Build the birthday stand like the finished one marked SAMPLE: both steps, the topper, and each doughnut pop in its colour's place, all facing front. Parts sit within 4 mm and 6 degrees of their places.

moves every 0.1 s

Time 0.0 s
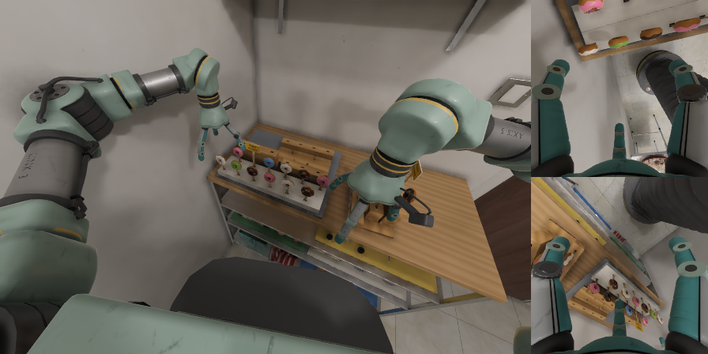C548 R553589306500600500401500516142t500418647i571541647m429541647e620546293 L462597379500600500599500484142t500582647i571459647m429459647e412542329 E509548

R500499499 L500499498
B501499496
B505495487
B510490474
B516484461
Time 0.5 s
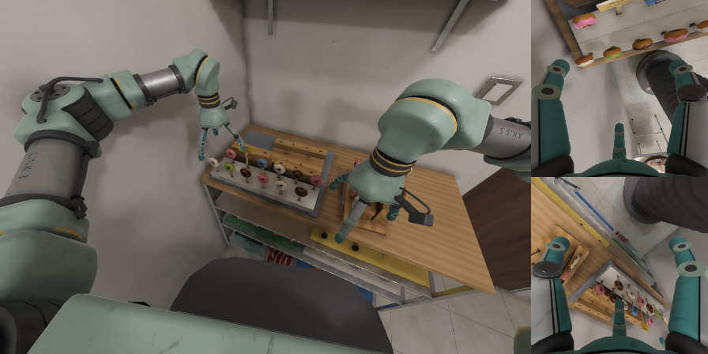C548 R554589307500600500401500516142t500418647i571541647m429541647e620546295 L463597379501600500599499484142t500582647i571459647m429459647e411542328 E509548

L506499501 B520480449
B523476440
B525473432
R500498496 B527470427
B528469424
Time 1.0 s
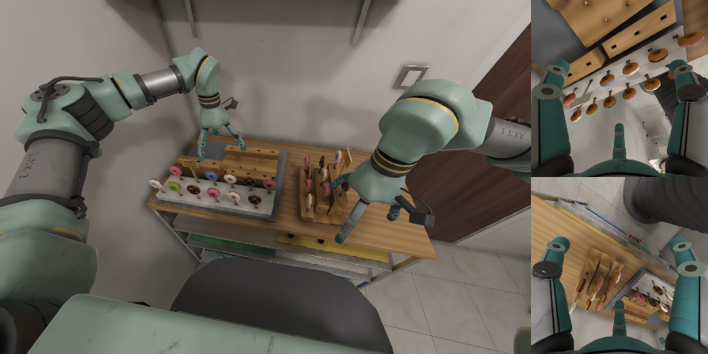C548 R554590306500600500401500516142t500418647i571541647m429541647e617546294 L462598378500600500599500484142t500582647i571459647m429459647e408542324 E509548

B528469423
B528470425
B526472429
B524475436
B521478445
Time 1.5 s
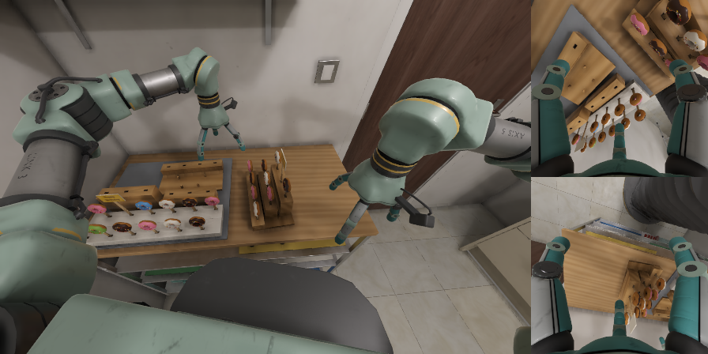C548 R553590306499600500401499516142t500418647i571541647m429541647e616546293 L462597378500600500599500484142t500582647i571459647m429459647e407541325 E509548

B517482456
B512487468
B507493480
hold
hold
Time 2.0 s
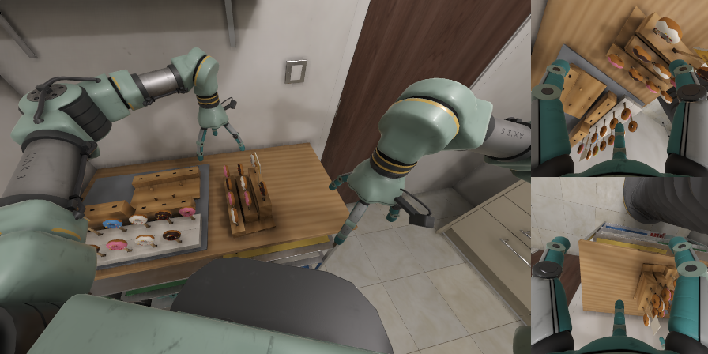C548 R553590306499600500401499516142t500418647i571541647m429541647e619546292 L461597378500600500599500484142t500582647i571459647m429459647e410541328 E509548

hold
hold
hold
hold
hold
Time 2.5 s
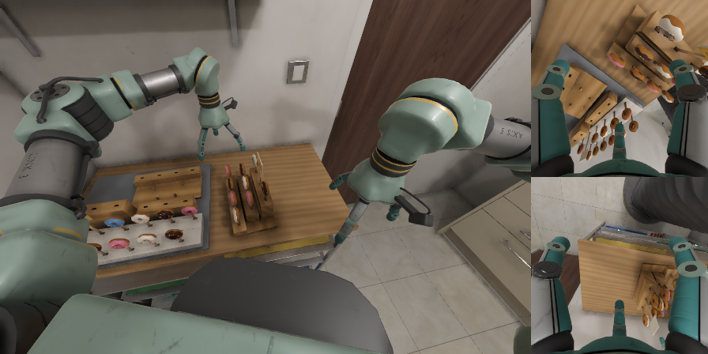C548 R553590307500600500401500516142t500418647i571541647m429541647e620546292 L462597379500600500599500484142t500582647i571459647m429459647e412542329 E509548

hold
hold
hold
hold
hold
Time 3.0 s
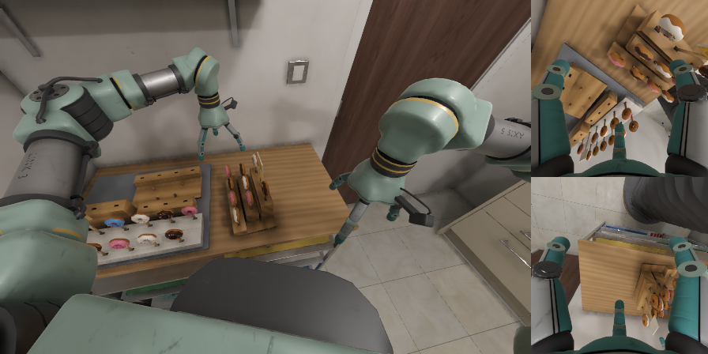C548 R553589306500600500401500516142t500418647i571541647m429541647e620546293 L462597379500600500599500484142t500582647i571459647m429459647e412542329 E509548

hold
E504499
E523494
E554486
E587477
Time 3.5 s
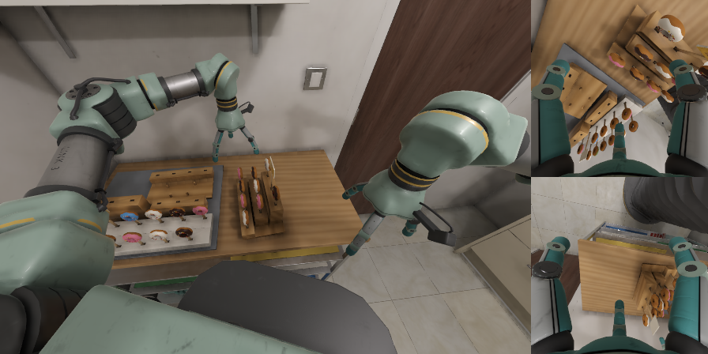C546 R562590299500600500404500528142t500418647i571541647m429541647e627547277 L481598382500600500596500472142t500582647i571459647m429459647e424542339 E516546

E611471
E620469
E610472
E583479
hold
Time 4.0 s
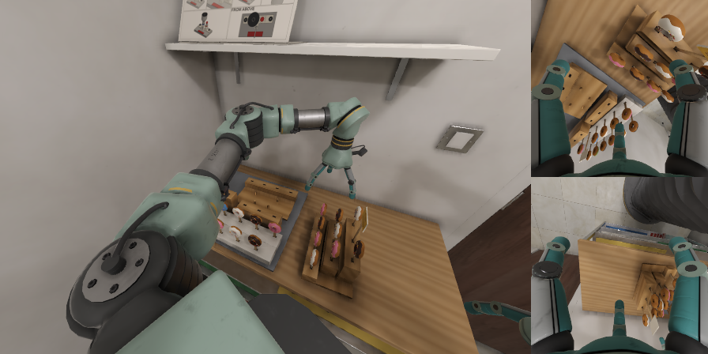C538 R588593255500600500433500575142t500418647i571541647m429541647e631550202 L562601369500600500567500425142t500582647i571459647m429459647e492545362 E548538

hold
hold
hold
hold
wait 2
L489500501500493500500t500493500i494503500m506503500
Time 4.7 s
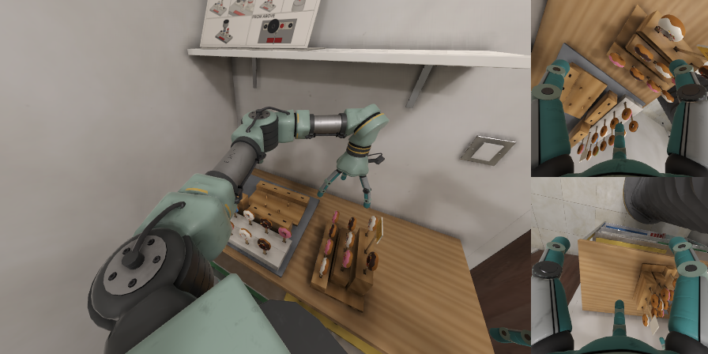C537 R589593251500600500437500578142t500418647i571541647m429541647e629550196 L568601366500600500563500422142t500582647i571459647m429459647e498545362 E550537

L479502504500486500500t500488500i489506500m511506500
L464506507500475500500t500489500i490506500m510506500
L453510509500467500500t500491500i491506500m509506500
L443516511500458500500t500494500i490506500m509506500
L437521513500451500500t500495500i490506500m510506500
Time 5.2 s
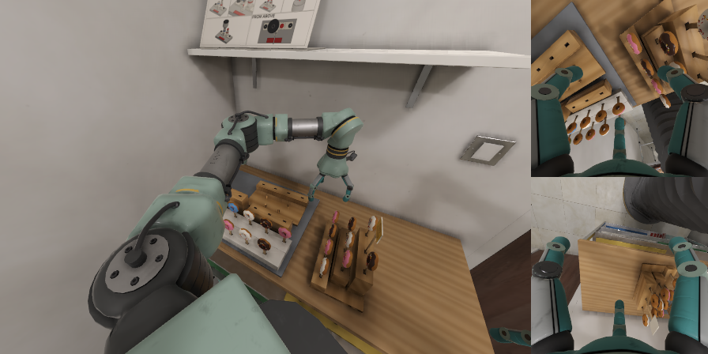C537 R589593251500600500437500578142t500418647i571541647m429541647e629550196 L553605369500600500589500454112t500566647i554469647m445469647e484548365 E550537

L433529512500446500500t500495500i490505500m510505500
L431535512500443500500t500493500i490505500m510505500
L431540510500441500500t500492500i492505500m509505500
L433544509500441500500t500492500i496502500m504502500
L437546507500443500500t500492500i497502500m503502500
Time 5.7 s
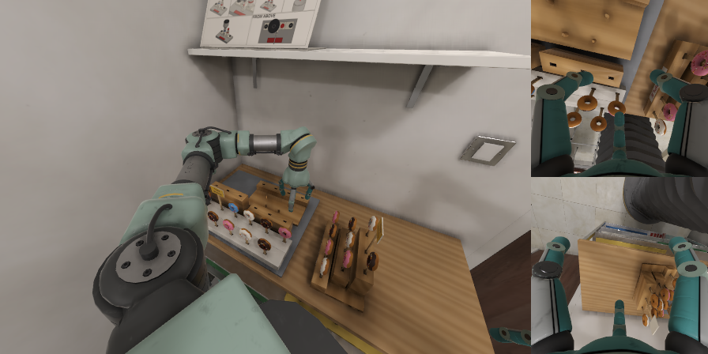C537 R589593251500600500437500578142t500418647i571541647m429541647e630550196 L526620374500600500595500531087t500555647i543475647m457475647e458559366 E550537

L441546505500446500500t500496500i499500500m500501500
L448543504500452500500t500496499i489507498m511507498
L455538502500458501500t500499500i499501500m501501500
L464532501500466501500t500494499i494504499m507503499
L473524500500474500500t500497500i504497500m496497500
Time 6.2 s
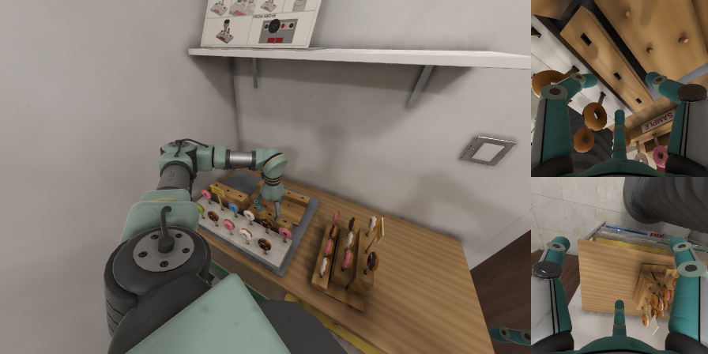C537 R589593251500600500437500578142t500418647i571541647m429541647e630550196 L507637377500600500560500580073t500548646i537479646m463479646e440566361 E550537

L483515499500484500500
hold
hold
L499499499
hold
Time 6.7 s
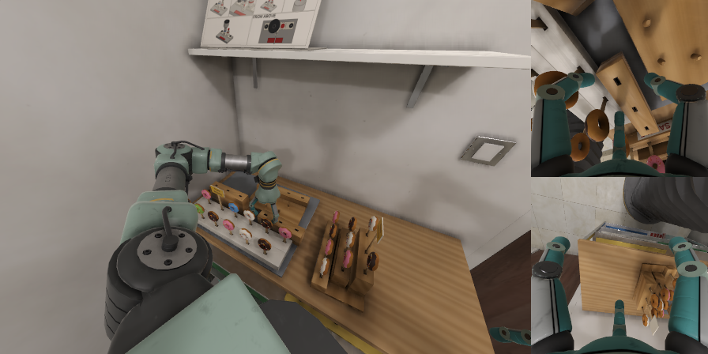C537 R589593251500600500437500578142t500418647i571541647m429541647e630550196 L504640377500600500552500585079t500548646i541476646m459476646e437566360 E550537

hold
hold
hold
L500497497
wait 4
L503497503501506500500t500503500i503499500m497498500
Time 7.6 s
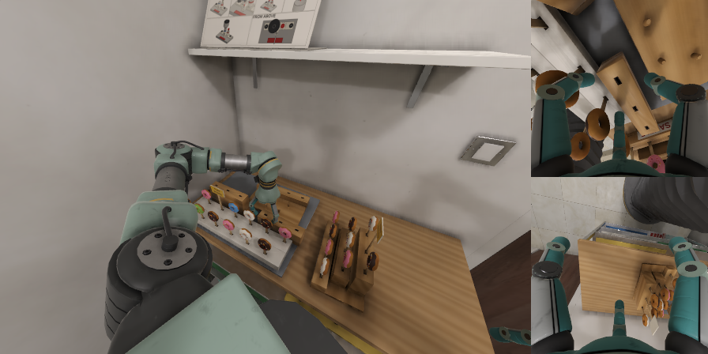C537 R589593251500600500437500578142t500418647i571541647m429541647e630550196 L504640376500600500552500585079t500548646i541476646m459476646e437566360 E550537

L508495508501514500500
L513493513500526500500
L516492515500536500500
L518492516500547500500
L518492514500556500500
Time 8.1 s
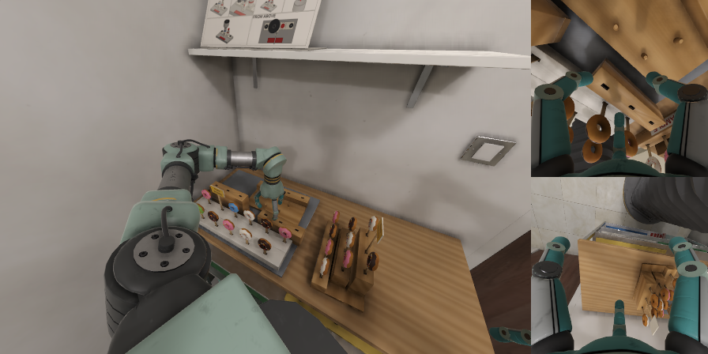C537 R589593251500600500437500578142t500418647i571541647m429541647e630550196 L509638381500600500579500561085t500550646i544475646m456474646e442566362 E550537

L516493511500564500500
L514493507501569500500
L512494503501572500500
L511495499501573500500
L509496494500574500500
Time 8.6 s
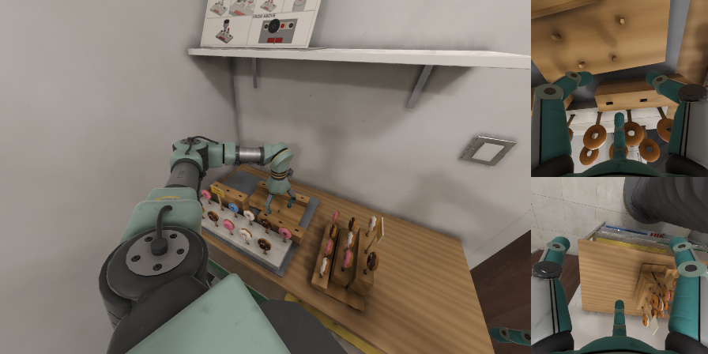C537 R589593251500600500437500578142t500418647i571541647m429541647e630550196 L515636385500600500596500473085t500550646i544475646m456474646e448565364 E550537

L508498490500574500500
L507499486500574500500
L506500484500574500500
L506502481500573500500
L505503479500570500500
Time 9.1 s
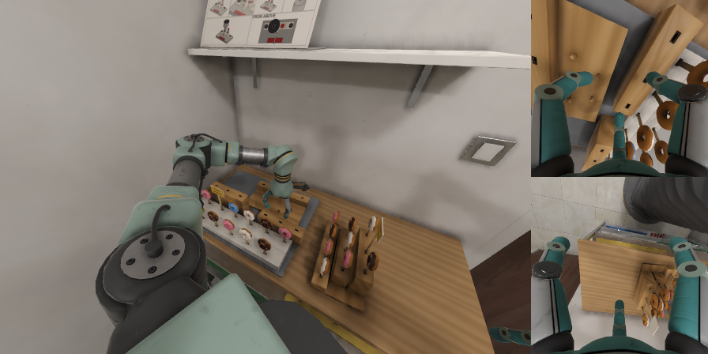C537 R589593251500600500437500578142t500418647i571541647m429541647e630550196 L518636380500600500528500404085t500550646i544475646m456474646e450563364 E550537

L505505477500564500500
L505506477500557500500
L505506479500546500500
L504505481500535500500
L503503487500522500500
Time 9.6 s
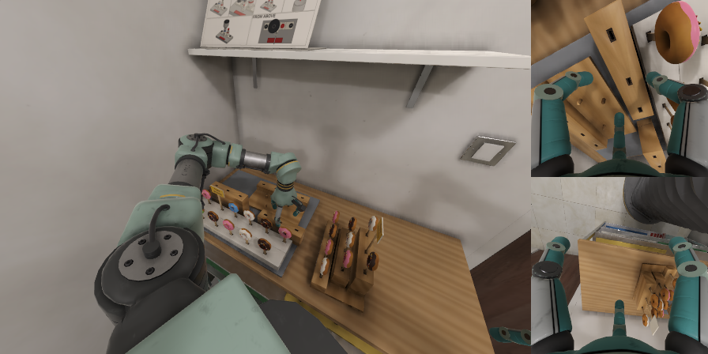C537 R589593251500600500437500578142t500418647i571541647m429541647e630550196 L520639372500600500454500411085t500550646i544475646m456474646e451562365 E550537

hold
L501500496
hold
hold
hold
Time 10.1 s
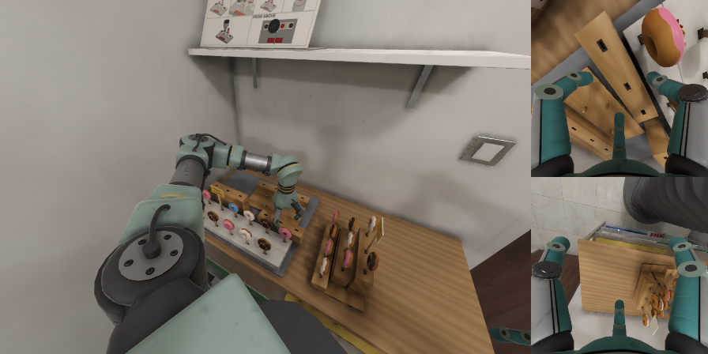C537 R589593251500600500437500578142t500418647i571541647m429541647e630550196 L520640370500600500446500416085t500550646i544475646m456474646e452562365 E550537

L500503499
L501508499
L501515499
L500520499
L500520499
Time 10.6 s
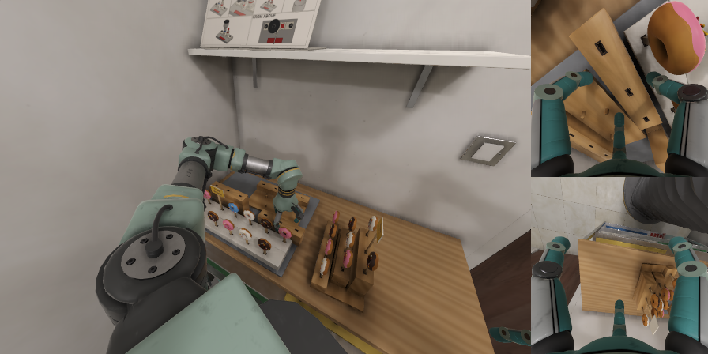C537 R589593251500600500437500578142t500418647i571541647m429541647e630550196 L520645370500600500446500416085t500550646i544475646m456474646e453564365 E550537

L499517499t500496500i496502500m504503500
L500511498t500488500i489506500m511506500
Lt500488500
Lt500488500i490506500m510506500
L500499499t500502500i491505501m510506501
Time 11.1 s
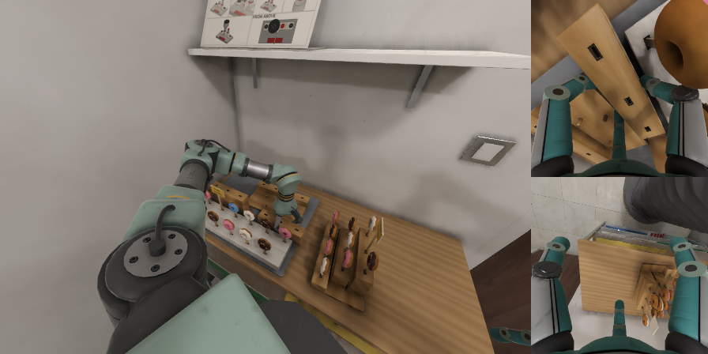C537 R589593251500600500437500578142t500418647i571541647m429541647e630550196 L521649370500600500446500416063t500540647i533480646m467480646e454566365 E550537

Lt500495499i495504499m504503499
Lt500489497i490508497m509507497
Lt500482495i488510494m512509494
Lm510509496
L499496499t500480495i490512496m510512496
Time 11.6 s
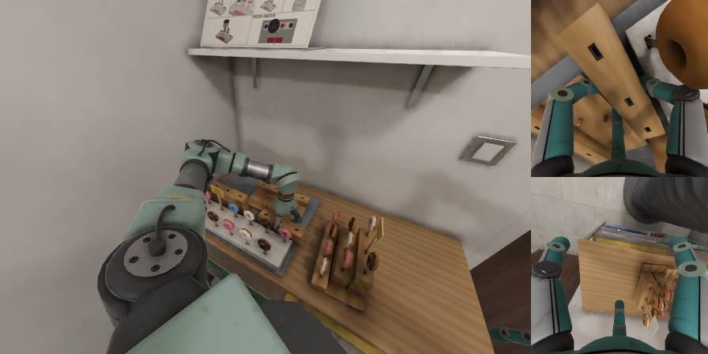C537 R589593251500600500437500578142t500418647i571541647m429541647e630550196 L520649370500600500446500416052t500540646i525481644m475481645e454567365 E550537

L499492499t500481496i493513497m507513497
L500487499t500482496m506513497
L501481500500499500500i495513497m505513497
L505477510500496500500
L509473521500490500500i496514497m504513497
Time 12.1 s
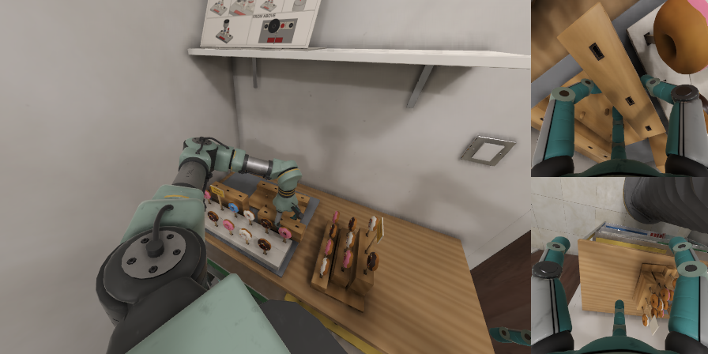C537 R589593251500600500437500578142t500418647i571541647m429541647e630550196 L521644372500600500448500415051t500541647i524483645m476482645e453565365 E550537

L511473531500482500500
L511474535500473500500i489509495m510509495
L508477534500463500500
L505479533500455500500
L501481528500447500500i494511497m506510497
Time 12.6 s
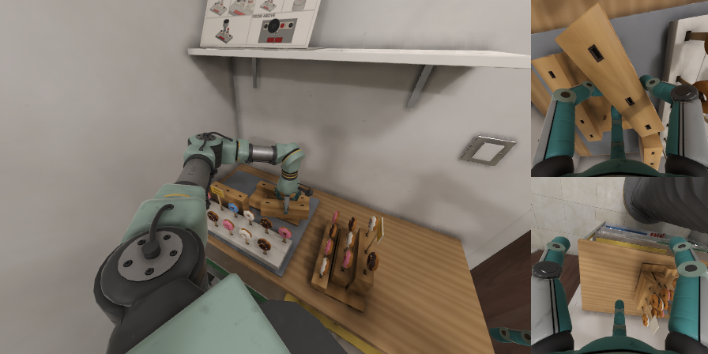C537 R589593251500600500437500578142t500418647i571541647m429541647e629550196 L525636386500600499490500401047t500540647i520482644m479482644e458562365 E550537

L498482525500442500500
L494485521500436500500
L492487518500432500500i496512497m505511497
L490490515500429500500
L488491514500428500500
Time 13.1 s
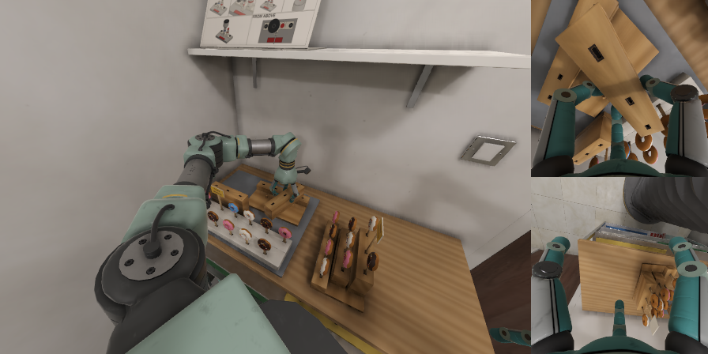C537 R589593251500600500437500578142t500418647i571541647m429541647e630550196 L522631395501600500572499431047t500540647i520482644m479482644e458562365 E550537

L487493512500427500500i497513497m504512497
L487495510500428500500
L487498509500429500500
L487500509500431499500
L487503509501435499500i497513497m503513497
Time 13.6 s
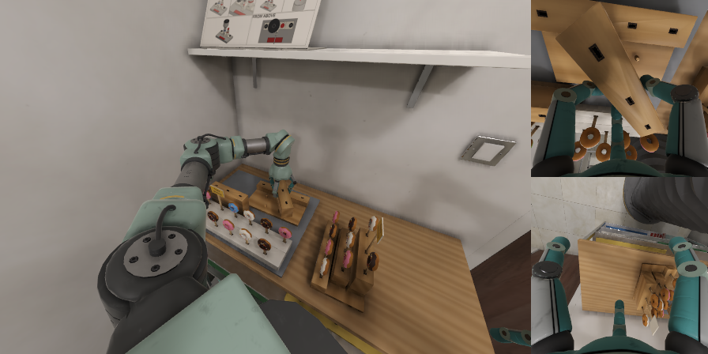C537 R589593251500600500437500578142t500418647i571541647m429541647e630550196 L517631399501600500598499522047t500541647i521483644m479482644e455565365 E550537

L488505509501440499500
L490508509501447500500
L492510509500453500500
L494511510500462500500i498513497m502512497
L496513509500470499500
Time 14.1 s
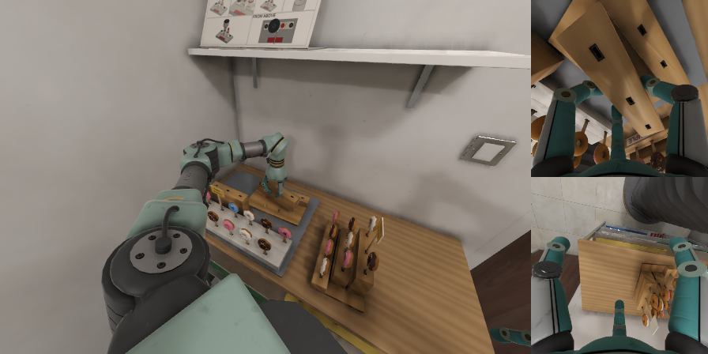C537 R589593251500600500437500578142t500418647i571541647m429541647e630550196 L514636404501600501562499578047t500541647i521483644m479483644e454568364 E550537

L497512509501479499500
L498511507501486500500i493509497m507509497
L499506505501492500500
hold
hold
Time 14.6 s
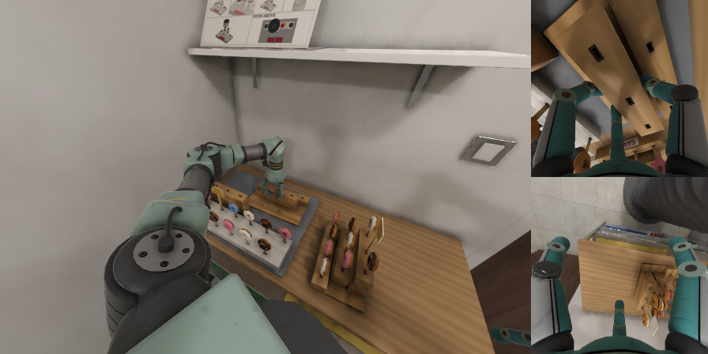C537 R589593251500600500437500578142t500418647i571541647m429541647e630550196 L513640407501600502549498587047t500541647i520482644m480482644e456571364 E550537

hold
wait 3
L500497499499500498500i495511496m505510496
L500497499499501496500
L500498500498501495500
L500499500498501495500
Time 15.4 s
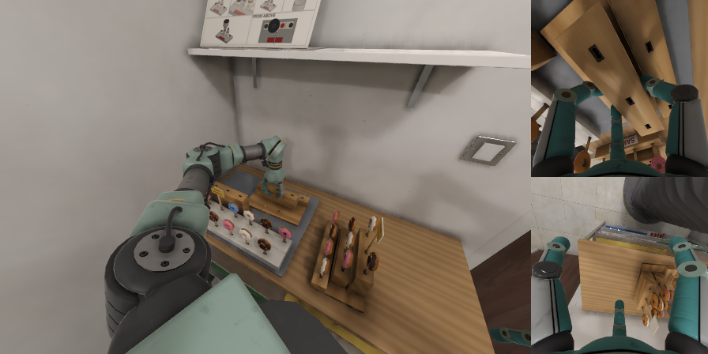C537 R589593251500600500437500578142t500418647i571541647m429541647e630550196 L513640407504600501549498587046t500541647i520482644m480482644e455571364 E550537

L500501499
L500502499
L500504498
L500504498
L500505497
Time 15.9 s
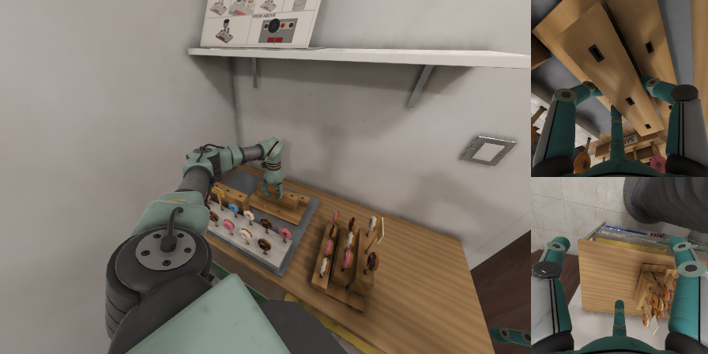C537 R589593251500600500437500578142t500418647i571541647m429541647e630550196 L514642407506600499549498587046t500541647i520482644m480482644e455572364 E550537

L499505497
L499505497
L499504498i496512497m504511497
L499502498
L500501498
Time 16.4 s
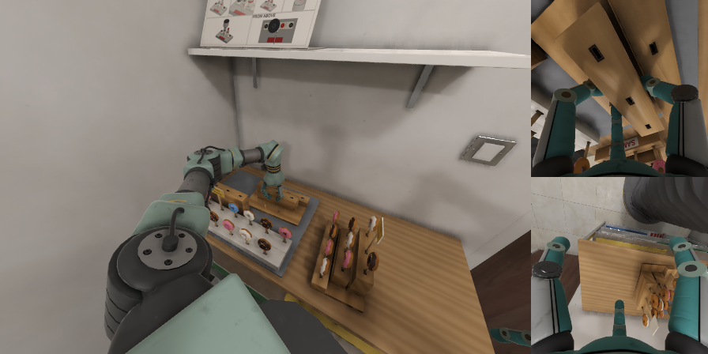C537 R589593251500600500437500578142t500418647i571541647m429541647e630550196 L514645407506600499549498587046t500541647i520482644m480483644e456574363 E550537

hold
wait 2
L499498498t500487497i496506498m504506498
L499498498500500500500t500496499i499502499m501502499
Lt500501500i501500500m499500500
Lt500502500i502499500m498499500
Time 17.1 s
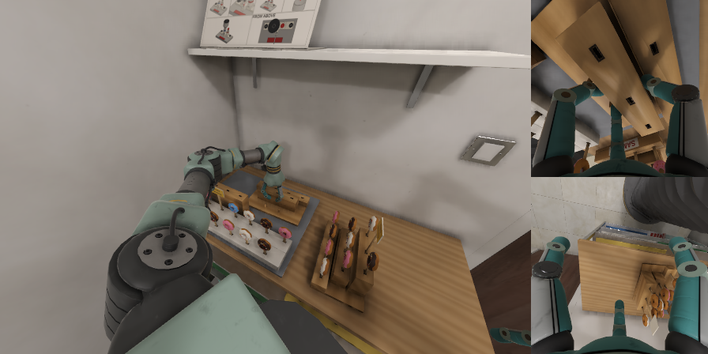C537 R589593251500600500437500578142t500418647i571541647m429541647e630550196 L514646407506600499549498587049t500543647i520482644m480482644e456574363 E550537

Lt500503500i504499500m497499500
Lt500503500i506498501m494498501
Lt500512499i518493502m482493502
Lt500509499i519493502m481493502
Lt500504500m484495502
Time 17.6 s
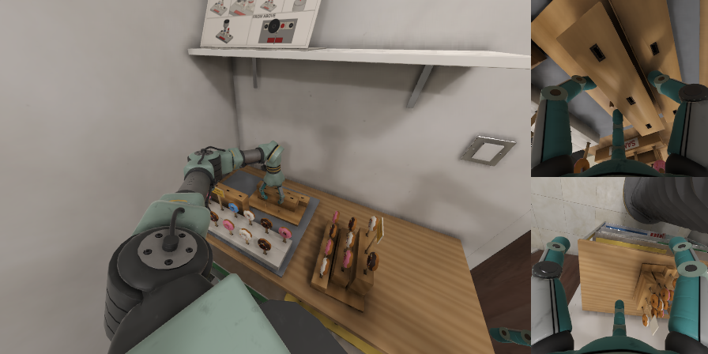C537 R589593251500600500437500578142t500418647i571541647m429541647e630550196 L514646407506600499549498587080t500554646i538475646m463476646e456574363 E550537

Lt500498500i508498501
Li504500500m496499500
L500494498m498500500
L499488498
L499479499i501500500
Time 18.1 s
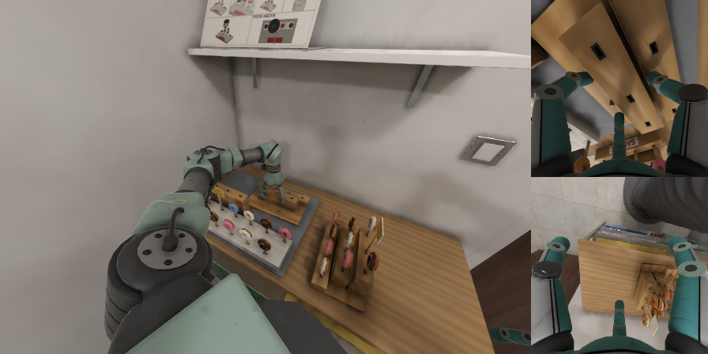C537 R589593251500600500437500578142t500418647i571541647m429541647e630550196 L514645407506600499549498587085t500551647i543475646m457475647e455574364 E550537

L496471499
L488465498
L475462496500499501500
L459465495
L445470494500499502500
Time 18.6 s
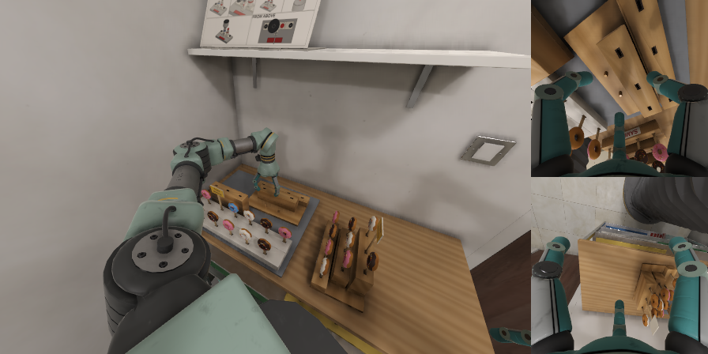C537 R589593251500600500437500578142t500418647i571541647m429541647e629550196 L505631407506600499548498588085t500551647i544475646m456475647e448567363 E550537

L433478494500500502500
L426484494500501503500
L423492494500502503500
L423498494500502503500
L427503495501502502500
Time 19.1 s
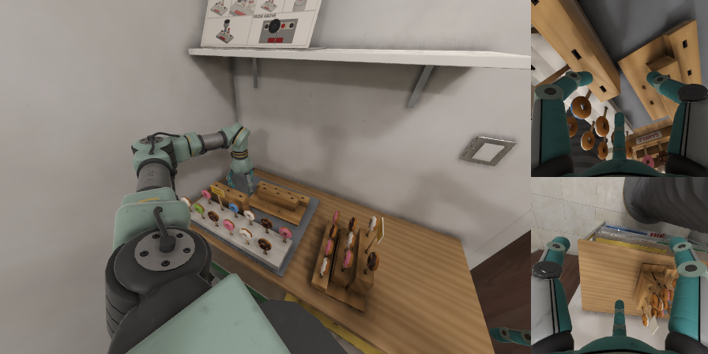C537 R589593251500600500437500578142t500418647i571541647m429541647e630550196 L476627406502600499550499587085t500551647i544475646m456475647e428560356 E550537

L434507496501502502500
L446509497501502502500
L459509498500502502500
L475506498
L487502499
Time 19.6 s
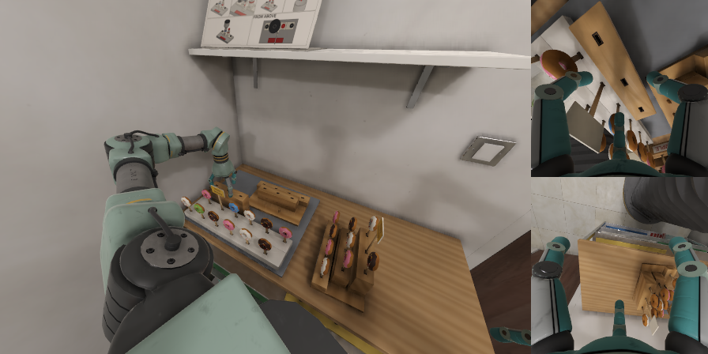C537 R589593251500600500437500578142t500418647i571541647m429541647e630550196 L457631405500600500552500585085t500551647i544475646m456475647e417555350 E550537

hold
hold
hold
L500499498t500499500i499500500m501501500
L501503498t500497500i496502500m503502500
L501509499t500490499i487507498m512507498
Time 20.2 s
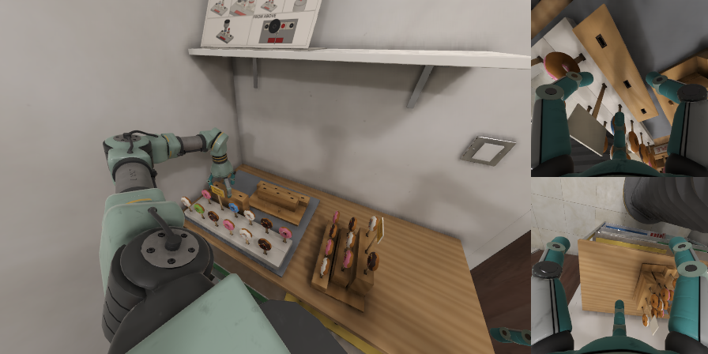C537 R589593251500600500437500578142t500418647i571541647m429541647e630550196 L457632405500600500552500585084t500550647i543475646m457475647e417555349 E550537

L501516499t500497500i496503500m504502500
L501521499i502499500m498499500
L500521498i506497501
L500518498t500502500
L500511498
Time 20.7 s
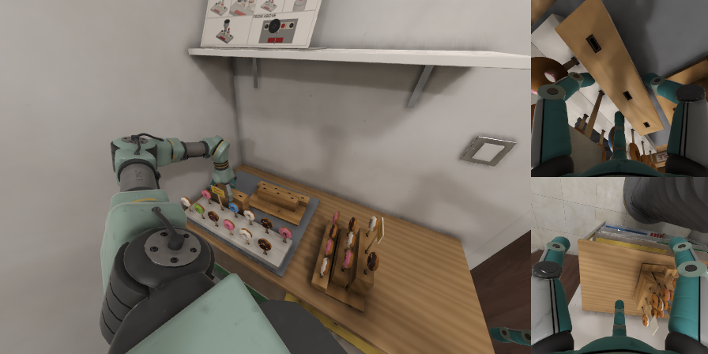C537 R589593251500600500437500578142t500418647i571541647m429541647e630550196 L457640405500600500552500585079t500548646i541476646m459476646e418557350 E550537

L500506498
hold
Lt500496500i496502500m504502500
Lt500488500i490506500m510506500
Lt500488500i490506500m510506500
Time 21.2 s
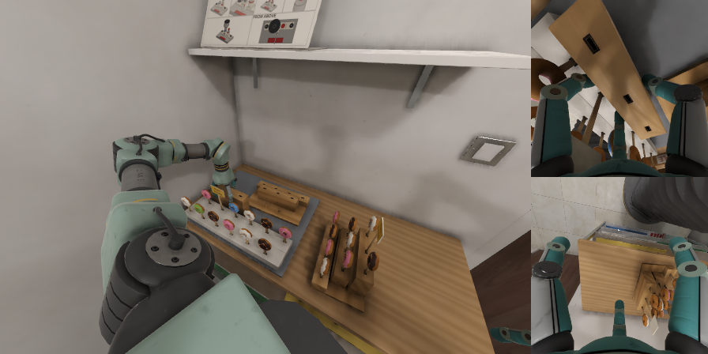C537 R589593251500600500437500578142t500418647i571541647m429541647e630550196 L457641405500600500552500585067t500542647i536479647m464479646e419558351 E550537

Lt500496500i490506500m510506500
Lt500496499i497502499m503502499
Lt500487497i489508496m511508496
Lt500478494i481513492m519513492
Lt500477492i480515491m520514491
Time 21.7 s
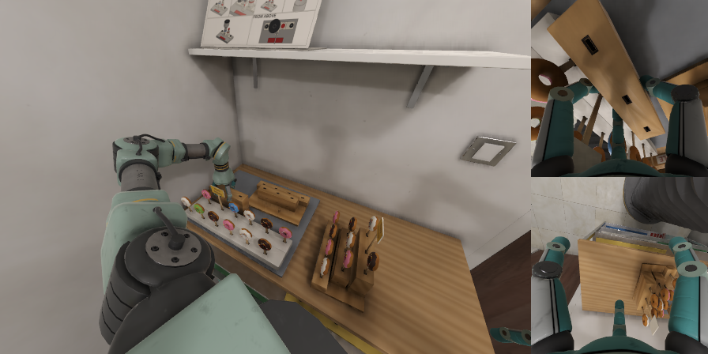C537 R589593251500600500437500578142t500418647i571541647m429541647e630550196 L457641405500600500552500585050t500540647i523482644m477482644e419558351 E550537

Lt500473491i483516492m517516492
L500495499i490517494m510517494
L500492499t500475493i493518495m506518496
L500486499i494519495m505518496
L501481498
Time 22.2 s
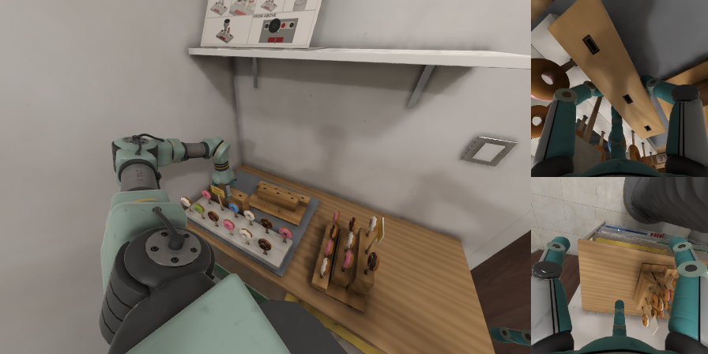C537 R589593251500600500437500578142t500418647i571541647m429541647e630550195 L457640405500600500552501585046t500541647i520484644m480484644e419557350 E550537

L509476497i495518495m504518495
L518473495501501499500t500473491i496518495
L531474493t500473492i486513492m514513492
L540477491
L549481489501499500500
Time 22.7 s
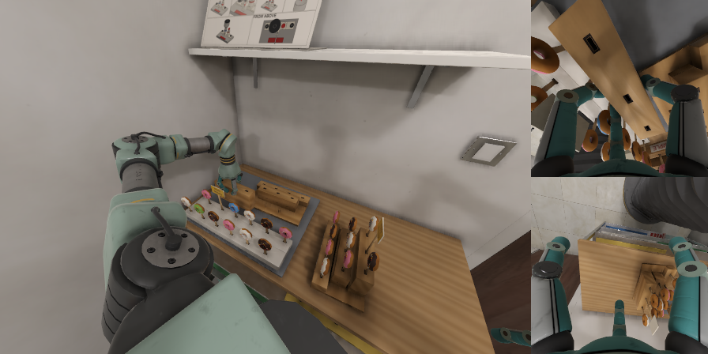C537 R589593251500600500437500578142t500418647i571541647m429541647e630550195 L467632403500600500553500585042t500541647i515483643m485483643e420557351 E550537

L555484487501498500500i491514494m508514494
L559488486e530509518
L561491485501497499500i494515495m505515495
L561494485501497499500
L559497485501497499500
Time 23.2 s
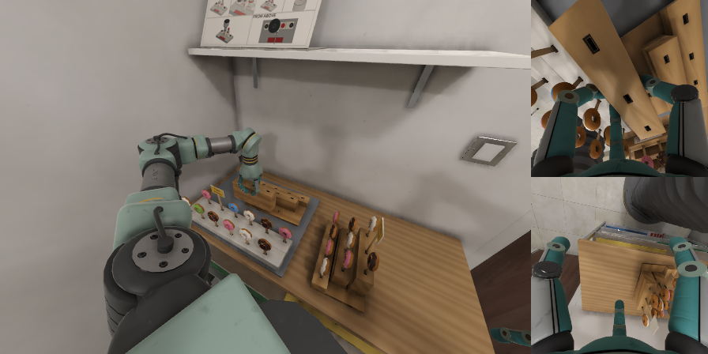C537 R589593251500600500437500578142t500418647i571541647m429541647e630550195 L490629398501600501550499587041t500541647i515483643m486483642e430561357 E550537

L554501486i495516495m505516495
L548503487
L539504489
L530505491i495517495m504517495
L518503494501500499500
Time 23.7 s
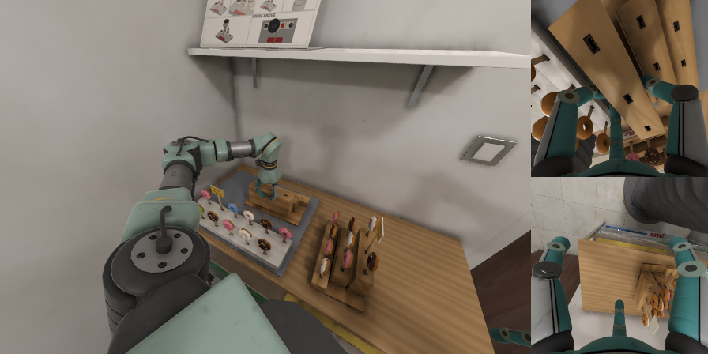C537 R589593251500600500437500578142t500418647i571541647m429541647e630550196 L507632394501600501548499587041t500541647i515484643m485484643e443565362 E550537

hold
hold
Lt500473491i497517494m503517495
hold
hold
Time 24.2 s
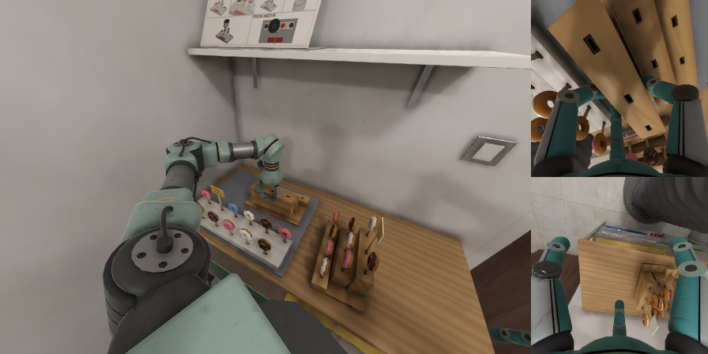C537 R589593251500600500437500578142t500418647i571541647m429541647e630550196 L509632394501600502549498587041t500542647i515484642m485484643e444566362 E550537

L500497498501500500500i498517495
L500498498502500500500
L500499498
L500501498i499517496m502517496
L500503498501500499500
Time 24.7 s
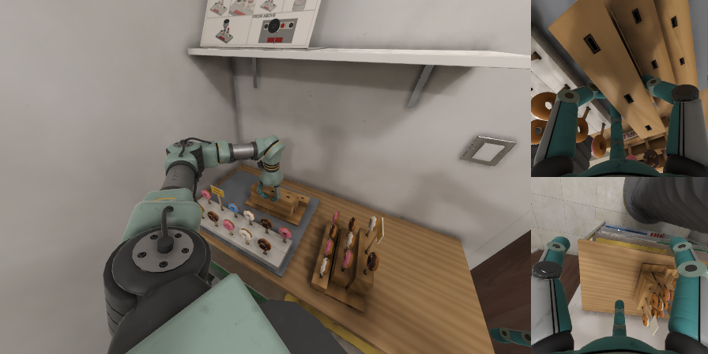C537 R589593251500600500437500578142t500418647i571541647m429541647e630550196 L509633394501600503549497587041t500542647i515484642m485484643e444566362 E550537

L500504497
L500504497t500473492i491512494m509512494
L499504497
L499504498
L499504498
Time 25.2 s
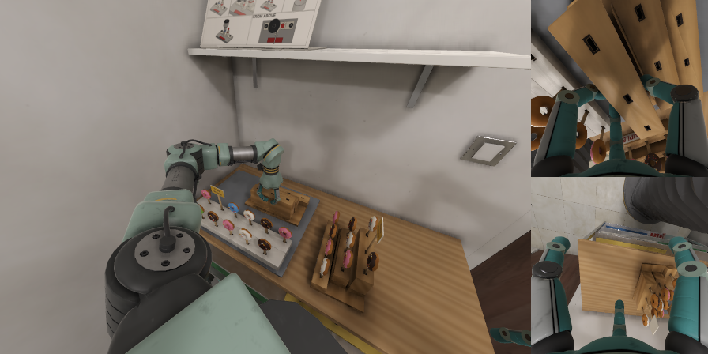C537 R589593251500600500437500578142t500418647i571541647m429541647e630550196 L508637394502600503548496587041t500541647i514483642m486483643e444567362 E550537

L500503498
L500502498
hold
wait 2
L500499498t500484496i494507497m505507497
Lt500497500i499501500m501502500
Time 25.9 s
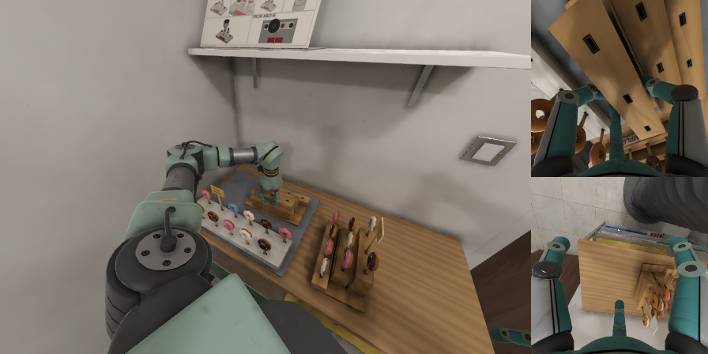C537 R589593251500600500437500578142t500418647i571541647m429541647e630550196 L509638394502600503548496587041t500541647i514483642m486483642e444568362 E550537

Lt500501500i501500500m499500500
Lt500503500i503499500m497499500
Lt500503499i504499500m496498500
Lt500504499i510496501m490496501
Lt500513499i522492503m477492503
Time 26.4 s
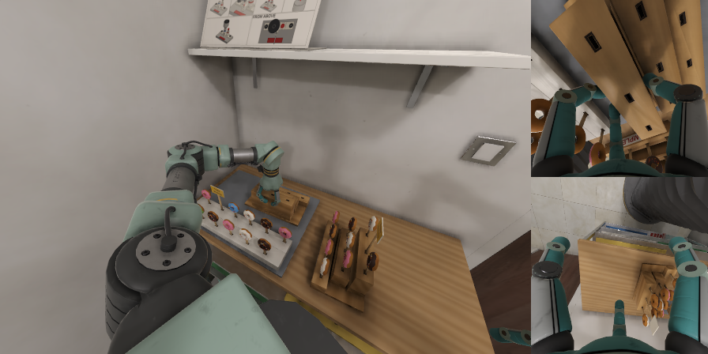C537 R589593251500600500437500578142t500418647i571541647m429541647e630550196 L509638394502600503548496587050t500546647i518481643m482480643e444568362 E550537

Lt500511500i523493504m477493504
Lt500505500i519495503m482496503
Lt500497500i510498501m490499501
L499497498t500495500i505500500
L499493498m497500500
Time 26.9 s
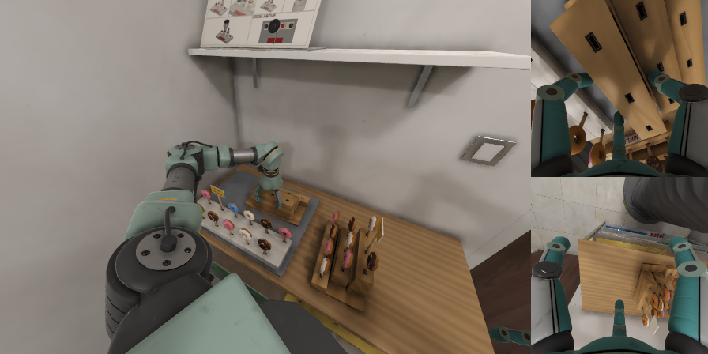C537 R589593251500600500437500578142t500418647i571541647m429541647e630550196 L509638394502600503548496587085t500553647i542474647m458475647e444568362 E550537

L499486498
L500477498i501500500
L497468497500503500500
L491459496500508501500
L481453495500516501500t500493500i494504500m506503500
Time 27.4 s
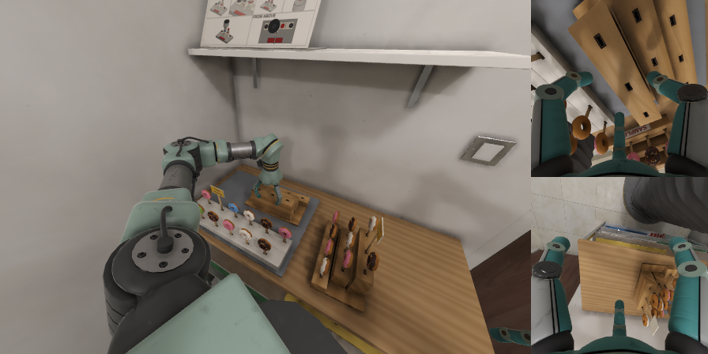C537 R589593251500600500437500578142t500418647i571541647m429541647e630550196 L507630393502600504551496586086t500551647i544475647m456475647e442565362 E550537

L472453493499527501500t500488500i490506500m510506500
L462456493499537501500t500488500i490506500m510506500
L454462493499546501500t500488500i490506500m511506500
L448469494499554501500t500488500i490506500m511506500
L443476495499560501500t500487500i489506500m511506500
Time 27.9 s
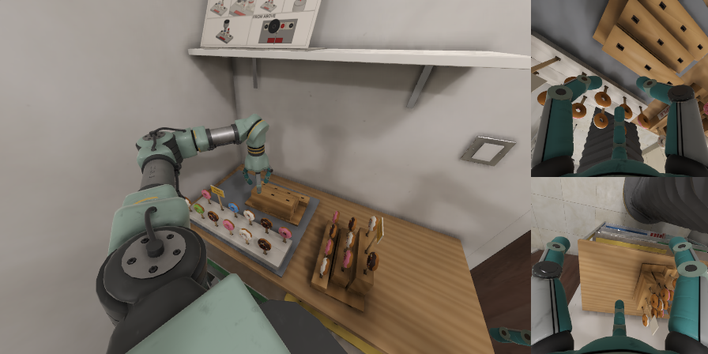C537 R589593251500600500437500578142t500418647i571541647m429541647e630550196 L495614392502600502582497557057t500536647i532482647m468482647e429557357 E550537

L441482496499564501500t500487500i489506500m511507500
L440488497500567501500t500498499i497501499m502502499
L441493497500567501500t500492497i490506496m510506496
L442498497500565502500t500497500i496503500m504502500
L446502497500561502500t500493498i493504497m508504497
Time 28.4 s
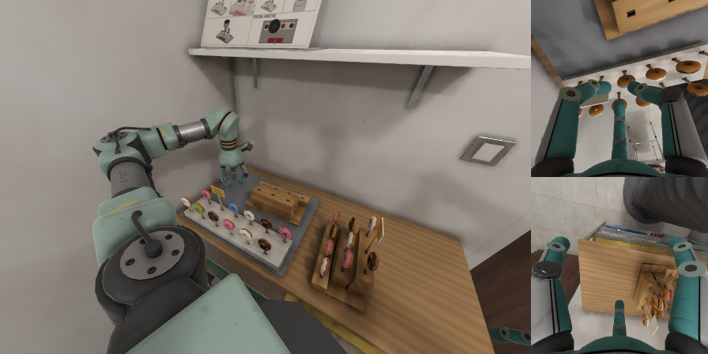C537 R589593251500600500437500578142t500418647i571541647m429541647e630550196 L469609391501600500593499464025t500521645i518490645m482490645e413553347 E550537

L451505498501556501500t500488495i486508493m515508492e475496479
L458507499501548501500t500501501i501499501m500500501e480497481
L466508499501539500500t500498499i496502499m504502499e485500486
L475508499500528501500t500507504i507496505m492495505e491500491
L485505499500517501500m494497503e496500496
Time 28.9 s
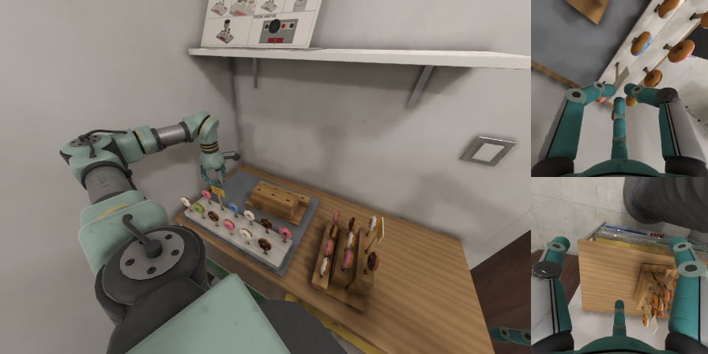C537 R589593251500600500437500578142t500418647i571541647m429541647e630550196 L453612391500600500554500416014t500517644i513493644m488493644e405552339 E550537

Lt500504502i505497503e499500499
hold
hold
hold
L501502499
L501507499
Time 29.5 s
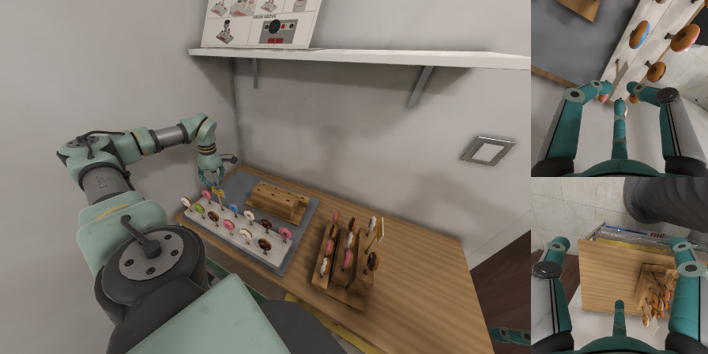C537 R589593251500600500437500578142t500418647i571541647m429541647e630550196 L451614391499600500548500412024t500521646i517490647m483490647e404552339 E550537

L501514499500500499500
L500519499
L500520499
L500517499t500496500i497502500m504502500
L500510498t500495500i496502500
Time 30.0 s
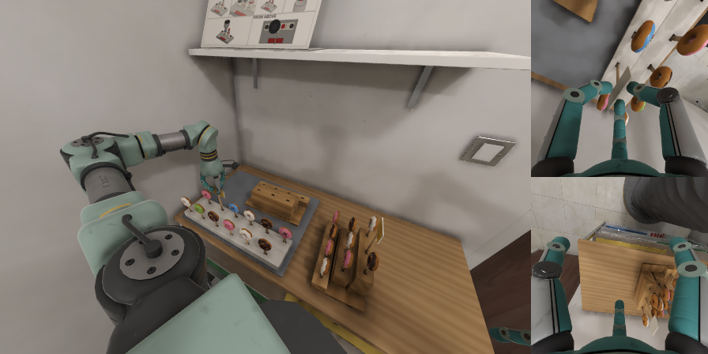C537 R589593251500600500437500578142t500418647i571541647m429541647e630550196 L452621392500600500548500412023t500520646i517490647m483490647e405552339 E550537

Lt500495500i496503500m504503500
Lt500495500i496503500m504503500
Lt500495500i496503500m504503500
Lt500495500i495502500m505502500
Lt500495500i495502500m505502500
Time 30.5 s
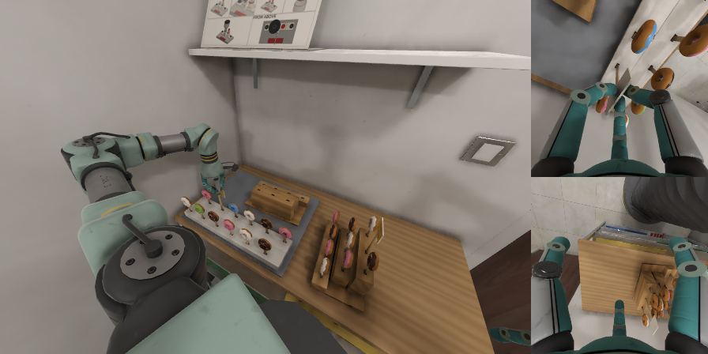C537 R589593251500600500437500578142t500418647i571541647m429541647e630550196 L452622392500600500548500412008t500511647i511494647m489494647e405552339 E550537

Lt500495500i495503500m505502500
Lt500500499i500500499m505503500
Lt500499499i497502498m503501498
Lt500495497i491505495m507503495
Lt500490496i486508492m510505493
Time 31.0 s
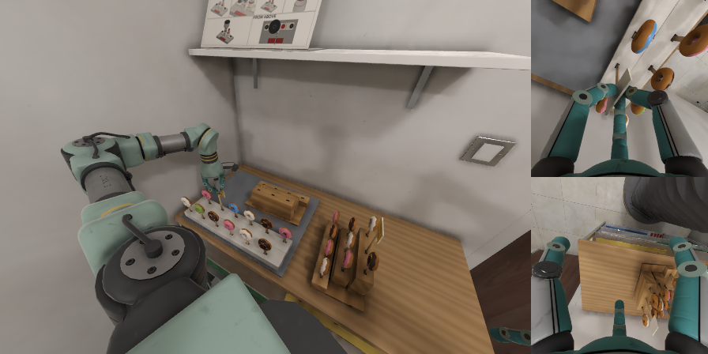C537 R589593251500600500437500578142t500418647i571541647m429541647e630550196 L452622392500600500548500412004t500510646i510494647m493496647e405552339 E550537

Lt500489495i484509491m514507491
L500495498
L500490498
L499483498
L499476498
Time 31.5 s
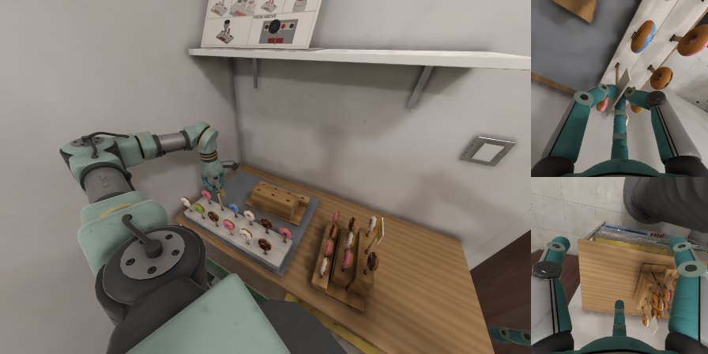C537 R589593251500600500437500578142t500418647i571541647m429541647e630550196 L452620392500600500548500412000t500507646i509494647m494497646e405552339 E550537

L499470498
L500465498500498500500
L504464498500492500500
L509465499500483500500
L517468500500471500500
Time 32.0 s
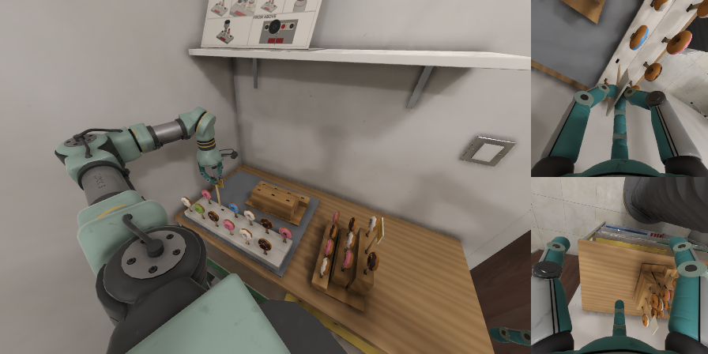C537 R589593251500600500437500578142t500418647i571541647m429541647e630550196 L453608391500600500554500416000t500507646i508494647m493497646e405551339 E550537

L523471501500461500500
L530474502500450500500i485510491m513505493
L536476502500442500500
L542479503500435500500
L546482503500431500500
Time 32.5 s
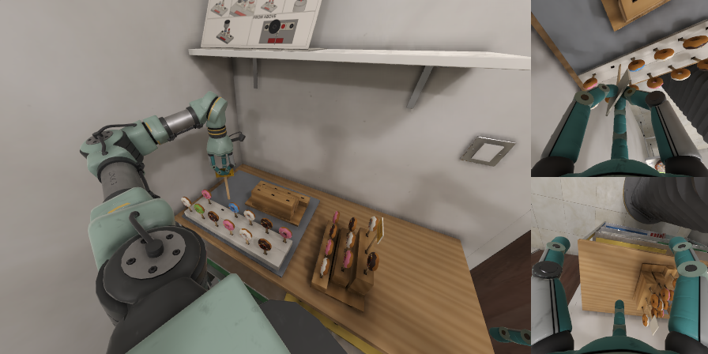C537 R589593251500600500437500578142t500418647i571541647m429541647e630550196 L464598393500600500595500468000t500507646i508495647m494497646e413552346 E550537

L549484504500428500500
L551486504500427500500
L552489504500426500500
Re499500501 L552491504500426500500e546504525
L551494504500426500500e546503522
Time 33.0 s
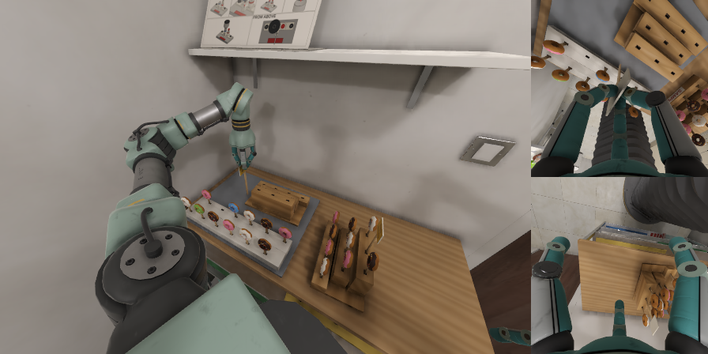C537 R589593251500600500437500578142t500418647i571541647m429541647e630550196 L484593395500600500578500563000t500507646i508495647m494497646e429554357 E550537

L549495504501427500500e545501520
Re500500500 L546498503501429500500e542498516
L543500503501432500500e539496513
L538502503500438500500e536496511
L533503502500445499500i485510490m513504493e531499509
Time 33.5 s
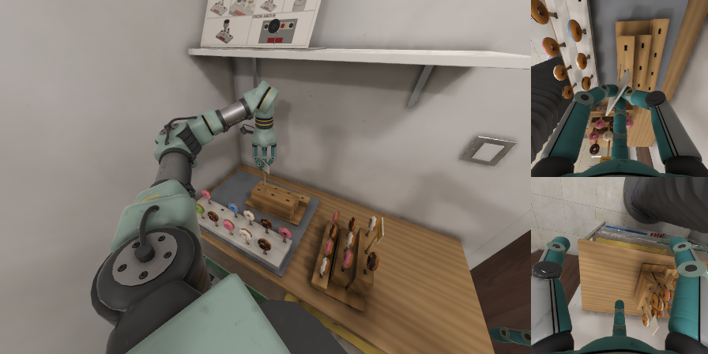C537 R589593251500600500437500578142t500418647i571541647m429541647e630550196 L503593397500600500493500600000t500507646i508495647m494497646e444554363 E550537

L526504501500455499500
L519505500501465500500
L511503500501478500500
hold
hold
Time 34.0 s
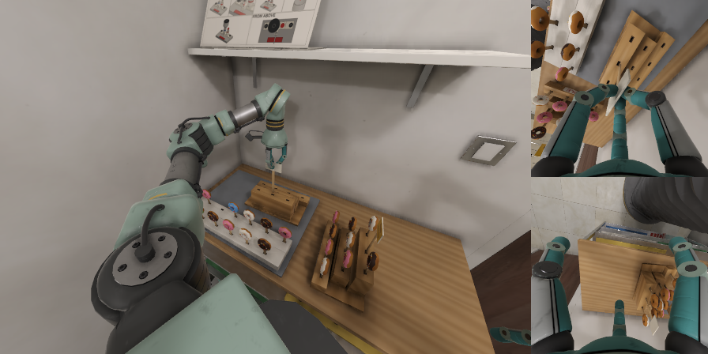C537 R589593251500600500437500578142t500418647i571541647m429541647e630549196 L510594398500600500450500586000t500507646i509495647m494497646e450554365 E550537

L500499498
hold
hold
L500498497
L499499496
L498499495
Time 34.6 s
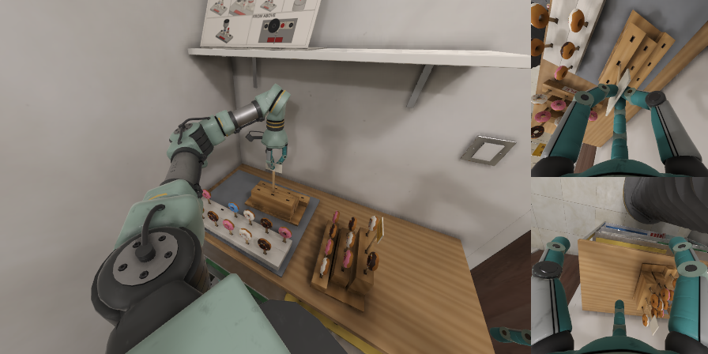C537 R589593251500600500437500578142t500418647i571541647m429541647e630549196 L510595397500600501449499586000t500507646i509495647m494497646e450554365 E550537

L497499494
L497500495
L498502496i485511489m513503493
L500504498499500500500
L501505499
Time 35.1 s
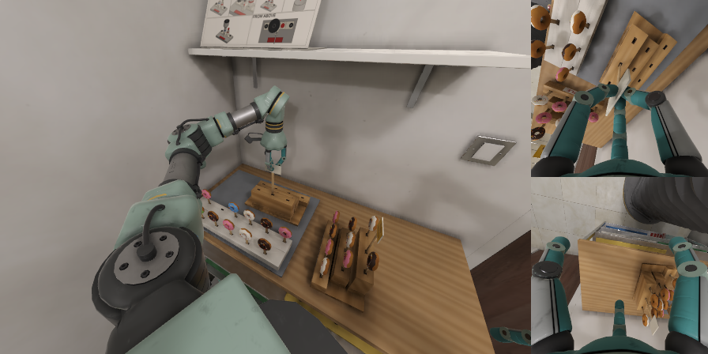C537 R589593251500600500437500578142t500418647i571541647m429541647e630549196 L510596396500600500449500586000t500507646i509495647m494497646e449555364 E550537

L501506500
L501506501499501501500
L501506501
L501505501499502501500
L501505501
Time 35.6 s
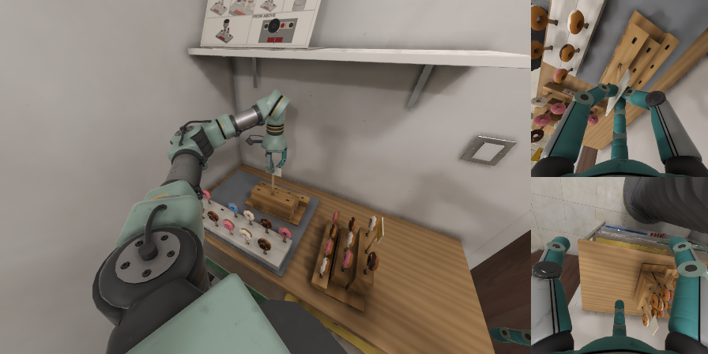C537 R589593251500600500437500578142t500418647i571541647m429541647e630549196 L510599397499600499450501587000t500507646i509495647m494497646e450556365 E550537

L502505501498502501500
L502505501
L502505501
L501506501499501500500
L501506500
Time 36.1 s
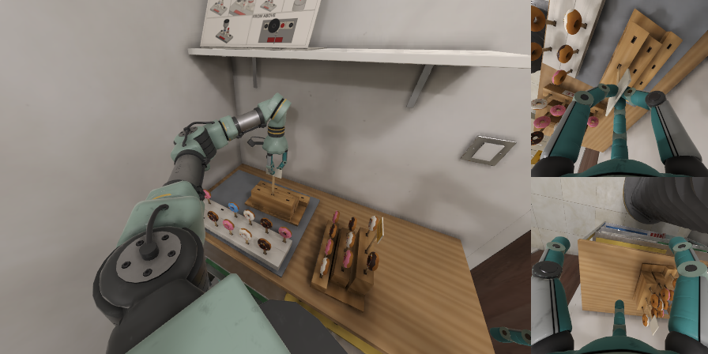C537 R589593251500600500437500578142t500418647i571541647m429541647e630549196 L511602398498600496451502587000t500507646i509495647m494497646e452557365 E550537

L500504500
L500502499
Lt499490494m512502493
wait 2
Lt499491495m511503495
Lt500496498i493505496m506501498
Lt500501500i500500501m500500501
Lt500502500i501499500m499499500
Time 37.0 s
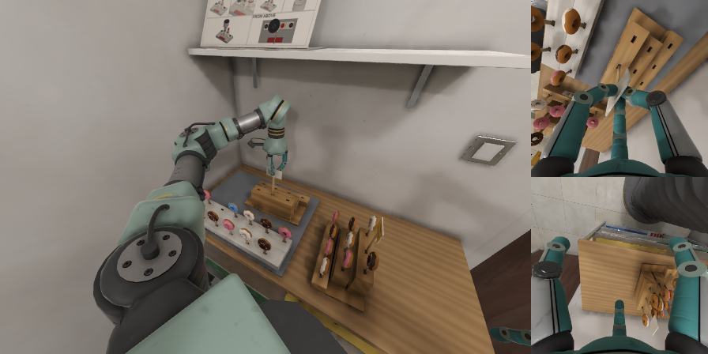C537 R589593251500600500437500578142t500418647i571541647m429541647e630549196 L511603399498600496452503588002t500508646i510494648m493497647e453558365 E550537

Lt500503500i502499500m498498500
Lt500503500i503499499m497498499
Lt500506500i505498499m494496500
Li504498499m494496500
Li502499500
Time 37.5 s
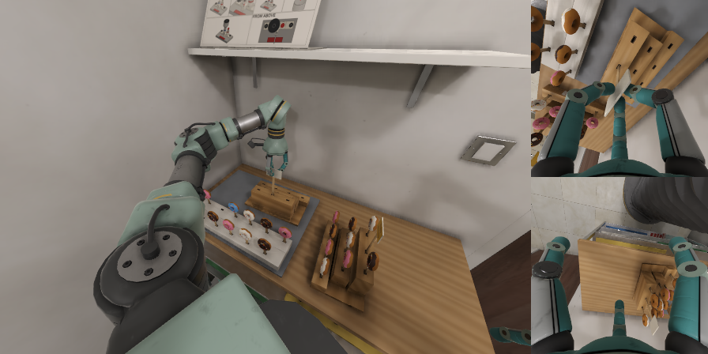C537 R589593251500600500437500578142t500418647i571541647m429541647e630549196 L511603399498600496452502588015t500515646i515492646m487493646e452558365 E550537

Lt500502500
hold
Lt500501501
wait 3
L500498499
Lt500504500i503498500m497498501
Lt500507500i505497500m495497501
Lt500506500m495497500
hold
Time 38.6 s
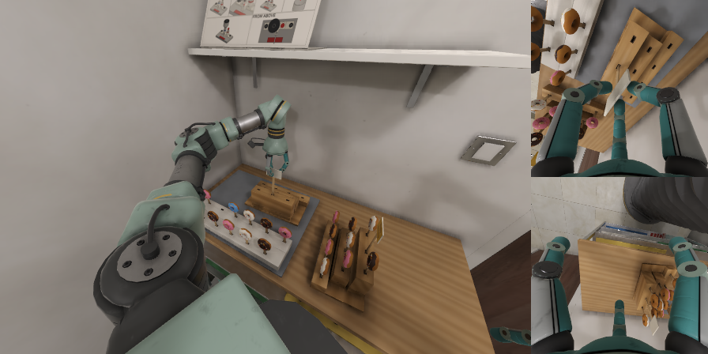C537 R589593251500600500437500578142t500418647i571541647m429541647e630549196 L511603399498600496452502588027t500522647i518489647m482489647e453558365 E550537

hold
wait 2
L500495499
L500491499
L500485499
L500480498
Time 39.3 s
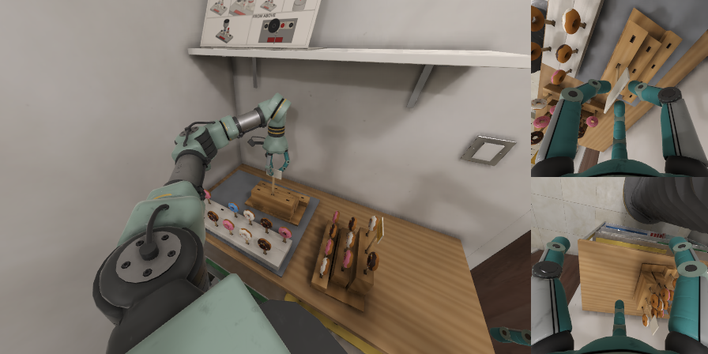C537 R589593251500600500437500578142t500418647i571541647m429541647e630549196 L511601399498600496452502587030t500523647i520489647m480489646e453557365 E550537

L500474498
Re500499500 L501470497500502500500e507480501
L501471491500509500500
L502476482500518500500t500504500i504498500m497498500
L503488470500531500500
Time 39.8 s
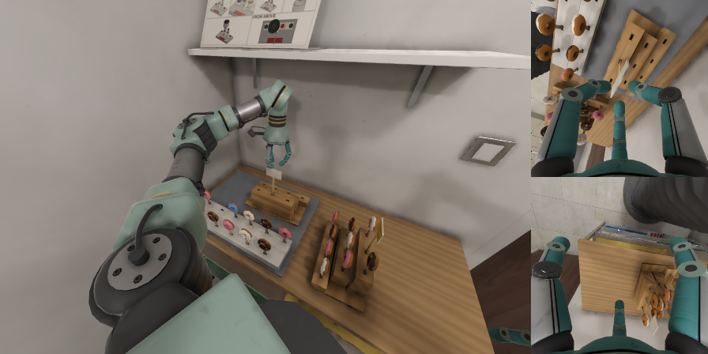C537 R589593251500600500437500578142t500418647i571541647m429541647e630549196 L512592397498600496459503591031t500524647i520488647m480488646e453551365 E550537

L504499460501542500500m497498500
L506513452501554499500
L508524445501562499500
L509535442500567499500
L510542440500570499500
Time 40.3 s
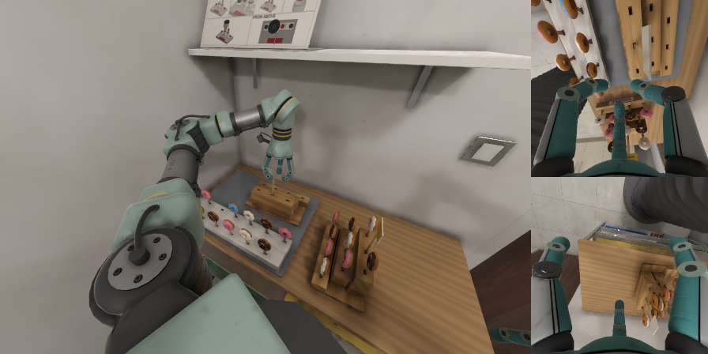C537 R589593251500600500437500578142t500418647i571541647m429541647e630550196 L514597379497600500530501595038t500527647i523487647m477486646e448552364 E550537

L511548441499571499500
L511550443499570498500
L511549449498566498500
L510546455498559499500
L508539463499549499500
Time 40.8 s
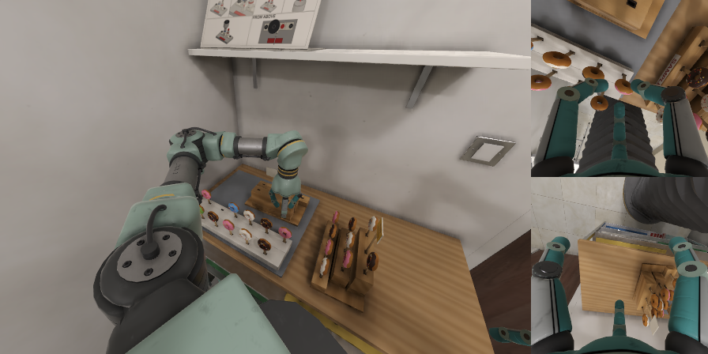C537 R589593251500600500437500578142t500418647i571541647m429541647e630550196 L518617359499600501595501532038t500527647i523487647m477486646e449559364 E550537

L507530471499538499500
L504518482499524499500
hold
L500502496
hold
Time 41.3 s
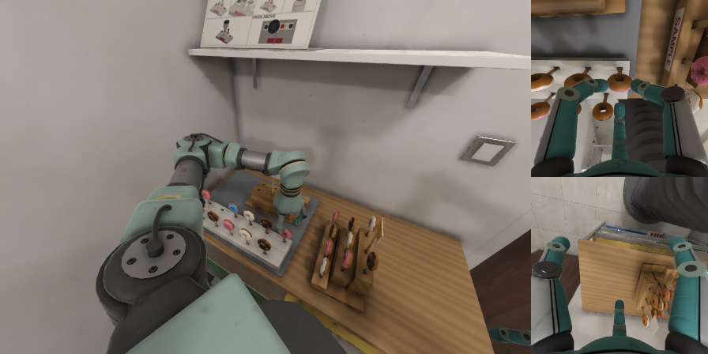C537 R589593251500600500437500578142t500418647i571541647m429541647e630550196 L520625351500600500600500498038t500527647i523487647m477486646e451563365 E550537

hold
hold
L500503499
L500509500
L500516499
L499521499
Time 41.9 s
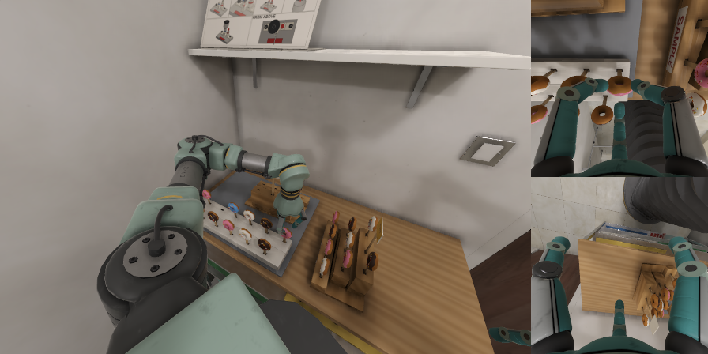C537 R589593251500600500437500578142t500418647i571541647m429541647e630550196 L520629351500600500600500498038t500527647i523487647m477486646e451564365 E550537

L500521499
L499519499t500495500i496502500m503502500
L500512499t500488500i490506500m510506500
Lt500491500i492504500m508505500
Lt500496498i494503497m505503498
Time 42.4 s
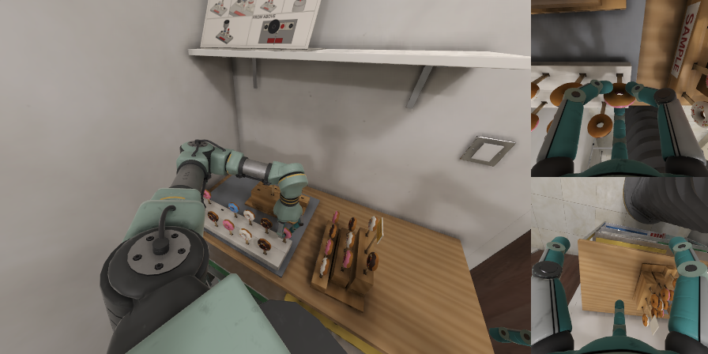C537 R589593251500600500437500578142t500418647i571541647m429541647e630550196 L520635352500600500600500498024t500519647i518490647m481489648e452567364 E550537

Lt500498498i495502497m506503497
L499496499t500498498
L499490498t500495499i495501499m507504497
L499482498
L499476497m507505497
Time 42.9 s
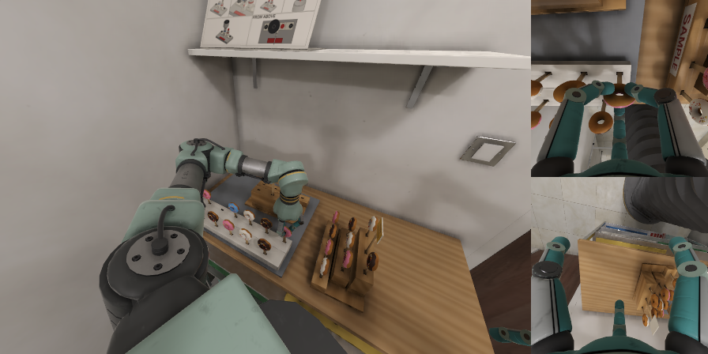C537 R589593251500600500437500578142t500418647i571541647m429541647e630550196 L520632351500600500600500498021t500517646i515492646m482489646e451566364 E550537

L499470497
L500466498501499500500m506505498
L502465502500493500500i496500499
L505466507500484500500
L510470514500472500500
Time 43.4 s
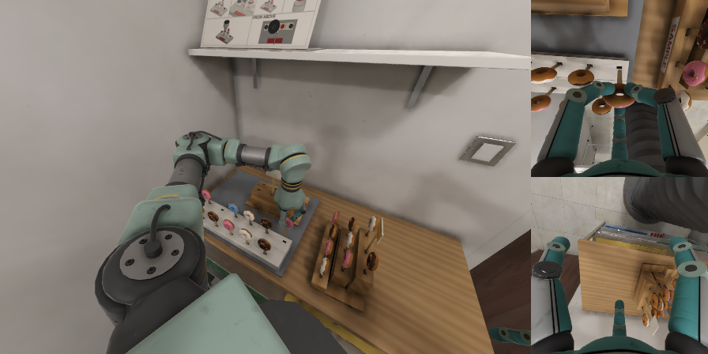C537 R589593251500600500437500578142t500418647i571541647m429541647e630550196 L521620353500600500600500508020t500517646i515492646m482490647e451561365 E550537

L514474520500461500500
L519479527500450500500
L522484532500442500500
L525488538500435500500
L527492542501431500500
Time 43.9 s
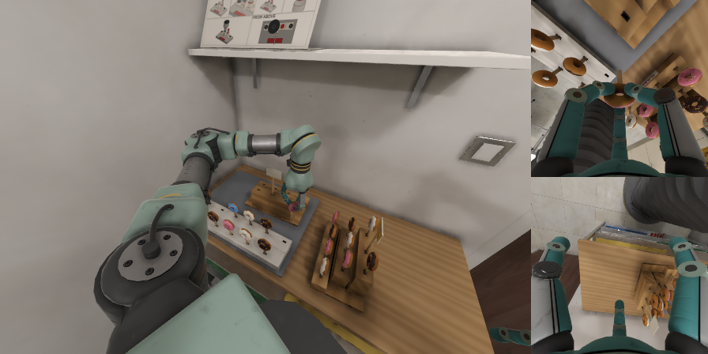C537 R589593251500600500437500578142t500418647i571541647m429541647e630550196 L529613365500600500568500573020t500517646i515492646m482490647e458560366 E550537

L528497545501428501500
L528501546501427501500
L527505547501427500500i497499499m507504497
L526507548501427500500
L523510547501427500500
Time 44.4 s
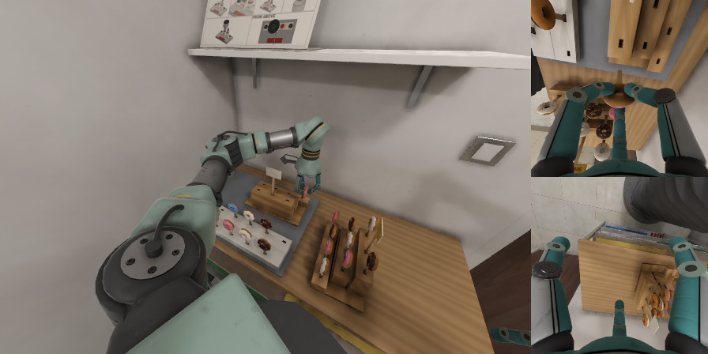C537 R589593251500600500437500578142t500418647i571541647m429541647e629549196 L541614384499600500475500597020t500517646i515492646m482490647e472564366 E550537

L520512546501427500500
L516514543501429500500e539508495
L512516540501432500500e538504495
L508516536501438500500e533501494
L504514531501445500500e531501494
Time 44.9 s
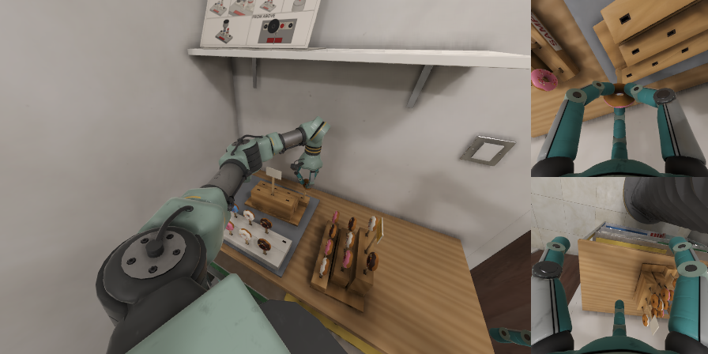C537 R589593251500600500437500578142t500418647i571541647m429541647e629549196 L547620401499600499407500536020t500517646i515492646m482490647e486566365 E550537

L501511525501456500500
L499508518501466500500
L498505510501479500500
L498502504501489500500
hold
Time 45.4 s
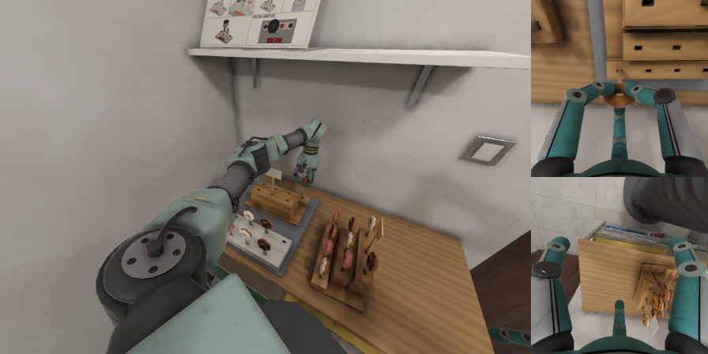C537 R589593251500600500437500578142t500418647i571541647m429541647e629549196 L547624408499600499400499499020t500517646i515492646m482490647e492567363 E550537

L499499499
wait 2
L500499498501500499500
L500499499501499499500
L500499499502499498500
L500500499
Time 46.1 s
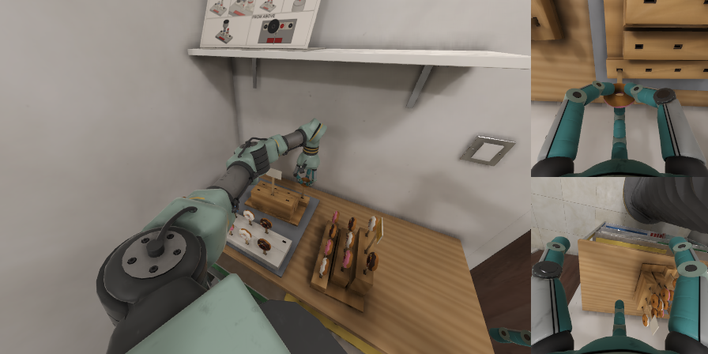C537 R589593251500600500437500578142t500418647i571541647m429541647e629549196 L547624408500600501400500498020t500517646i515492646m482490647e491567363 E550537

L499502498
L499504498
L500507498
L500510498
L500512498
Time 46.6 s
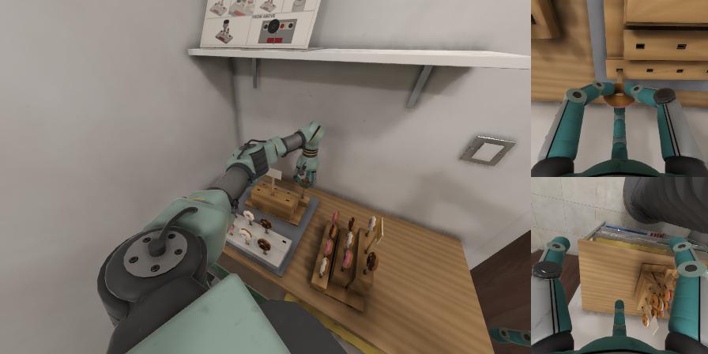C537 R589593251500600500437500578142t500418647i571541647m429541647e629549196 L547627408501600501400501498020t500517646i515492646m482490647e491569363 E550537

L499513498
L499512499
L499509499
L499505498
hold
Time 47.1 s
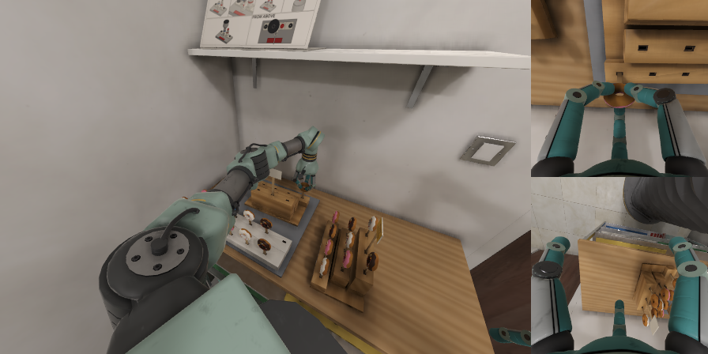C537 R589593251500600500437500578142t500418647i571541647m429541647e629549196 L547632408501600501400501498020t500517646i515492646m482490647e491572362 E550537

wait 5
L499499498
hold
hold
L499498498t500499499i498500499m504502498
Lt500501500i500500501m500500501
L499497499t500502500i501499500m499499500
L499496499t500503500i503498500m498499500
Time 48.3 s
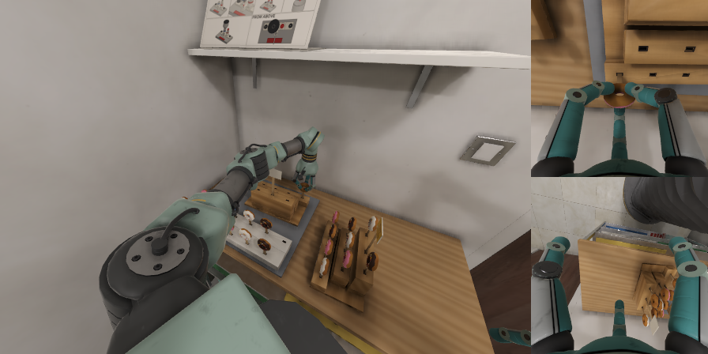C537 R589593251500600500437500578142t500418647i571541647m429541647e629549196 L547632408501600501400501498023t500518646i516491646m481489647e491572363 E550537

L499492499t500504500i504497499m497498499
L500487498t500508500i507496500m494497499
L500477498
L499469496500499500500m498499500
L496465489500497500500
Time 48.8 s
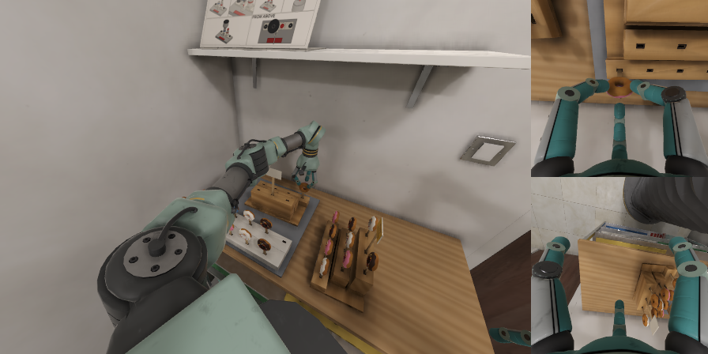C537 R589593251500600500437500578142t500418647i571541647m429541647e629549196 L547625408501600501400501497037t500526646i523487646m476486647e490569363 E550537

L492467478500496500500i501499500
L486473465499494500500
L479481455498493501500
L470490446497494501500
L462497441497495501500
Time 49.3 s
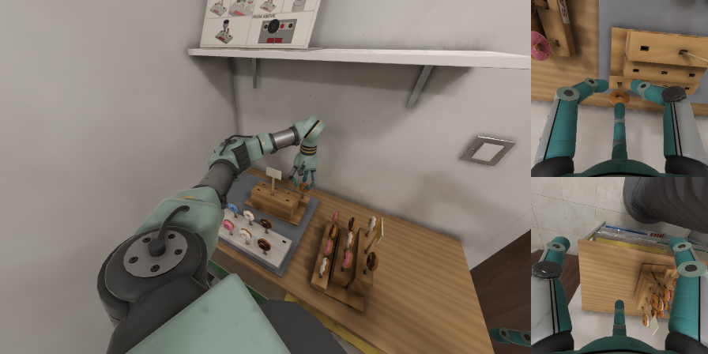C537 R589593251500600500437500578142t500418647i571541647m429541647e629549196 L540617393501600500401501489038t500527646i523487646m476486647e477567366 E550537

L453503439497498502500
L447508439497501502500
L442511442496504502500
L440513446496507502500
L441514452496508502500
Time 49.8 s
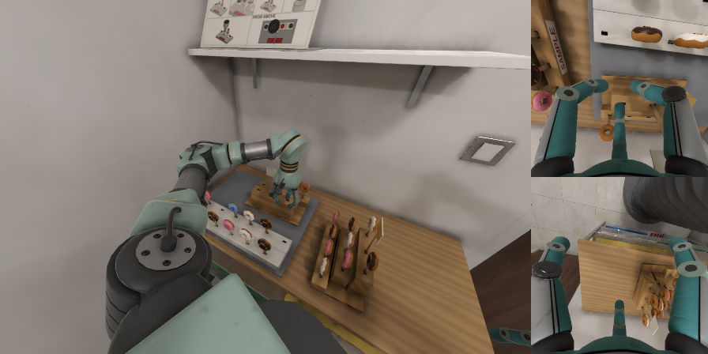C537 R589593251500600500437500578142t500418647i571541647m429541647e630550196 L518621371498600497400498492038t500527646i523487646m476487647e452570364 E550537

L445514458497509501500
L454512467497508501500
L464509474498507501500
L477505484
L488502491
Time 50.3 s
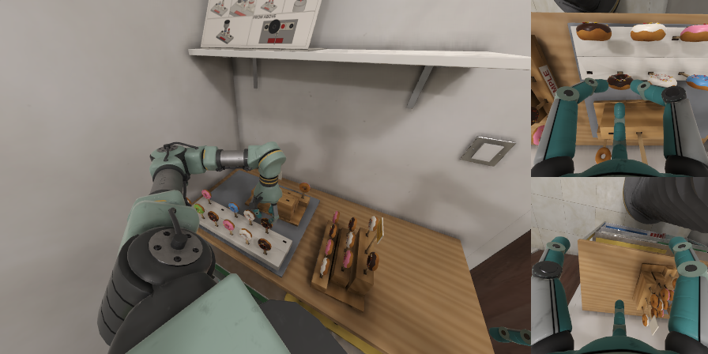C537 R589593251500600500437500578142t500418647i571541647m429541647e630550196 L503625360497600495400497502038t500527646i523487646m476487647e435568359 E550537

hold
hold
hold
hold
L500503498
L500509498
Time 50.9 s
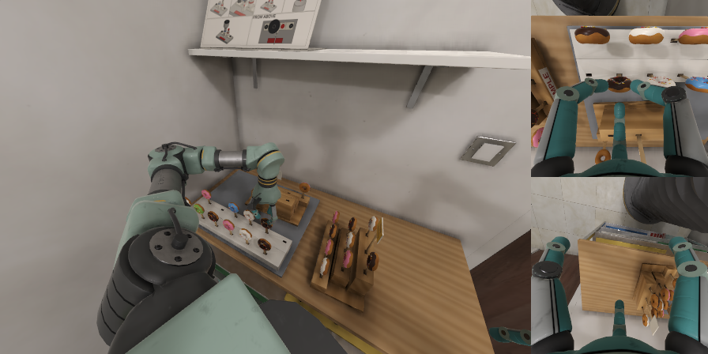C537 R589593251500600500437500578142t500418647i571541647m429541647e630550196 L502626360497600494400497502038t500527646i523487646m476487647e434567358 E550537

L500516498
L500521498
L499521498
L499518497t500497500i497502500m504502500
L499512498t500489500i490505500m510506500
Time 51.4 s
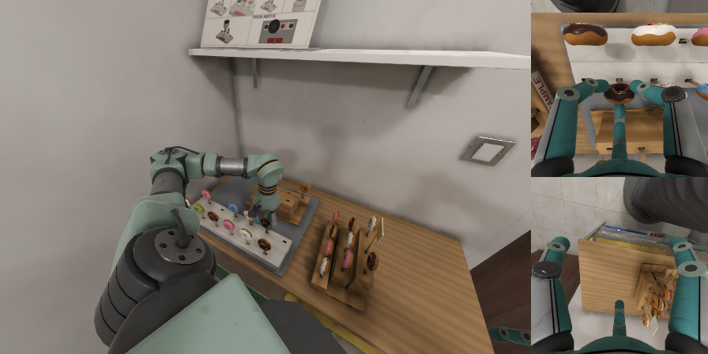C537 R589593251500600500437500578142t500418647i571541647m429541647e630549196 L502634359496600494400496502034t500525646i522487646m478487647e434570358 E550537

Li490505500m510506500
Lt500498500i497502499m504502499
L500499498t500499498i496502497m506503496
L500496498i497501497
L500491498i497500498
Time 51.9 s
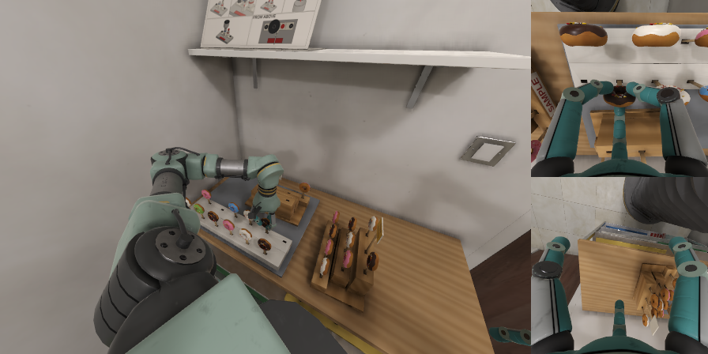C537 R589593251500600500437500578142t500418647i571541647m429541647e630550196 L502635359496600494400497502024t500520645i517491645m482490646e434571358 E550537

L499483498i497499499m504502498
L499476498
L499469497
L500465497500502500500
L505462500500507500500
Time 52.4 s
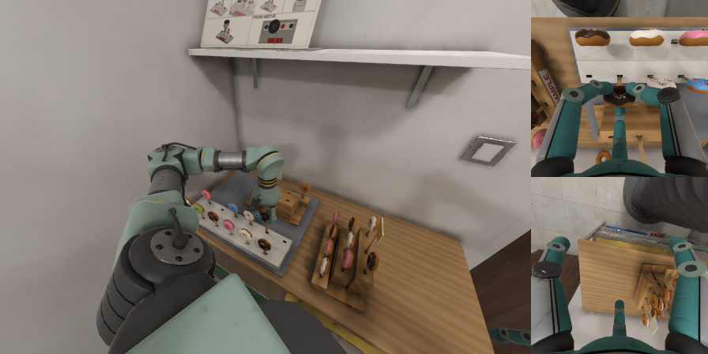C537 R589593251500600500437500578142t500418647i571541647m429541647e630549196 L502625359496600494400497503024t500519645i517490645m482490646e434568358 E550537

L512460506500515500500
L522460513500526500500
L530461519500536500500
L538463525500547500500
L543466531500555500500
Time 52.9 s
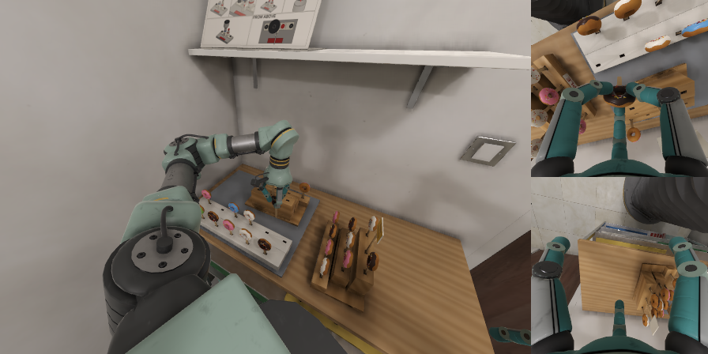C537 R589593251500600500437500578142t500418647i571541647m429541647e630549196 L512610366495600496411497545024t500519645i517490645m482490646e444564363 E550537

L546470537501562500500
L546475542501567500500
L544482547501570500500
L540489551501573499500
L534497553501574499500m504503499
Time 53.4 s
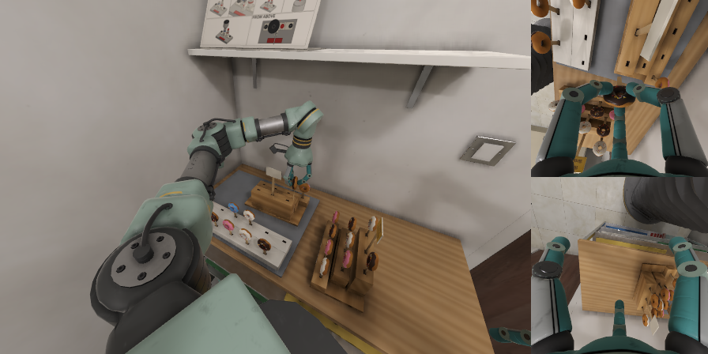C537 R589593251500600500437500578142t500418647i571541647m429541647e629549196 L530602385494600501483498599023t500519645i517490645m482490646e464555367 E550537

L527505555501574499500
L518514554501574499500
L511522553501573499500i497501499m505502498
L503529549501571499500
L496534545501568499500
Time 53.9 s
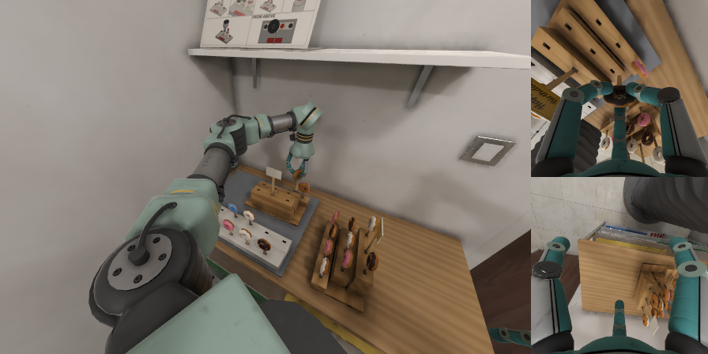C537 R589593251500600500437500578142t500418647i571541647m429541647e629549196 L537609406498600505574498567023t500519645i517491645m482490646e476552366 E550537

L491536539501562499500t500498500i497501499
L487535532501554500500
L487530524501544500500
L488525517501534500500t500498499i496501499m505503498
L492516509500521500500
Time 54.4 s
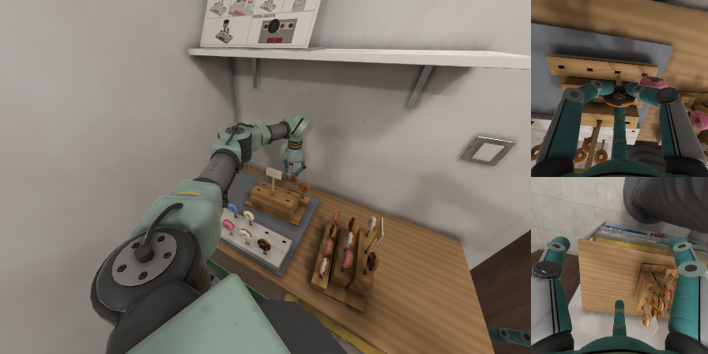C537 R589593251500600500437500578142t500418647i571541647m429541647e629549196 L533623418502600505600497508022t500519645i516491645m482490646e480557366 E550537

L496507503500511500500
hold
L499499498
hold
hold
L499499497500500498500i497500500m505504498
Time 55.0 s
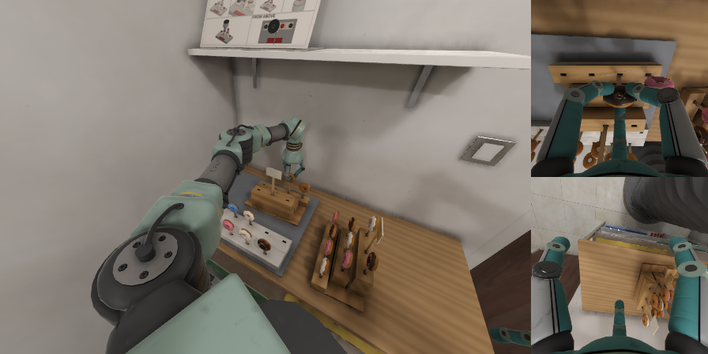C537 R589593251500600500437500578142t500418647i571541647m429541647e629549196 L532624419502600505600497502022t500519645i516492645m482490646e480559366 E550537

L499500497499500498500
L499503497i497501499m506503498
L499505498499500499500
L499508498
L500510499
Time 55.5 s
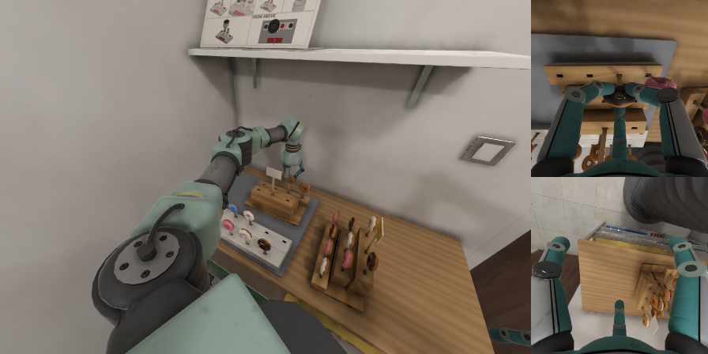C537 R589593251500600500437500578142t500418647i571541647m429541647e629549196 L532627419504600503600496502021t500519645i516492645m482490646e480560366 E550537

L500512499
L501513499
L500512499
L501509499
L500505498
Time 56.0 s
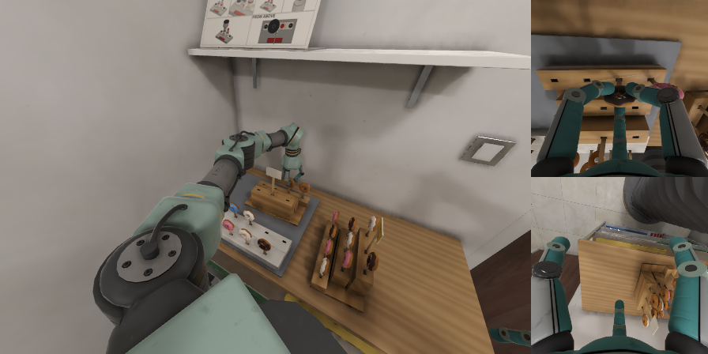C537 R589593251500600500437500578142t500418647i571541647m429541647e629549196 L532632419504600503600496502021t500519645i516492645m482490646e481563366 E550537

hold
Li497500499
L499499498m505503498
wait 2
Lt500499500i499500500m503502499
L499498498t500501500i499500500m501500500
L499497497t500502500i501499500m499499500
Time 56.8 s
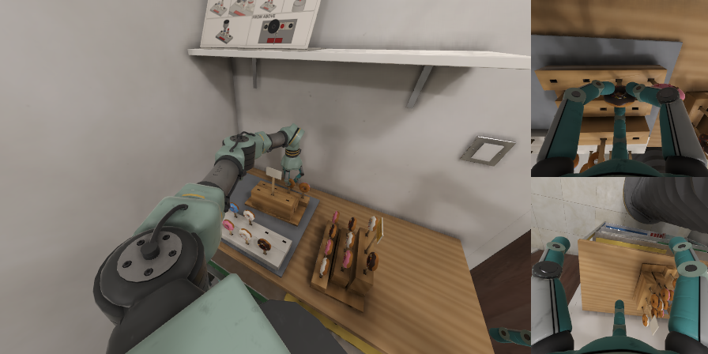C537 R589593251500600500437500578142t500418647i571541647m429541647e629549196 L532632419504600503600496502022t500520646i516492646m482490647e482563366 E550537

L499496497t500503500i502498500m497498500
L499492497t500504500i504497500m497498500
L499487498t500505500i505496500m496497500
L499477497t500504501i505497501
L498467496500498500500i504497501
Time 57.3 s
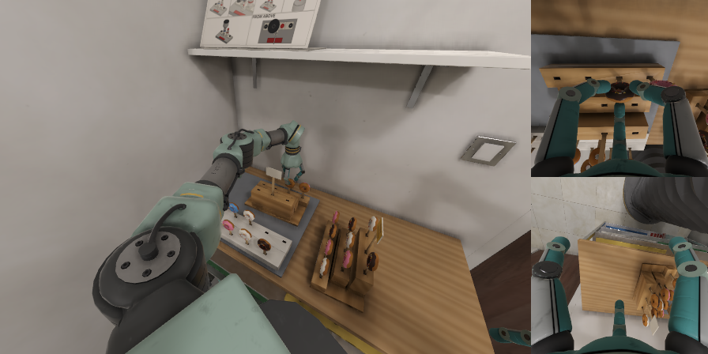C537 R589593251500600500437500578142t500418647i571541647m429541647e629549196 L532628419504600503600496502035t500526646i521488646m477487647e480562366 E550537

L495455494500492500500
L490447491500483500500t500501500
L483441487500471500500
L476439481500460500500
L469440476500450500500
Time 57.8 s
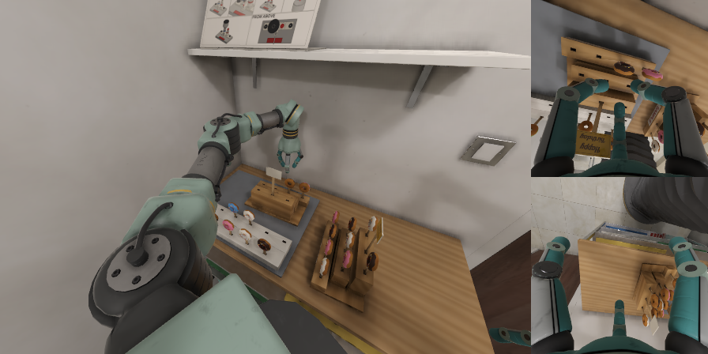C537 R589593251500600500437500578142t500418647i571541647m429541647e629549196 L527607415503600505594495534037t500527646i523487646m477487647e472551367 E550537

L463444470500442500500
L458453465500435500500
L454463459500431501500
L449478454499428501500
L446493449499427501500
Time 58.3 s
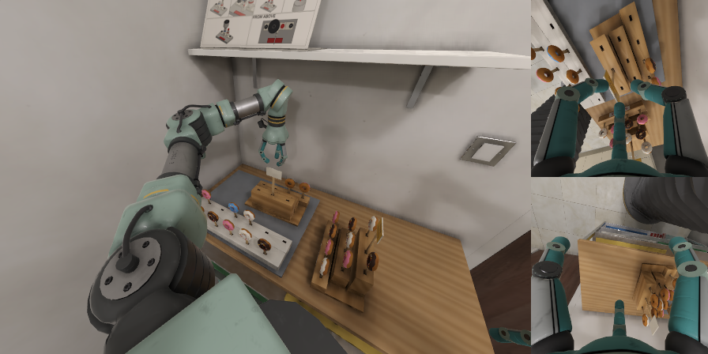C537 R589593251500600500437500578142t500418647i571541647m429541647e630549196 L509591401498600506531495595037t500527646i523487646m477487647e451546364 E550537

L443509446499426501500
L442522443499426501500
L443533443499428501500
L445540443498430501500
L447546445498433500500
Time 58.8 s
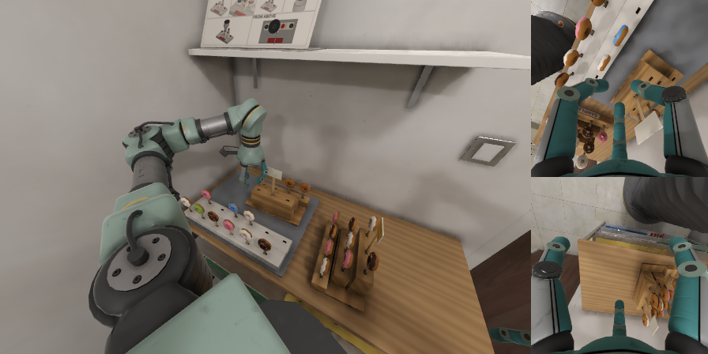C537 R589593251500600500437500578142t500418647i571541647m429541647e630549196 L486602379494600500437496578037t500527646i523487646m477487647e427553356 E550537

L450549447498436500500
L454549450499442500500
L459547455499449500500
L467540462499458500500
L475532470499468499500
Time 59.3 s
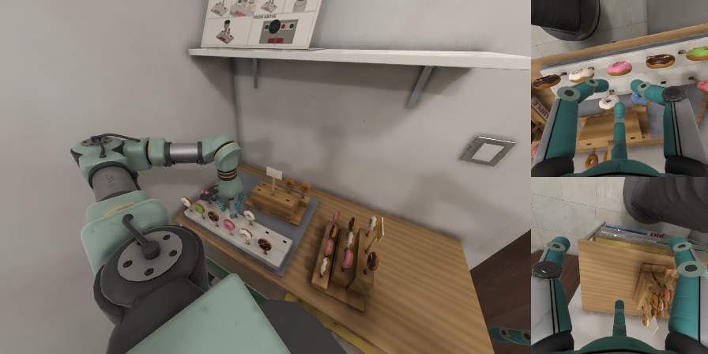C537 R589593251500600500437500578142t500418647i571541647m429541647e630550196 L470622362496600496401496516037t500527646i523487646m477487647e407553342 E550537

L484520481499479499500e486503487
hold
hold
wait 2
L500498498
L500500498
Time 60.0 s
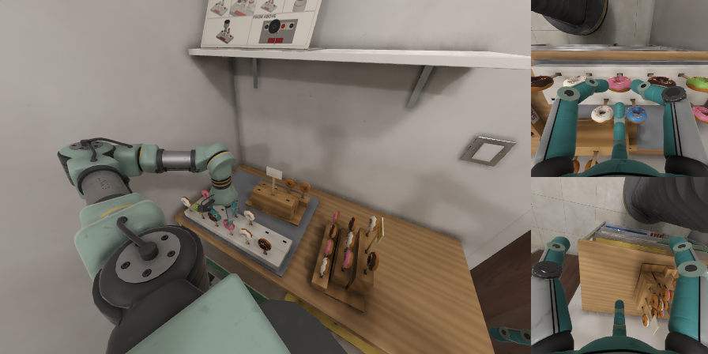C537 R589593251500600500437500578142t500418647i571541647m429541647e630549196 L466626359497600494400497502037t500527646i523487646m477487647e403554338 E550537

L500505498
L500511498500500501500
L500518498
L500521498
L499521497
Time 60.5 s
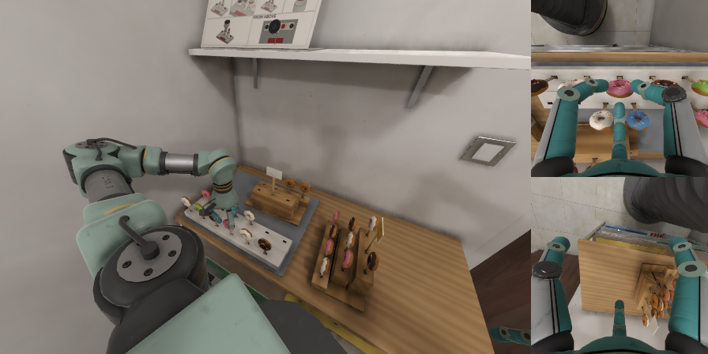C537 R589593251500600500437500578142t500418647i571541647m429541647e630549196 L467631358496600494400496502037t500527646i523487646m477487647e404554339 E550537

L499516497t500493500i494503500m507504500
Lt500489500i490506500m510506500
Lt500494500i495503500m505503500
Lt500498499i496502498m505503498
L499498498t500499498i496501497m506503496
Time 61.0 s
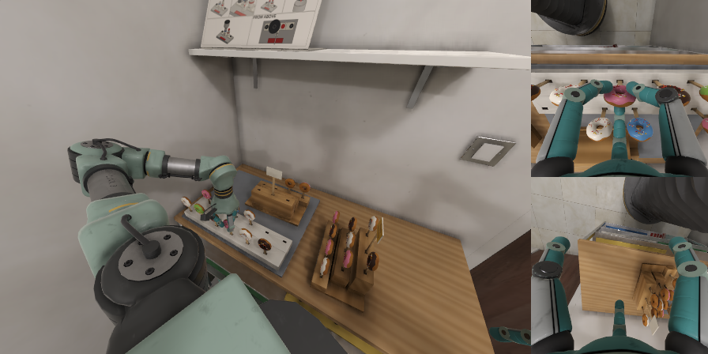C537 R589593251500600500437500578142t500418647i571541647m429541647e630549196 L466635358496600494400496502025t500520647i518491647m481490647e405555340 E550537

L499494499
L499488499
L500480498m504502498
L500473497i497500499
L499467496
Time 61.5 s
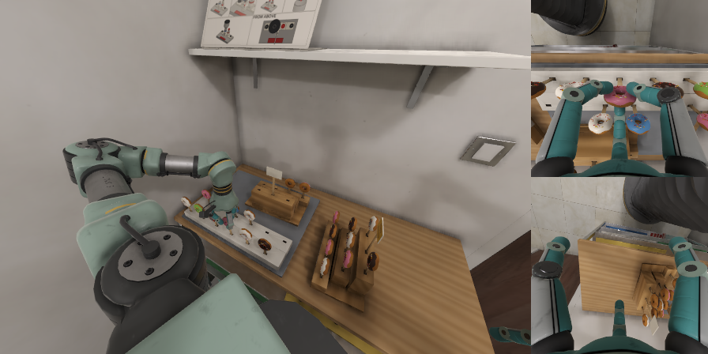C537 R589593251500600500437500578142t500418647i571541647m429541647e630549196 L466630358496600494400496502024t500520645i517491645m482490646e404554338 E550537

L500463500500503500500
L503458507500510500500
L508455517500520500500
L513452529500531500500
L517454539500540500500
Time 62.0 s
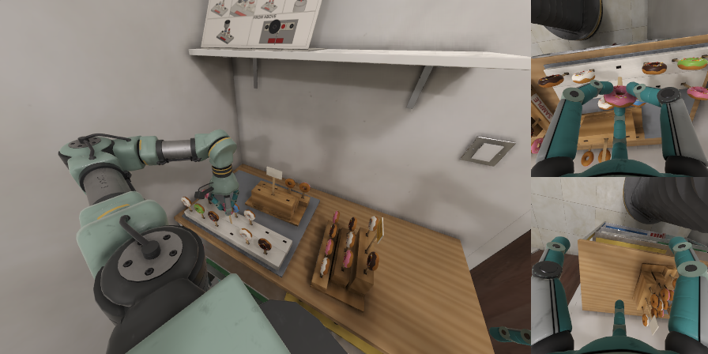C537 R589593251500600500437500578142t500418647i571541647m429541647e630549196 L468614363495600495402496520024t500520645i517491645m482490646e405552340 E550537

L520457548500547500500
L522462555500552500500
L524468559500556500500
L526475562500558500500
L528482565500562499500
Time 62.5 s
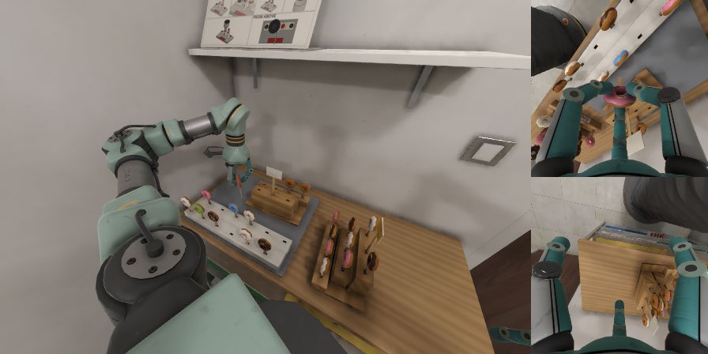C537 R589593251500600500437500578142t500418647i571541647m429541647e630549196 L477600385493600498438497579024t500520645i517491645m482490646e420554352 E550537

L531488569501566499500
L535496571501570500500
L538505570502572500500
L542514564502573500500
L544523556502573500500i497499499
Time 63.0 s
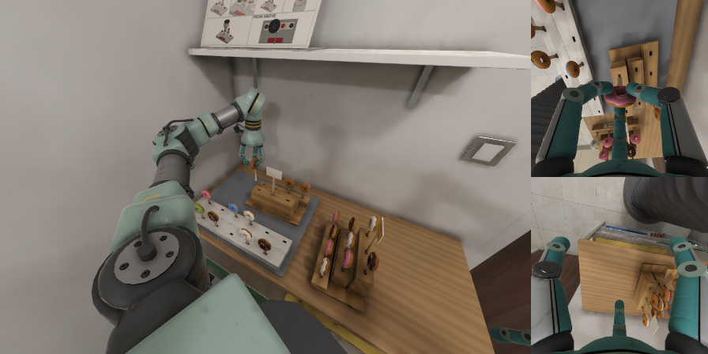C537 R589593251500600500437500578142t500418647i571541647m429541647e630549196 L491600413496600503527498596024t500520645i517491645m482490646e444555363 E550537

L545531544502572500500
Re499500501 L545538534502569500500e561497510
L543542523502564500500i497500499
L540541515502558499500
L534537508502548499500
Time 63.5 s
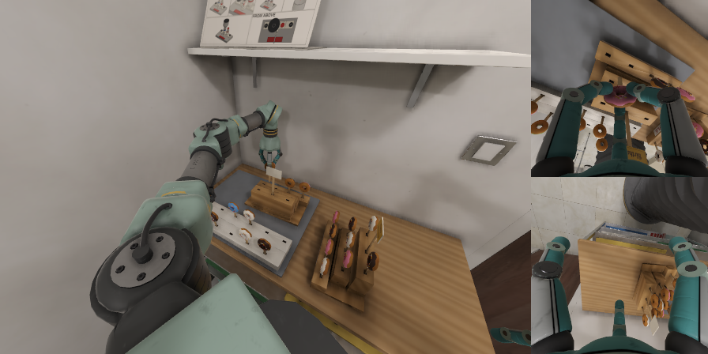C537 R589593251500600500437500578142t500418647i571541647m429541647e629549196 L509614427500600505593498537024t500520645i517490645m482490646e466555366 E550537

L527532502502538499500
L517522499501525500500
L509512498501514500500
hold
hold
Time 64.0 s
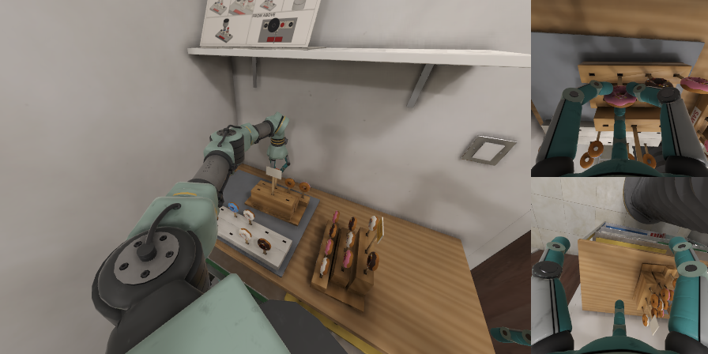C537 R589592251500600500437500578142t500418647i571541647m429541647e629549196 L516623428502600505600498502024t500520645i517490645m482490646e474559366 E550537

hold
hold
Lm505502498
Li498501499
L500497497
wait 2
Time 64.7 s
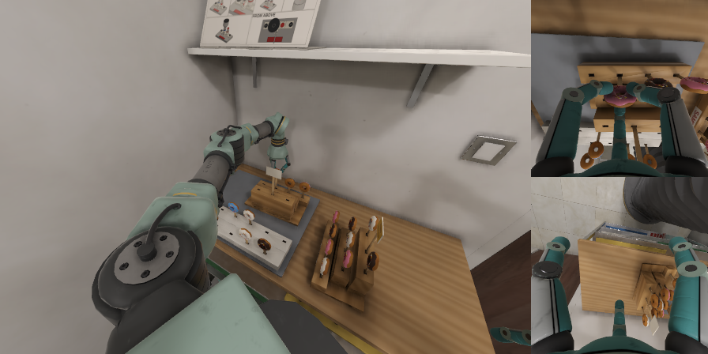C537 R589592251500600500437500578142t500418647i571541647m429541647e629549196 L517623428503600505600497502024t500520645i517491645m482490646e474559366 E550537

hold
L500499499500498499500
L499501500499496499500
L500504500
L499506499
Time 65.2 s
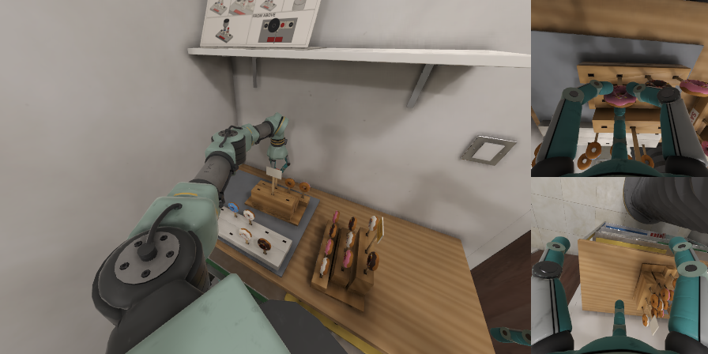C537 R589592251500600500437500578142t500418647i571541647m429541647e630549196 L517624428503600504600497505024t500520645i517491645m482490646e475560366 E550537

L500509498
L499511497
L500512497
L500512498i497500499
L500511498
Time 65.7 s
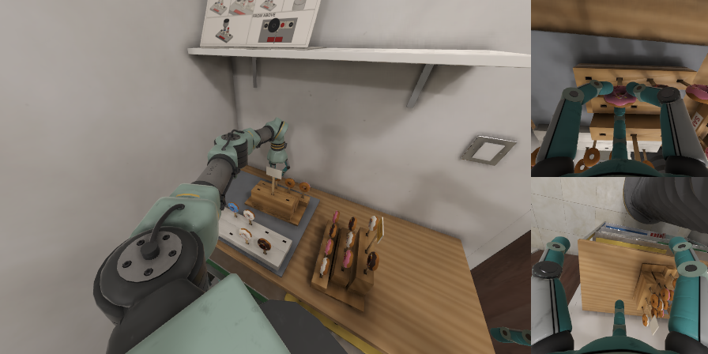C537 R589592251500600500437500578142t500418647i571541647m429541647e630549196 L517630428503600504600497505024t500520645i517491645m482490646e476562366 E550537

L500509498
L499505497
L499502497
hold
hold
hold
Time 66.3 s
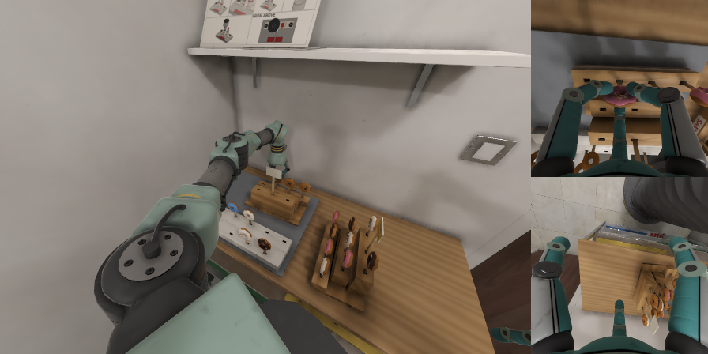C537 R589592251500600500437500578142t500418647i571541647m429541647e629549196 L517632428503600504600497505024t500520645i517491645m482490646e477564366 E550537

Li498499500
Li499500500m502501499
L500498497t500501500i500501500m500500501
L500497497t500502500i501499500m499499500
L499496497t500503500i502498500m498499500
L499494497t500504500i503497500m497498499
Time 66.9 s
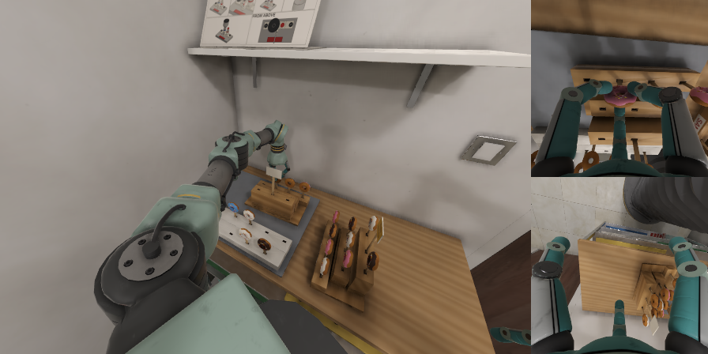C537 R589592251500600500437500578142t500418647i571541647m429541647e629549196 L517632428503600504600497505027t500522645i519490646m481489646e477564366 E550537

L499490497
L499482497i502499500m498498500
L499472497t500502501i502499501m498499501
L494465495i502499501m498499501
L484464491t500502501
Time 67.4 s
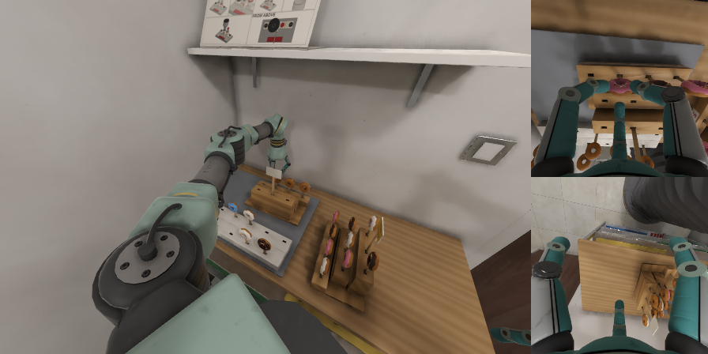C537 R589592251500600500437500578142t500418647i571541647m429541647e629549196 L516623428503600504600496505035t500526646i522488646m478487646e474560366 E550537

L469468486499500501500i502499500
L454474482i501499500
L441482478497501501500
L430489474497501502500
L422495471496502502500
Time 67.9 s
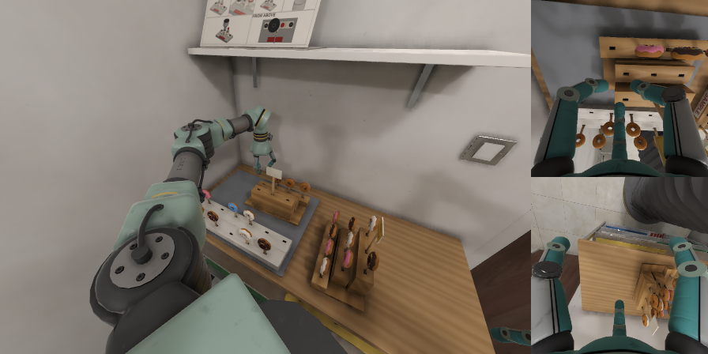C537 R589592251500600500437500578142t500418647i571541647m429541647e630549196 L495615421502600502600498504037t500527646i523487646m477487646e452555365 E550537

L417499468495502503500
L415503467495502503500
L414507466494502503500
L413509466494502503500
L413511467495502503500
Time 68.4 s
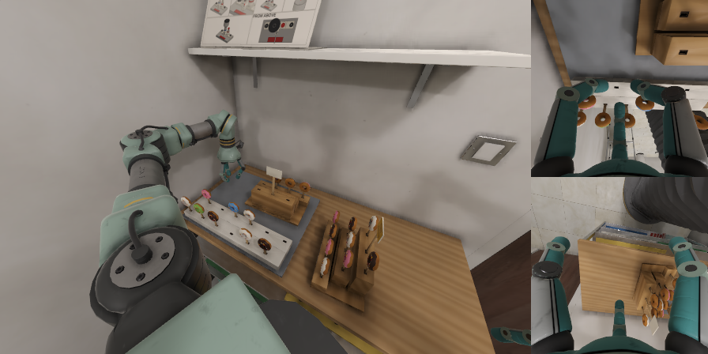C537 R589592251500600500437500578142t500418647i571541647m429541647e630549196 L461618408498600495600502501037t500527646i523487646m477487646e424555354 E550537

L414511467495502503500
L416512468495502503500
L421511469496502503500
L427511472497502502500
L438509476497502502500
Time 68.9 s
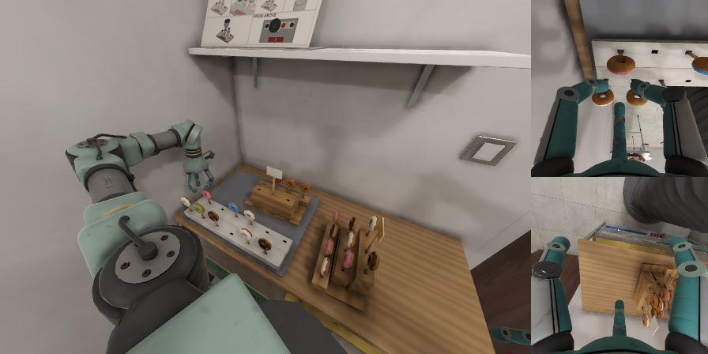C537 R589592251500600500437500578142t500418647i571541647m429541647e630549196 L429623397494599490600506498037t500527646i523487646m477487646e406554340 E550537

L450507480
L465504485
L479502491
Le497503498
hold
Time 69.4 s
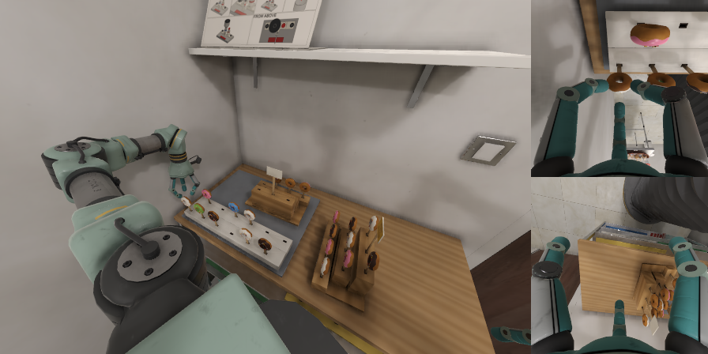C537 R590593251500600500437500578142t500418647i571541647m429541647e630549196 L417625393493599488600507497037t500527646i523487646m477487646e400553334 E550537

hold
hold
hold
L500503498500501500500
L500508498
L499515497
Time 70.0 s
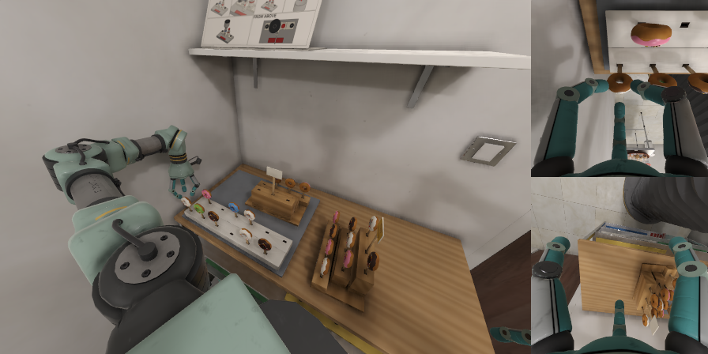C537 R590593251500600500437500578142t500418647i571541647m429541647e630549196 L417627393493599488600507497037t500527646i523487646m477487646e400554334 E550537

L499520496
L498521496
L499518496t500496500i497502500m503502500
L499511497t500488500i490506500m510506500
Lt500497499i496502499m504502499
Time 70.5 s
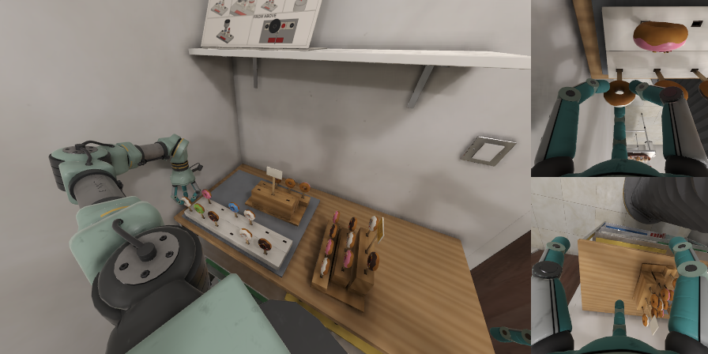C537 R590593251500600500437500578142t500418647i571541647m429541647e630549196 L417635392493599488600507497030t500522647i520488647m480489647e401555334 E550537

Lt500499500i498501500m501500500
Lt500498499i497501499m504502498
Lt500495499i495502498m507504498
hold
L499495498i495502498
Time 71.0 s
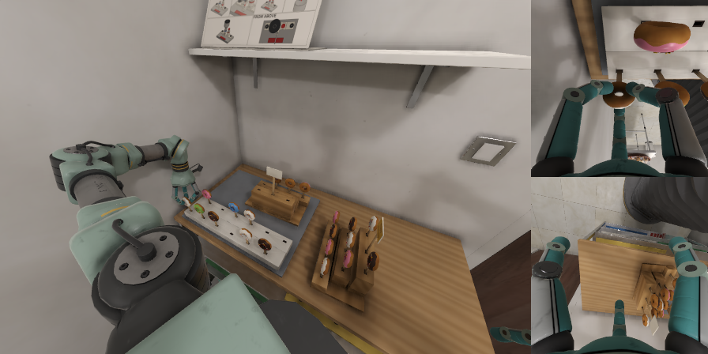C537 R590593251500600500437500578142t500418647i571541647m429541647e630549196 L417635392493599488600507497023t500519646i517491646m482489647e401555334 E550537

L499490498t500497499
L499483497m506504497
L499476497i497500499
L499470497e497496497
L501465497500498500500e498496497
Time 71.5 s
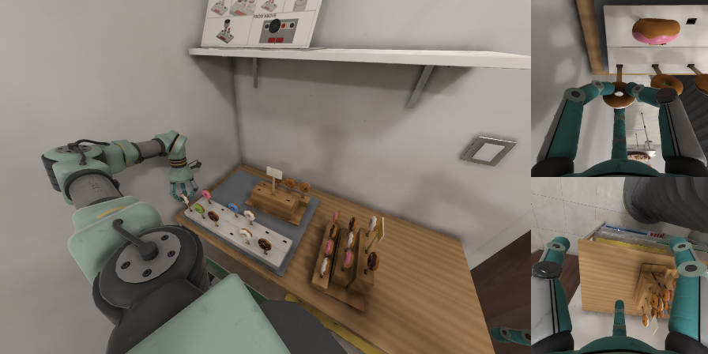C537 R590593251500600500437500578142t500418647i571541647m429541647e630549196 L416629391493599488600507497021t500518646i516492645m482490646e399554333 E550537

L506464497500492500500
L514466497500483500500m505503498
L525470497500471500500
L535474498500461500500
L545479501500450500500
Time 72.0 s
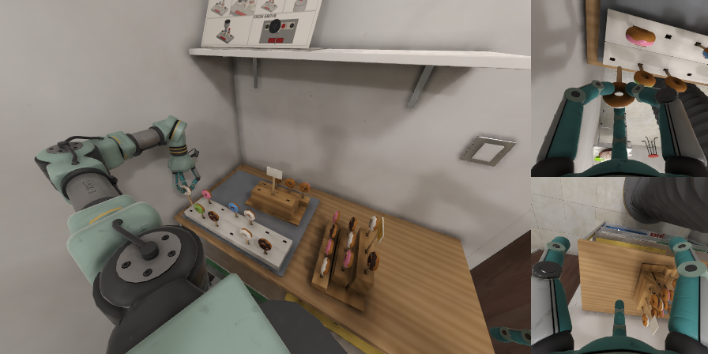C537 R590593251500600500437500578142t500418647i571541647m429541647e630549196 L423616391496599487597507523021t500518646i516492645m483490646e399552333 E550537

Re500499501 L552483505500442500500e515509518
L558488511500436500500e520510523
L561493516500433500500e524509526
L563497523500432500500
L563501529500432499500t500497499m504504498
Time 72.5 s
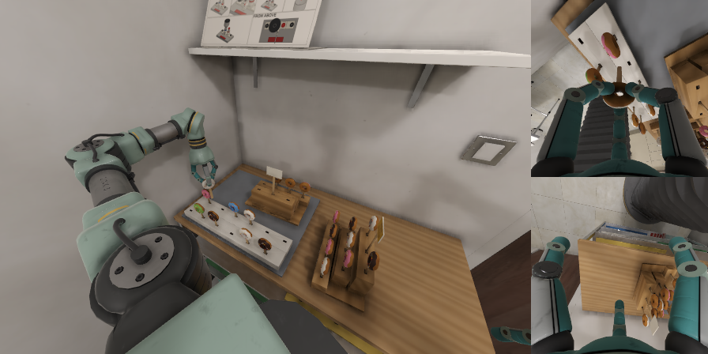C537 R590592251500600500437500578142t500418647i571541647m429541647e630549196 L446612396507599489546507588021t500518646i516492645m483490646e407555341 E550537

L563504535500431499500
L564506540500430499500
L565509544500429500500e552496536
Re500502501 L565511547500428500500e558496536
L563513548501429500500e564497534
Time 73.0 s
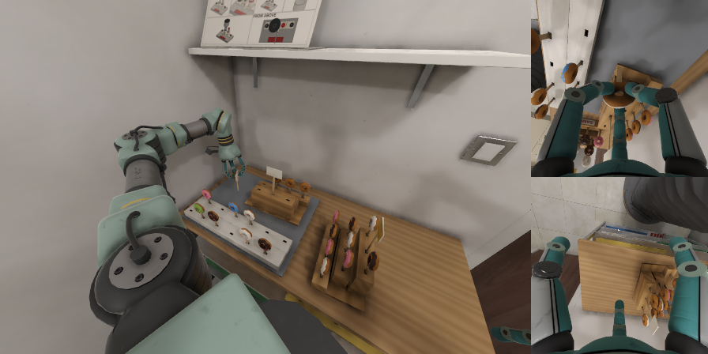C537 R589593251500600500437500578142t500418647i571541647m429541647e630549196 L472616413513599499454507589021t500518646i516492645m482490646e425555354 E550537

L560514547501430500500e569501531
L556513542501435500500e570503527
L551513536501441500500i497499500
L543511528501451500500
L534509520501461500500
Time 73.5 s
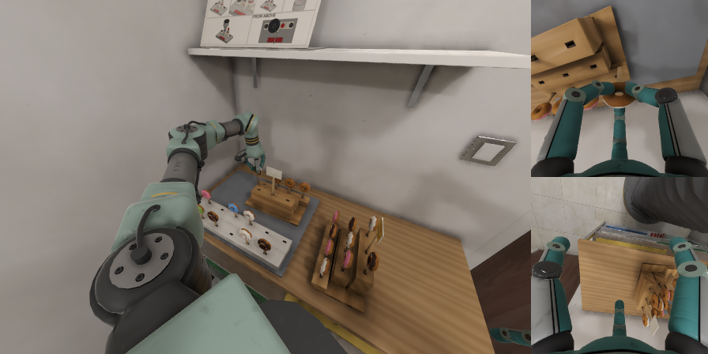C537 R589593251500600500437500578142t500418647i571541647m429541647e630550196 L494622430509599509403507522021t500518646i516492646m482490646e451556364 E550537

L523506512501473500500t500498499i497501498m505503498
L513502506
L505500501
hold
hold
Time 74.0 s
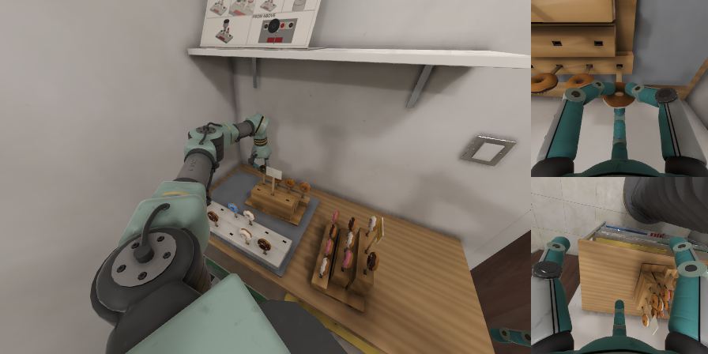C537 R589593251500600500437500578142t500418647i571541647m429541647e630550196 L500624434506599512400506499021t500518646i515492645m482490646e460557366 E550537

hold
L500499498500499500500
L500500499500498500500
L500502499
L500503499500498500500
L500507498
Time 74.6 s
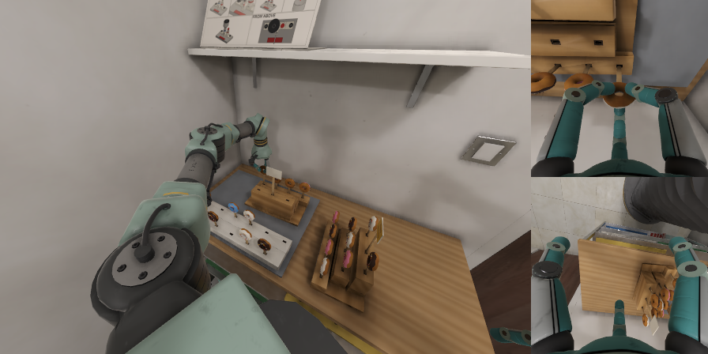C537 R589593251500600500437500578142t500418647i571541647m429541647e630550196 L500625434506599512400506497021t500518646i515493645m482490646e460558366 E550537

L500510498
L500512498i498499500
L500513498
L500511498
L499509498
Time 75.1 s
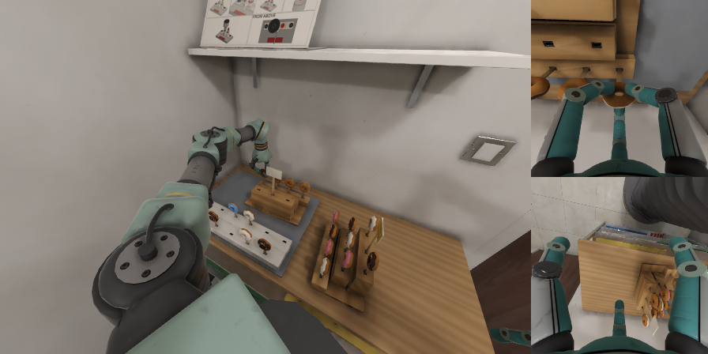C537 R589593251500600500437500578142t500418647i571541647m429541647e630550196 L500630434506599511400506496021t500518646i516492645m482490646e462560366 E550537

L499505498
hold
hold
hold
L500498498m504503498
L500497498t500499500i499500500m501501500
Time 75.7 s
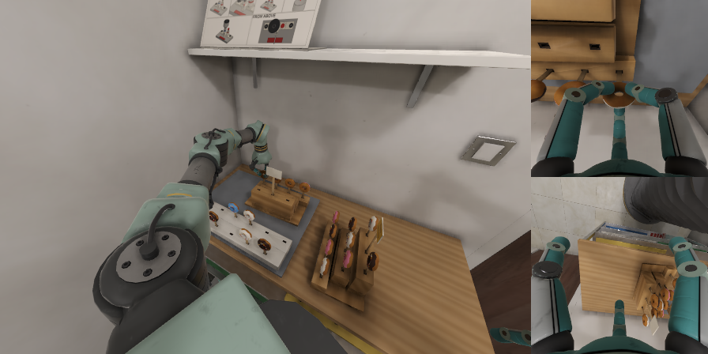C537 R589593251500600500437500578142t500418647i571541647m429541647e630550196 L500632434506599512400506496021t500518646i516492645m482490646e462561366 E550537

Lt500501500i501500500m499500500
L500495498t500502500i502499500m498499500
L500492498t500504500i503498500m497498500
L499486498t500505500i504497500m497498500
L499477497t500506501i505496501m496498500
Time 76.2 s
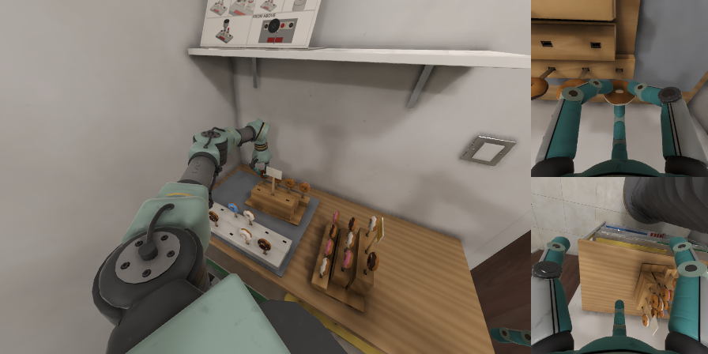C537 R589593251500600500437500578142t500418647i571541647m429541647e630549196 L500630434506599512400506496030t500523646i519490645m478487647e462560366 E550537

L498468494501501500500m498499500
L493465487501504501500t500503500i503497501
L487467477501508501500
L478473465501513502500t500501500
L473480453501518503500
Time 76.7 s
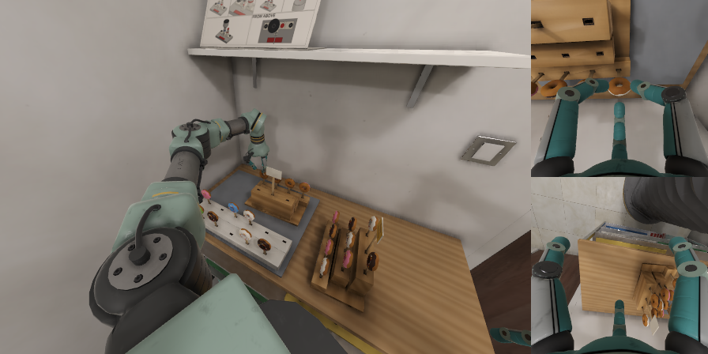C537 R589593251500600500437500578142t500418647i571541647m429541647e629550196 L495618427506599513400505506037t500527646i523487646m477487647e450554364 E550537

L470488442502524504500
L470494432503528505500
L473501425504533505500
L478505421505536505500
L484510420505538505500
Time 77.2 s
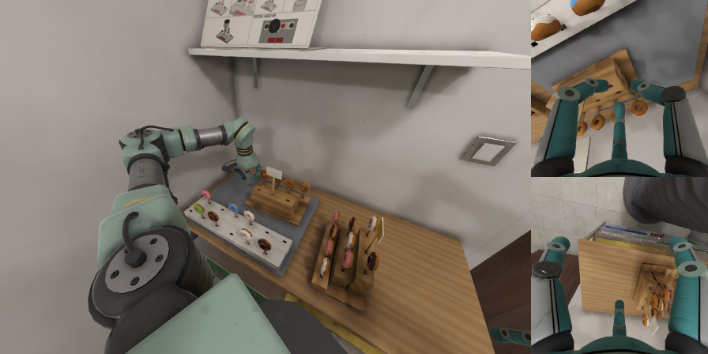C537 R589593251500600500437500578142t500418647i571541647m429541647e630550196 L484618401505599516411497546037t500527647i523487647m477487647e424554354 E550537

L491513421505539504500
L498514427505538503500
L503515434504535502500
L506513446504530501500
L507512458502524500500
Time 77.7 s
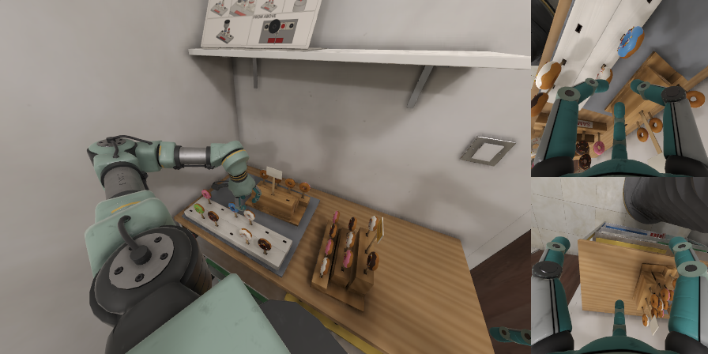C537 R589593251500600500437500578142t500418647i571541647m429541647e630550196 L484624375510597520443489582037t500527647i523487647m477487647e411556345 E550537

L505507473501516500500
hold
hold
hold
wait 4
L500499500
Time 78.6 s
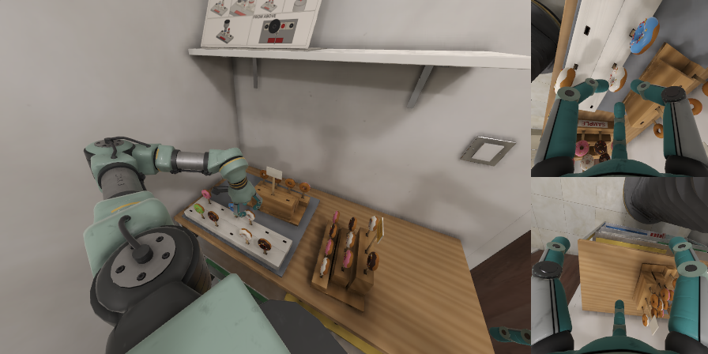C537 R589593251500600500437500578142t500418647i571541647m429541647e630550196 L485625370512597519452489587037t500527647i523487647m477487647e410556344 E550537

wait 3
L500498498
hold
L500499498
L501503499
L502509500
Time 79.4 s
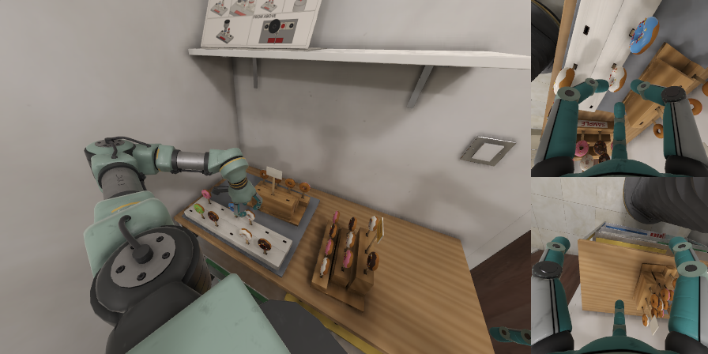C537 R589593251500600500437500578142t500418647i571541647m429541647e630550196 L485626370512597519452489587037t500527647i523487647m477487647e410556344 E550537

L503516502
L503520503
L502520503
L502517502t500496500i497502500m504502500
L501511501t500488500i490506500m510506500
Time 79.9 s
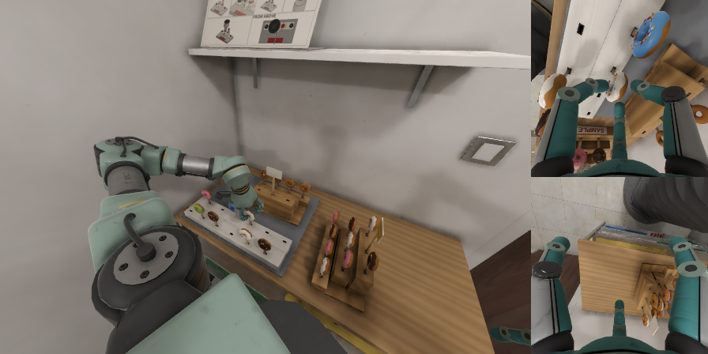C537 R589593251500600500437500578142t500418647i571541647m429541647e630550196 L486633372512597519452489587036t500526647i522487647m478487647e413556347 E550537

Lt500497499i496503498m505503498
Lt500498500i499500500m502501500
Lt500497498i496502498m504501498
Lt500495499i493503498m506503498
hold
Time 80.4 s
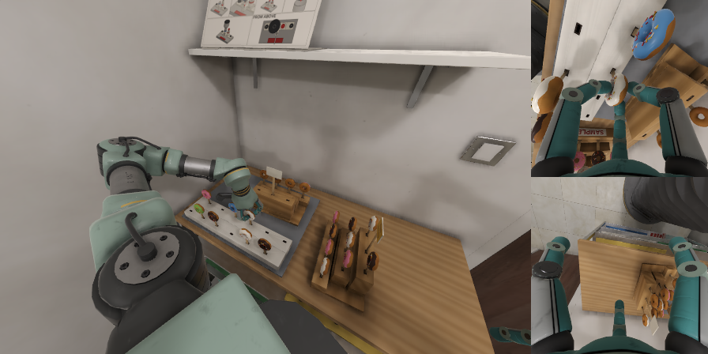C537 R589593251500600500437500578142t500418647i571541647m429541647e630550196 L487635372512597519452489587024t500520646i519489646m482491646e413557347 E550537

L500495498t500497499
L499490498i494503498m505501498
L499482498
L499476497
L499470497i494504498m504500499
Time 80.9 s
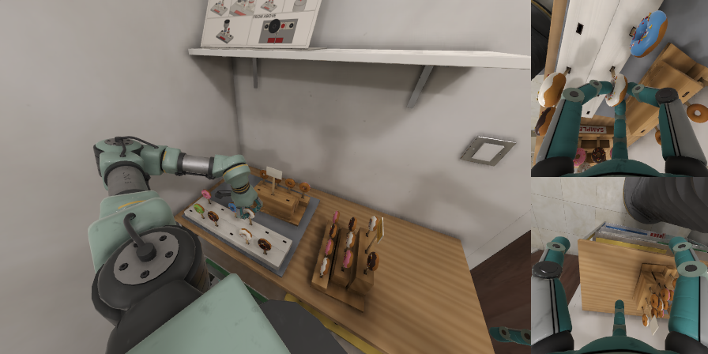C537 R589593251500600500437500578142t500418647i571541647m429541647e630550196 L486631372512597519452489587022t500518646i518490646m484492645e412556346 E550537

L499465498500501500500
L500463504500507500500
L500462512500516500500m503499499e498500497
L501464524500528500500e502500500
L502466533500538501500e507499506
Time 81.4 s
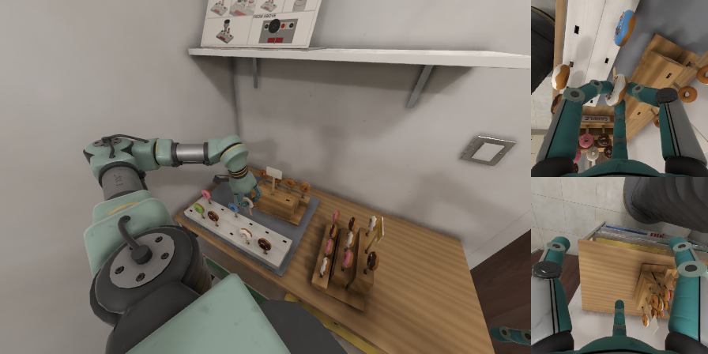C537 R589593251500600500437500578142t500418647i571541647m429541647e630549196 L486617375514597517465489593021t500518646i518490647m485492646e410555345 E550537

L504469540500546501500i495503497m503501498e514497512
L506473543500552501500
L508477545500555501500m503501499
L510481544500557501500
L512484543500558502500
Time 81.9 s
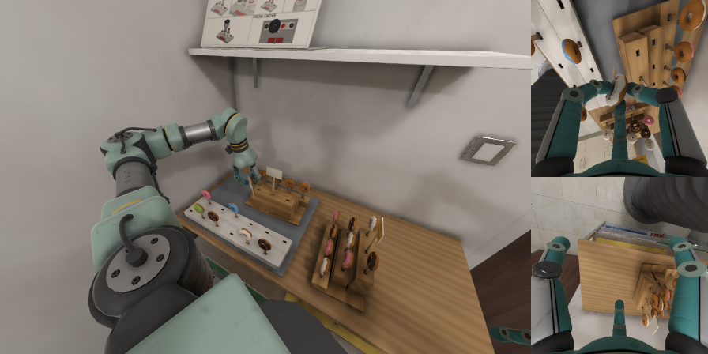C537 R589593251500600500437500578142t500418647i571541647m429541647e630550196 L489607392520598504532490594021t500518646i518490646m485492645e419554351 E550537

Re499500501 L515488541501559502500e550491529
L517490539501560501500e556488528
L519493535502561501500
L522497532502563501500
L525501527503565501500
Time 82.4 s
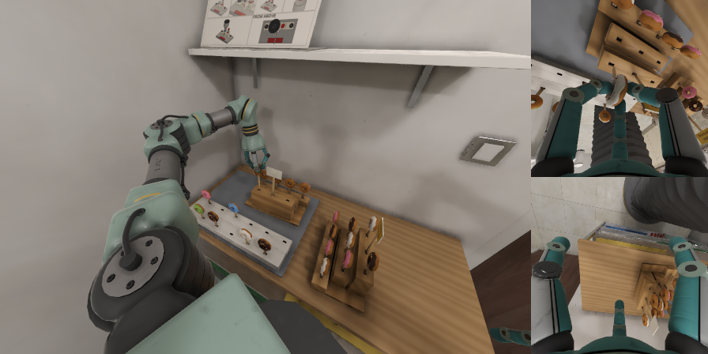C537 R589593251500600500437500578142t500418647i571541647m429541647e630550196 L496604407515598488591491540021t500518646i518490646m485492645e440550361 E550537

L529506522503568501500
L532510514503569501500
L533515506503568501500
L533518498502564500500i495502498
L530519491502557500500
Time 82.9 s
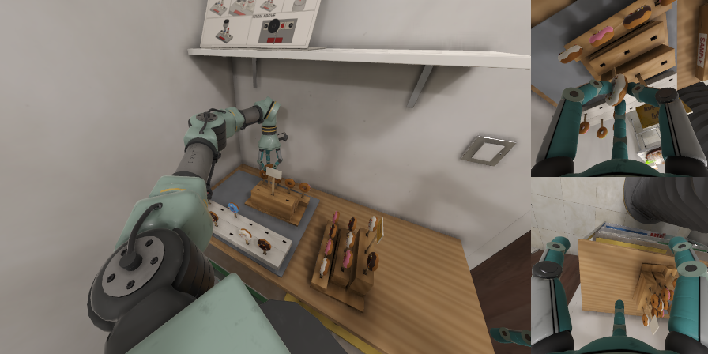C537 R589593251500600500437500578142t500418647i571541647m429541647e630550196 L506609413501599484591492459021t500518646i518490646m485492645e464548366 E550537

L527518487501547500500
L522515485501536500500i495503498
L516511486501525500500m504500499
L510506490
hold
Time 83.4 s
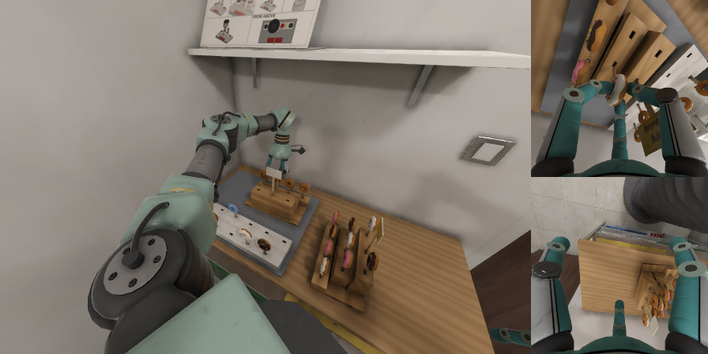C537 R589593251500600500437500578142t500418647i571541647m429541647e629550196 L516616409493599487553493416021t500518646i518490646m485492645e470549367 E550537

L501499496500502499500m503501499
hold
hold
L500499499500501499500
L500500499499503499500t500498499m503500499
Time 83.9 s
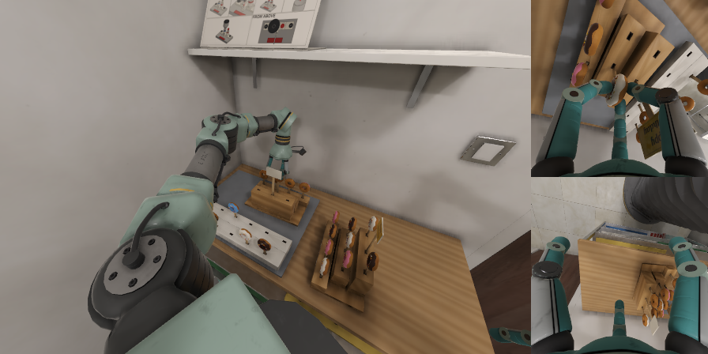C537 R589593251500600500437500578142t500418647i571541647m429541647e630550196 L517616409493599487551493415021t500518646i518490646m485493645e470550367 E550537

L500503499
L500505499
L500509498
L500511498
L499513498
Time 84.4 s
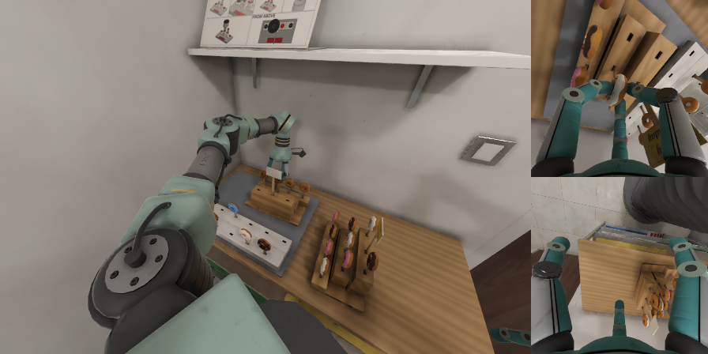C537 R589593251500600500437500578142t500418647i571541647m429541647e629550196 L517619409494599486549491413021t500518645i518490646m485493645e471551367 E550537

L499513498
L500511498
L500509498
L500505498
L500502498
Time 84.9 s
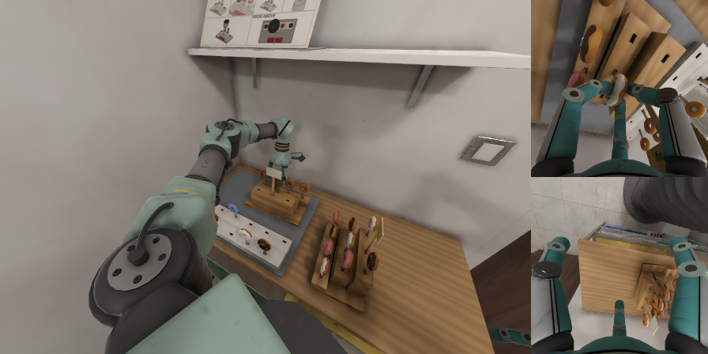C537 R589593251500600500437500578142t500418647i571541647m429541647e630550196 L517624409494599487549491413021t500518645i518490646m485493645e471554367 E550537

hold
hold
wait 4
Lm503499499
hold
hold
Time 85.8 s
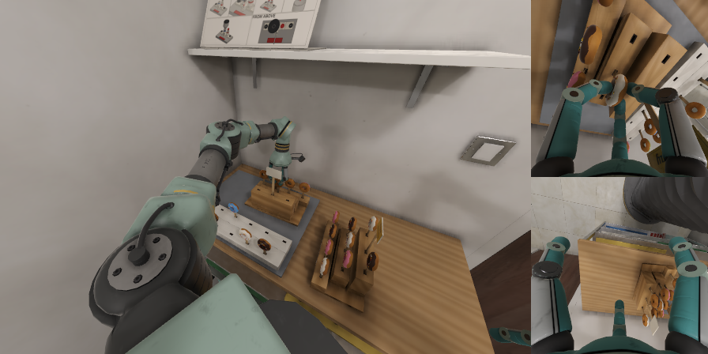C537 R589593251500600500437500578142t500418647i571541647m429541647e629550196 L517625409494599487549491413020t500518645i518490646m485492645e471554367 E550537

Lt500499500i497502499m502500500
Lt500501500i500500501m500501500
L500498499t500502500i501499500m498499500
Lt500503500i502499500m497498500
Lt500503500i503498499m497497500
Lm498498500
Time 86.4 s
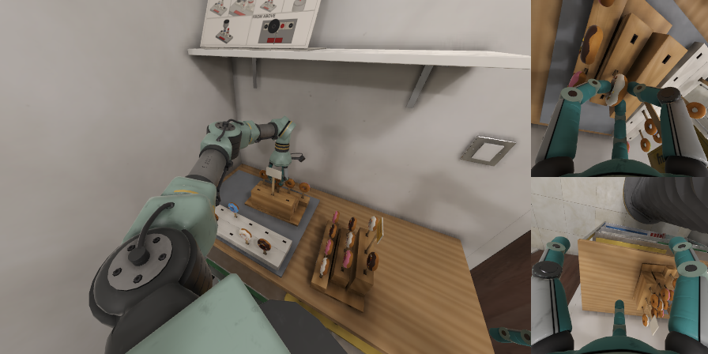C537 R589593251500600500437500578142t500418647i571541647m429541647e630550196 L517625409494599487549491413026t500521646i520489647m483491645e472554367 E550537

Li501499500
Lt500503500i502499500m497498500
L499496497t500504501m496497501
L499495497t500504501m496497501
L499491498
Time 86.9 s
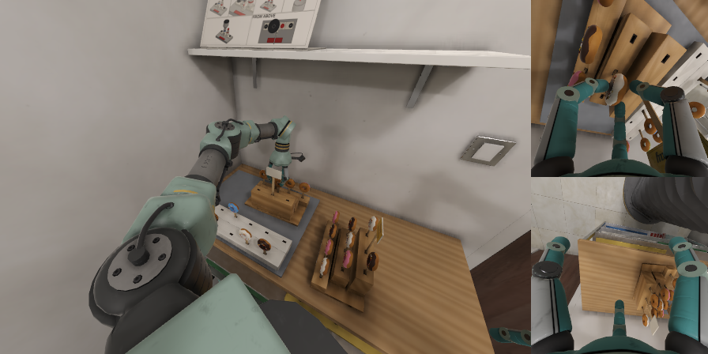C537 R589593251500600500437500578142t500418647i571541647m429541647e630550196 L517624409494599487549491413035t500525646i523487646m478488646e471554367 E550537

L500487499t500502500
L501478500t500501500i500499500m499499500
L501468500
L502455498
L504446496501499500500
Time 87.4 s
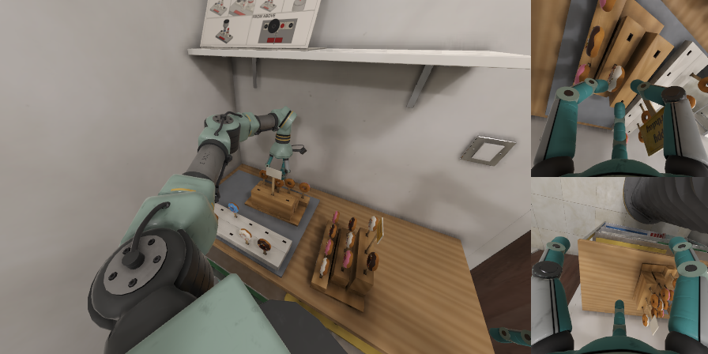C537 R589593251500600500437500578142t500418647i571541647m429541647e629550196 L517613410494599487549491413037t500527646i523486646m477487646e471549366 E550537

L505440490502497499500
L504440482502495499500
L501446472502491499500
L497456461503487499500
L493471450503481499500
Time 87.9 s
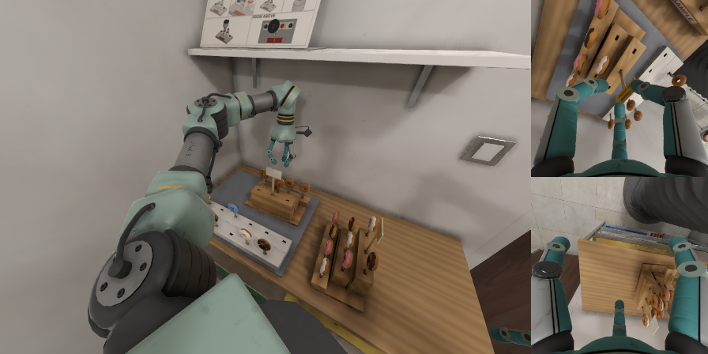C537 R589593251500600500437500578142t500418647i571541647m429541647e629550196 L518592401497599490558494419037t500527646i523486646m477487646e465538365 E550537

L489486440504477499500
L485503432504473500500
L482517426504470500500
L480530423503468500500
L478540422503467500500
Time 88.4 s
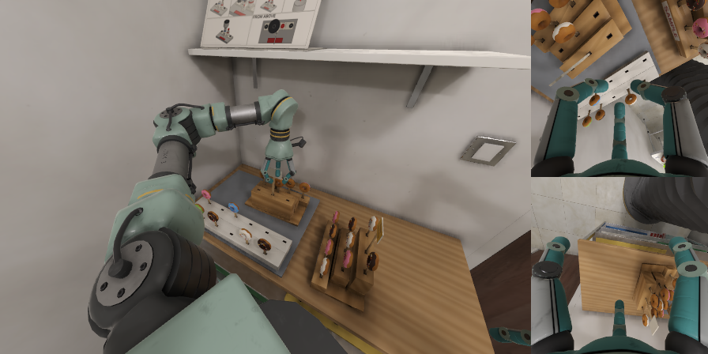C537 R589593251500600500437500578142t500418647i571541647m429541647e630550196 L512597374500600495585498447037t500527646i523486646m477487646e445544363 E550537

L478549423503467500500
L478553425503468500500
L479553430502470500500
L481550437502473500500
L484543448501478500500
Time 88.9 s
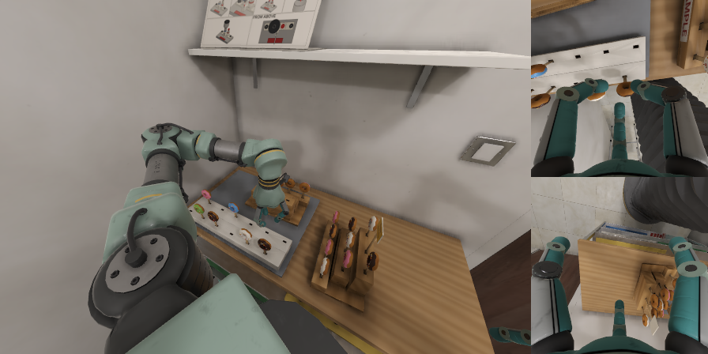C537 R589593251500600500437500578142t500418647i571541647m429541647e630550196 L504618347500600500599500485037t500527646i523486646m477487646e435553360 E550537

L488534460500483500500
L492521474500489500500
hold
L498503494
hold
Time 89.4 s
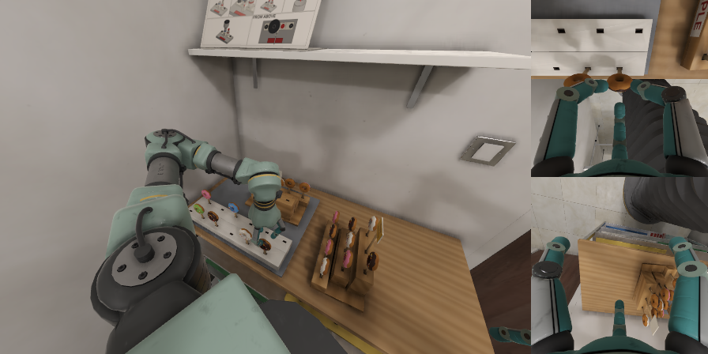C537 R589593251500600500437500578142t500418647i571541647m429541647e630550196 L501625339500600500600500497037t500527646i523486646m477487646e434557360 E550537

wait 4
L500499499
L500499500
hold
hold
hold
L500503498
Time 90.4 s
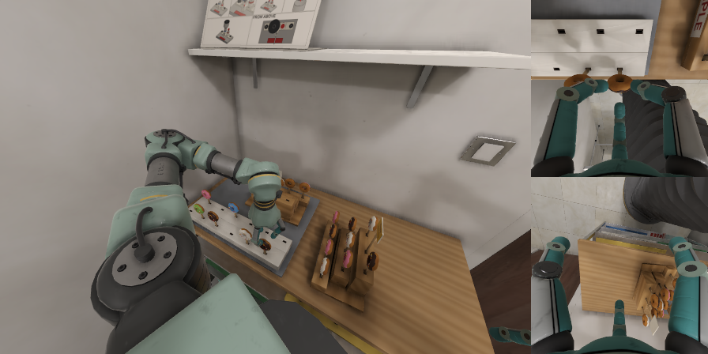C537 R589593251500600500437500578142t500418647i571541647m429541647e630550196 L501626340500600500600500497037t500527646i523486646m477487646e434557360 E550537

L500508498
L500516498
L500521499
L499522499
L499518499t500496500i497502500m503501500
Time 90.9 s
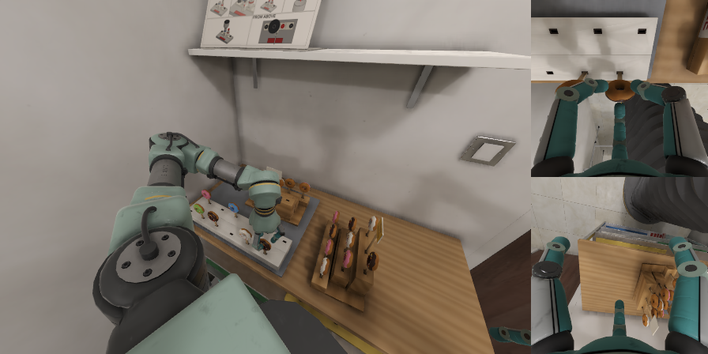C537 R589593251500600500437500578142t500418647i571541647m429541647e630550196 L501633340500600500600500497037t500527646i523486646m477487646e435559360 E550537

L499511498500500500500t500489500i491506500m509505500
L500505498t500489500i491506500m509505500
Lt500498499i497502499m503502499
Lt500499498i497501498m505503497
L499496499i498499498
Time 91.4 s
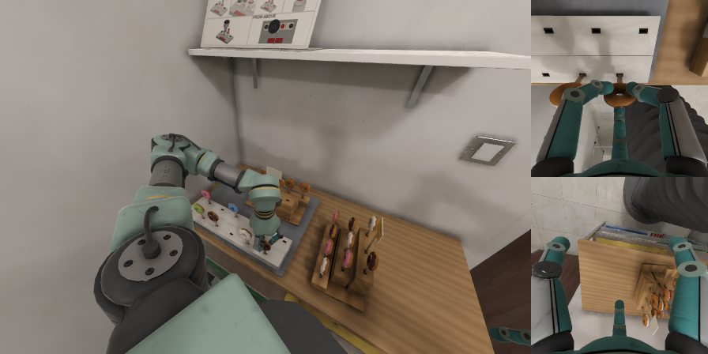C537 R589593251500600500437500578142t500418647i571541647m429541647e630550196 L501635340500600500600500497024t500519646i517491646m482489646e436560360 E550537

L499491499t500495499i495501499m507505498
L499483498
L499476497i495501499
L499470497
L500465498500499500500
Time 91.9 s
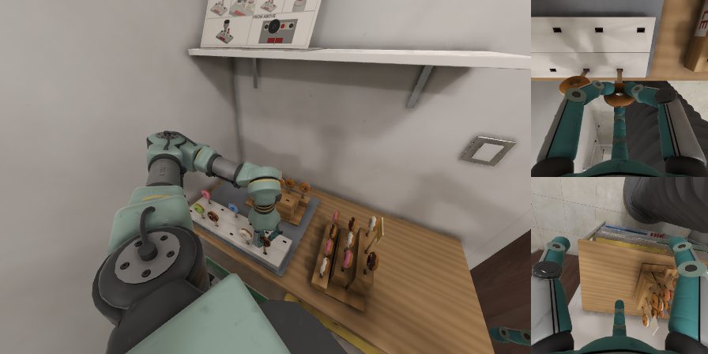C537 R589593251500600500437500578142t500418647i571541647m429541647e630550196 L501627339500600500600500497021t500517646i516492646m482490647e435558360 E550537

L504463504500493500500e503486502
L508462511500484500500i495500499
L515463521500473500500
L521465529500462500500
L527467538500452500500
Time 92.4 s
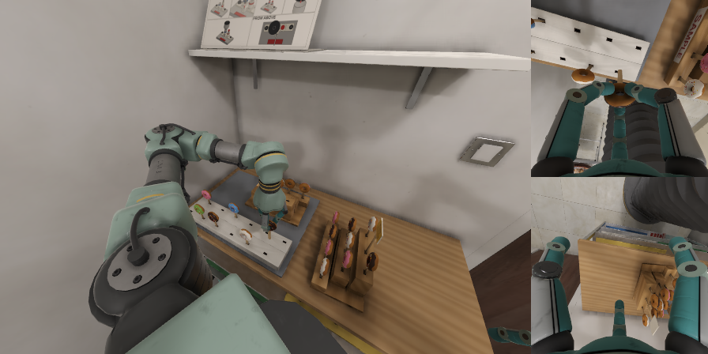C537 R589594251500600500437500578142t500418647i571541647m429541647e630550196 L506614347500600500596500528020t500517646i515492646m482490647e436554361 E550537

L531469545500444500500i496502498m506503497
L534472551500437500500
L536476555500433500500e537490510
L536480558500430500500e539492510
L536484559501428500500
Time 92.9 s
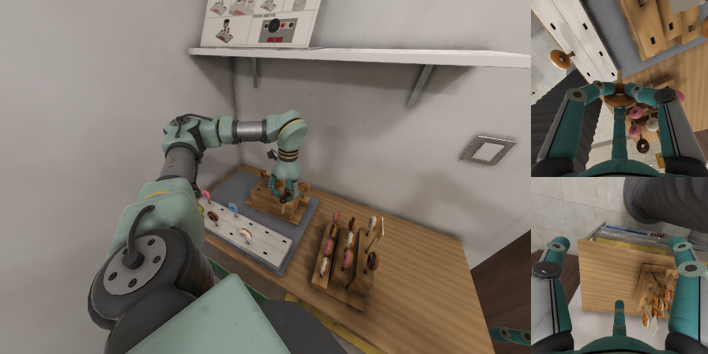C537 R589593251500600500437500578142t500418647i571541647m429541647e630549196 L520603368500600499538501592020t500517646i515493646m483490646e448550364 E550537

L533489558501426500500
L530495556501426500500
L525502552501426500500
L521507548501427500500t500497499i496499499m506504498
L515514541501428500500
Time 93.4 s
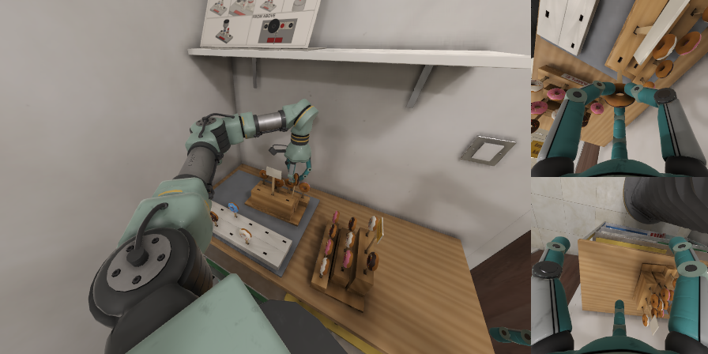C537 R589593251500600500437500578142t500418647i571541647m429541647e629550196 L531604390500600499441500581020t500517646i515492646m482490647e463551366 E550537

L509520534501431500500
L504524525501436500500
L500526518501443500500
L497524511501454500500
L496521505500464500500
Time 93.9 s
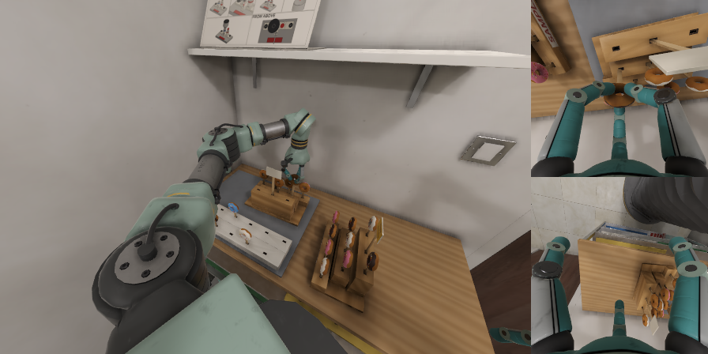C537 R589593251500600500437500578142t500418647i571541647m429541647e629550196 L533614399500600500401500513020t500517646i514492646m482490647e470558367 E550537

L497513502500478500500
hold
L499501499501496500500
hold
hold
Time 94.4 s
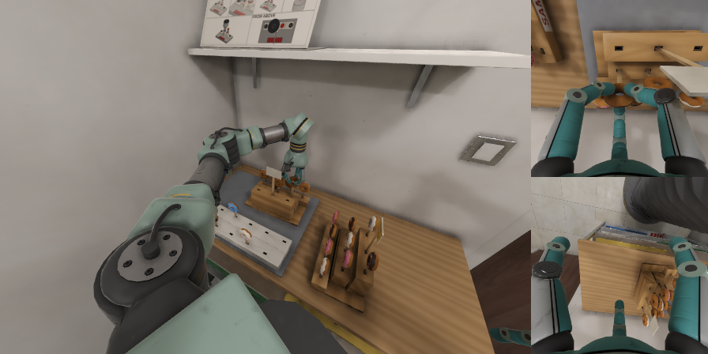C537 R589593251500600500437500578142t500418647i571541647m429541647e629550196 L532616400500600500400500499020t500517646i514492646m482490647e470561366 E550537

hold
hold
L500499498501500499500m506505497
L501499498502500498500
L501500498503499498500i497502498m507504497
L501500498
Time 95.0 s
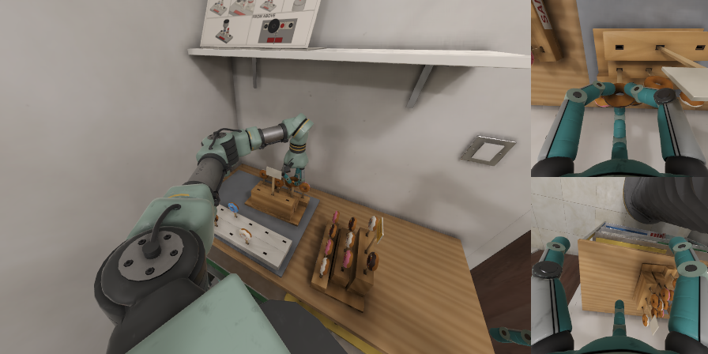C537 R589593251500600500437500578142t500418647i571541647m429541647e629550196 L532617400501600502400501498019t500517646i514493645m482490647e469562366 E550537

L500501499502499499500
L500501499
L500502499i497499499m506504497
L500502498
L500504498
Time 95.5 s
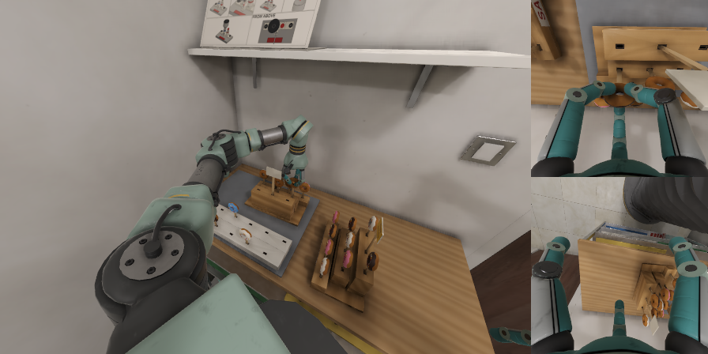C537 R589593251500600500437500578142t500418647i571541647m429541647e629550196 L533618400502600503400502497019t500517646i515493645m483490647e468563366 E550537

L500505498
L500506498
L500506498
L500506498
L500506499
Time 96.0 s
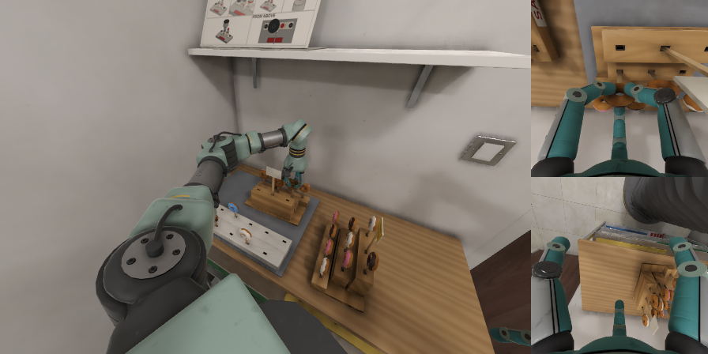C537 R589593251500600500437500578142t500418647i571541647m429541647e629550196 L533621400502600503400502498019t500517646i515493645m483490647e468564366 E550537

L499506499
L499506499i496498499m505505497
L500506498
L500505498
Li497501499m507503497
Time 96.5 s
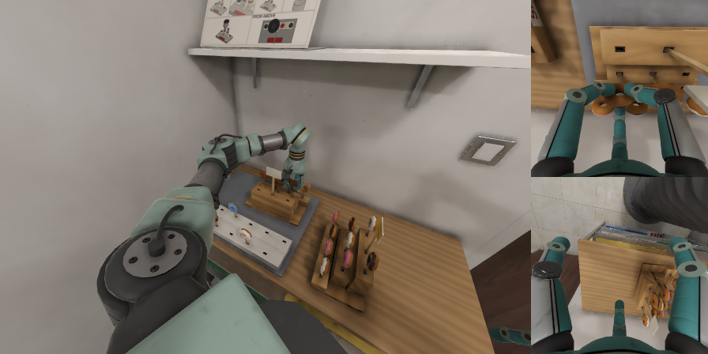C537 R589593251500600500437500578142t500418647i571541647m429541647e630550196 L533624400502600503400502498019t500517646i514492645m482490647e468566366 E550537

hold
hold
Lt500499499i498500499m504503498
L500498499t500499500i499500500m501501500
L500497499t500501500i501499500m499500500
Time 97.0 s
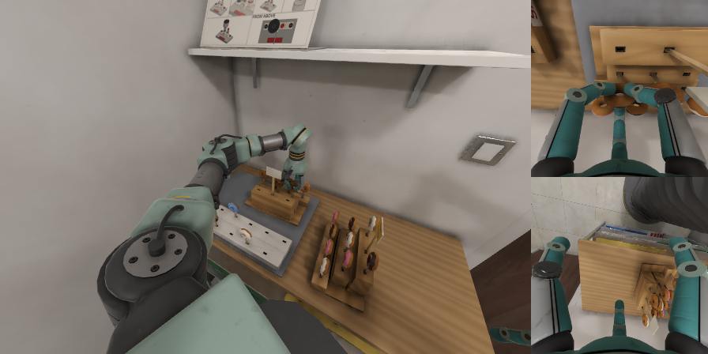C537 R589593251500600500437500578142t500418647i571541647m429541647e630550196 L533624400502600503400502498020t500517646i514493645m482489647e468566366 E550537

L500496499t500502500i502498500m498499500
L500492499t500504500i503498500m497499500
L500487499t500506500i504497500m497498499
L499477498t500508501i506496501m495497500
L498468500500502500500i506496501m498498500
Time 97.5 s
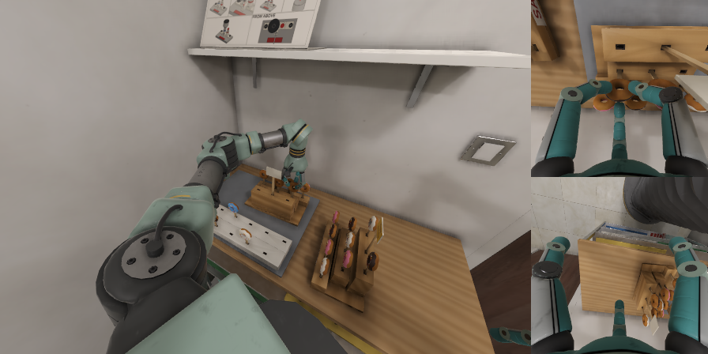C537 R589593251500600500437500578142t500418647i571541647m429541647e629550196 L533620400502600503400502498033t500525646i520489646m477487647e468564366 E550537

L495463510500507500500
L490462523500513500500
L480465534500516500500
L469469538500516500500
L454476538500513501500
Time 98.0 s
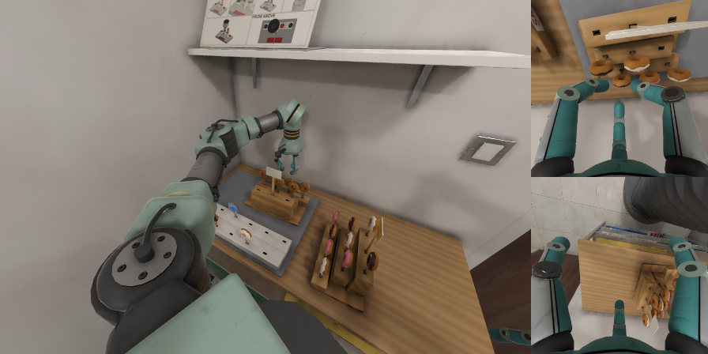C537 R589593251500600500437500578142t500418647i571541647m429541647e629550196 L528608410503600503401502513037t500527647i523487646m477486647e469556367 E550537

L441482534500510501500
L430489527500507501500
L422495519i500499501
L416502509500500501500
L413508501499498501500i500499500
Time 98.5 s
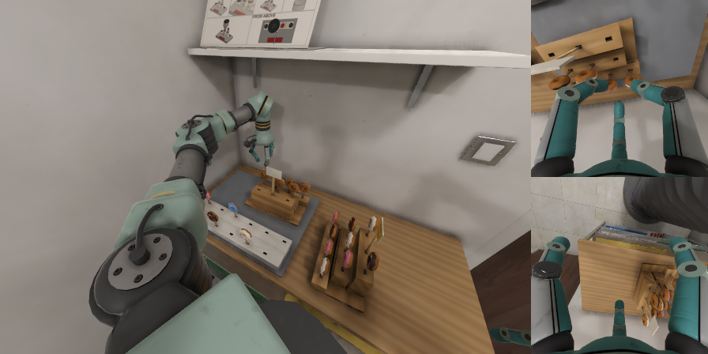C537 R589593251500600500437500578142t500418647i571541647m429541647e630550196 L501604421502600502402501522038t500527647i523487647m477486647e454552365 E550537

L412514491499496501500
L412518484499494501500
L413522476500493501500
L416525471500492501500
L420526468499492500500
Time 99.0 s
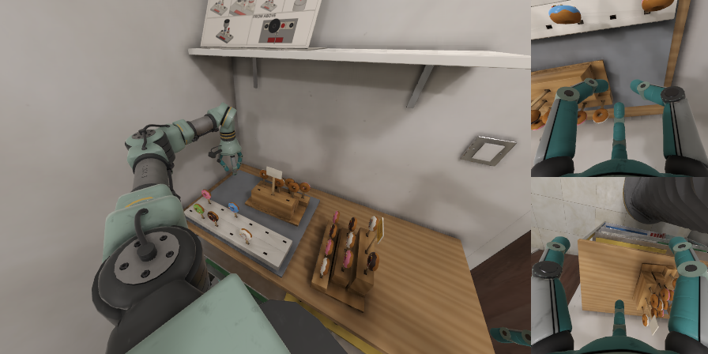C537 R589593251500600500437500578142t500418647i571541647m429541647e630550196 L463613415500600501401500513037t500527647i523486646m477486647e427555356 E550537

L425526467499492500500
L433525467499493500500
L441523469499494501500
Re500500502 L453519474500495500500e471498474
L464515479500496500500
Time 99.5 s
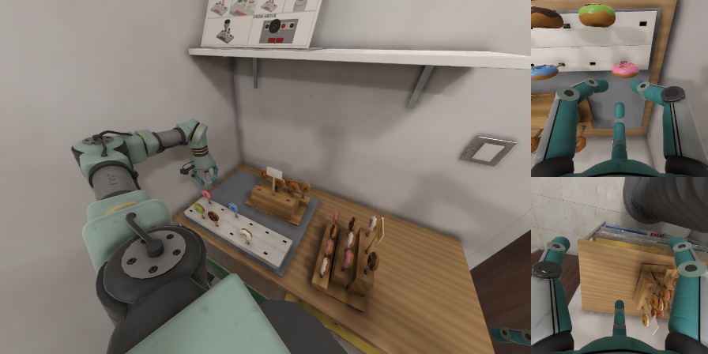C537 R589593251500600500437500578142t500418647i571541647m429541647e630550196 L438623404500600500400500505038t500527647i523486646m477486647e408553342 E550537

L478509486
hold
hold
hold
hold
L500503498
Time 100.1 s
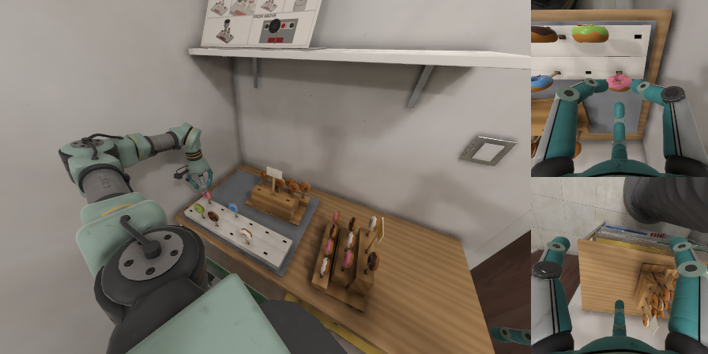C537 R590593251500600500437500578142t500418647i571541647m429541647e630550196 L434625401500600500400500503038t500527647i523486646m477486647e404553338 E550537

L500508498
L500516498
L500520499
L500521499
L500518499500499500500t500495500i497502500m504503500
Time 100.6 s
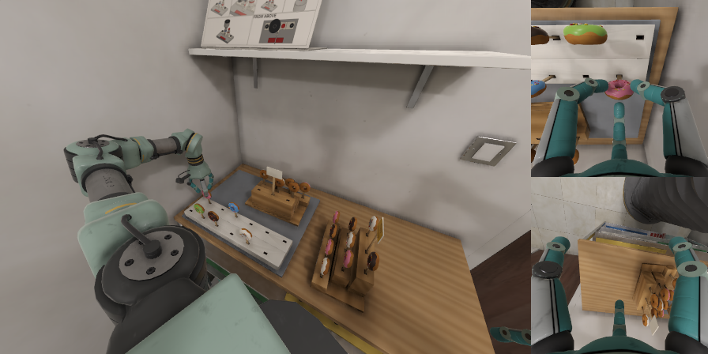C537 R589593251500600500437500578142t500418647i571541647m429541647e630550196 L434632401500600500400500503038t500527647i523486646m477486647e405554339 E550537

L500511498t500488500i490506500m510506500
L500505498t500498499i499501499m502502499
Lt500495498i494504498m506504497
L500499498i496502498m506504497
L500495498i495502499
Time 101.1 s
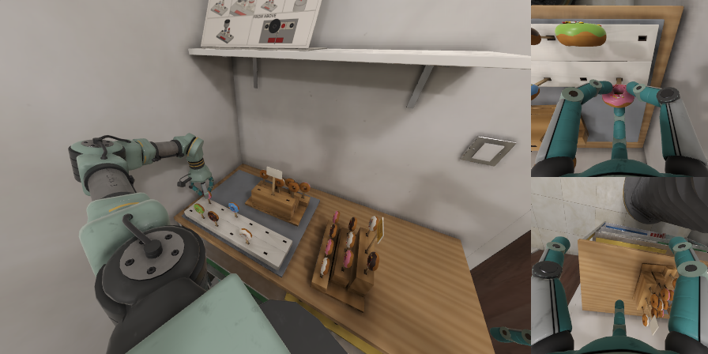C537 R589593251500600500437500578142t500418647i571541647m429541647e630550196 L434635401500600500400500502024t500520646i518491646m482489646e406554340 E550537

L500490498
L499483498i497500499
L499476498m505504498
L499470497
L500465497500502500500
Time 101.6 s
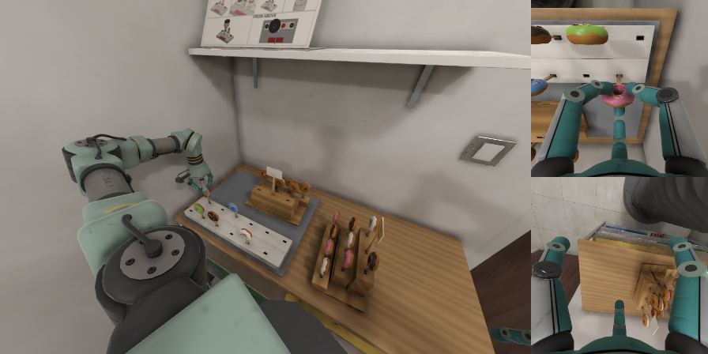C537 R589593251500600500437500578142t500418647i571541647m429541647e630550196 L434629401500600500400500502023t500519646i516491645m482490646e404553338 E550537

L505464500500508500500
L511465504500516500500
L520469509500527500500
L528473514500537500500
L536477518500547500500
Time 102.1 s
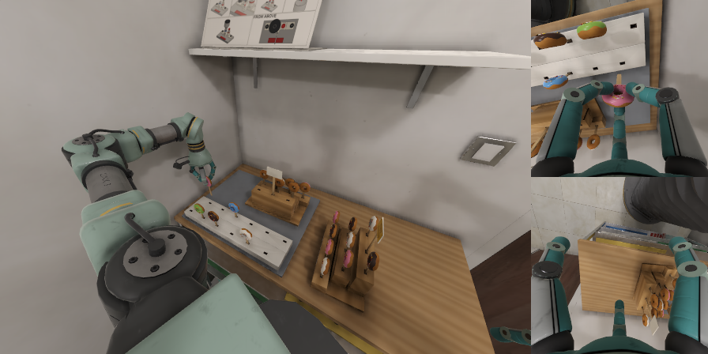C537 R590593251500600500437500578142t500418647i571541647m429541647e630550196 L439616404500600500404500527022t500519646i516491645m482490646e407551341 E550537

L544481521500555500500
L550485523500562500500
L554489524500567500500
L557493524500571500500e550511534
Re499499501 L559496524501573500500i498499500m505505498e554507532
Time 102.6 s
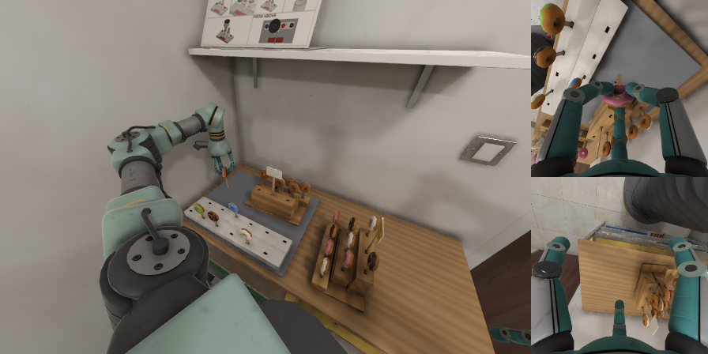C537 R589593251500600500437500578142t500418647i571541647m429541647e630550196 L458611413500600499456501590022t500519646i516491645m483490646e422555353 E550537

L561498522501574500500
L561500520501574500500
L559502516501574500500
L556504512501572500500
L552506507500570500500
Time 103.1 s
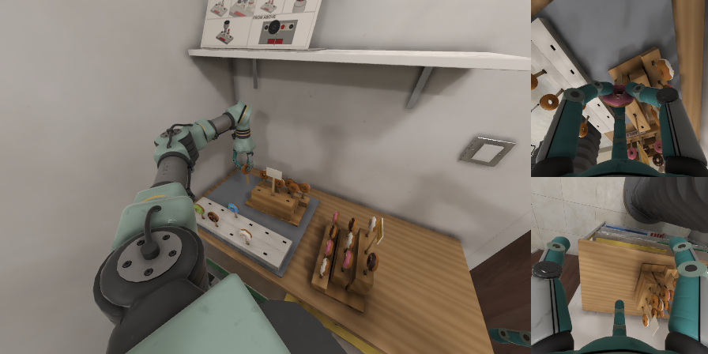C537 R589594251500600500437500578142t500418647i571541647m429541647e630550196 L482613421500600500553500585022t500519646i516490646m482490646e443557362 E550537

L548507503500566499500
L542507498500560499500
L536507494501553499500
L528506491501543500500
L521505491501533500500
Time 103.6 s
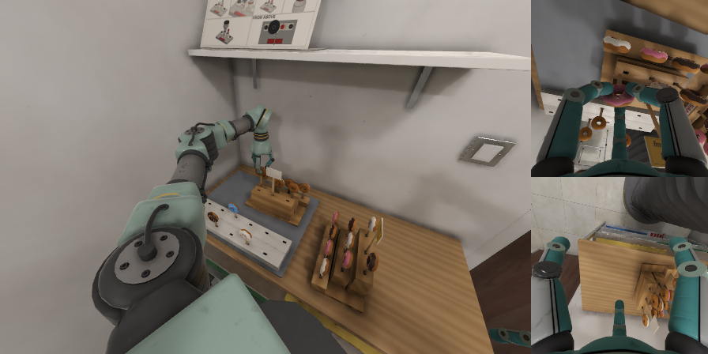C537 R589593251500600500437500578142t500418647i571541647m429541647e630550196 L499616421500600500598500520022t500519646i516490646m482491646e455558365 E550537

L512502493500520500500
hold
L502499497
hold
hold
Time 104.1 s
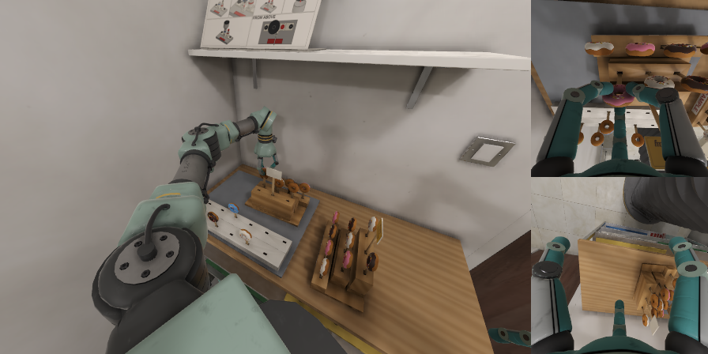C537 R589593251500600500437500578142t500418647i571541647m429541647e630550196 L502617420500600500600500502022t500519646i516490646m482491646e456558366 E550537

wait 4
L499497497
hold
hold
L500498498
hold
hold
L501499498501500501500i499500499m505505497
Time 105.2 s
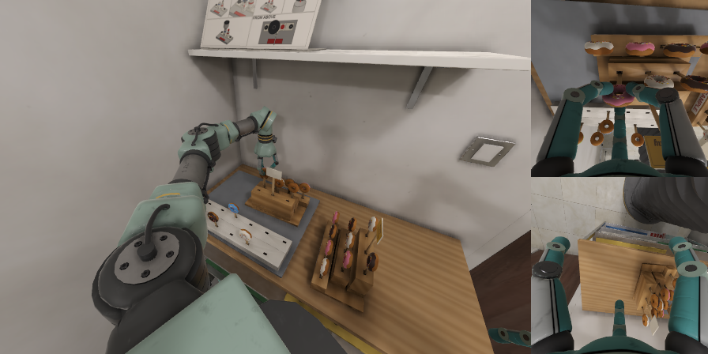C537 R589593251500600500437500578142t500418647i571541647m429541647e630550196 L502617420500600500600500502022t500519646i516491646m482491646e456558366 E550537

L502501498501500502500
L502503498
L501505498
L500508498
L500511498
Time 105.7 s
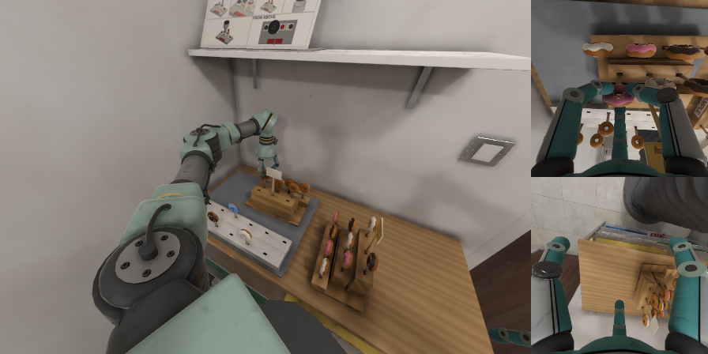C537 R589593251500600500437500578142t500418647i571541647m429541647e630550196 L503620420498600500600502502022t500519646i517491645m483491646e457559366 E550537

L500513498
L500513499
L500512499
L500509498
L500505498
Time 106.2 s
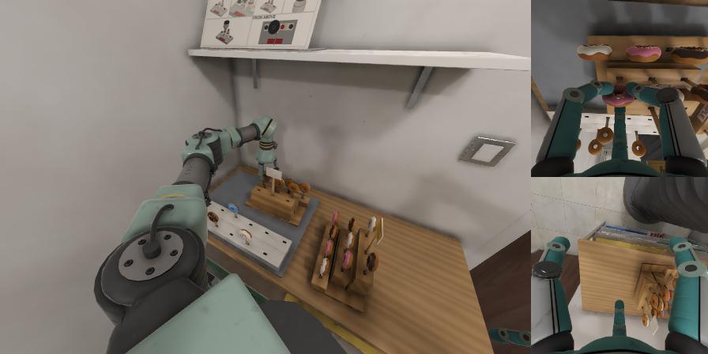C537 R589593251500600500437500578142t500418647i571541647m429541647e630550196 L503625420498600500600502502022t500519646i517491645m483491646e458561366 E550537

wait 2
Li499500500m503503498
L500498498t500499500m501501500
L500497498t500501500i501500500m499500500
L499496497t500502500i502499500m498499500
L499492497t500504500i503498500m497499500
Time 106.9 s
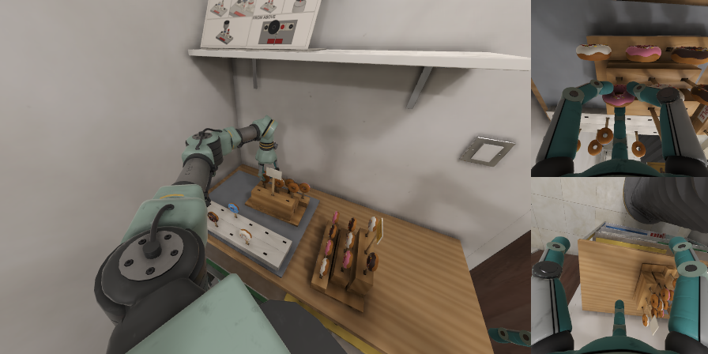C537 R589593251500600500437500578142t500418647i571541647m429541647e630550196 L503625420498600500600502502026t500521646i518491645m481490646e458561366 E550537

L499487498t500505500i504497500m497498500
L500477498t500505500i504497501m496498500
L499469497500499501500m497498500
L491465494500495501500i502498501m498498500
L481467489500491500500
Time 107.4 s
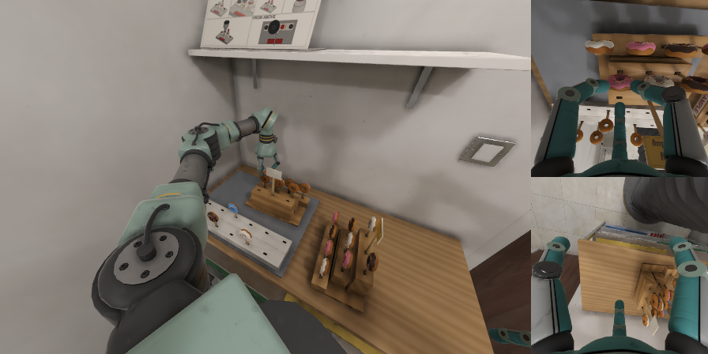C537 R589593251500600500437500578142t500418647i571541647m429541647e630550196 L501615419498600500600502505036t500526646i522487646m477487646e456557366 E550537

L467474481500486500500i501499500
L458482472500484500500
L454490462500483499500
L454498452500485499500
L460505441500489499500
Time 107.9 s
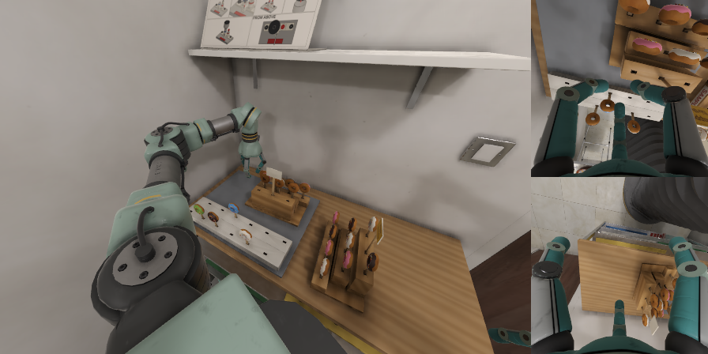C537 R589593251500600500437500578142t500418647i571541647m429541647e630550196 L485611406499600500597501526037t500526646i523487646m477487646e436555360 E550537

L468511432
L479515424500500500500
L489519419499506500500
L499521416499512499500e470500479
L506522417499515499500e481501486
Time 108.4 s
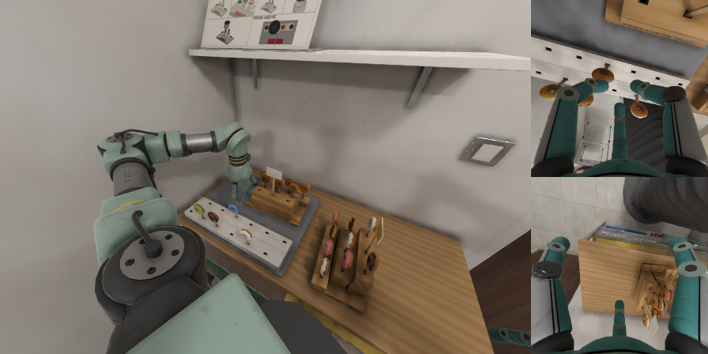C537 R589593251500600500437500578142t500418647i571541647m429541647e630550196 L479618377499600501598501521037t500526646i523487646m477487646e416554349 E550537

L512521421499517499500e491503494
L514519429499518499500e500503500
L515515441499516499500
L512512453499513499500
L508507470
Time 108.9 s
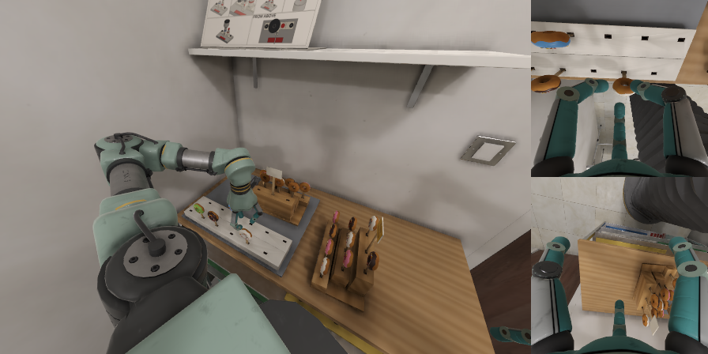C537 R589593251500600500437500578142t500418647i571541647m429541647e630549196 L484624352500600501600500500037t500526646i523487646m477487646e414555348 E550537

L504503484499505500500
hold
hold
L500498498500500500500
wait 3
L500499499
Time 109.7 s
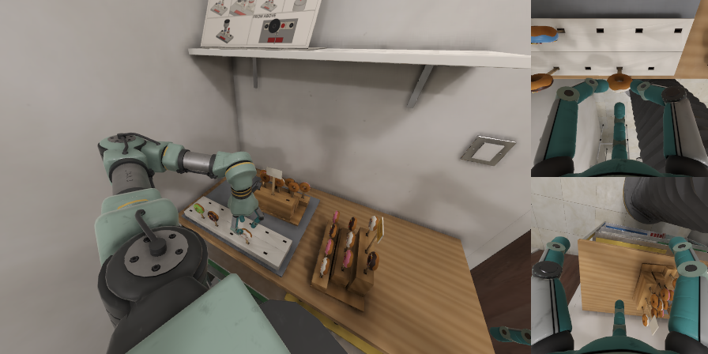C537 R589593251500600500437500578142t500418647i571541647m429541647e630549196 L484625350500600500600500497037t500526646i523487646m477487646e415555348 E550537

hold
L500504499
L499509499
L499516499
L500521499
L500521499
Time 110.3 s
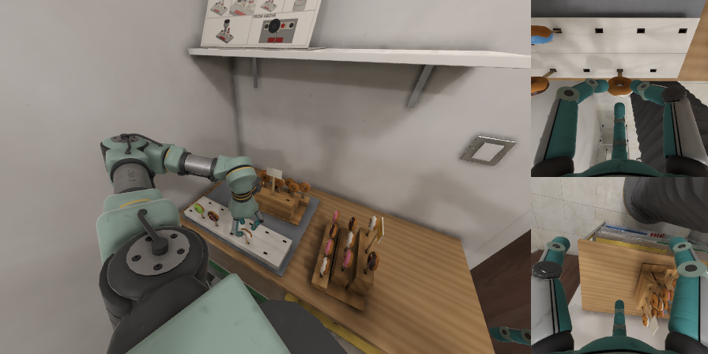C537 R589593251500600500437500578142t500418647i571541647m429541647e630549196 L484629350500600500600500497037t500526646i523487646m477487646e416556349 E550537

L500519498t500497500i497502500m503502500
L500512498t500489500i490506500m510506500
hold
Lt500498499i496502498m505502498
L499499498t500500498i497500497m505503496
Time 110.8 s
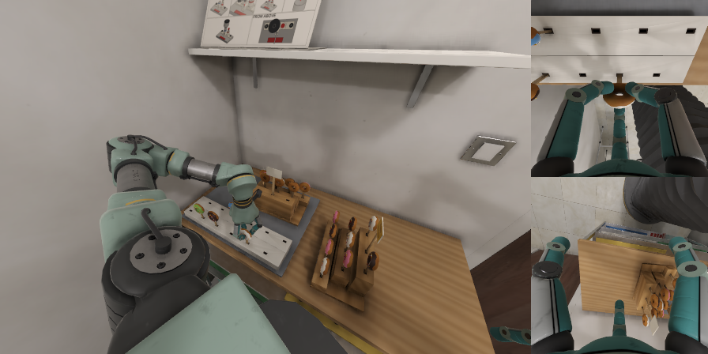C537 R589593251500600500437500578142t500418647i571541647m429541647e630549196 L484635350500600500600500497023t500519647i517491647m481489648e417557350 E550537

L499495499i498499498m505503496
L499490499t500495499i495501499m508505497
L500483498
L500476497m507504498
L499470497i495501499
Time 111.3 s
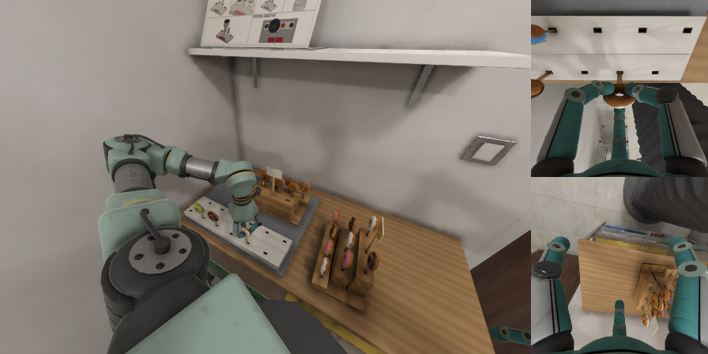C537 R589593251500600500437500578142t500418647i571541647m429541647e630549196 L484631350500600500600500497021t500518646i516492646m483490646e416556349 E550537

L499465497500499500500
L502464500500492500500i495500499m506505498
L506464503500484500500
L512467507500471500500
L517469511500461500500i496502498m507503497
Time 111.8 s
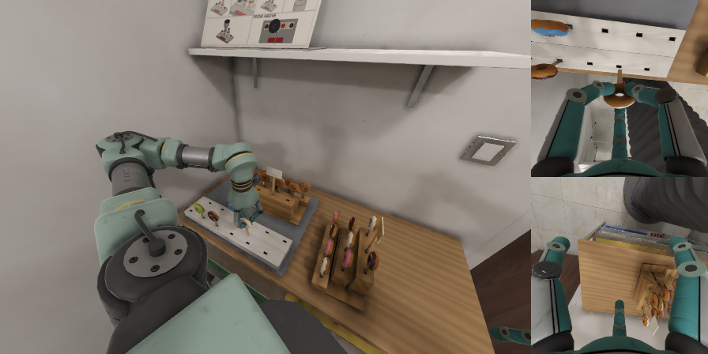C537 R589593251500600500437500578142t500418647i571541647m429541647e630549196 L486618351500600500599500512020t500518646i515492646m482491647e416554349 E550537

L522473516500450500500
L526475519500442500500e529500520
Re499499500 L530478523500436500500e533498520
L533481525500431500500e536499522
L535485527500428500500e539500521
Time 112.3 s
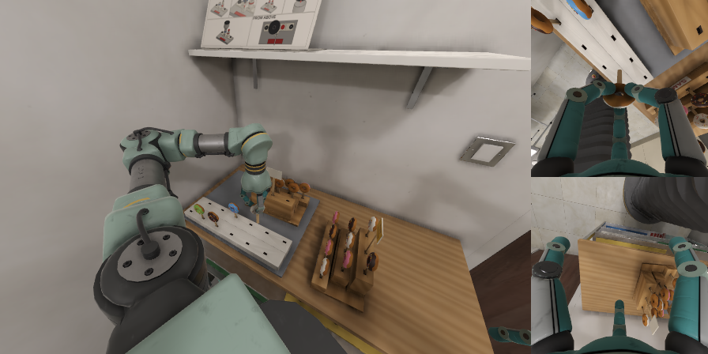C537 R589593251500600500437500578142t500418647i571541647m429541647e630550196 L496609359500600500561500579019t500517646i515493646m483490647e426555355 E550537

L536487529500427500500e541502521
L537489530501426500500i496499498m506505497e542502518
L537492531501426500500e542503516
L536494531501426500500
L534497531500427500500
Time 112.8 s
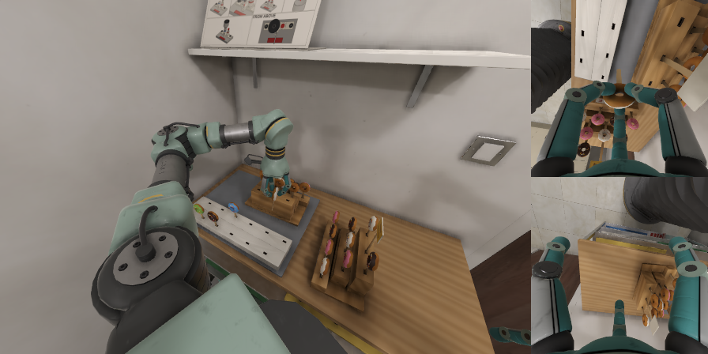C537 R589593251500600500437500578142t500418647i571541647m429541647e630550196 L511605372500600500465500594019t500517646i514493645m483491647e442555362 E550537

L532500530500429500500
L529502528500432500500
L525504526501438500500
L521504523501445500500
L516505519501455500500
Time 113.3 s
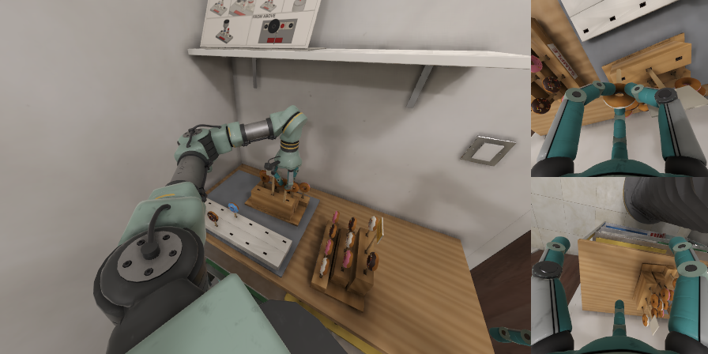C537 R589593251500600500437500578142t500418647i571541647m429541647e630550196 L522606383500600500404500529019t500517646i514493645m483491647e455559365 E550537

L511503515501466500500
L506502509501479500500
L503500504
Lt500497499i497499500
hold
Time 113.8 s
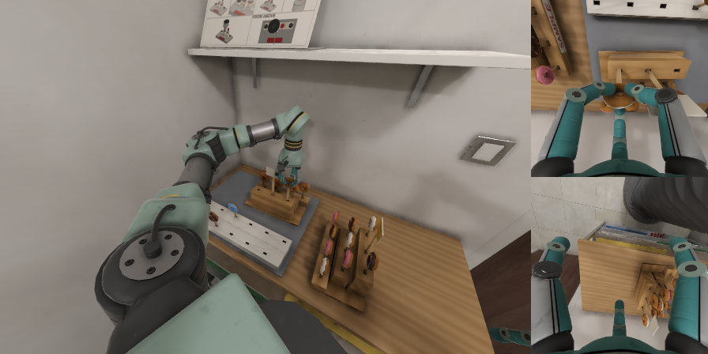C537 R589593251500600500437500578142t500418647i571541647m429541647e630550196 L525608388500600500400500499019t500517646i514493645m483491647e459561366 E550537

hold
hold
hold
L500499499501499499500
L500500499502499499500
L500500499503499498500
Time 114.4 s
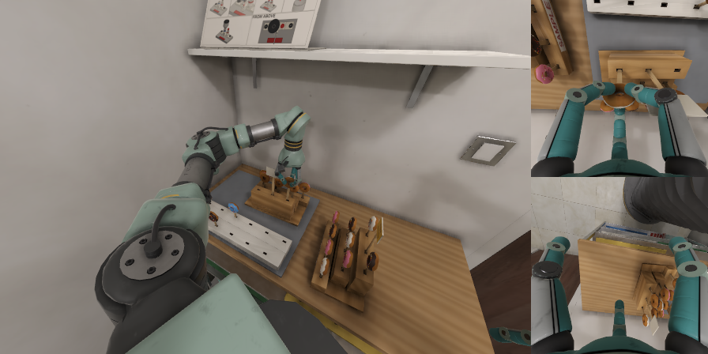C537 R589593251500600500437500578142t500418647i571541647m429541647e630550196 L526608388500600501400500498019t500517646i515493646m483490647e459561366 E550537

L500501499
L500502499
L500503499
L500503499
L500503499
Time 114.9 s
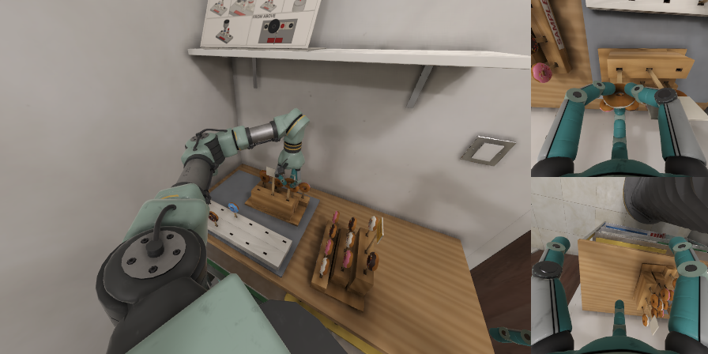C537 R589593251500600500437500578142t500418647i571541647m429541647e630550196 L526609388502600503400502498019t500517646i515493646m483490647e458562366 E550537

L500504498
L500505498
L500506498
L500506498
L500506498
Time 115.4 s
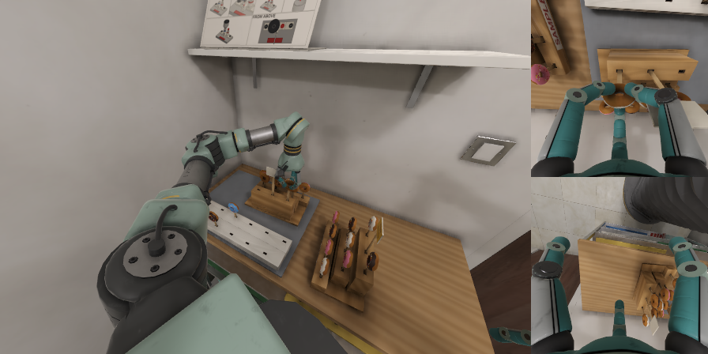C537 R589593251500600500437500578142t500418647i571541647m429541647e630550196 L526612388502600503400502498019t500517646i515493646m483490647e458563366 E550537

L499506498
L499506499
L499506499
L500506499
L500505499
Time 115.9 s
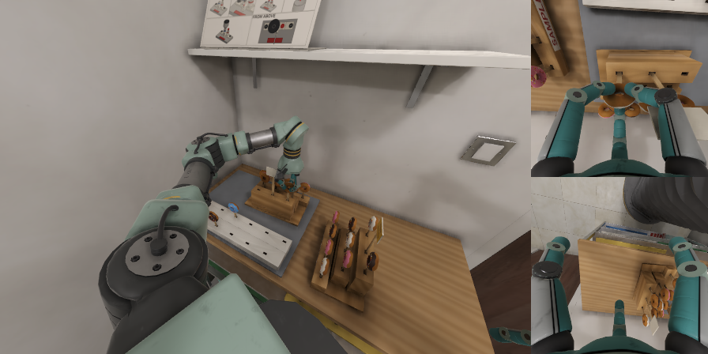C537 R589593251500600500437500578142t500418647i571541647m429541647e630550196 L526615388502600503400502498019t500517646i515493646m483490647e458565365 E550537

L500503498
hold
hold
hold
Li496498499m505505498
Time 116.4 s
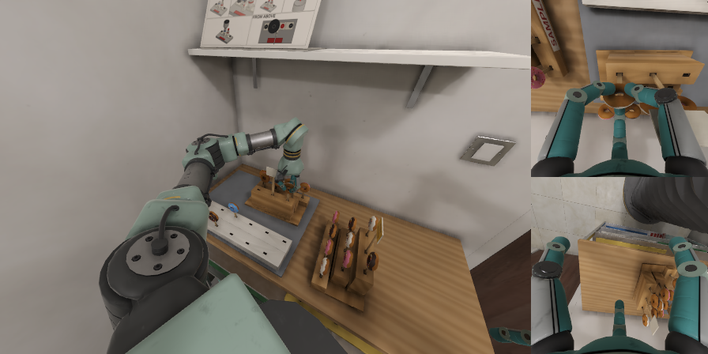C537 R589593251500600500437500578142t500418647i571541647m429541647e630550196 L526616388502600503400502498019t500517646i514493646m483490647e458565365 E550537

L500499499t500499500i498499500m503502499
L500498499t500501500i501500500m500499500
Lt500502500i502500500m499499500
L500496499t500503500i503498500m498499500
L500493499t500504500i504497500m497499499
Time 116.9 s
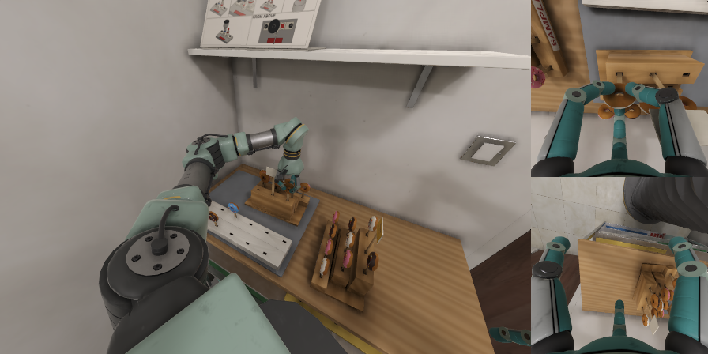C537 R589593251500600500437500578142t500418647i571541647m429541647e630550196 L526616388502600503400502498023t500519646i516492646m480489647e458565365 E550537

L500487499t500507500i506495500m495497499
L500477498i506496501
L498468497t500504501m498498500
L492464489500501500500t500502501
L485464479500502500500i501499500
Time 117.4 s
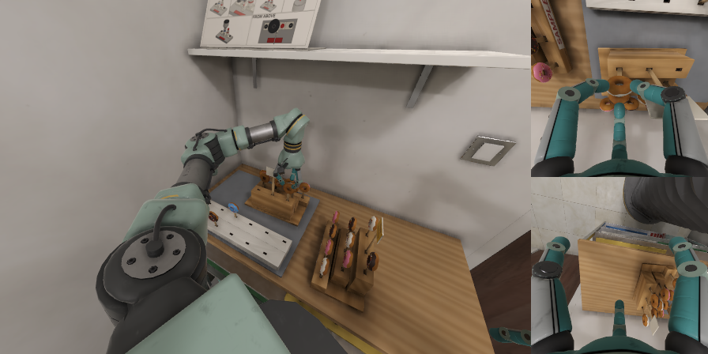C537 R589593251500600500437500578142t500418647i571541647m429541647e629550196 L525607388502600503400502498037t500526647i523487646m476486646e457561366 E550537

L473470470500503500500
L462478465499504501500
L448490465499504501500
L438500467499504501500
L428511472499504501500
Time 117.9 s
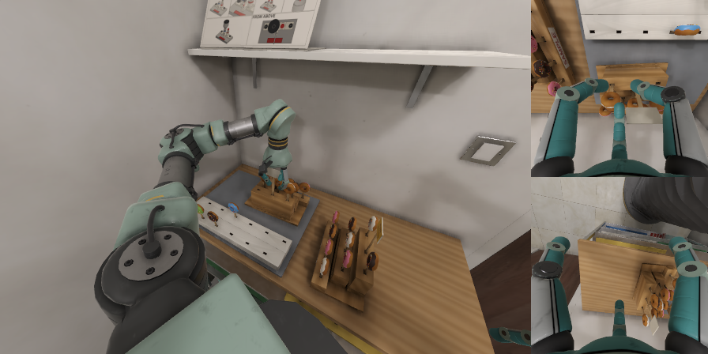C537 R589593251500600500437500578142t500418647i571541647m429541647e629550196 L510600376501600503400501503037t500527647i523487646m476486646e441557362 E550537

L422519477
L418526481
L416530485498500501500
L418533488e436478449
L420535491e446480449
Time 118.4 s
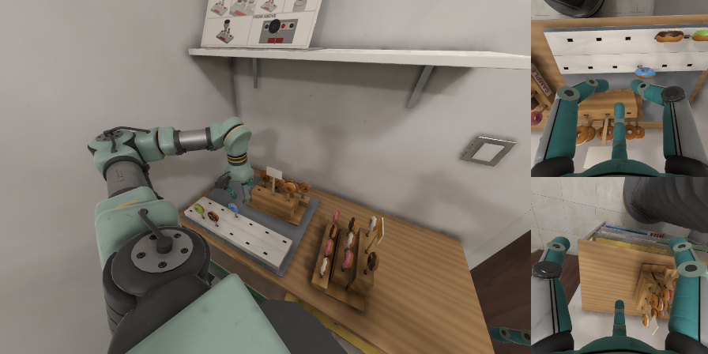C537 R589593251500600500437500578142t500418647i571541647m429541647e630550196 L478611370500600501400500505037t500527647i523487646m476486646e411551345 E550537

L427534494499498500500e457484454
L434532496e465488459
L446526498
L458521498
L473513498500499501500
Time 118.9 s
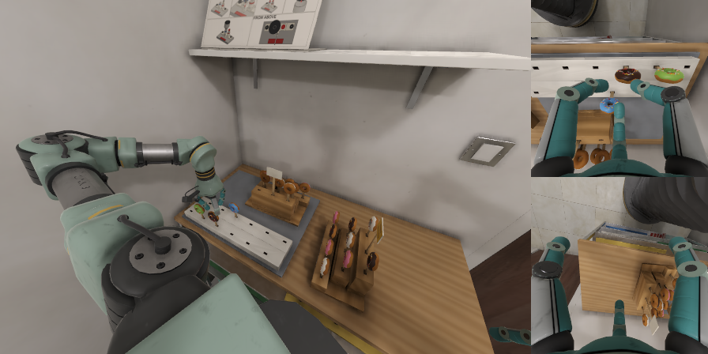C537 R589593251500600500437500578142t500418647i571541647m429541647e630550196 L453624369501600500400501503037t500527647i523487646m476486646e397546329 E550537

hold
hold
hold
hold
L500503499
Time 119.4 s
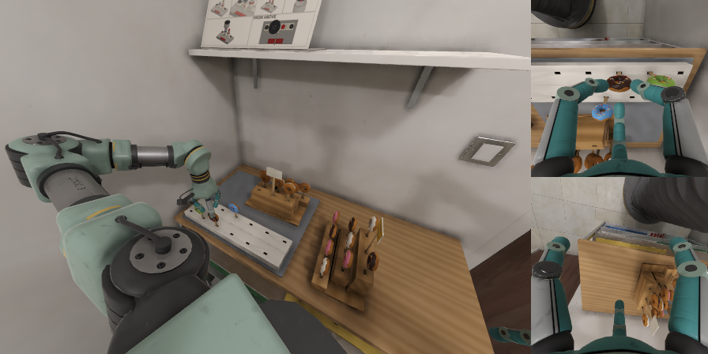C537 R589593251500600500437500578142t500418647i571541647m429541647e630550196 L449626369500600500400500503037t500527647i523487646m476486646e396546327 E550537

L500508499
L501516499
L501521498
L500521498
L500518498t500495500i497502500m503502500
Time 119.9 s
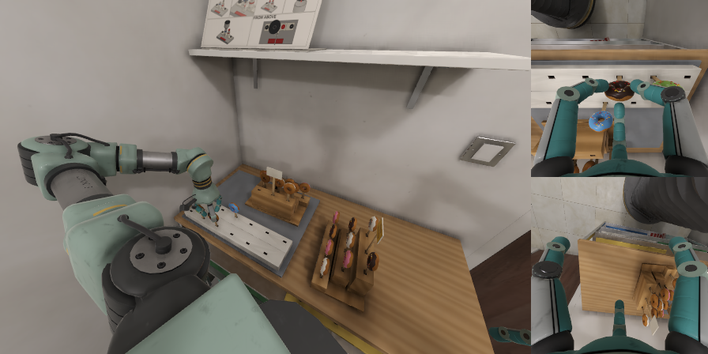C537 R589593251500600500437500578142t500418647i571541647m429541647e630550196 L449633369500600500400500503037t500527647i523487646m477486646e397547329 E550537

L500511499t500488500i490506500m510506500
L500505499m510506500
Lt500497499i496502499m504503499
Lt500498497i497501497m505503496
L499496498i497500497
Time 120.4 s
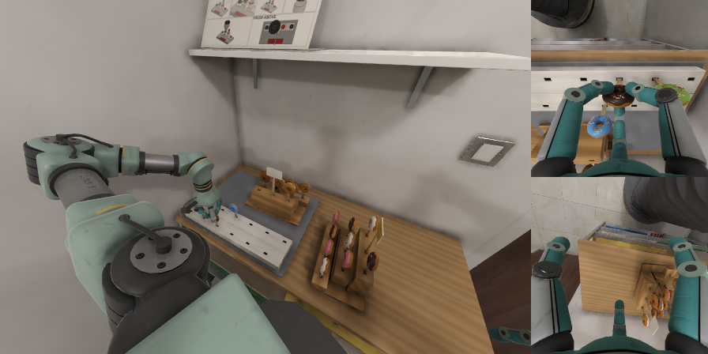C537 R589593251500600500437500578142t500418647i571541647m429541647e630550196 L449635369500600500400500503023t500518646i517492646m482489646e397548330 E550537

L499491498t500494498i494501498m508505497
L499483498m507505498
L499476497
L499469497
L500465497500501500500t500497499i496500499
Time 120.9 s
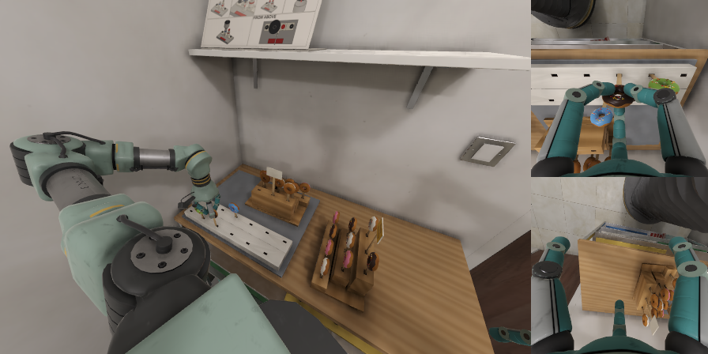C537 R589593251500600500437500578142t500418647i571541647m429541647e630550196 L449628368500600500400500503019t500516646i515492645m482490647e396546328 E550537

L502462500500507500500
L506460504500515500500e502494501
L510459510500526500500e507495508
L514460515499535500500e512496515
L520462520499546501500e517499523
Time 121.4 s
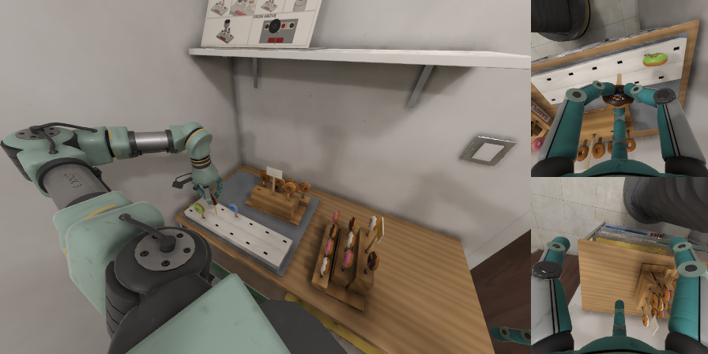C537 R589593251500600500437500578142t500418647i571541647m429541647e630550196 L452612372500600500405500532019t500516646i515492645m482490647e397542328 E550537

L524466524499554501500
L529470528500561501500
L532475531500566501500
L535481532500569501500
L536486533500570501500i497499499m507505497
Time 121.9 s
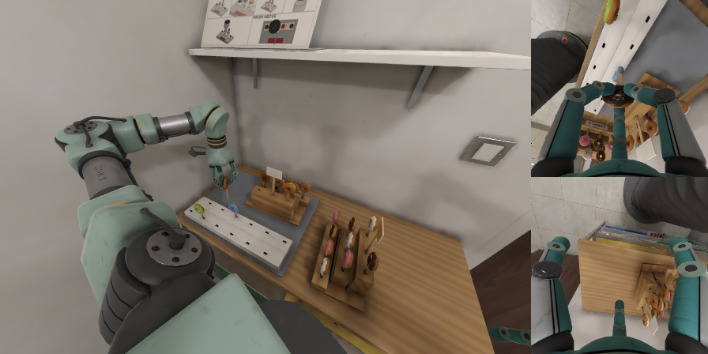C537 R589593251500600500437500578142t500418647i571541647m429541647e630550196 L464602384498600500462499593019t500516646i515492645m482490647e407544341 E550537

L538492533501570501500
L539497532501571501500
L539502531501571501500
L539506530502571501500
L538508528502570500500
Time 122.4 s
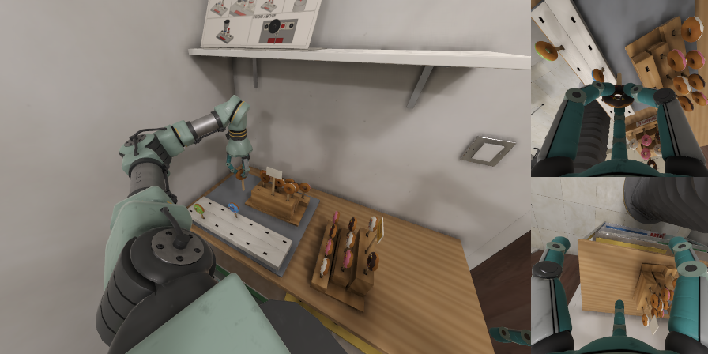C537 R589593251500600500437500578142t500418647i571541647m429541647e630550196 L480602398499600503555498583019t500516646i515492645m482490647e424558354 E550537

L537509525502568500500
L534509521502563500500
L530510516502557500500
L524509512502547500500
L519507507501538500500
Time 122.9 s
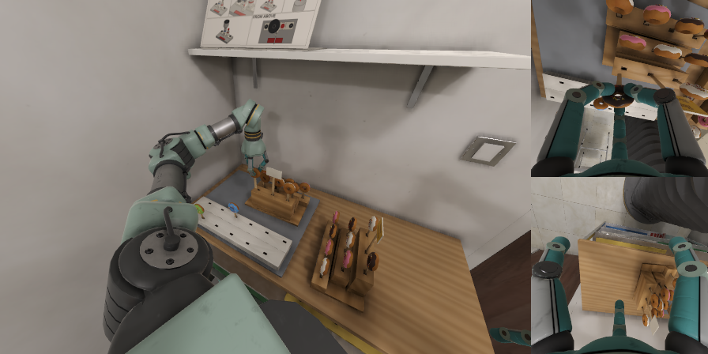C537 R589593251500600500437500578142t500418647i571541647m429541647e630550196 L492607406502600505598497518019t500516646i515492645m482490647e436563360 E550537

L512504504501525500500
hold
L502499499
hold
hold
hold
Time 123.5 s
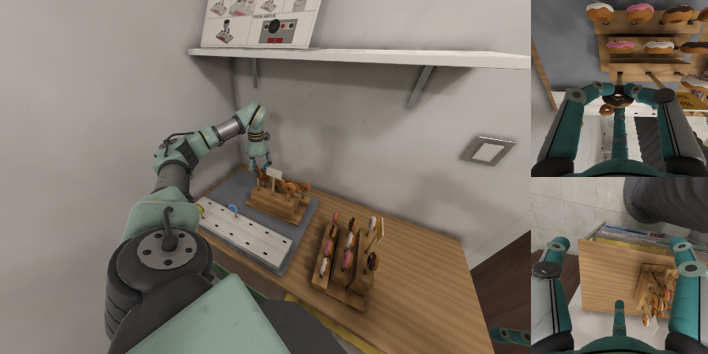C537 R589593251500600500437500578142t500418647i571541647m429541647e630550196 L495608407503600505600497502019t500516646i515492645m482490647e439564361 E550537

L501500498
L502501498500500501500
L502503497
L501505497
L500508498500500501500
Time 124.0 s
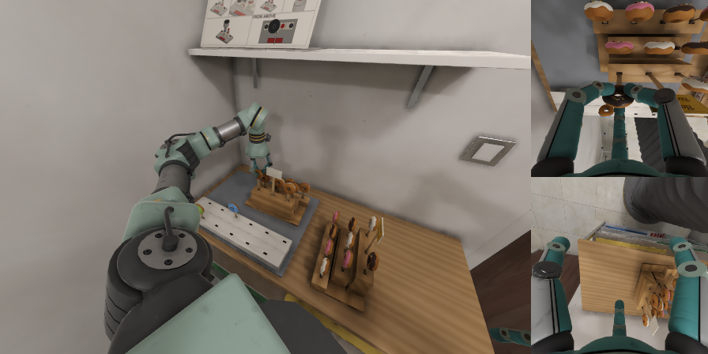C537 R589593251500600500437500578142t500418647i571541647m429541647e630550196 L495609406502600505600498502019t500516646i515492645m482490647e439564361 E550537

L500511498
L500513498
L500513498
L500511498
L500509498
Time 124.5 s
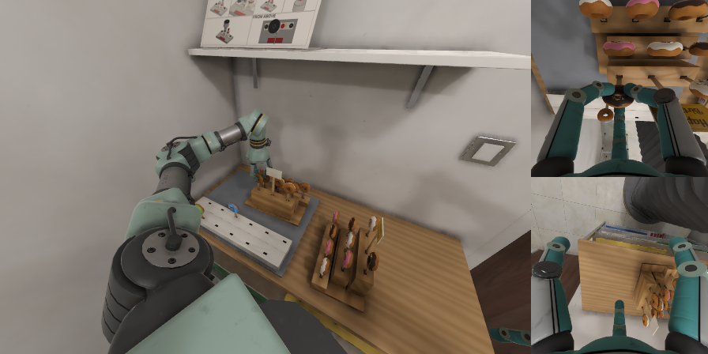C537 R589593251500600500437500578142t500418647i571541647m429541647e630550196 L495614406501600505600499502019t500516646i515492645m482490647e439566361 E550537

L500505498
hold
L499500498
hold
hold
hold
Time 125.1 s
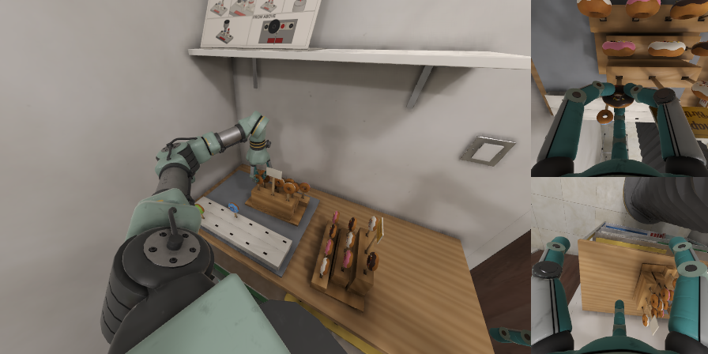C537 R589593251500600500437500578142t500418647i571541647m429541647e630550196 L495616406501600505600499502019t500516646i514492645m482490647e439567361 E550537

Lt500499500i499499500m504503499
L500498498t500501500i500500501m500500501
L499497498t500502500i501499500m499499500
L499496498t500503500i503498500m498499500
L499492498t500504500i504497500m497498499
L500487498t500508500i507496500m495497499
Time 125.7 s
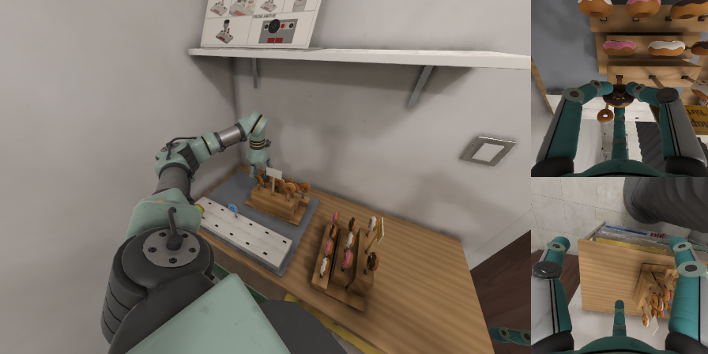C537 R589593251500600500437500578142t500418647i571541647m429541647e630550196 L495615406501600504600499502027t500520646i518490646m479488647e439566360 E550537

L500477497
L500469500500498500500i504497501m498499500
L502462513500490500500t500502501
L503460526500480500500t500506501i505497501m497498500e528478511
L500462526499476500500t500512500i510494500m491495500e526473510
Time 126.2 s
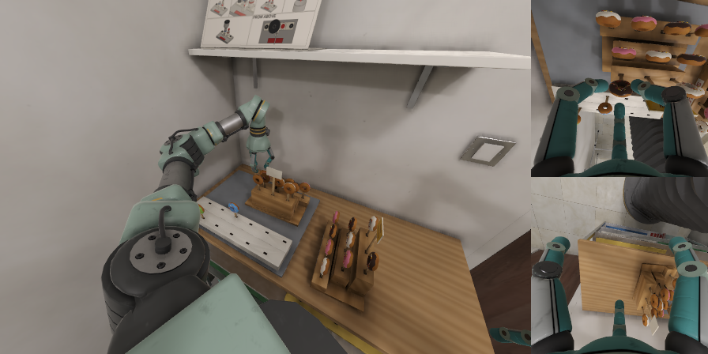C537 R589593251500600500437500578142t500418647i571541647m429541647e630550196 L496603411501600504599499514041t500529647i525486647m475486647e443562362 E550537

L495465517499478500500e517474507
Re500500500 L488469496e496477499
L482474476499495500500t500502500
L476479456498504500500
L474483444498511500500i501500500
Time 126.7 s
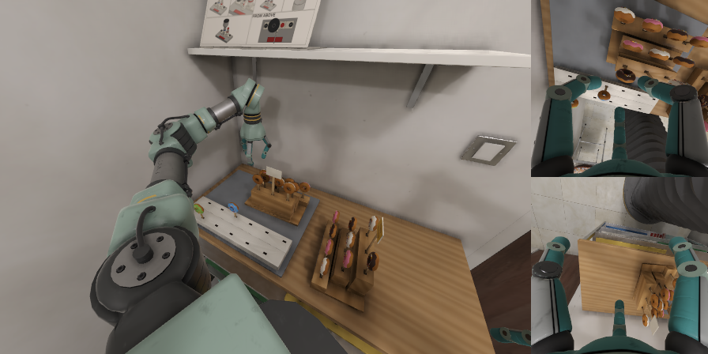C537 R589593251500600500437500578142t500418647i571541647m429541647e630549196 L490592406500600503596499526059t500538646i532481646m467481647e439553361 E550537

L474488437498516500500
L475491436498518500500
L479493442498517500500
L483495451498515500500
L489497467
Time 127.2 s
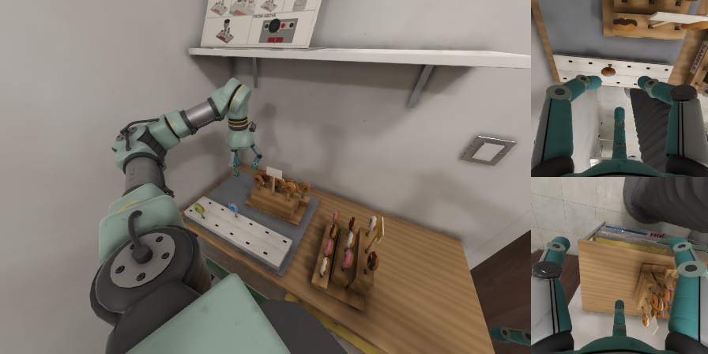C537 R589593251500600500437500578142t500418647i571541647m429541647e630549196 L481589384500600501600499505059t500538646i533481646m467481647e422552353 E550537

hold
hold
hold
hold
hold
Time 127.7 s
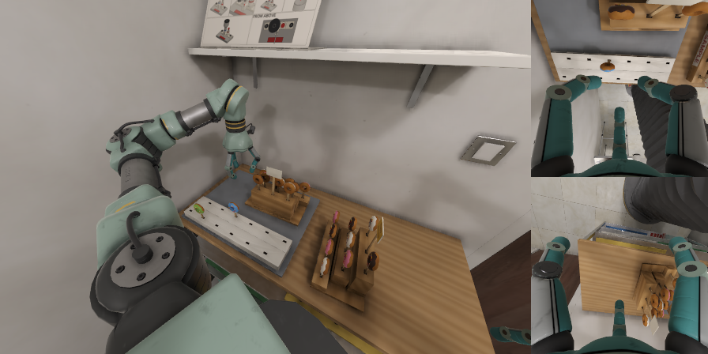C537 R589593251500600500437500578142t500418647i571541647m429541647e630549196 L480589381500600500600500502059t500538646i533481646m467481647e420552352 E550537

hold
hold
hold
hold
hold
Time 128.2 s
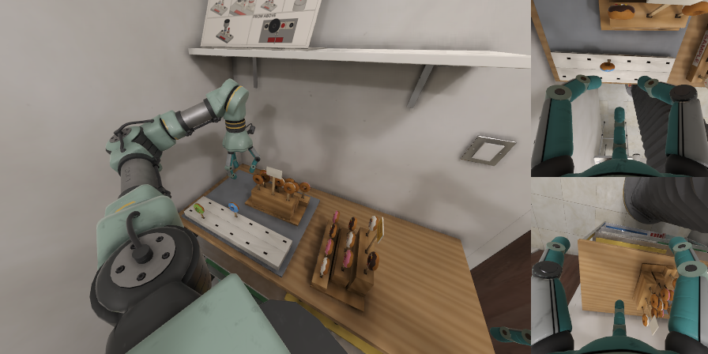C537 R589593251500600500437500578142t500418647i571541647m429541647e630549196 L480589381500600500600500502059t500538646i533481646m467481647e420552352 E550537

hold
hold
hold
hold
hold
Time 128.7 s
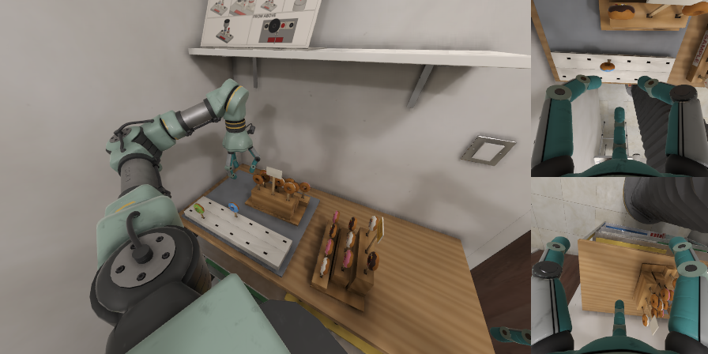C537 R589593251500600500437500578142t500418647i571541647m429541647e630549196 L480589381500600500600500502059t500538646i533481646m467481647e420552352 E550537

done
